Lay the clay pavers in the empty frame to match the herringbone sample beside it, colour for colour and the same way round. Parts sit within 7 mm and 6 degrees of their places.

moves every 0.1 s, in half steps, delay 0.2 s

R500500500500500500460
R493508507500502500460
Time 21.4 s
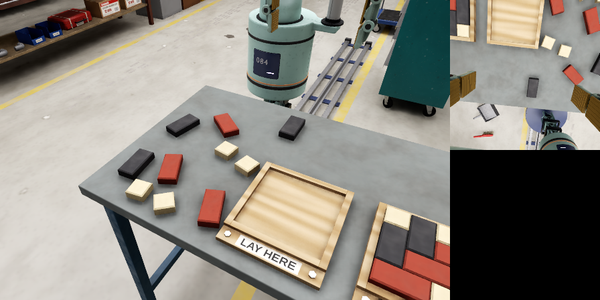C540 R547565421500600500415500553176e552422523

R481520514500506500460
R465534527500512500500
R451548538500516500460
R440560547500520500463
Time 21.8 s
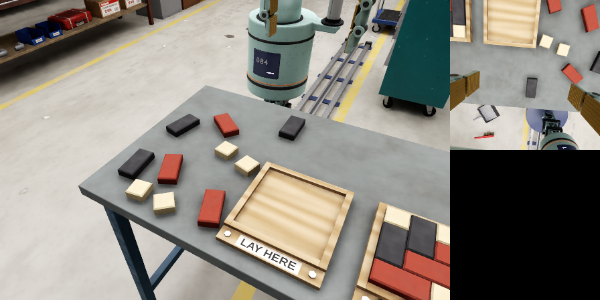C540 R543569424500600500418500557152e551422523

R434566553500522500500
R431570555501524502500
R431570555501524502500
R433574551501522502500
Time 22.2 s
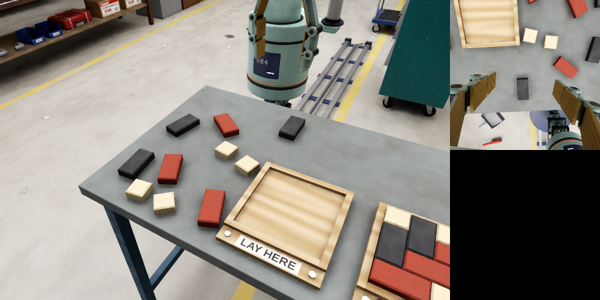C540 R529583435501600500428501569115e543422523

R435574550499522503500
R437576549499524503500
R438578551502524503500
R440584547502522503500
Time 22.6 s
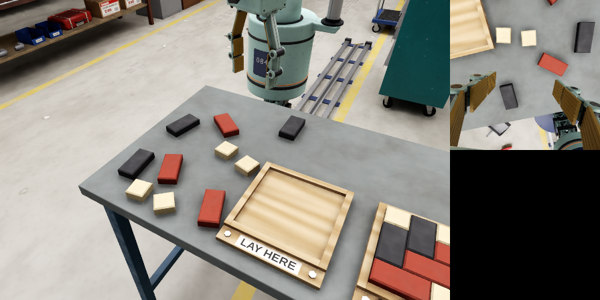C540 R515600446502600499441501581115e534425520

R444588542500522504500
R452584537500522504500
R465576527501518502500
R477562517501514502500
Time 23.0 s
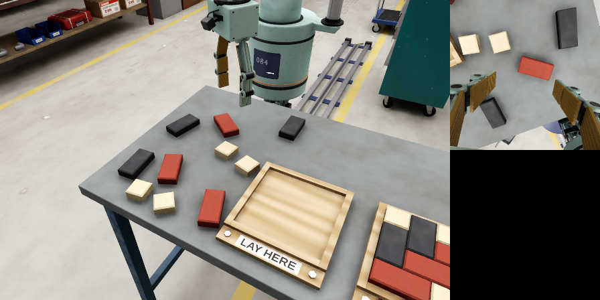C540 R503618456501600500456501590115e523432512

R488548510499510503500
R494532506500506504500
R498518504499504503500
R500508500
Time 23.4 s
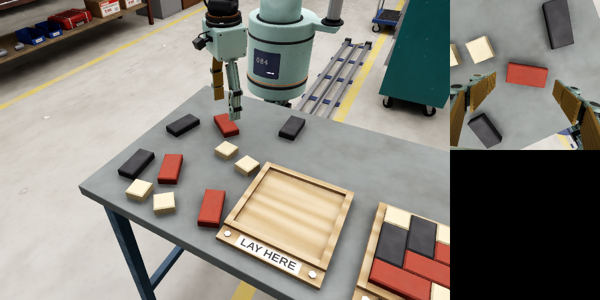C540 R499629458501600500464500593115e518438505

R500502500
hold
hold
R500502500
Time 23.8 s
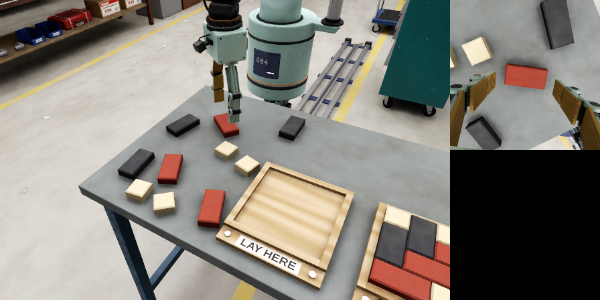C540 R499630458500600500464500593115e518439505

R500512500
R498524501
R498534501
R499538503
R499538503
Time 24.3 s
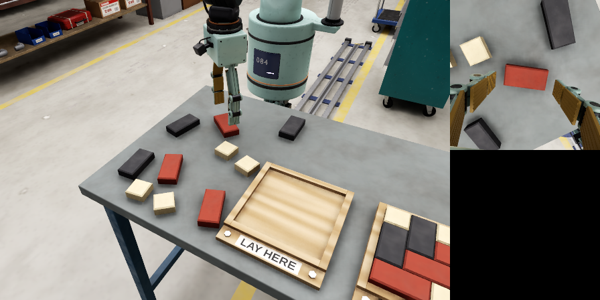C540 R499634458500600500464500593115e516442501

R500532500
R500520500
R500512500500500500472
R500506500
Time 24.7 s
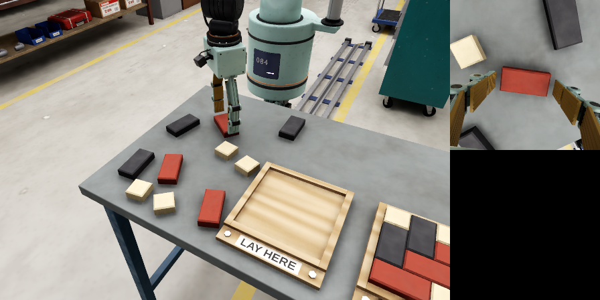C540 R499641459500600500464500593115e514446497

R500502500
hold
R500500500
hold
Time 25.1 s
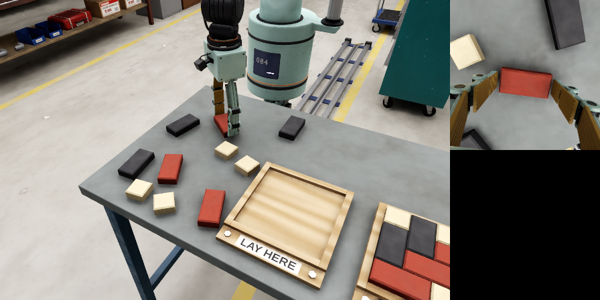C540 R499643459500600500464500593099e514447496

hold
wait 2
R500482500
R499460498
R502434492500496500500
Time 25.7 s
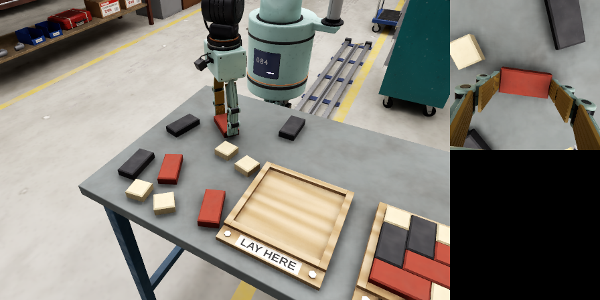C540 R499642459500600500464500593098e515446497

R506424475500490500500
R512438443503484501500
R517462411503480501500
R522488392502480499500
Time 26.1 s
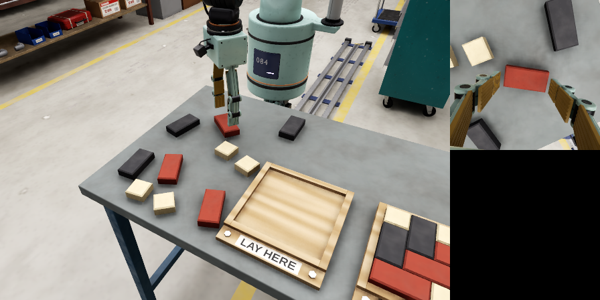C540 R500628455500600499460501592099e520438504

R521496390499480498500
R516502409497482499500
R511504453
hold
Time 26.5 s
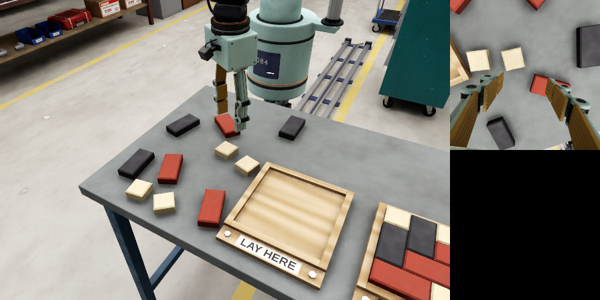C540 R504625433500600502447498585087e524444495

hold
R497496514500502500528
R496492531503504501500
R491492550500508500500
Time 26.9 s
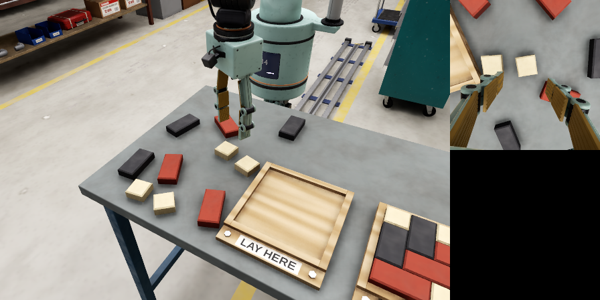C540 R505625430500600501445499583087e525444495

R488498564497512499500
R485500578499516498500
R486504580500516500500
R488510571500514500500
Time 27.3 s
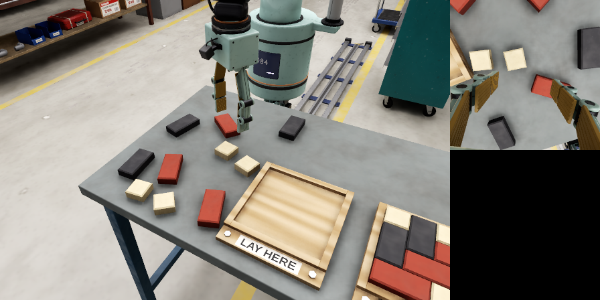C540 R503624442500600500451500587115e522439502

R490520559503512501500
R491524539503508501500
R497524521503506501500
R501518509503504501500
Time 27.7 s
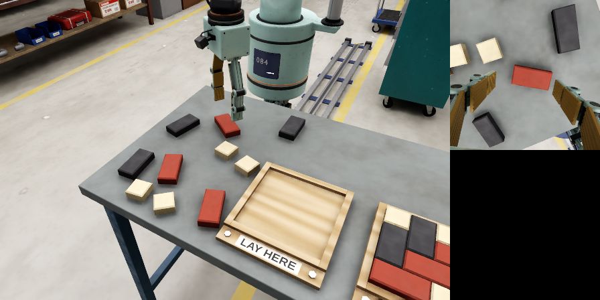C540 R500627456500600499460501592115e519437506

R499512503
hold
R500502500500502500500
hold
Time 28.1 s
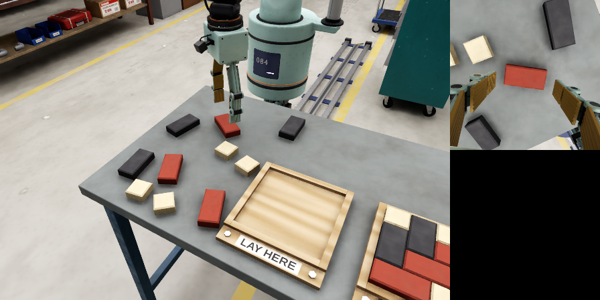C540 R500631458500600500462500593115e518439504

R500500500500500500500
R500502500
R500510500
R501522502
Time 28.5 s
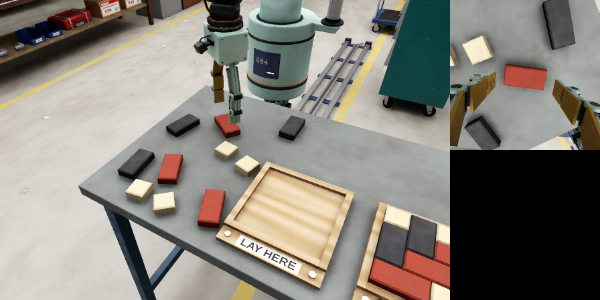C540 R500631458500600500463500593115e518439504

R501534502
R502538499
R500538500
R500532500
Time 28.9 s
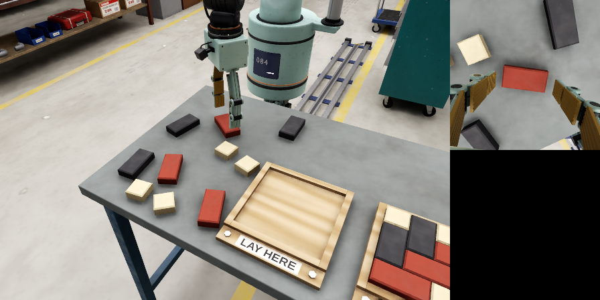C540 R500637458500600500463500593115e516443499

R500520500
R500512500500500500472
R500506500
hold
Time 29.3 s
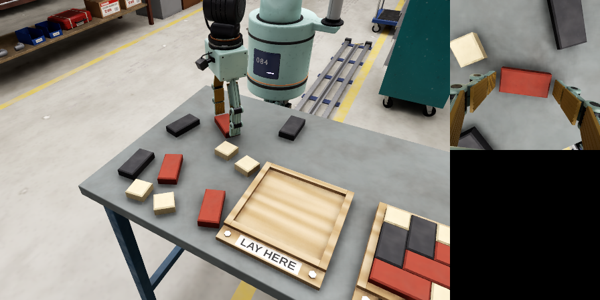C540 R500642458500600500463500593115e515447496

hold
R500500500
hold
hold
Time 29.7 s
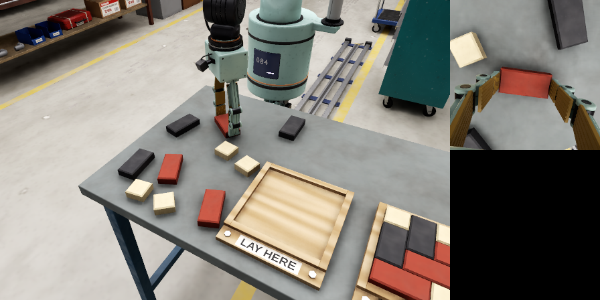C540 R500643458500600500463500593098e515447495

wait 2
R500482500
R501460497
R502434492500496500500
R504424476500490500500
R512436443500486500500
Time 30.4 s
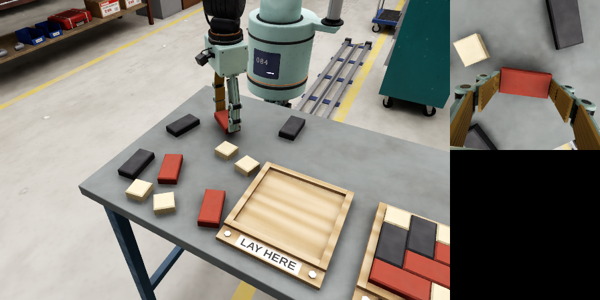C540 R500635457500600500462500592098e517442501

R517460411500482500500
R519484396502480499500
R520496393500478500500
R519500391496480500500
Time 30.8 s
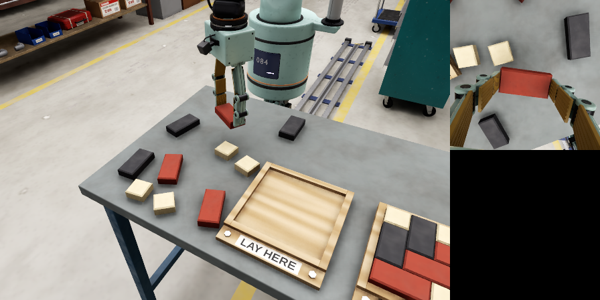C540 R503625441500600502450498587098e523441500

R521502390494480499500
R520500393494480499500
R519500391494480499500
R520500393493480500500
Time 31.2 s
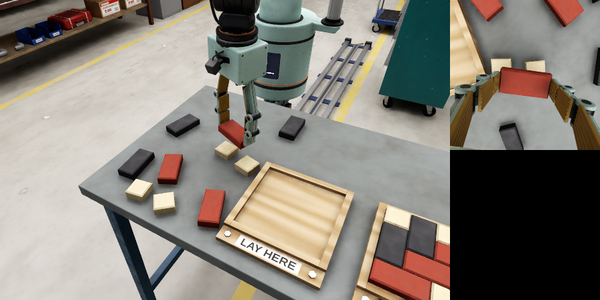C540 R507625418500600503437498578098e527450489

R520500393494480499500
R520502393496480500500
R519502391496480500500
R521502390494480499500
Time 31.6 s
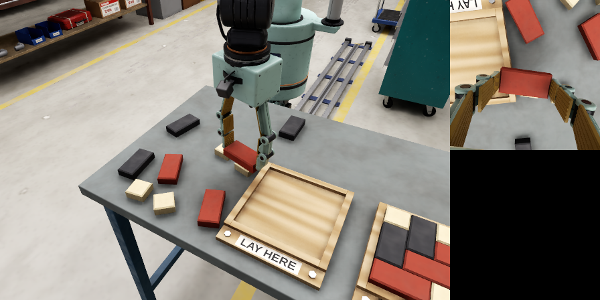C540 R512625395500600503426498568098e530461478

R520504393493480500500
R516510405493482500500
R515514422494486501500
R510516441496490500500
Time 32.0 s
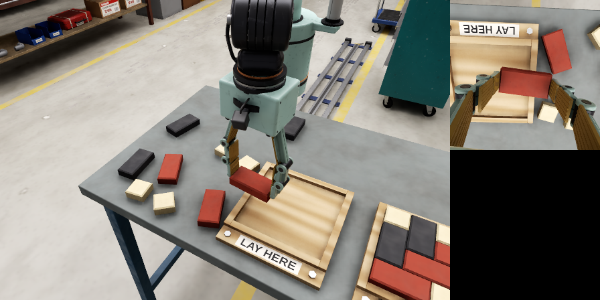C540 R516626372500600502417499556098e533475466

R507518462496492500500
R502516480
R500512493494498499500
R499504498497498499500
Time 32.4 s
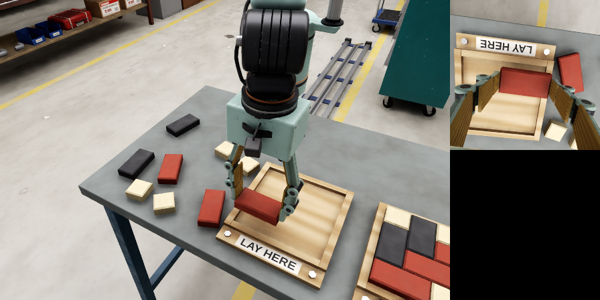C540 R518630363500600501414499551098e534483461

hold
hold
R501508502
R501518502
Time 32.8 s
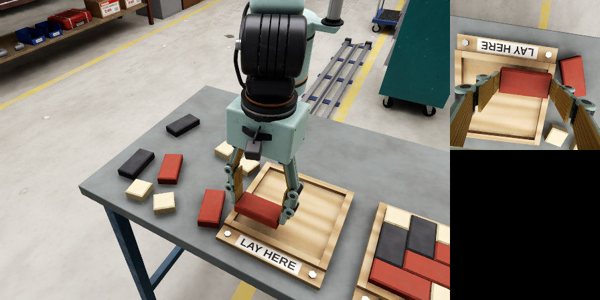C540 R517630363500600500414500550098e534482461

R500526500
R500524500
R500524500
R500522500
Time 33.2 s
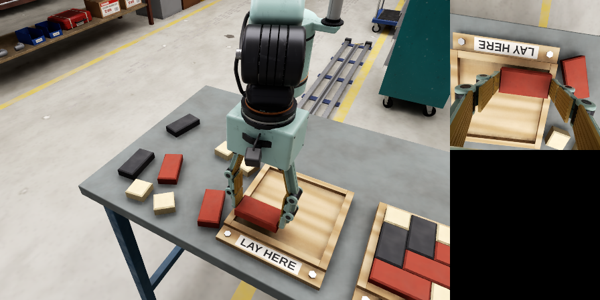C540 R518635363500600500414500550098e534485460

R497518499
R497510499
R497504499
R499504498500500500510
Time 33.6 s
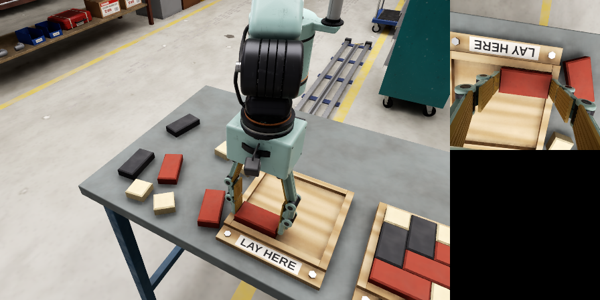C540 R517639363500600500414500550098e533487458

R500502500500500500509
R500502500
hold
hold
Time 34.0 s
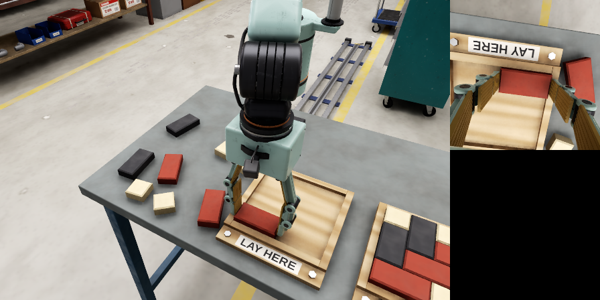C540 R517640363500600500414500550108e533488458

hold
hold
R500480500
R498458501500502500500
R484440505500512500500
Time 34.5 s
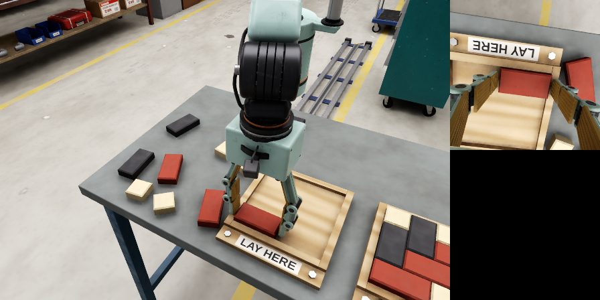C540 R517639363500600500414500550108e533487459

R466440510500524500460
R440452517500532500460
R419468522502536499460
R407490525502538499500
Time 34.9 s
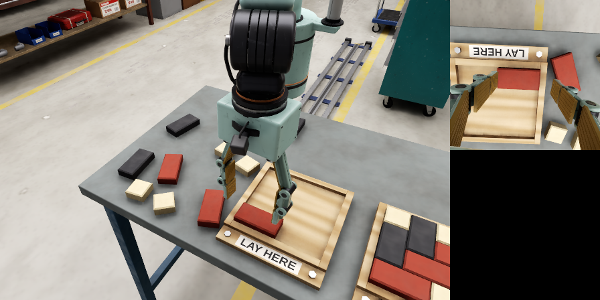C540 R510626365499600499422500563108e530479464

R404498527502538499500
R402500528500538500500
R403500526499538503464
R406500526499538503500
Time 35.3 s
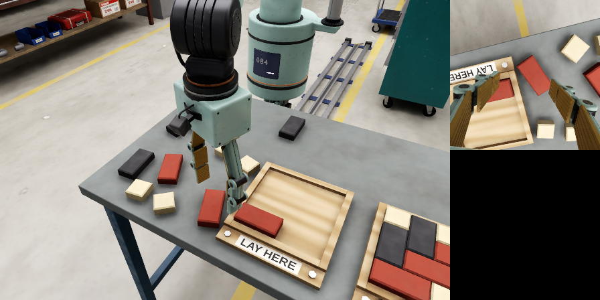C540 R490625371501600500444501583088e517479467

R407504525501538502500
R416508524501532502500
R432514519501526502500
R451516516501522502500
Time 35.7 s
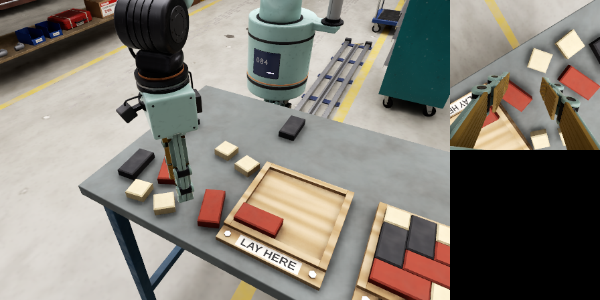C540 R470626376501600500468501595065e506480470

R466518510501516502500
R484516505499508503500
R496510500499504503500
R500504500
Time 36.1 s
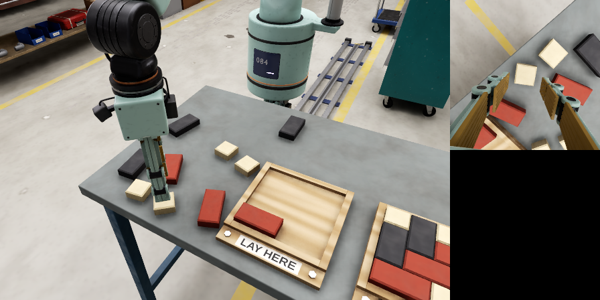C540 R462629379501600500481500598065e501482471

hold
R500500500
hold
R500502500
R500512500
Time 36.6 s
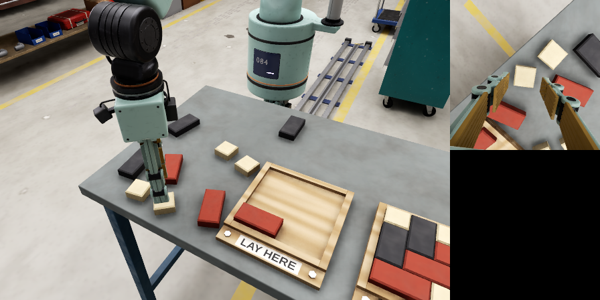C540 R462630379500600500481500598065e501483471

R500522500
R500534500
R502540499
R502540499
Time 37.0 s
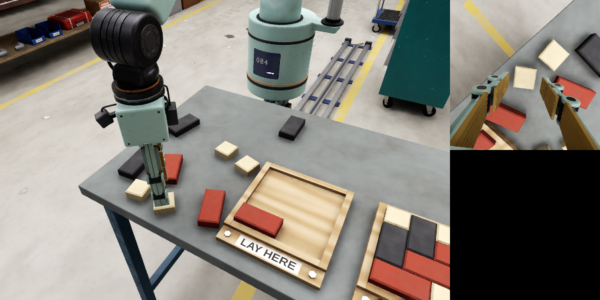C540 R462634379500600500481500598065e501485469

R500534500
R498520501
R500510500500500500472
R500504500
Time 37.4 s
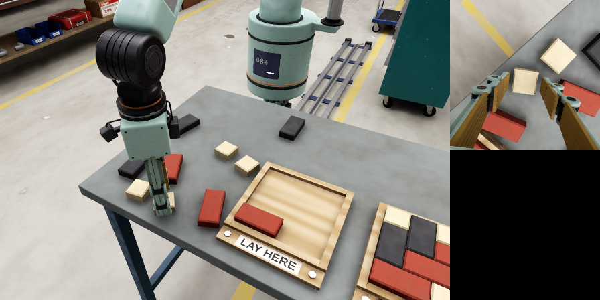C540 R462641378500600500481500598065e500489467

R500504500
hold
hold
hold
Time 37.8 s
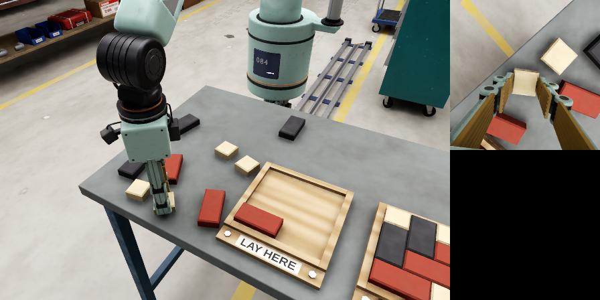C540 R462642378500600500481500598048e500489467

hold
R500482500
R502460499
R512432497500506500500
R527422490500514500500
R558436480501522502500
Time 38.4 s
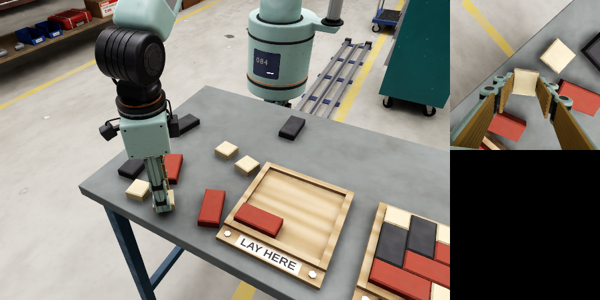C540 R462636378500600500482500598048e501485469

R587460469503526501500
R604486463503528501500
R607496463502528499500
R607500464499528498500
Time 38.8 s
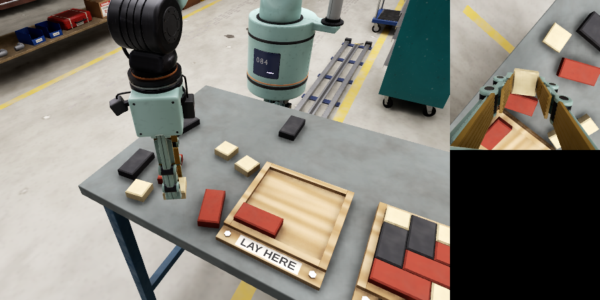C540 R476625373499600500499500600048e512480468

R607500463499528498500
R607500463499528498500
R606500462499526498500
R607502463499526498500
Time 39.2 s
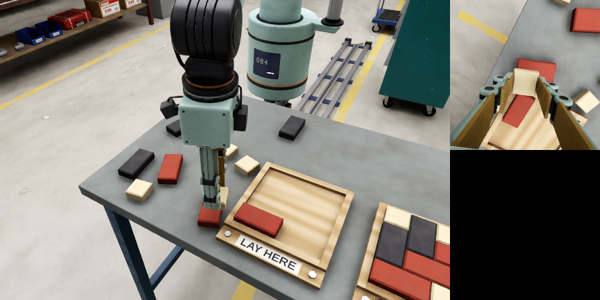C540 R500624366499600501521499598048e526481464

R605502465498526497500
R593506468498524497500
R577510473499520498500
R555516479499516498500
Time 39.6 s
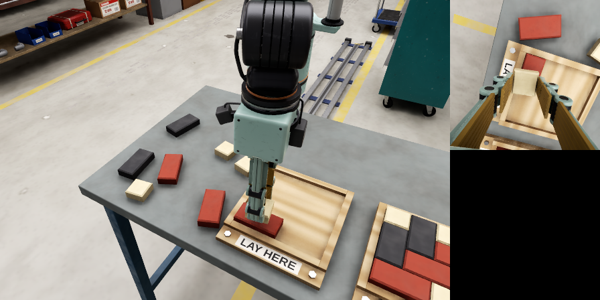C540 R522625358499600501540500592048e539485459

R537518488499510498500
R517514494498506497500
R508510497498504497500
hold
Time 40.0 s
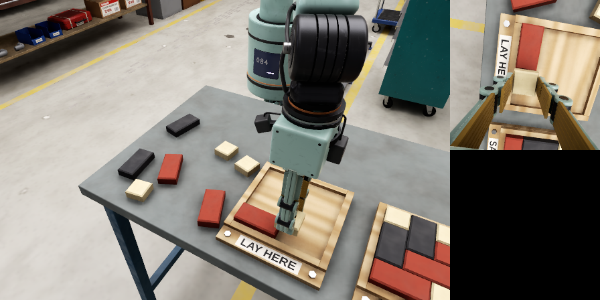C540 R533628354499600501549500587048e543488457

hold
hold
hold
R500510500
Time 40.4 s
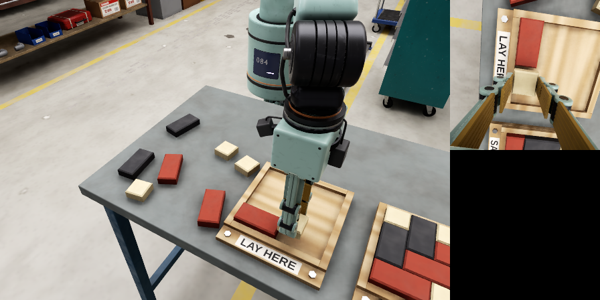C540 R534629354501600500550500586048e543488457

R499520498
R499526498
R500526500
R500524500498500501500
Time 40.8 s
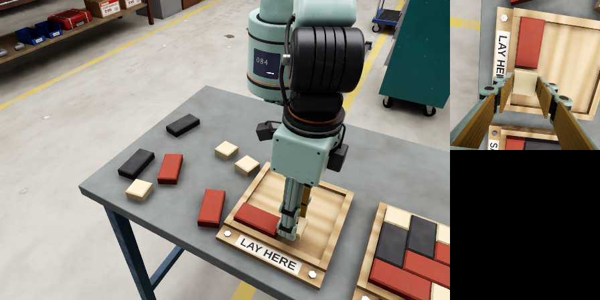C540 R534633353501600501550499586048e543490456

R500522500
R498516501
R497512499
R499508498
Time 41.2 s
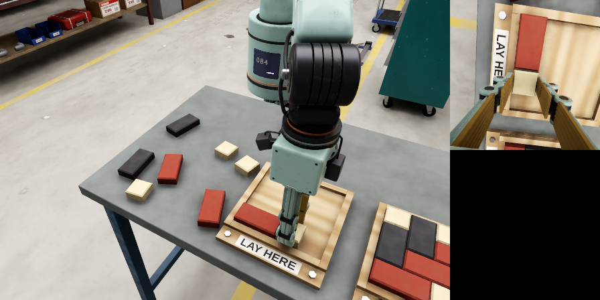C540 R534638353500600500550500586048e543493455

R500504500500500500510
R500504500500500500509
hold
hold
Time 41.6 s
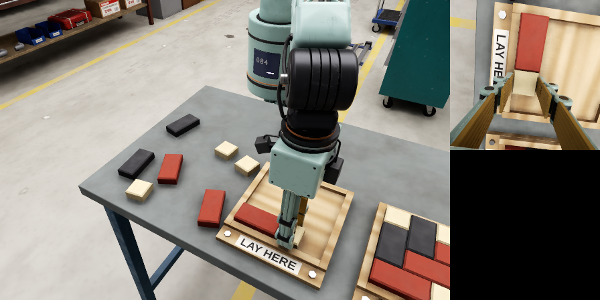C540 R533639353500600500550500586050e543493454

hold
hold
hold
R500480500
R497458502
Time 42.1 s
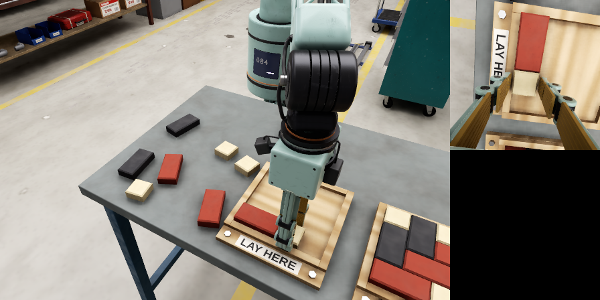C540 R533639353500600500550500586057e543494454

R482438513500496500500
R465438527500490500540
R440454547502486499540
R421474562502486499540
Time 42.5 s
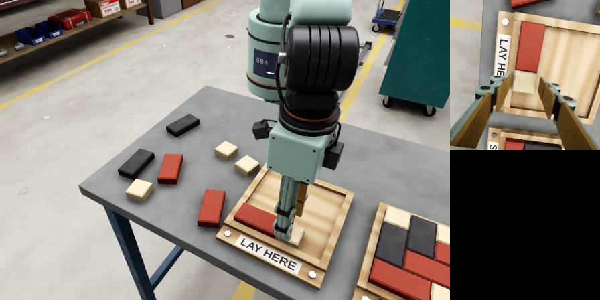C540 R530628356500600499547501588057e541485459

R410492568502486499540
R410498571503484501540
R411500568503484501529
R411500568503486501500
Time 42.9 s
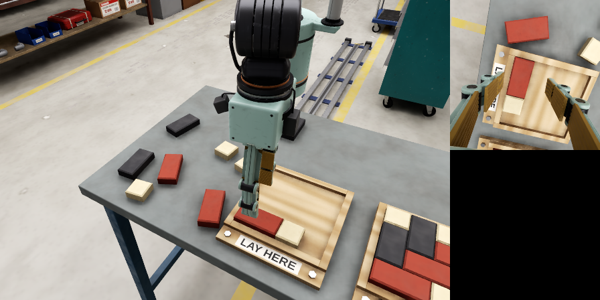C540 R512625370500600499537501593100e530474467

R410500568503486501500
R410500568504484502500
R410498571504484502500
R410500571501486502500
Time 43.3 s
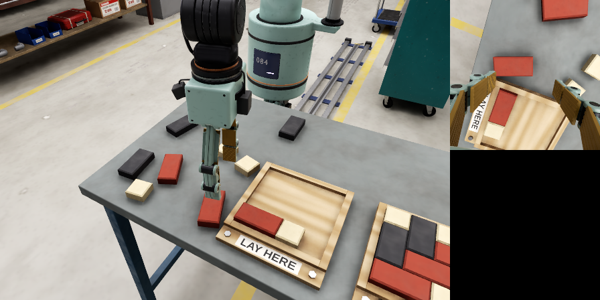C540 R492625385501600499526501597115e519468475

R410502568501486502500
R414504566504486502500
R424510560504486502500
R435514550503488501500
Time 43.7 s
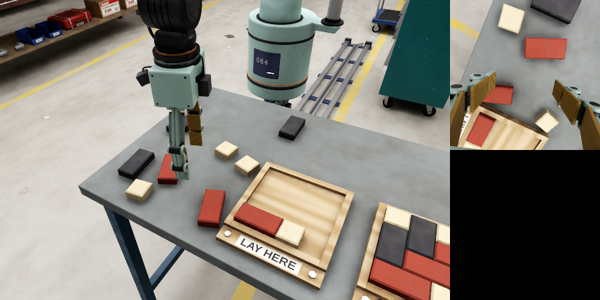C540 R473625400501600499515501599115e507463483

R454518536503492501500
R471520521502494503500
R486518511
R496512505
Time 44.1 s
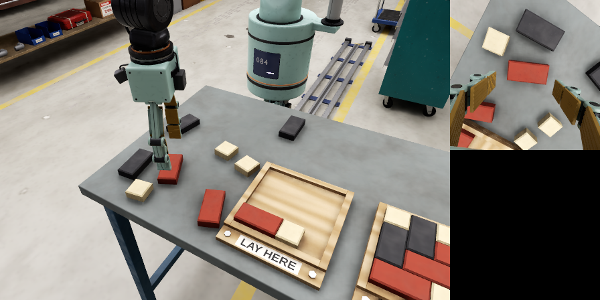C540 R462629408501600499507501600115e500463486

R500508500
hold
R500500500
hold
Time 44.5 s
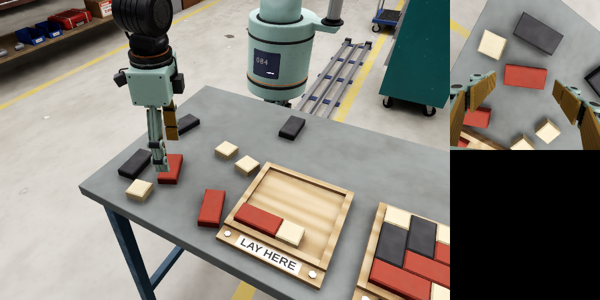C540 R462631409500600500507500600115e500464485

R500502500
R500512500
R500522500
R500532500
R500538500
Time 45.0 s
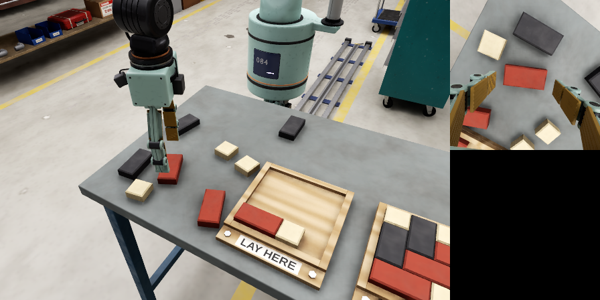C540 R462632409500600500507500600115e499466484

R500540500
R500538500
R500526500
R500512500500498500472
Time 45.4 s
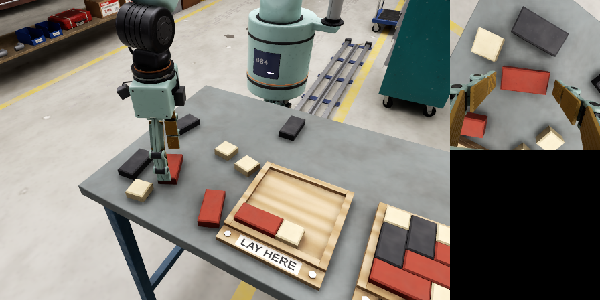C540 R462641409500600500507500600115e498471481

R500504500
R500504500
hold
hold
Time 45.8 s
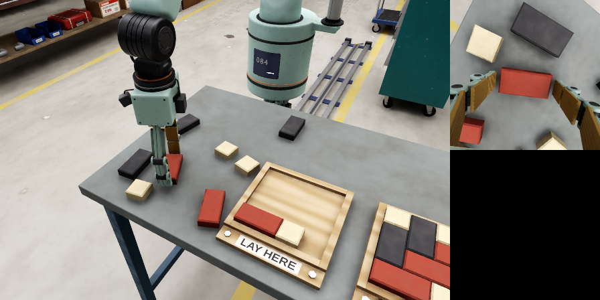C540 R462643409500600500506500600103e497472480

hold
hold
R500482500
R502460499
R508432495500492500500
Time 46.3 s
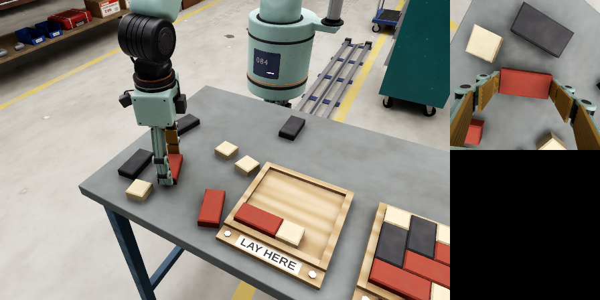C540 R462643409500600500506500600098e498471481

R522422486500482500500
R550436471502472499500
R575460458502464499500
R590484448500462500500
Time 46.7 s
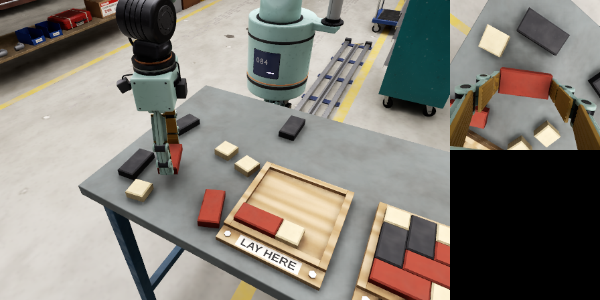C540 R465629407500600499497501600098e503463484

R594494446500462500500
R594498446499462498500
R592500447499462498500
R593500449499464498500
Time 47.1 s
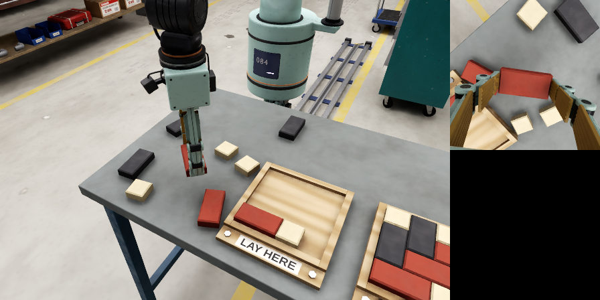C540 R484626396499600501469499595098e516464478

R595500448499464498500
R594498446499462498500
R594498446496462498500
R593502449498462497500
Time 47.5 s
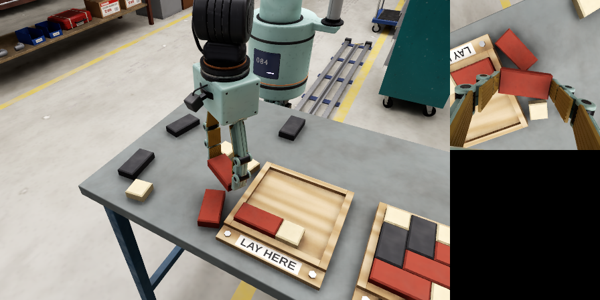C540 R505626385499600501443498582098e528468472

R590504448498464497500
R581506452499468498500
R568510462497472499500
R548516472496480498500
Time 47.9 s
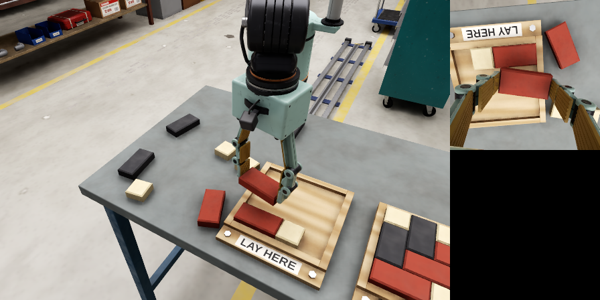C540 R524627373500600501423499563098e539474466

R532516483496486498500
R514514491498490497500
R505510497
R500504500
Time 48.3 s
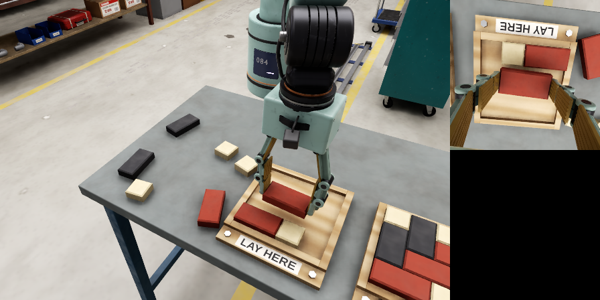C540 R534630368499600500414499551098e544477463

R501500502500500500500
hold
hold
R500508500
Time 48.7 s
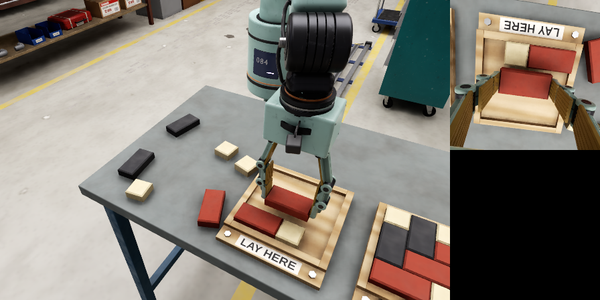C540 R534631368500600500413500550098e543477463

R499518498
R499526498
R500524500
R500522500
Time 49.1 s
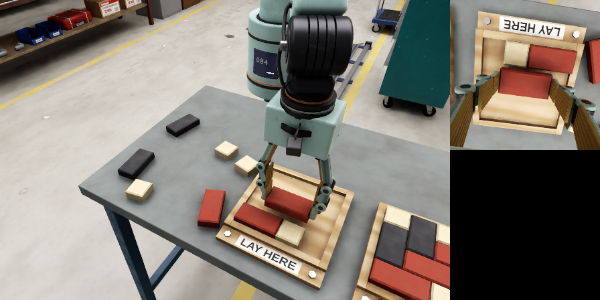C540 R534634367500600500414500550098e543480462

R500522500
R500518500
R499512498
R499506498
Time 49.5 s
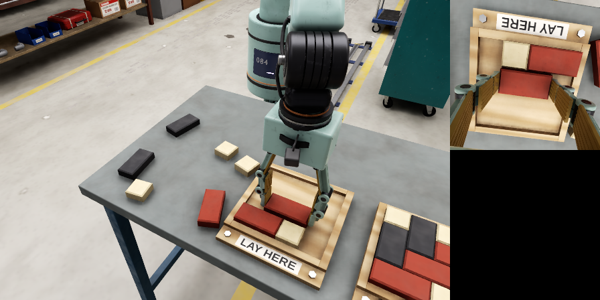C540 R534639367500600500414500550098e543483460

R499504498500500500510
R500502500500500500509
hold
hold
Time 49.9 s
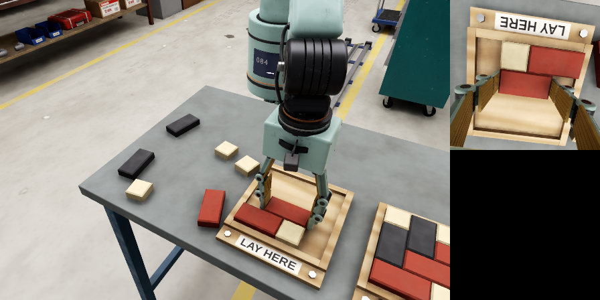C540 R534640367500600500414500550098e543483460

hold
hold
R500482500
R500462500
R495440510
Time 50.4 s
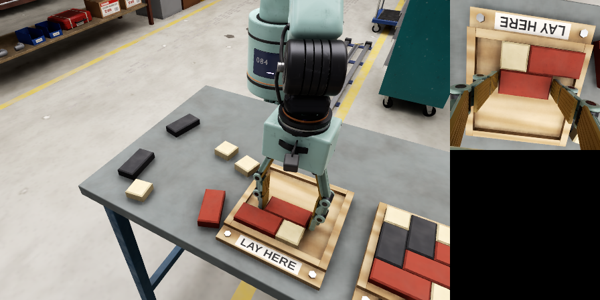C540 R534641367500600500414500550108e543483460

R487436525500502500460
R471446551500506500460
R456464573502506499460
R449484584502506499460
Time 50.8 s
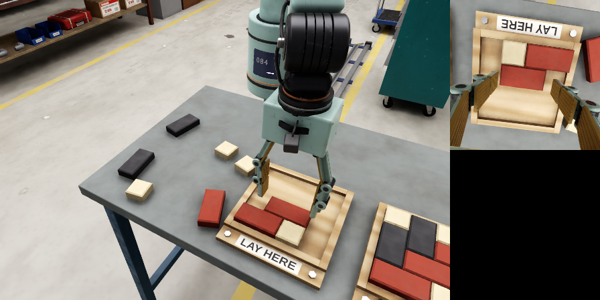C540 R532628371500600499414500551107e542472467

R449494589502506499500
R448498590503506501500
R447500588504506500500
R448500590504508500500
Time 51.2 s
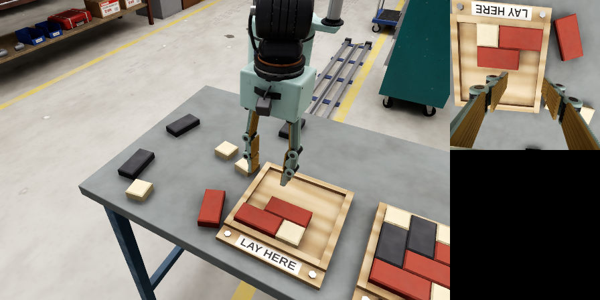C540 R522625389500600498417501555065e535459478

R448500590
R449502589504506502500
R450504586504506502500
R456508577506506501500
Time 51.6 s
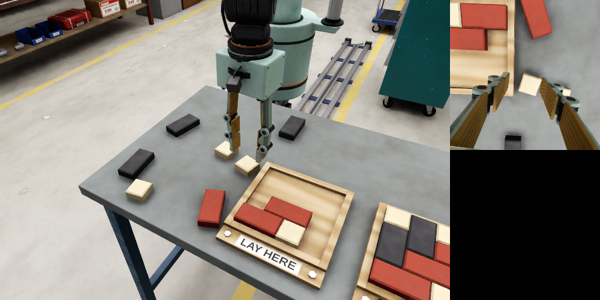C540 R510625408501600498419502559065e528451487

R461512565
R472518546504504500500
R481518531
R491514515
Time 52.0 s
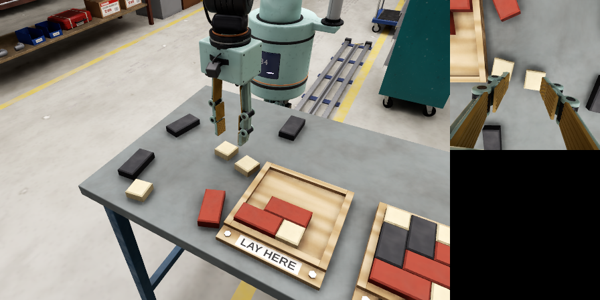C540 R501627424501600499422501562065e522448492

R499512506
hold
R500502500501500502500
hold
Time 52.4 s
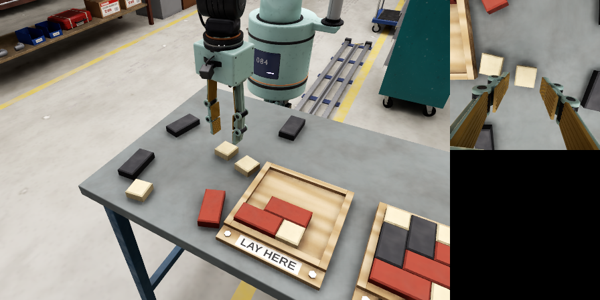C540 R500630427501600500422501563065e521449492

hold
R500512500
R500524500
R499536498
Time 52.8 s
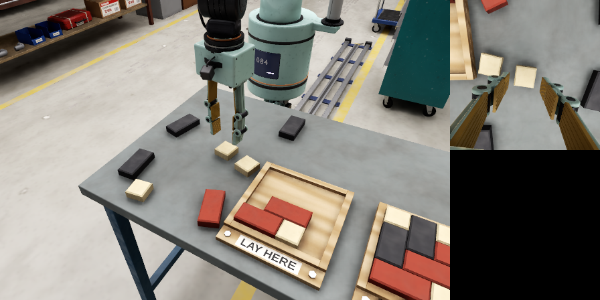C540 R500630427500600500422500563065e521449491

R500540500
R500538500
R500532500
R500520500
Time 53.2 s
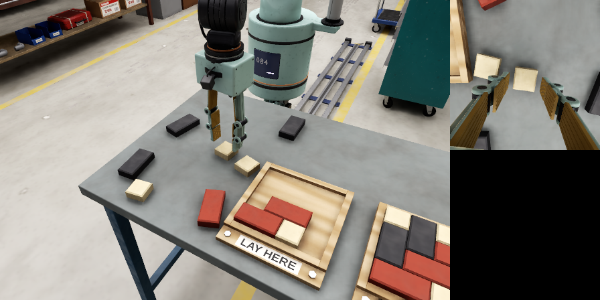C540 R499638427500600500422500563065e519454486

R500510500500502500473
R500506500
hold
hold
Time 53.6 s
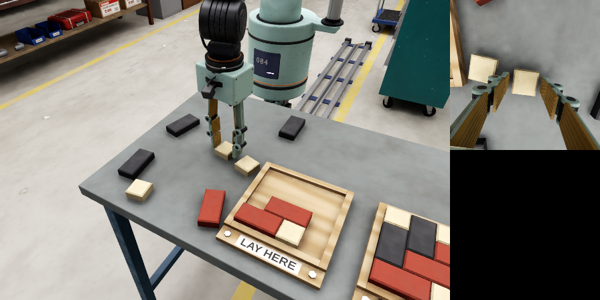C540 R499642427500600500423500564065e518456485

hold
hold
R500500500
hold
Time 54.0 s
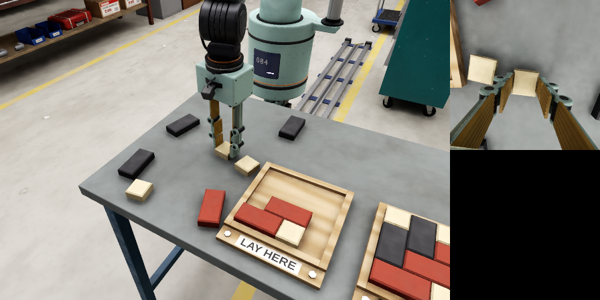C540 R499642427500600500423500564048e518456485

hold
R500482500
R500464500
R505440497500498500500
R513432487500496500500
R535438469500492500500
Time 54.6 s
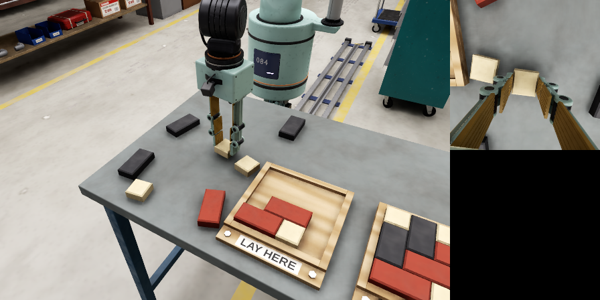C540 R499637427500600500423500564048e520452489

R555456449500490500500
R568478436503490501500
R572492434500492500500
R571502432499492498500
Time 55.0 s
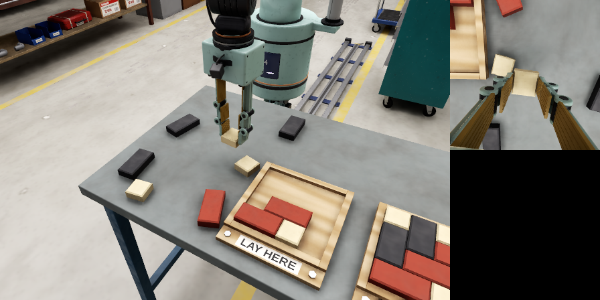C540 R508625419500600500419500559048e529449489

R568504436496492498500
R561508443496492498500
R553512453496492498500
R537516465496494498500
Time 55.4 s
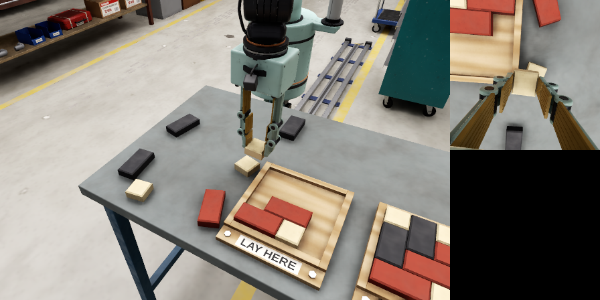C540 R523625405499600501416499554048e538455482

R523518476
R510516489499498498500
R504510495499498498500
R502504499
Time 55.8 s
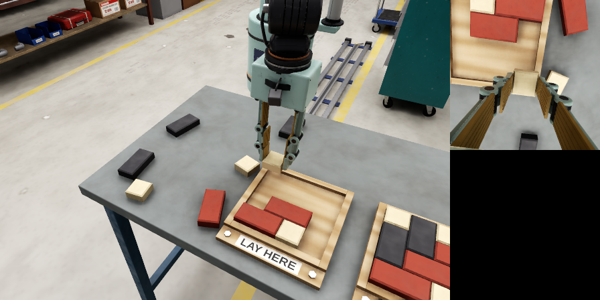C540 R530629398500600501414499551048e541459477

hold
hold
R499508503
R499518503
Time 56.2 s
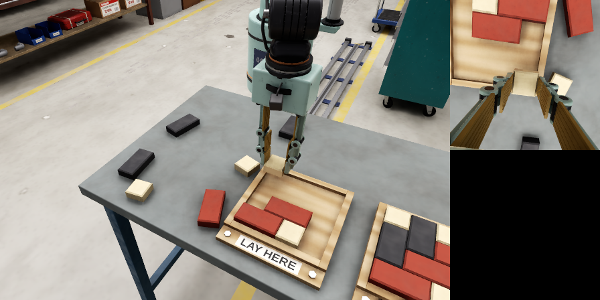C540 R531630398500600500414500550048e541459477

R500524500
R500526500
R500526500
R500522500
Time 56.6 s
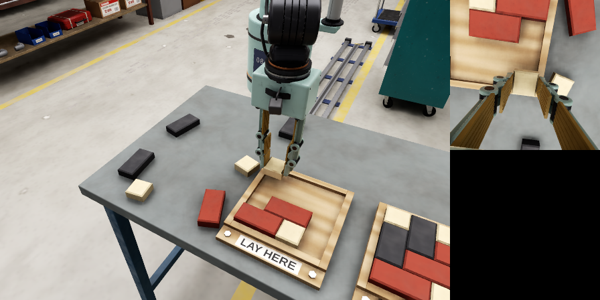C540 R531634398500600500414500550048e541462475

R499516503
R499512503
R499508503
R499504503500500500510
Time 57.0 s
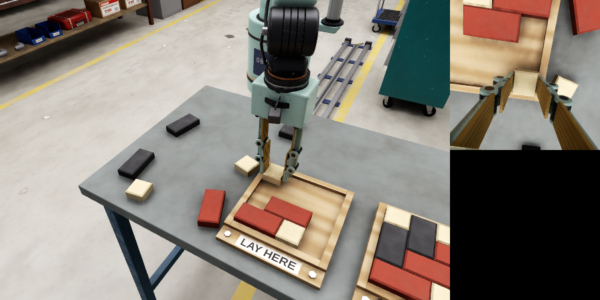C540 R531638398500600500414500550048e540464473

R500502500500500500509
R500502500
hold
hold
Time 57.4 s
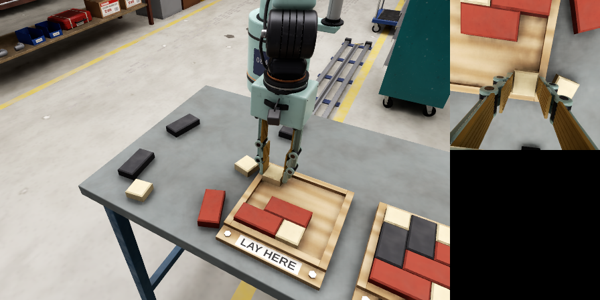C540 R531639398500600500414500550057e540464473

hold
R500480500
R497460502
R486440516500502500500
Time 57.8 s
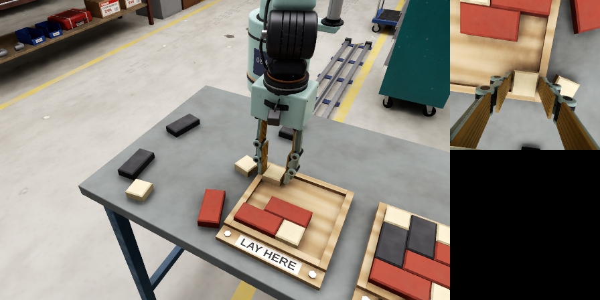C540 R531638398500600500414500550057e540463474

R471436530500506500508
R449452554500508500500
R431476571502508499500
R422494579502508499500
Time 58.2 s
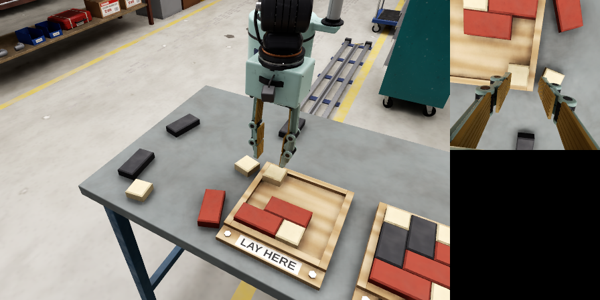C540 R524626405500600499415500553064e537453483

R423498581503508501500
R422500582503508501500
R422500582503508501500
R422500582504508502500
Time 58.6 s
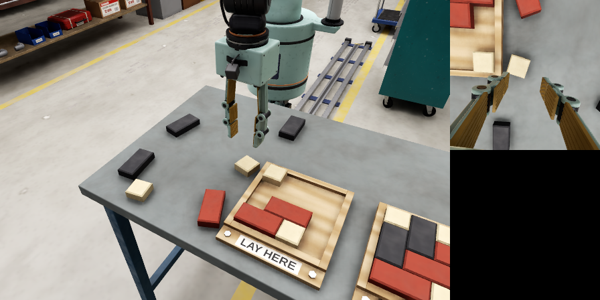C540 R508625422501600499419501558065e527447492

R423500581504508502500
R422502579504508502500
R422500582504508502500
R422502579504508502500
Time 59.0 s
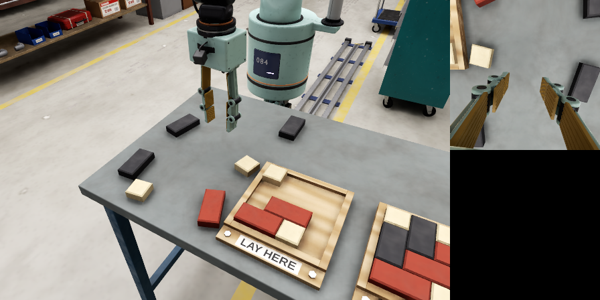C540 R491625440501600499422501563065e516442501

R424504578504508502500
R431508571504508502500
R445512558504506502500
R460518542504504502500
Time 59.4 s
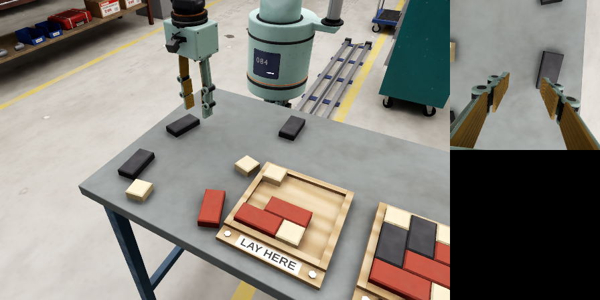C540 R475626456501600499426502568065e505440510

R473520529502504503500
R485516514
R494510506
R498506501503500501500
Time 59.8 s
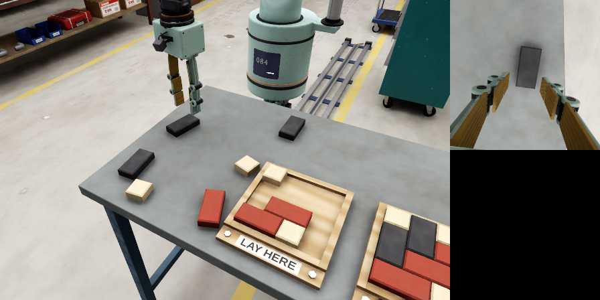C540 R469629463500600499428501570065e499441511

hold
hold
hold
R500512500
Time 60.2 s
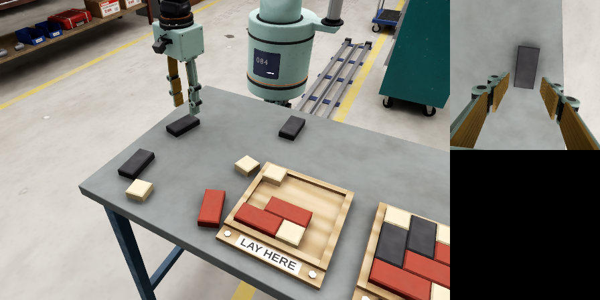C540 R469630463500600500428500570065e499442510

R500524500
R500534500
R500538500
R500538500
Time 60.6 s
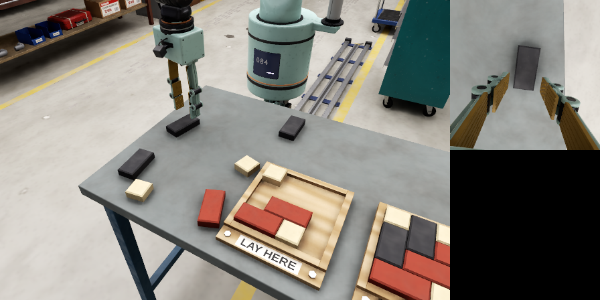C540 R469634463500600500428500570065e497444508

R500534500
R500520500
R501510502498500501472
R501506502
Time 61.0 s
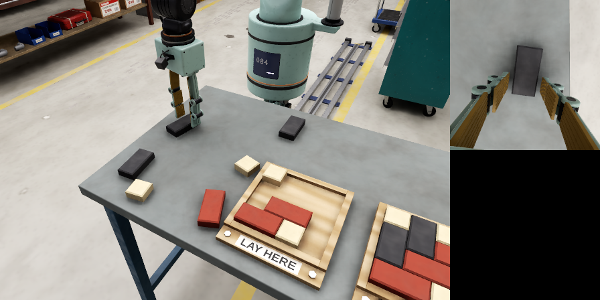C540 R469641463500600500428500570065e495449504

hold
hold
hold
hold
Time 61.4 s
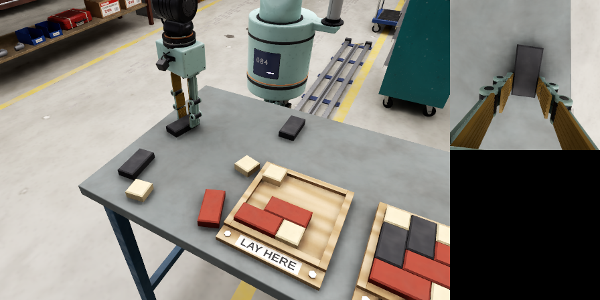C540 R469642463500600500428500570048e495449503

hold
R500482500
R501460497
R506436491
R514426482500498500500
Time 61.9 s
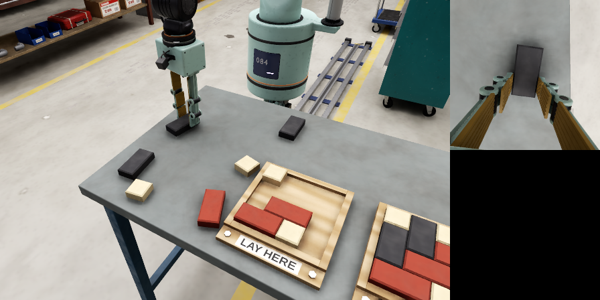C540 R469638463500600500428500570048e496447506

R533438455502494499500
R550458429502492499500
R559482413500492500500
R562494414498492501500
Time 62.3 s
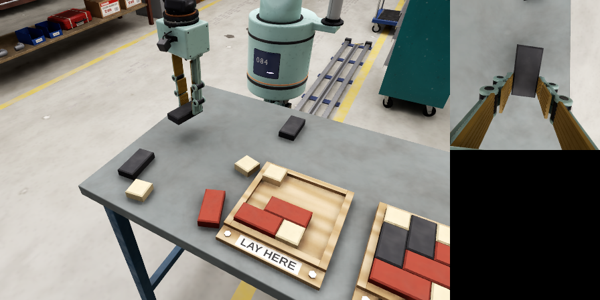C540 R475625454500600501426500567048e506440508

R563500413497492499500
R565502412496492498500
R563500413496492498500
R563500413496492498500
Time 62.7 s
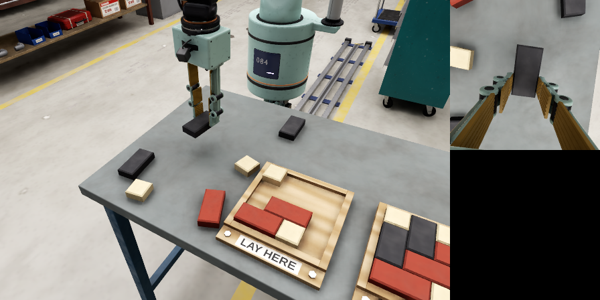C540 R489625436499600502422498563048e516445498

R563500413496492498500
R562500411496494498500
R562500414494494499500
R562502414496492500500
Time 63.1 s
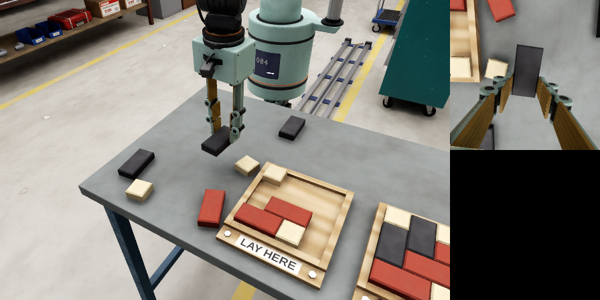C540 R502624417500600502419499559048e524450489

R563502413496492500500
R562504414496492498500
R554508424496492498500
R545510436496494498500
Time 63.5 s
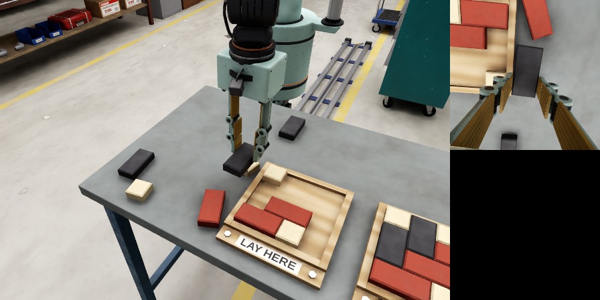C540 R516625398499600502416498554048e533458480

R532516454
R520518471494498499500
R509516485
R504510495497498499500
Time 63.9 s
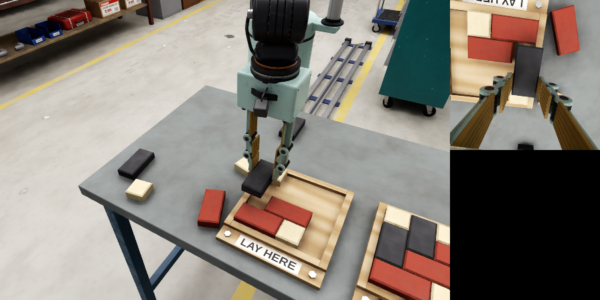C540 R523628388500600501414499551048e537464473

hold
R500500500
hold
hold
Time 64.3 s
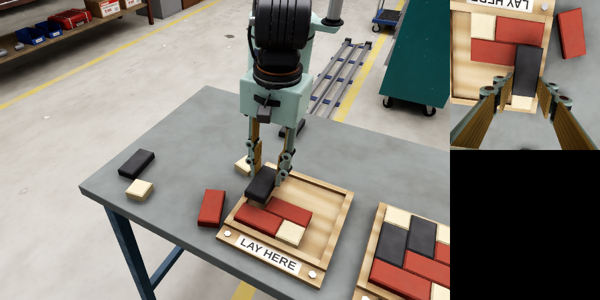C540 R524630387500600500414500550048e537465473

R500508500
R500518500
R500526500
R500524500
R500522500
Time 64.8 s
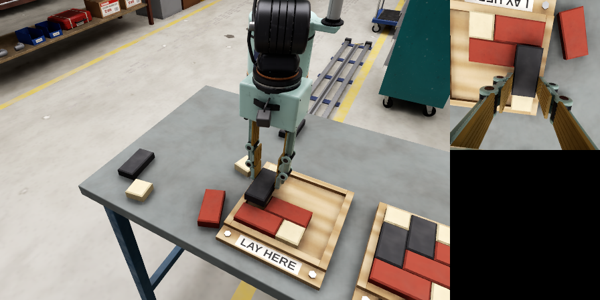C540 R524633387500600500414500550048e537467471

R500522500
R500518500
R500512500
R500504500
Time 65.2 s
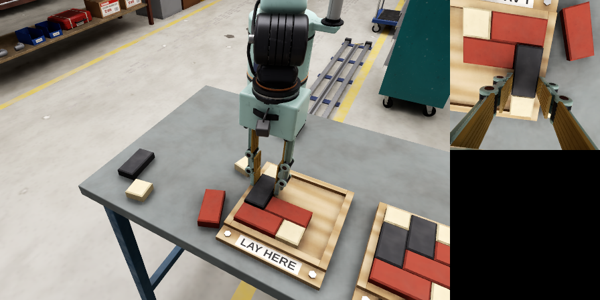C540 R524638387500600500414500550048e537470469

R500504500500500500510
R500502500500500500509
hold
hold
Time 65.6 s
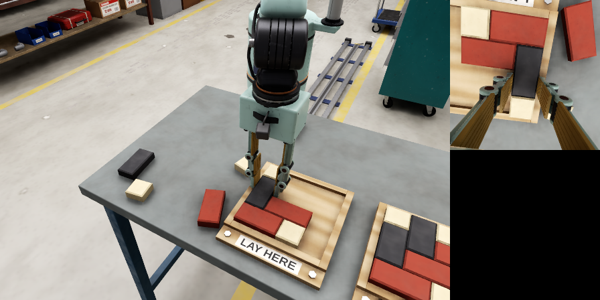C540 R524639387500600500414500550055e537470469

hold
R500502500
hold
hold
hold
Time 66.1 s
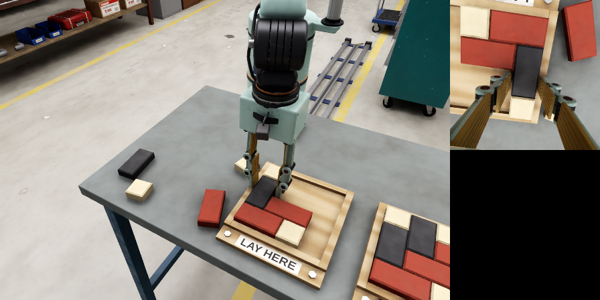C540 R524639387500600500414500550058e537471469

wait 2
R500482500
R498462501
R485442502500498500500
R466440502500496500508
R437452502502496499500
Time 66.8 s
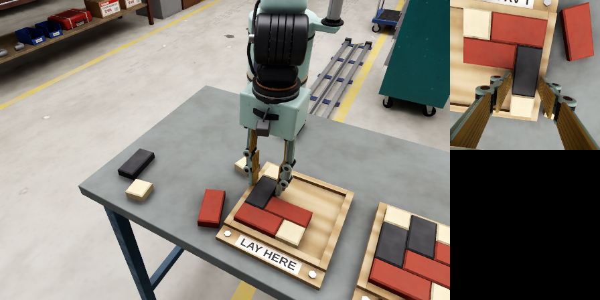C540 R524634387500600500414500550058e536466472

R414472502502496499500
R401492501502494499500
R399498504500494500500
R399500505501494502500
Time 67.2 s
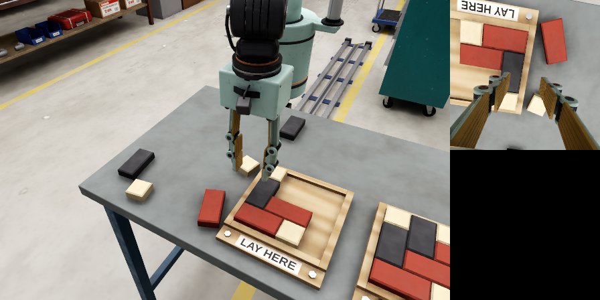C540 R509625387500600500412500547066e527464475

R399500504499496503500
R400502502499496503500
R400500502499494503500
R400502502499494503500
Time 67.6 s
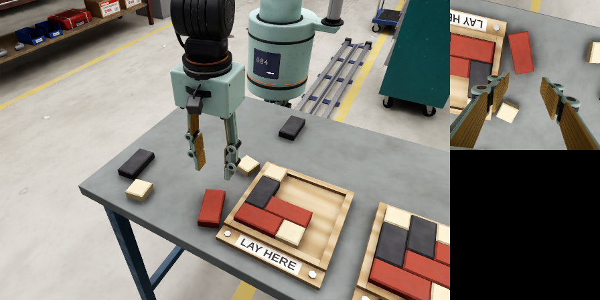C540 R487625388501600500410501544066e514468476

R401502503499496503500
R399502504499496503500
R401504503499494503500
R412510503499494503500
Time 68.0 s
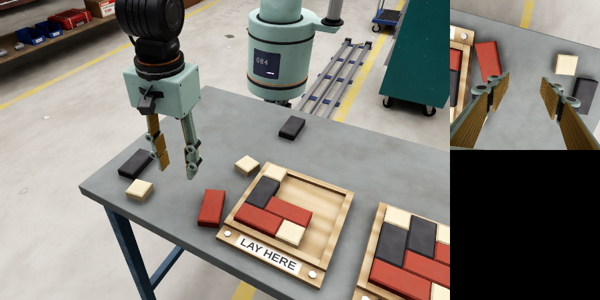C540 R466625389501600500408501540066e502473477

R430512501
R449516501499498503500
R467518500499498503500
R483516499
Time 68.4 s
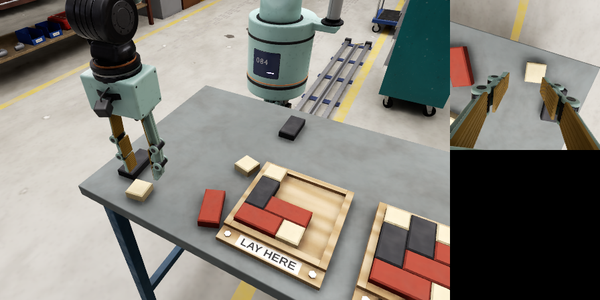C540 R448627389501600500407501537066e492479477

R493510500
hold
hold
hold
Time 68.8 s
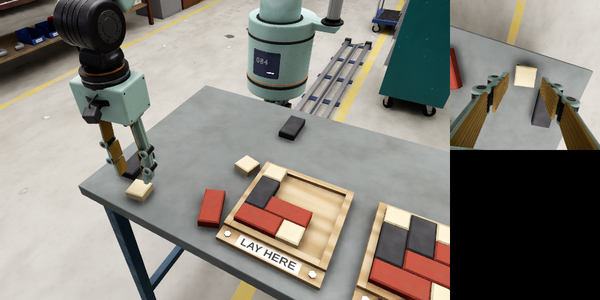C540 R444630389501600500407500536066e491481477

R500512500
R500524500
R500536500
R500538500
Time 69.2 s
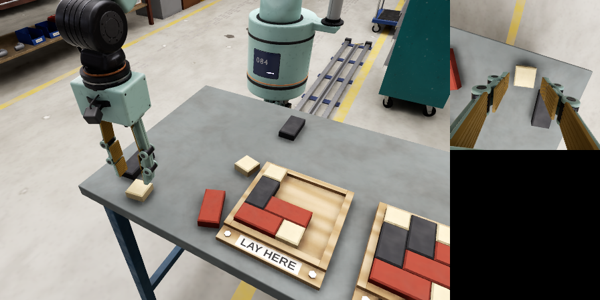C540 R444631389500600500407500536066e491482476

R500536500
R500532500
R500522500
R500512500498500501472
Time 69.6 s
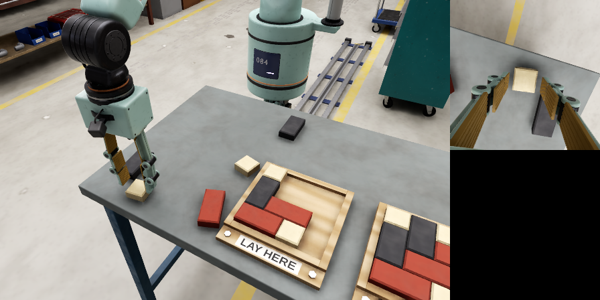C540 R444639389500600501407500536066e489487474

hold
R500502500
hold
hold
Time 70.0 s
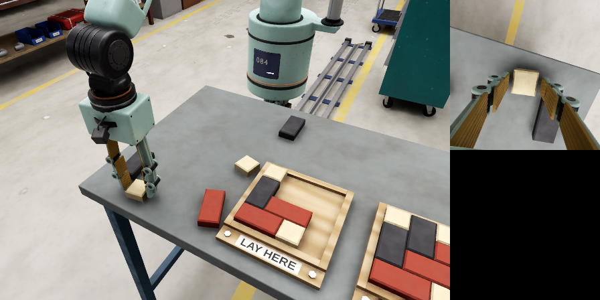C540 R444642389500600500407500536054e489487473

hold
hold
R500482500
R503460501
R512434500500492500500
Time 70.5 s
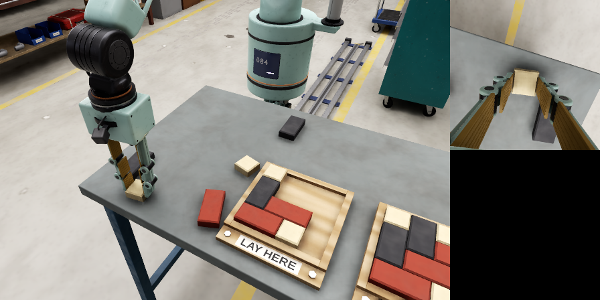C540 R444642389500600500407500536048e490486474

R524428497502482499500
R555438494502474499500
R586460493502470499500
R603482492503466501500
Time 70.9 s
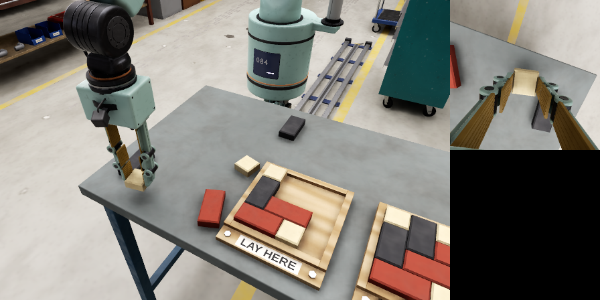C540 R448628389500600499404500527048e495477477

R608492491503464501500
R607498490502464499500
R608500491501466497500
R607500490501466497500
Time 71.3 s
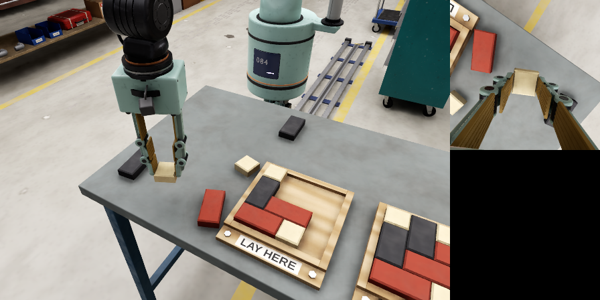C540 R471625387499600500400499502048e509470476

R607500490501466497500
R606500492502466496500
R606498492501466497500
R608498491501466497500
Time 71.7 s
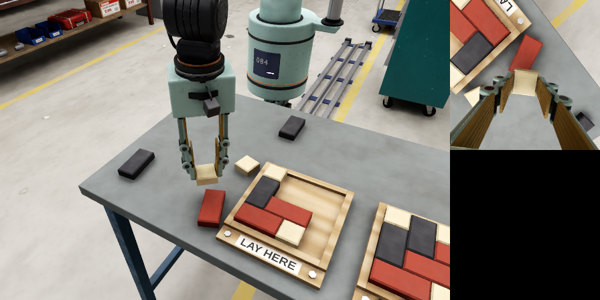C540 R494625385499600500403499476048e522467474

R607498490501466497500
R605500491501466497500
R606500492501464497500
R608500491501464497500
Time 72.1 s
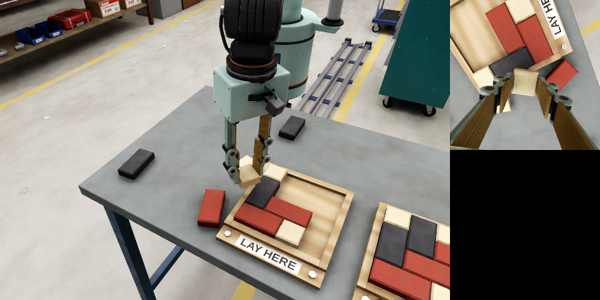C540 R517625383499600500412499452048e535465473

R608498491501466497500
R607502490501466497500
R603502492499466498500
R592508492499470498500
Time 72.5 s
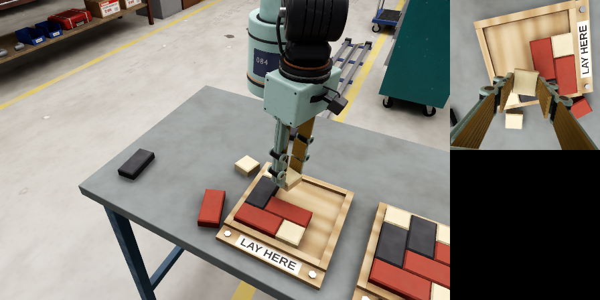C540 R540625381499600500428500430048e549465471

R577510494501476497500
R556516495500482496500
R538518497500486496500
R518514498499490498500
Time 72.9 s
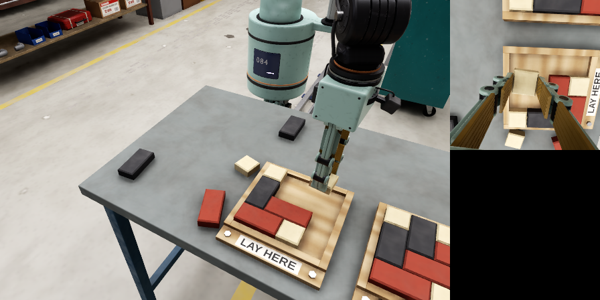C540 R559627380499600501445500417048e559467470

R506510499
hold
R500502500499500498500
hold
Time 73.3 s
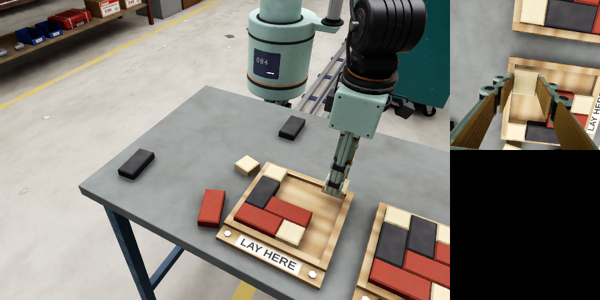C540 R563630379500600500450500414048e560468469

hold
R500506500
R500516500
R500524500
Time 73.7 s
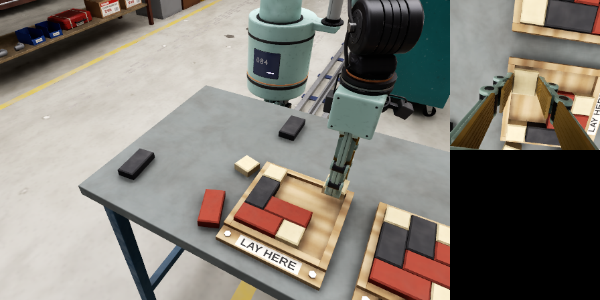C540 R563630379500600500450500414048e560468469

R498526501
R498524501
R500522500
R503516501
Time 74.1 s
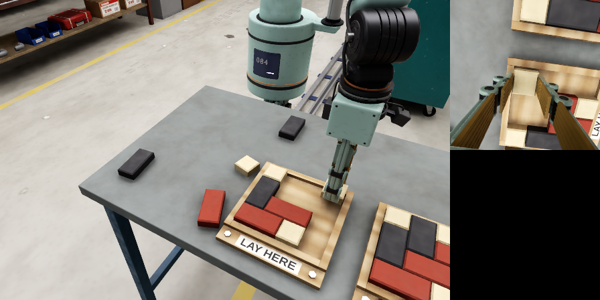C540 R562635379500600500450500414048e560471467

R503512501
R503508501
R503506501500500500510
R501502502500500500509
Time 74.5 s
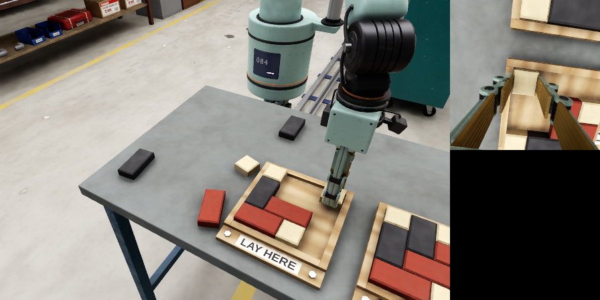C540 R563639379500600500450500414048e560473465

hold
hold
hold
hold
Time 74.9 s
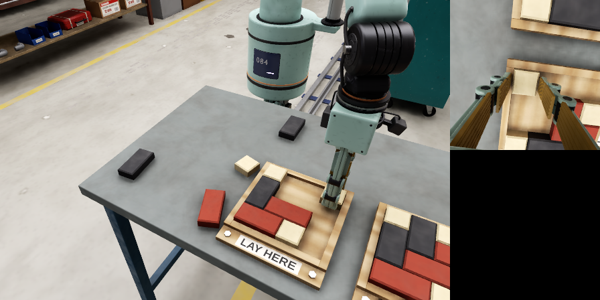C540 R563639380500600500450500414057e560473465

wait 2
R502482499
R498462501
R486444509500504500500
R471440518500508500508
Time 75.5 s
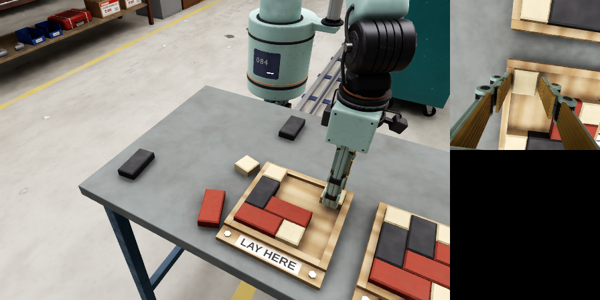C540 R563635380500600500450500414057e560471467

R448452533500510500500
R425472547502510499500
R414490552503512501500
R413496553503512501500
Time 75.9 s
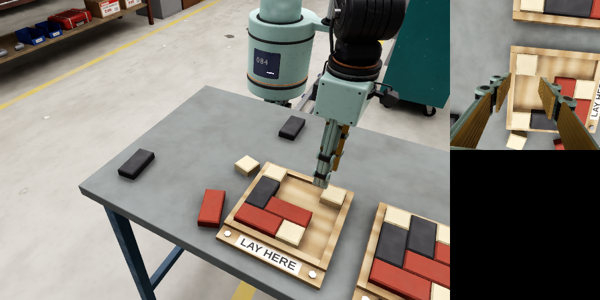C540 R553625386500600499444499417065e554461474

R415500553503512501500
R414500554503512501500
R414502554503512501500
R417504552501512502500
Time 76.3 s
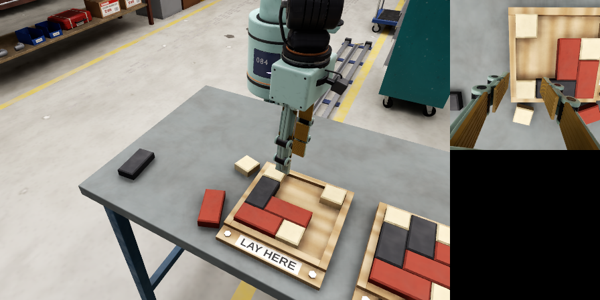C540 R534625398501600499437500423065e543455480

R425508547502512503500
R439510538504508502500
R456518528504506502500
R470520519
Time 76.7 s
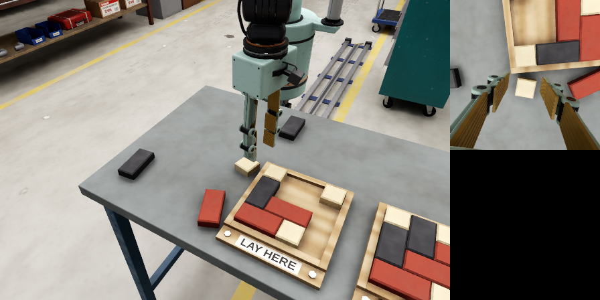C540 R518626408501600499431500428065e533453484

R486516509501504502500
R495512503
hold
hold
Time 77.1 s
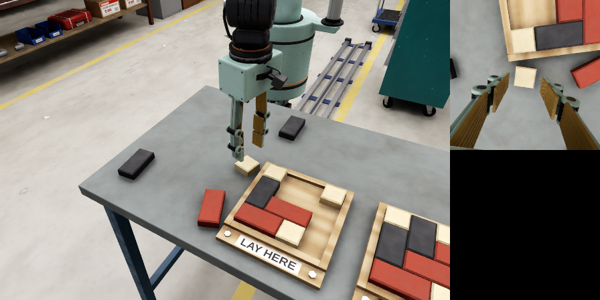C540 R513630411501600500428500430065e530454484

hold
R500510500
R500522500
R499534498
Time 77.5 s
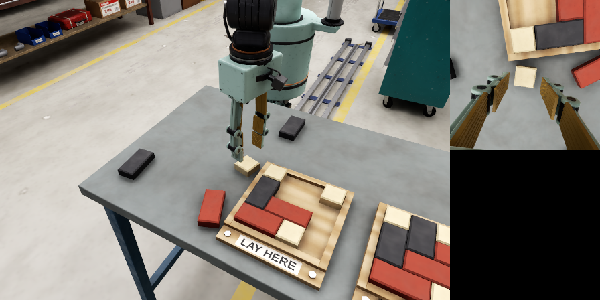C540 R513631411500600500429500430065e530454483

R501538497
R500538500
R501532502
R500520500
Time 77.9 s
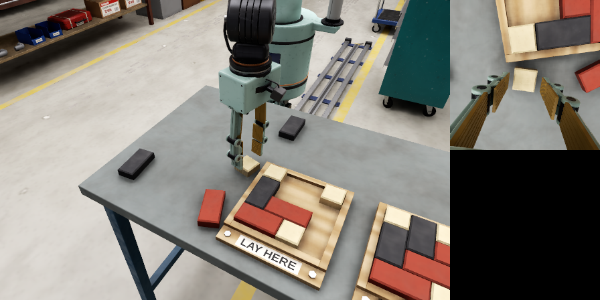C540 R514638410500600500429501430065e529459479

R500512500498498501472
R500506500
R500504500500500500500
hold
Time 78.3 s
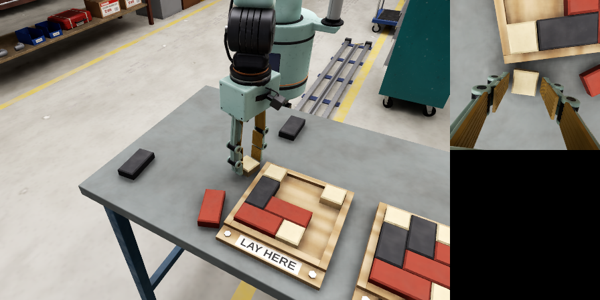C540 R513642411500600500429500429055e529461478

hold
hold
hold
R500484500
R502462499
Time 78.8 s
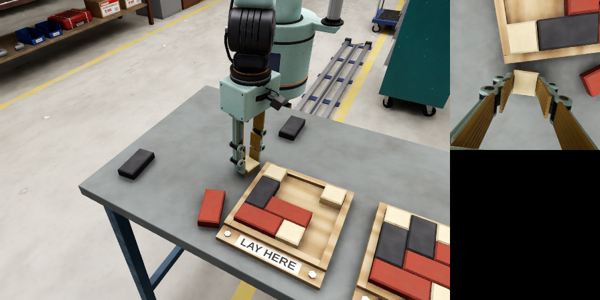C540 R513642411500600500429500430048e529461478

R507438496500496500500
R516428488500492500500
R542436473502490499500
R568456457502488499500
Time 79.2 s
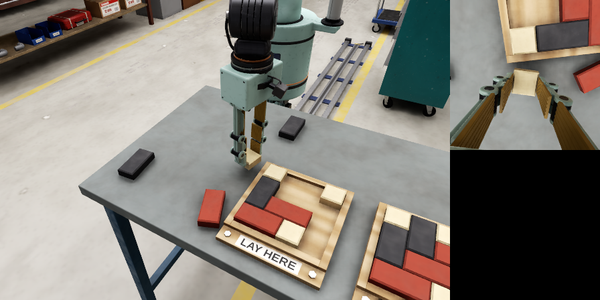C540 R515630409500600499431499428048e531454483

R584480445501486502500
R587494443500484500500
R587502443499484498500
R584504445498486497500
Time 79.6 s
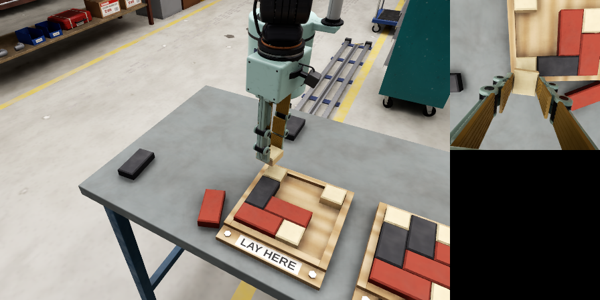C540 R531624399499600501439500421048e542455480

R573510451496488498500
R562512459496488498500
R545516470496490498500
R529518482499494498500
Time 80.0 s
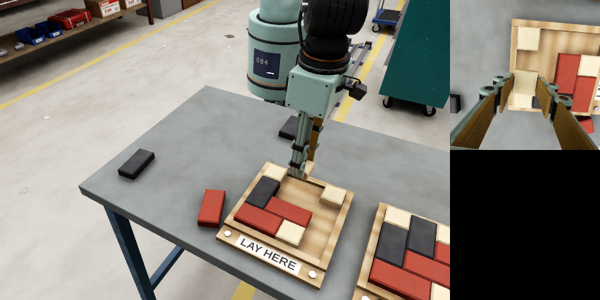C540 R548626388499600501447500415048e552461474

R515516490
R507510496497498499500
hold
R498500501499500498500
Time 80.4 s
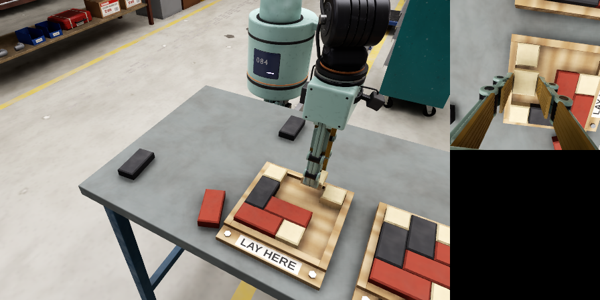C540 R552629385499600500450500414048e554464472

R498500501
hold
R502502499
R500508500
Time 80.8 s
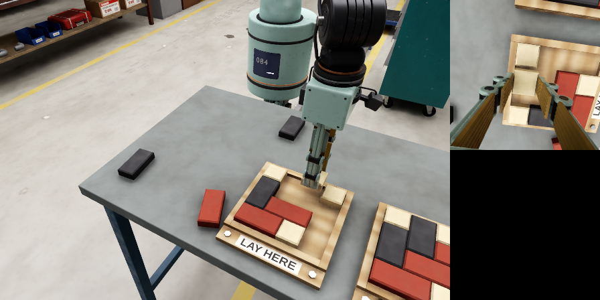C540 R552629386500600500450500414048e554464472

R500518500
R500524500
R500526500
R500524500
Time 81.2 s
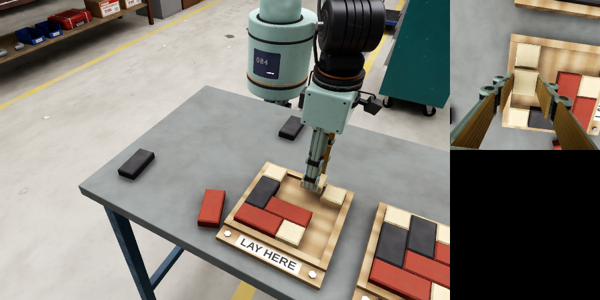C540 R552633386500600500450500414048e554466470

R500522500
R503516501
R503512501
R503506501
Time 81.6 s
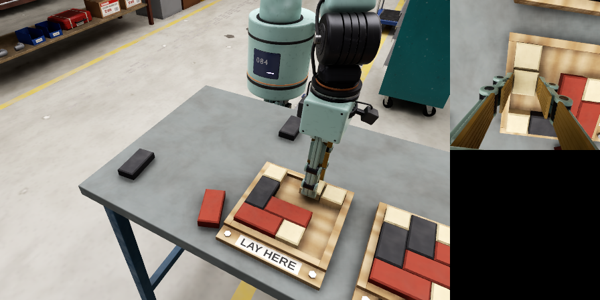C540 R552638386500600500450500414048e554469468

R502504499500500500510
R500502500500500500509
R500502500
hold
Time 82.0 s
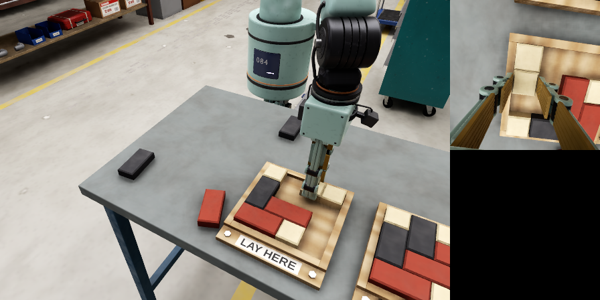C540 R552639386500600500450500414055e554469468

R500500500
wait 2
R500482500
R499462503
R501444516
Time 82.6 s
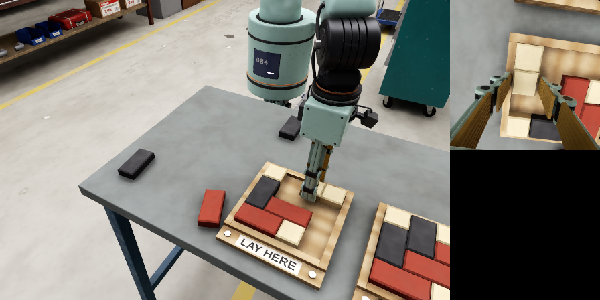C540 R552638386500600500450500414057e554469468

R501442535500500500540
R500452564500500500540
R498470587502500499540
R498490598503500501540
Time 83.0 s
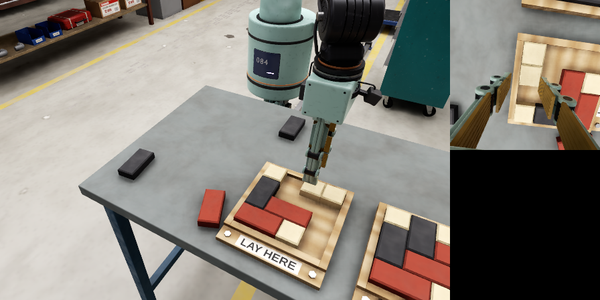C540 R552626393500600499450499414065e554458477

R499498600503500501536
R500500602
R497500601
R499500600
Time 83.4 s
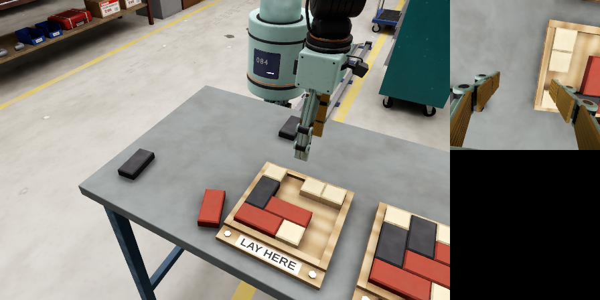C540 R552625415500600498450498414114e554447488

R499502600
R498502603504502500500
R499506600
R500510587
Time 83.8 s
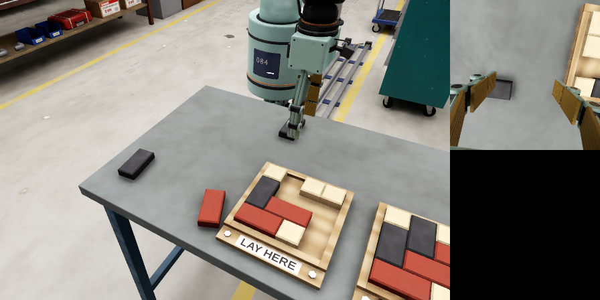C540 R552625436500600498449498414115e553438498

R500514571
R499520550
R499522532
R501518516
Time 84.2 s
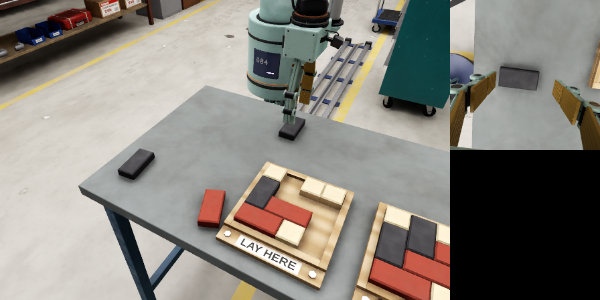C540 R551628452500600498449498414115e553435502

R500512507
hold
hold
hold
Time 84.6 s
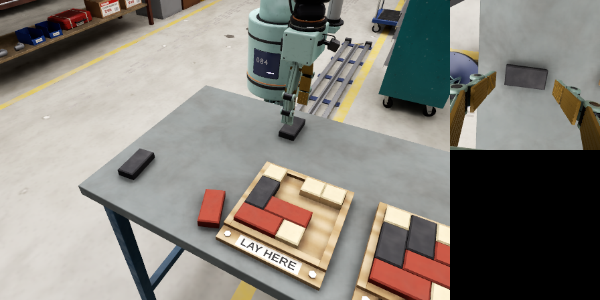C540 R551631454500600499449499414115e553437500

hold
R501512497
R498524497
R497534495
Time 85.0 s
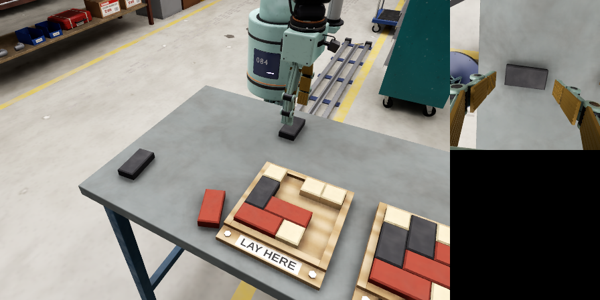C540 R551631454500600500449500414115e553437499

R498538497
R499538498500500500500
R500532500
R500520500
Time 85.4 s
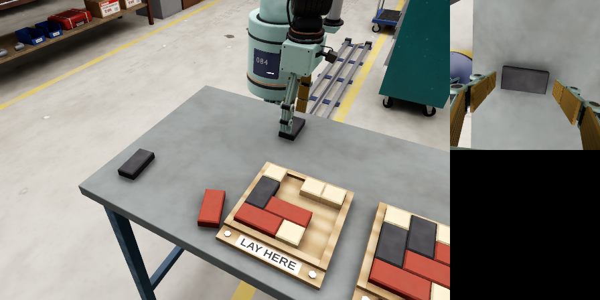C540 R551639454500600500449500414115e552443492

R500512500500500500472
hold
R500504500
hold
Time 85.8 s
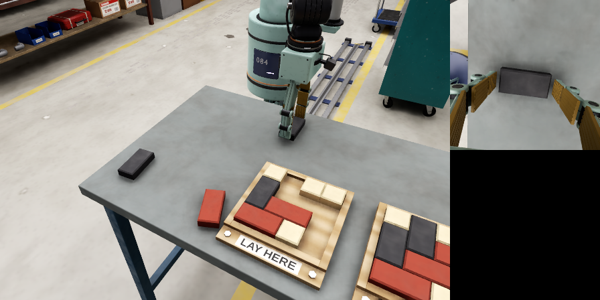C540 R551643454500600500449500414100e552446489

hold
hold
hold
R500482500
R501458497
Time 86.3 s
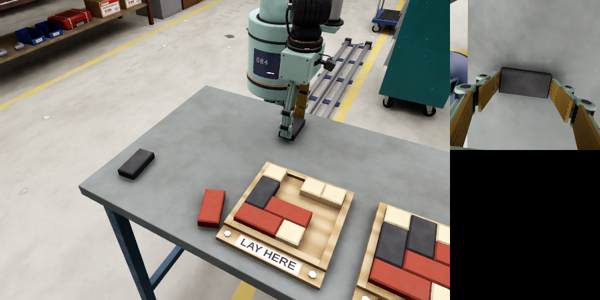C540 R551643454500600501449501414098e552446489

R500434488
R499424472
R498438440
R496462408
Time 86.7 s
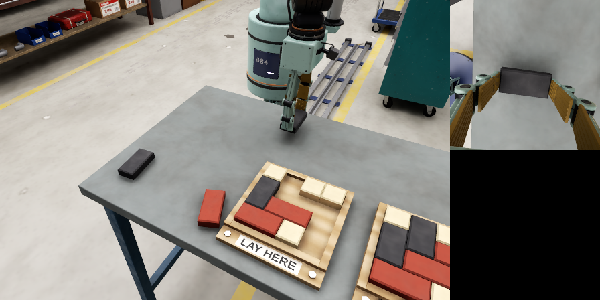C540 R551630451500600500449500414098e553438498

R497484386
R496496384
R496502384
R497502386
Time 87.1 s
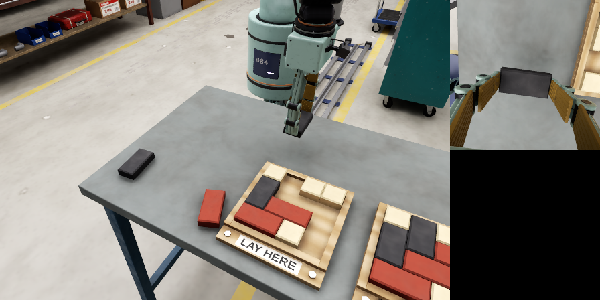C540 R550625429500600503449503414098e552443492

R497500386
R496500384
R494502386
R496502384
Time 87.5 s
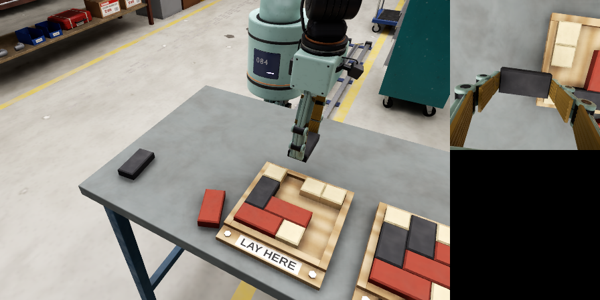C540 R549625404500600503449503414098e552453481

R496502384493498500500
R496502384
R497502386
R496504389
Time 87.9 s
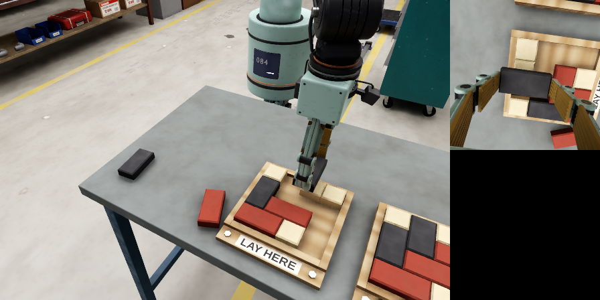C540 R548625380501600503450503414098e552467470

R497508401
R496514415494500501500
R498518437
R499520458
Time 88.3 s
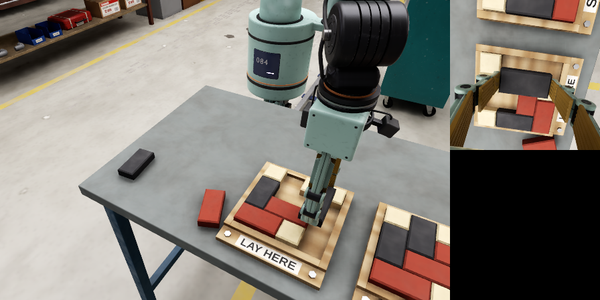C540 R548626359500600503450503414098e551483459

R499516479
R499510491
R500504500
R500502500
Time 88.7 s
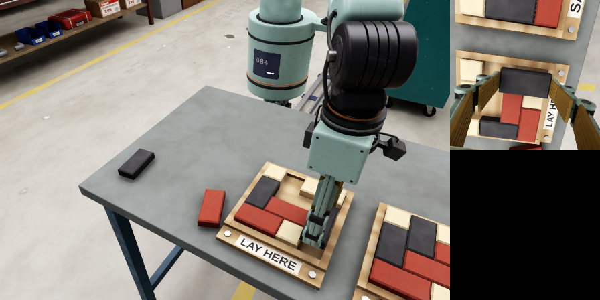C540 R547630353500600501450500414098e551489456

hold
hold
R501508502
R501518502
R503526501
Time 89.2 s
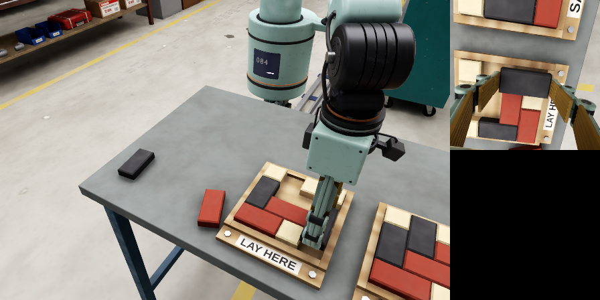C540 R547630353500600500450500414098e551489456

R500526500
R500524500
R500520500
R499514498
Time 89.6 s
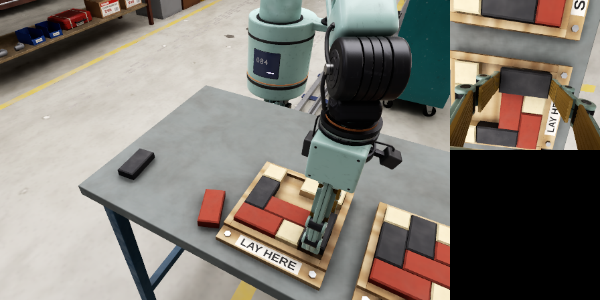C540 R548636353500600500450500414098e551492454

R499510498
R499508498
R500506500500500500510
R500504500500500500509
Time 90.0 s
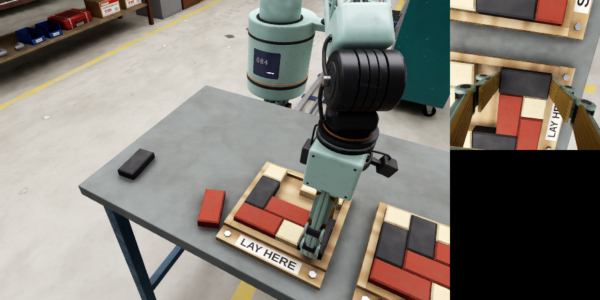C540 R547639352500600500450500414098e551494453

hold
hold
hold
hold
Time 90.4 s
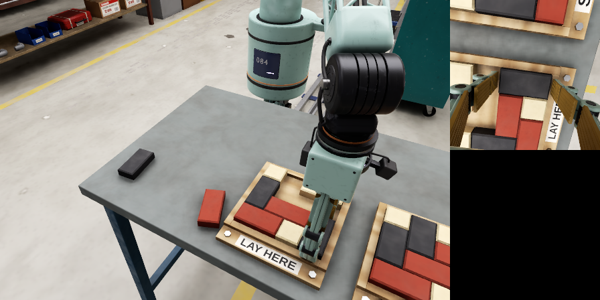C540 R547640352500600500450500414108e551494453

R500480500
R497460502
R485440507500496500500
R467436511500490500508
R438448522500486500500
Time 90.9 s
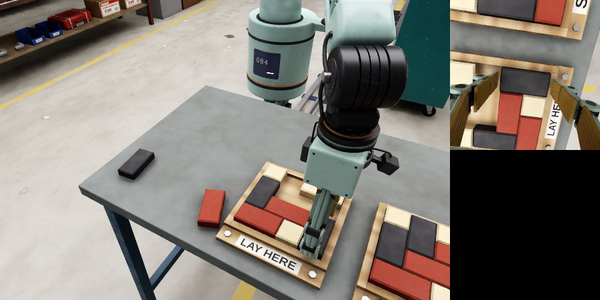C540 R547634353500600500450500413108e551490456

R414468533500484500500
R404490539502482499500
R401496538502482499500
R401500538503484501500
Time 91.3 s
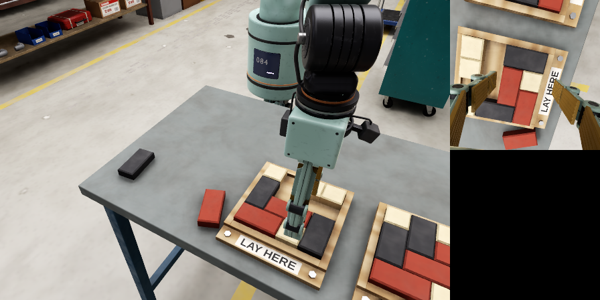C540 R532625358500600499460499408116e541481461

R401500538501484502500
R401502538501484502500
R402504540501484502500
R414510535501486502500
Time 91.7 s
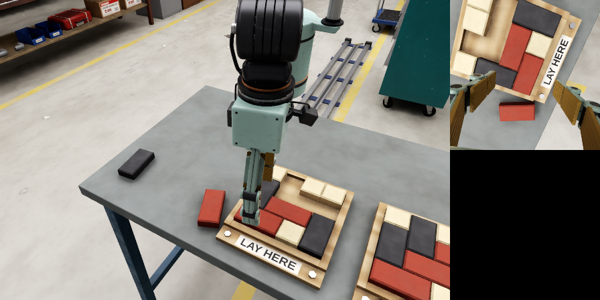C540 R511625367501600499472499404116e529477466

R431514529501488502500
R452518518502490503500
R467520511502494503500
R484518505501496502500
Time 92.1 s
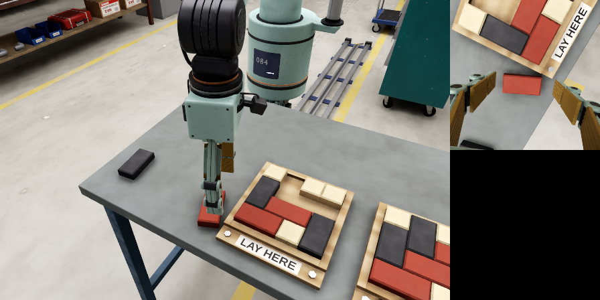C540 R494627374501600499482499402116e519477468

R495512503
R500506500
hold
hold
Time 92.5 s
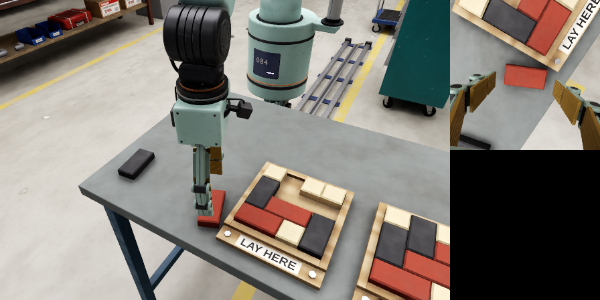C540 R491631375501600500485500401116e518478468

R500510500
R502522499
R501536497
R499538498
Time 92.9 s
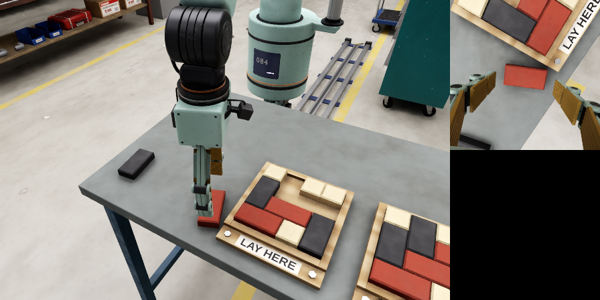C540 R491632375500600500485500401116e518479467

R500538500
R500532500
R500520500
R500512500500500500472
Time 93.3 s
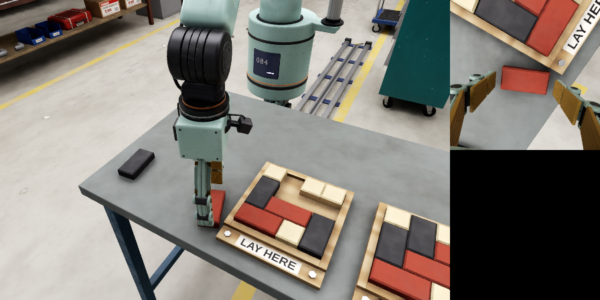C540 R491640375500600500485500401116e517484464

hold
R500504500
hold
hold
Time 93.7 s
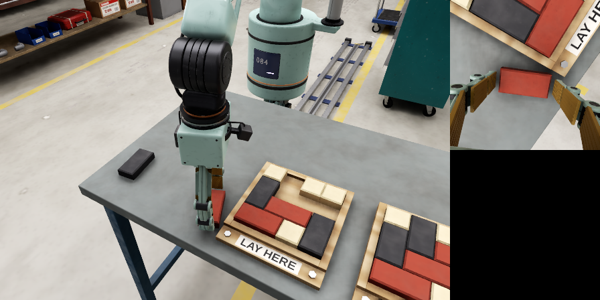C540 R491643374500600500485500401103e517485463

hold
hold
R500484500
R500462500500498500500
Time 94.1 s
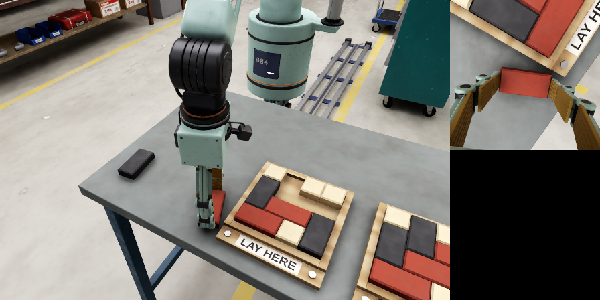C540 R491643375500600500485500401098e517485463

R506442501500490500500
R513434499500482500500
R529442498500474500500
R548454498500468500500
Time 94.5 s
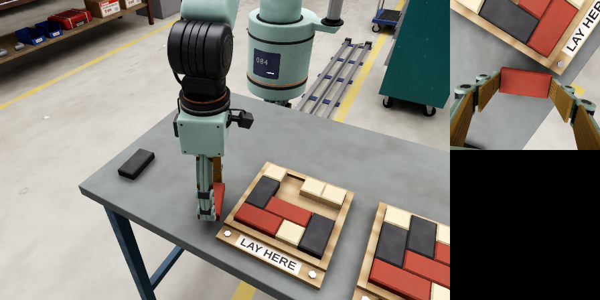C540 R492632375500600500492500400098e518479467

R562472497501464502500
R566484496503464501500
R571494496502464499500
R569498497501466497500
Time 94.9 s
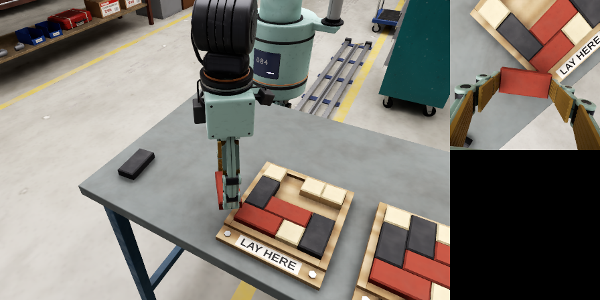C540 R504625374499600500518500402098e527473469

R572498497499464498500
R569498497500464500500
R570500499502464499500
R569498497502466499500
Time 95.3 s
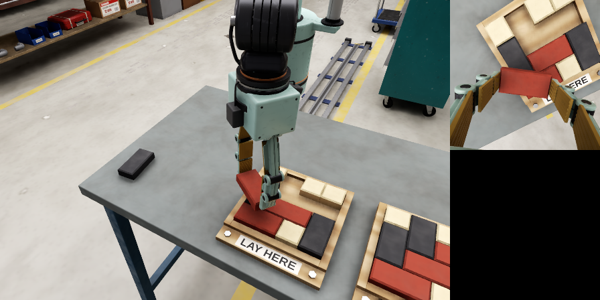C540 R519625373499600500544500410098e535472468

R571500496501464497500
R572500497499464498500
R572502497499464498500
R570504499499466498500
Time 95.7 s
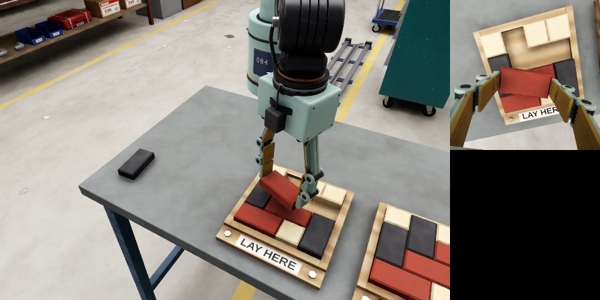C540 R535626372499600500567500426098e544471467

R560508498502470499500
R548512498502474499500
R534514498499480498500
R521514499499486498500
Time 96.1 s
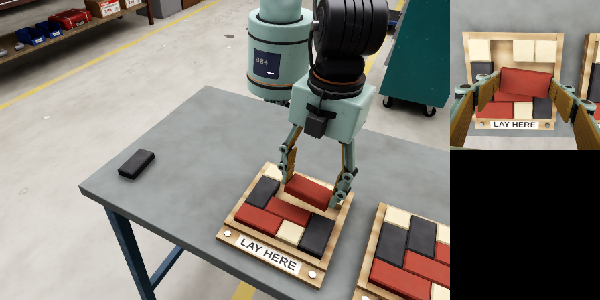C540 R548627372499600500582501443098e552472466

R510512501499492498500
R504508500
R500502500499498498500
R500498500
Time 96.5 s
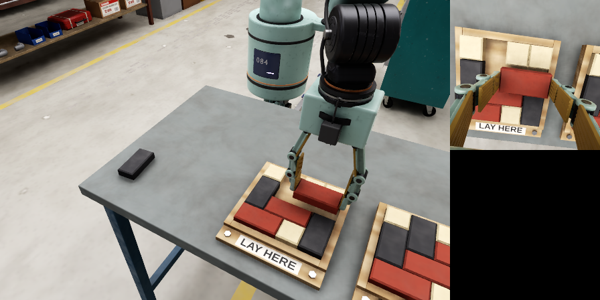C540 R551630372500600500586500449098e553473465

hold
hold
R500508500
R501516502
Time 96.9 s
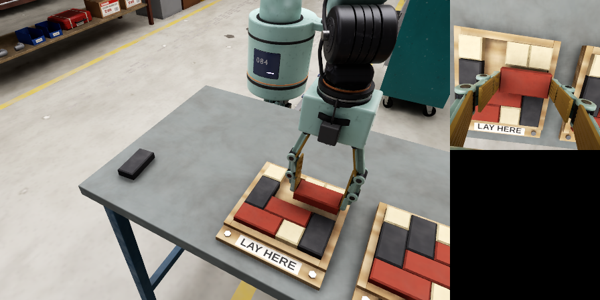C540 R551630372500600499587499450098e553473465

R501524502
R500524500
R500524500
R500522500
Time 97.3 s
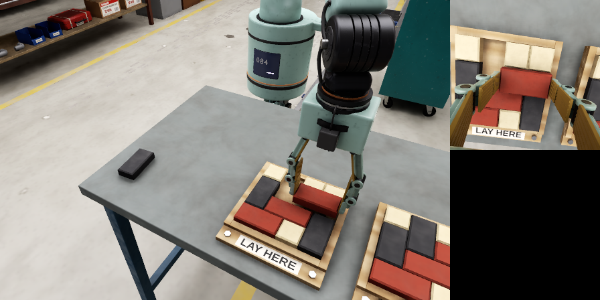C540 R551635372500600499586500450098e553476464

R502516499
R502512499
R502506499
R502504499500500500510
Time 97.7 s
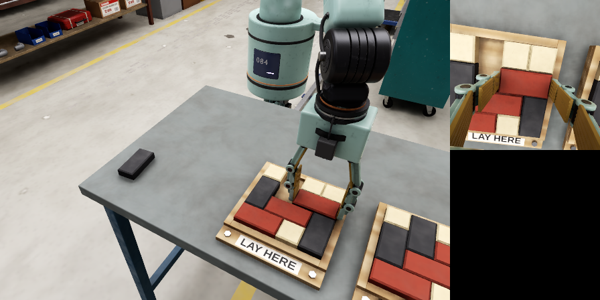C540 R551639372500600500586500450098e553478462

R502502499500500500509
hold
R500502500
hold
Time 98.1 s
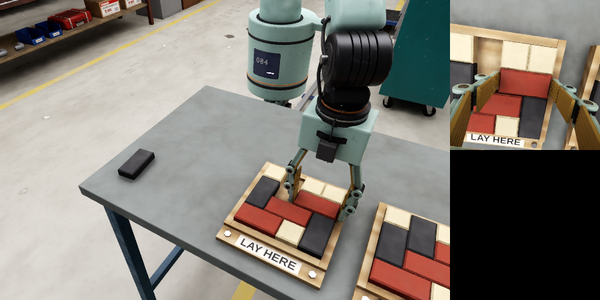C540 R552640372500600500586500450109e554479462

hold
hold
hold
hold
R500480500
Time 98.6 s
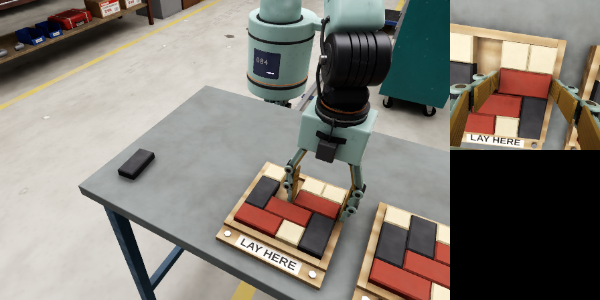C540 R551640372500600500586500450108e553479462

R497460502500502500500
R484440508500512500500
R464438513502522499508
R437450523502530499500
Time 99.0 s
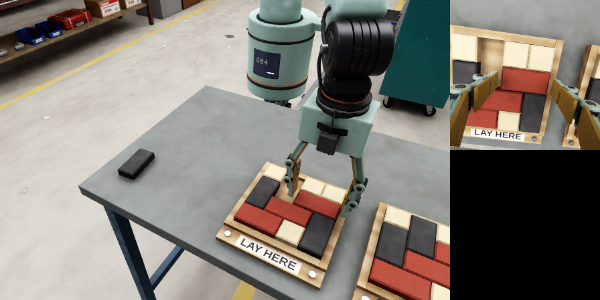C540 R550632372500600499585500447108e553474465

R413470534502534499500
R400490539502536499500
R397498539501536502500
R397500539501536502500
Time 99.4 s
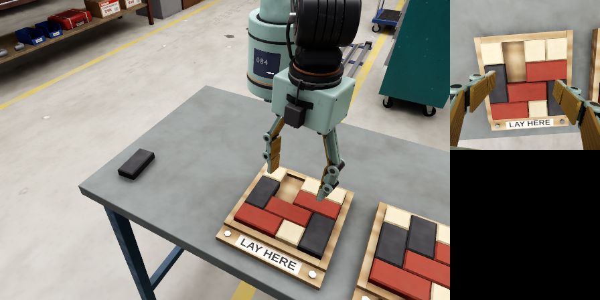C540 R533625379501600499569499428116e542466471

R399500538503534501500
R399500538503534501500
R399502538502536503500
R400500539502536503500
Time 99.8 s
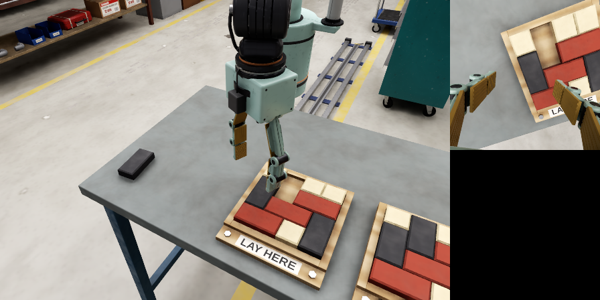C540 R511625387501600499547499412116e529464475

R399500538501534502500
R397500539501534502500
R398498541501536502500
R400498539501536502500
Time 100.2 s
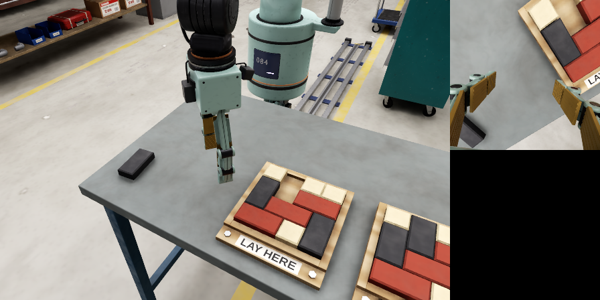C540 R489625395501600499522499403116e516462480

R399500538502534503500
R399500538502534503500
R399502538501536502500
R399502538501536502500
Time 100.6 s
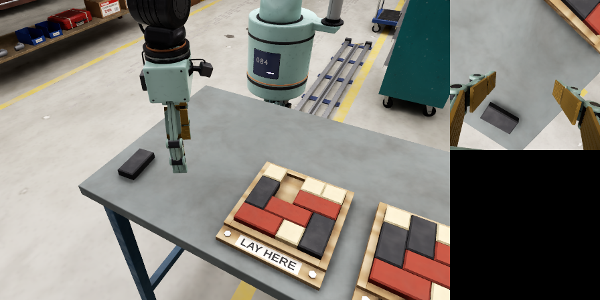C540 R467625404501600500495500400116e504462485

R400504537502534503500
R413510534502530503500
R428516529499526503500
R450520518499520503500
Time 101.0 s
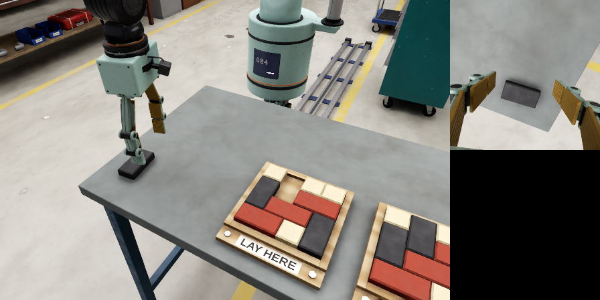C540 R446626412501600500470500405116e491465489

R465520512500514504500
R484518505502508503500
R495512503501504502500
hold
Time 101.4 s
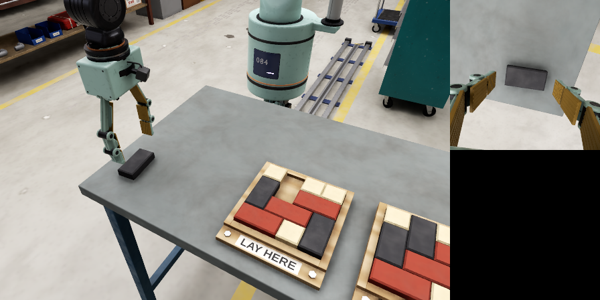C540 R438630415501600500459500409116e486468490

hold
R502500499
hold
R500502500
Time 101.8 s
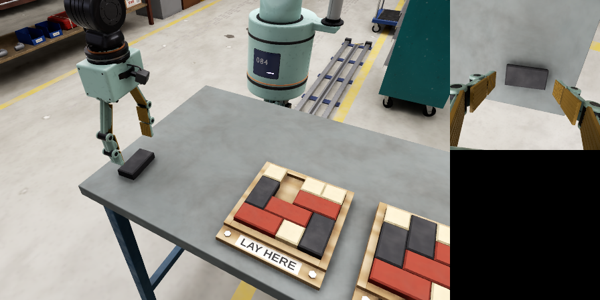C540 R438631415500600500458500409116e486468490

R499512498
R498522497
R498534497
R499538498
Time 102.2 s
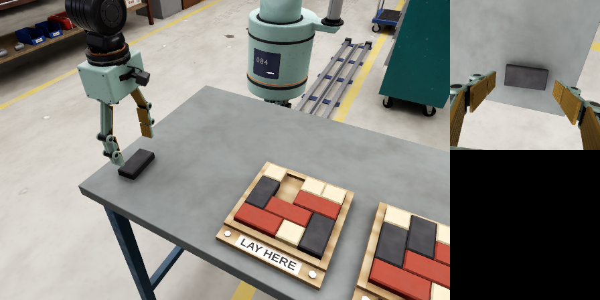C540 R438633415500600500458500409116e485470489

R499538498
R500534500
R500522500
R500510500498500501472
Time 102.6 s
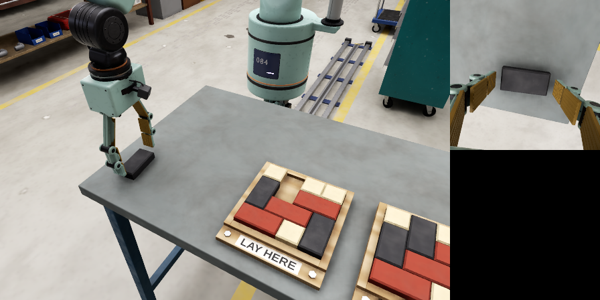C540 R437641414500600500458501409116e483475486

R500504500
hold
hold
hold
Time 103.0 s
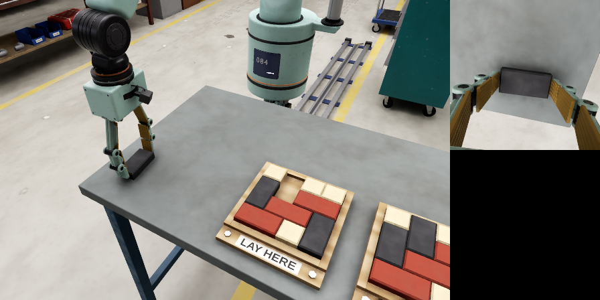C540 R437643414500600500458500409099e483475485

hold
hold
R500482500
R502460499
R509434499
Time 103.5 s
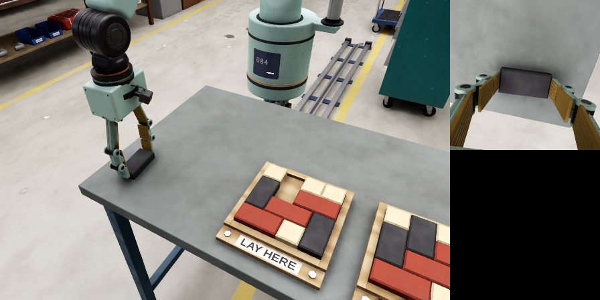C540 R437642414500600500458500409098e483475486

R520422494502502499500
R549430488505502497500
R580450481506502499500
R598476476506502498500
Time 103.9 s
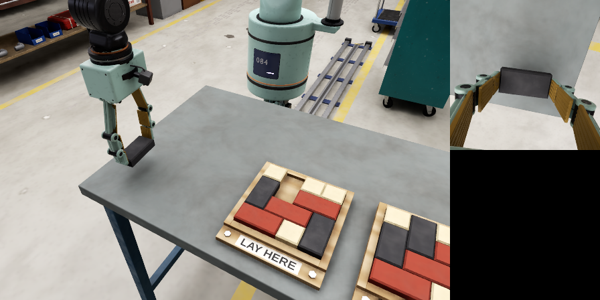C540 R443627413501600500457500410098e489466490

R606490476505502497500
R606500476504502495500
R606500476502502496500
R604498475502502496500
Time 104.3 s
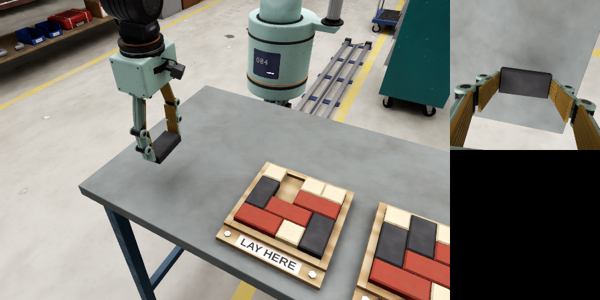C540 R465624408501600504456504410098e502462486

R606498476504504495500
R606500476
R606500476504502495500
R606500476502502496500
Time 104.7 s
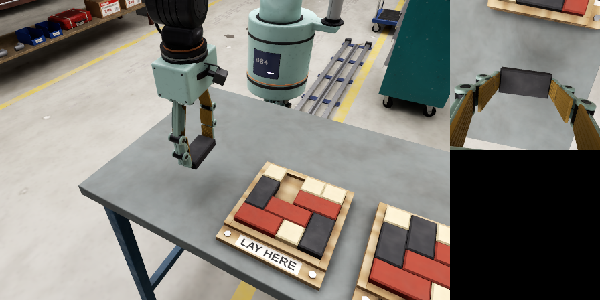C540 R487624403502600506454506411098e515461481

R603500476502502496500
R604498477502502496500
R604498475504504495500
R606502476
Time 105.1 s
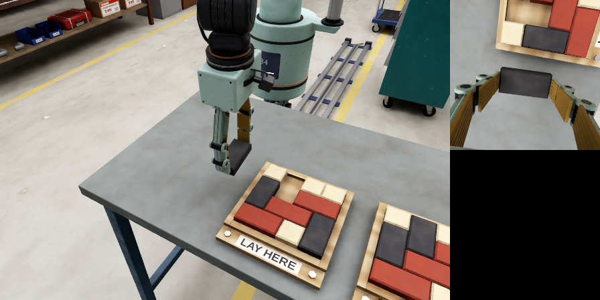C540 R510624398503600508453509412098e528462477

R603504476502502496500
R590506479502502496500
R575510484502502496500
R554516488501502494500
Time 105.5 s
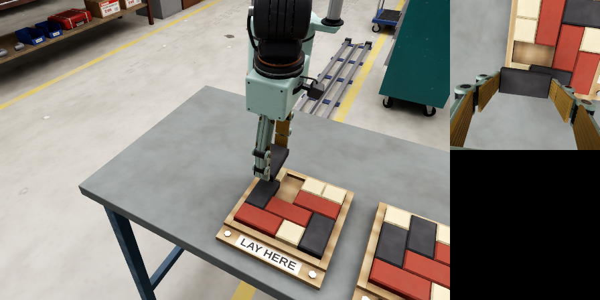C540 R532625393504599511451512414098e540465473

R537516491
R516514495
R506510499
R500506500
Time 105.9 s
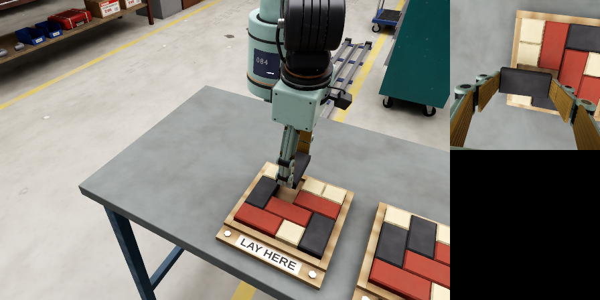C540 R540628391506599512450513414098e544468470

hold
hold
hold
R500506500
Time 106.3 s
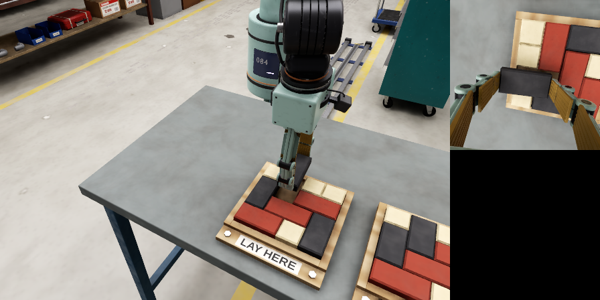C540 R541629391507599512450513414098e544468470

R500516500
R502524499
R500526500
R500522500
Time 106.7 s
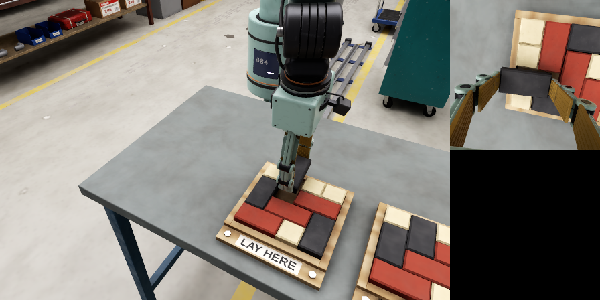C540 R541632390507599512450514414098e544470468

R500520500
R500516500
R500512500
R500506500
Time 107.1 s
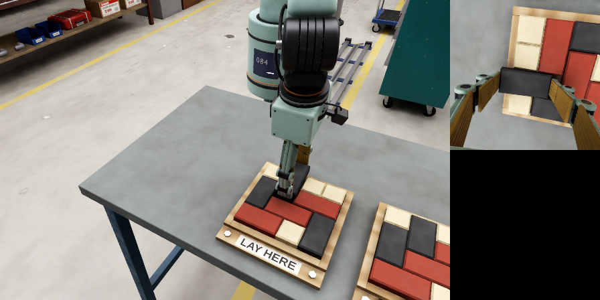C540 R541637390507599512450514414098e543473466

R500504500500500500510
R500502500500500500507
hold
R500502500
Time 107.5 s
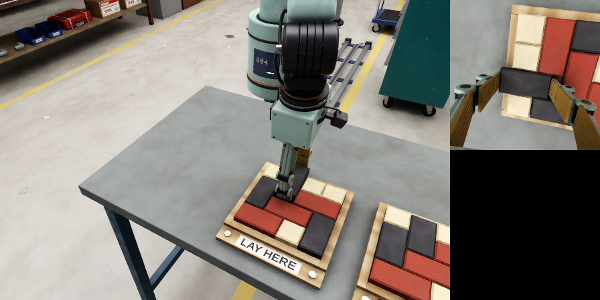C540 R541638390507599511450513414099e543473466

hold
hold
hold
hold
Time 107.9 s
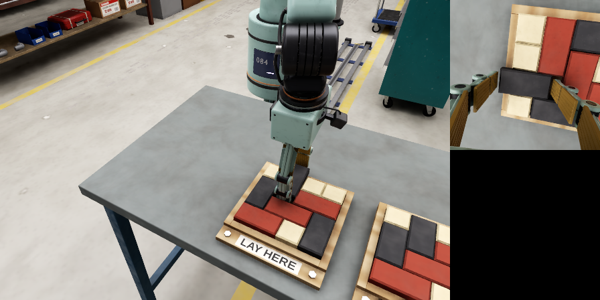C540 R541638390507599512450513414107e543473466

hold
hold
R501494502490500506500
R502488503480500513500
R504484507475500516500
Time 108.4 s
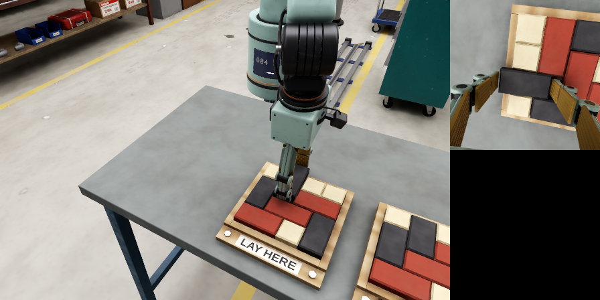C540 R540638390505599509450511414106e544472467

R502490503475500516500
R500496500480500513500
R498500497486500509500
R494502487
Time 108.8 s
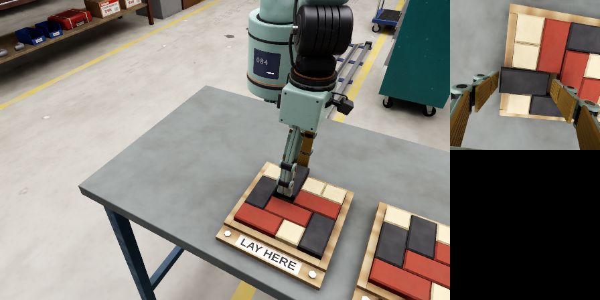C540 R541636391495600491450490414106e549462474

R492504484
R490506480500500500500
R490506485
R493502488
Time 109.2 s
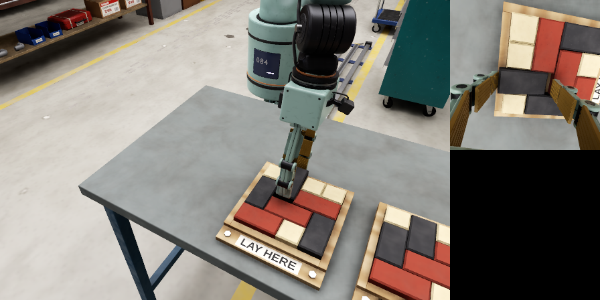C540 R539637388493599489450487414106e549463473

R495502492
R497502495
hold
R501500502
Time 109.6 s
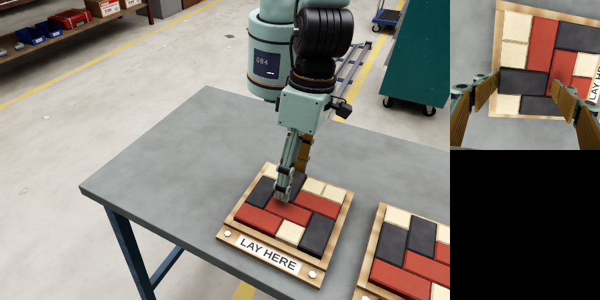C540 R538637386494599489450487414106e549464472

R503500505
hold
hold
hold
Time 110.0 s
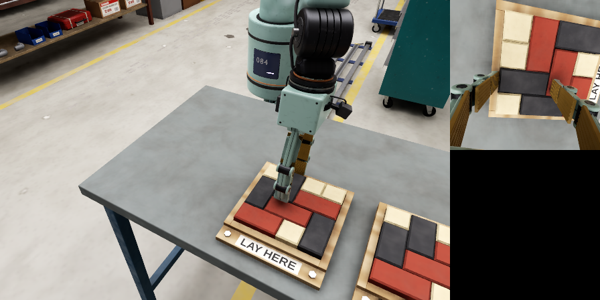C540 R539637387493599489450487414106e549464473

R500480500
R500458500500500500540
R500432504503500498540
R501418509507500496540
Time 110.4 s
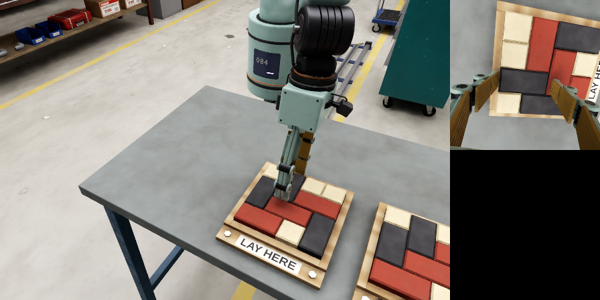C540 R539633387493599489450487414106e549461475

R501406521510500494540
R503400531512500493540
R503410538511500495540
R501428539510500496540
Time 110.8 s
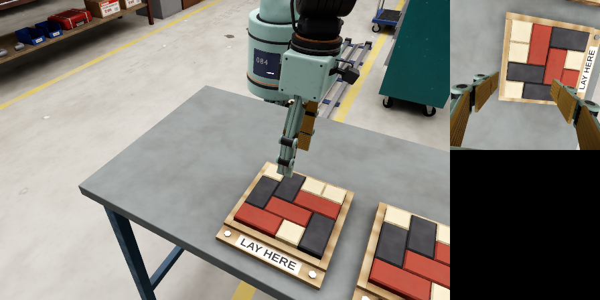C540 R539614391497600494450493414110e548451484

R502450534510500496540
R502464525507500496539
R501480516
R499488510504500500500
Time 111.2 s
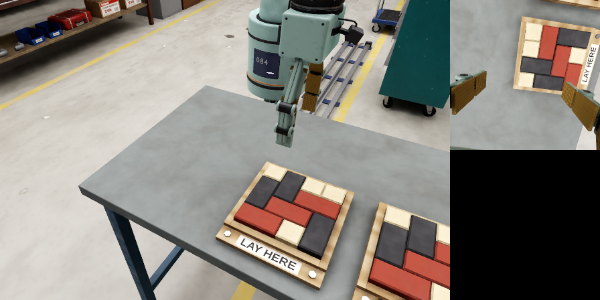C540 R540602398500600498450498413159e548443492

R499496503
hold
hold
hold
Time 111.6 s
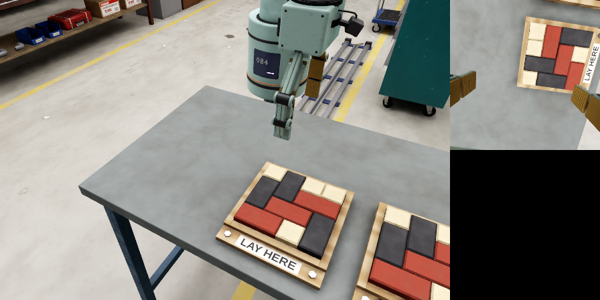C540 R540600400500600500450500413176e548443493

hold
hold
hold
hold
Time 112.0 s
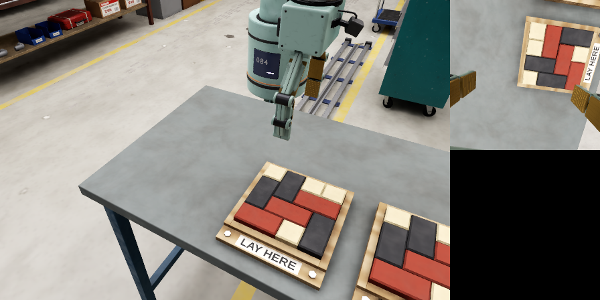C540 R540600400500600500450500413176e548443492

hold
hold
hold
hold
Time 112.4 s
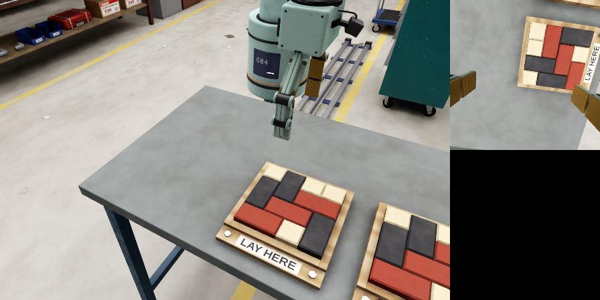C540 R540600400500600500450500413176e548443492

done
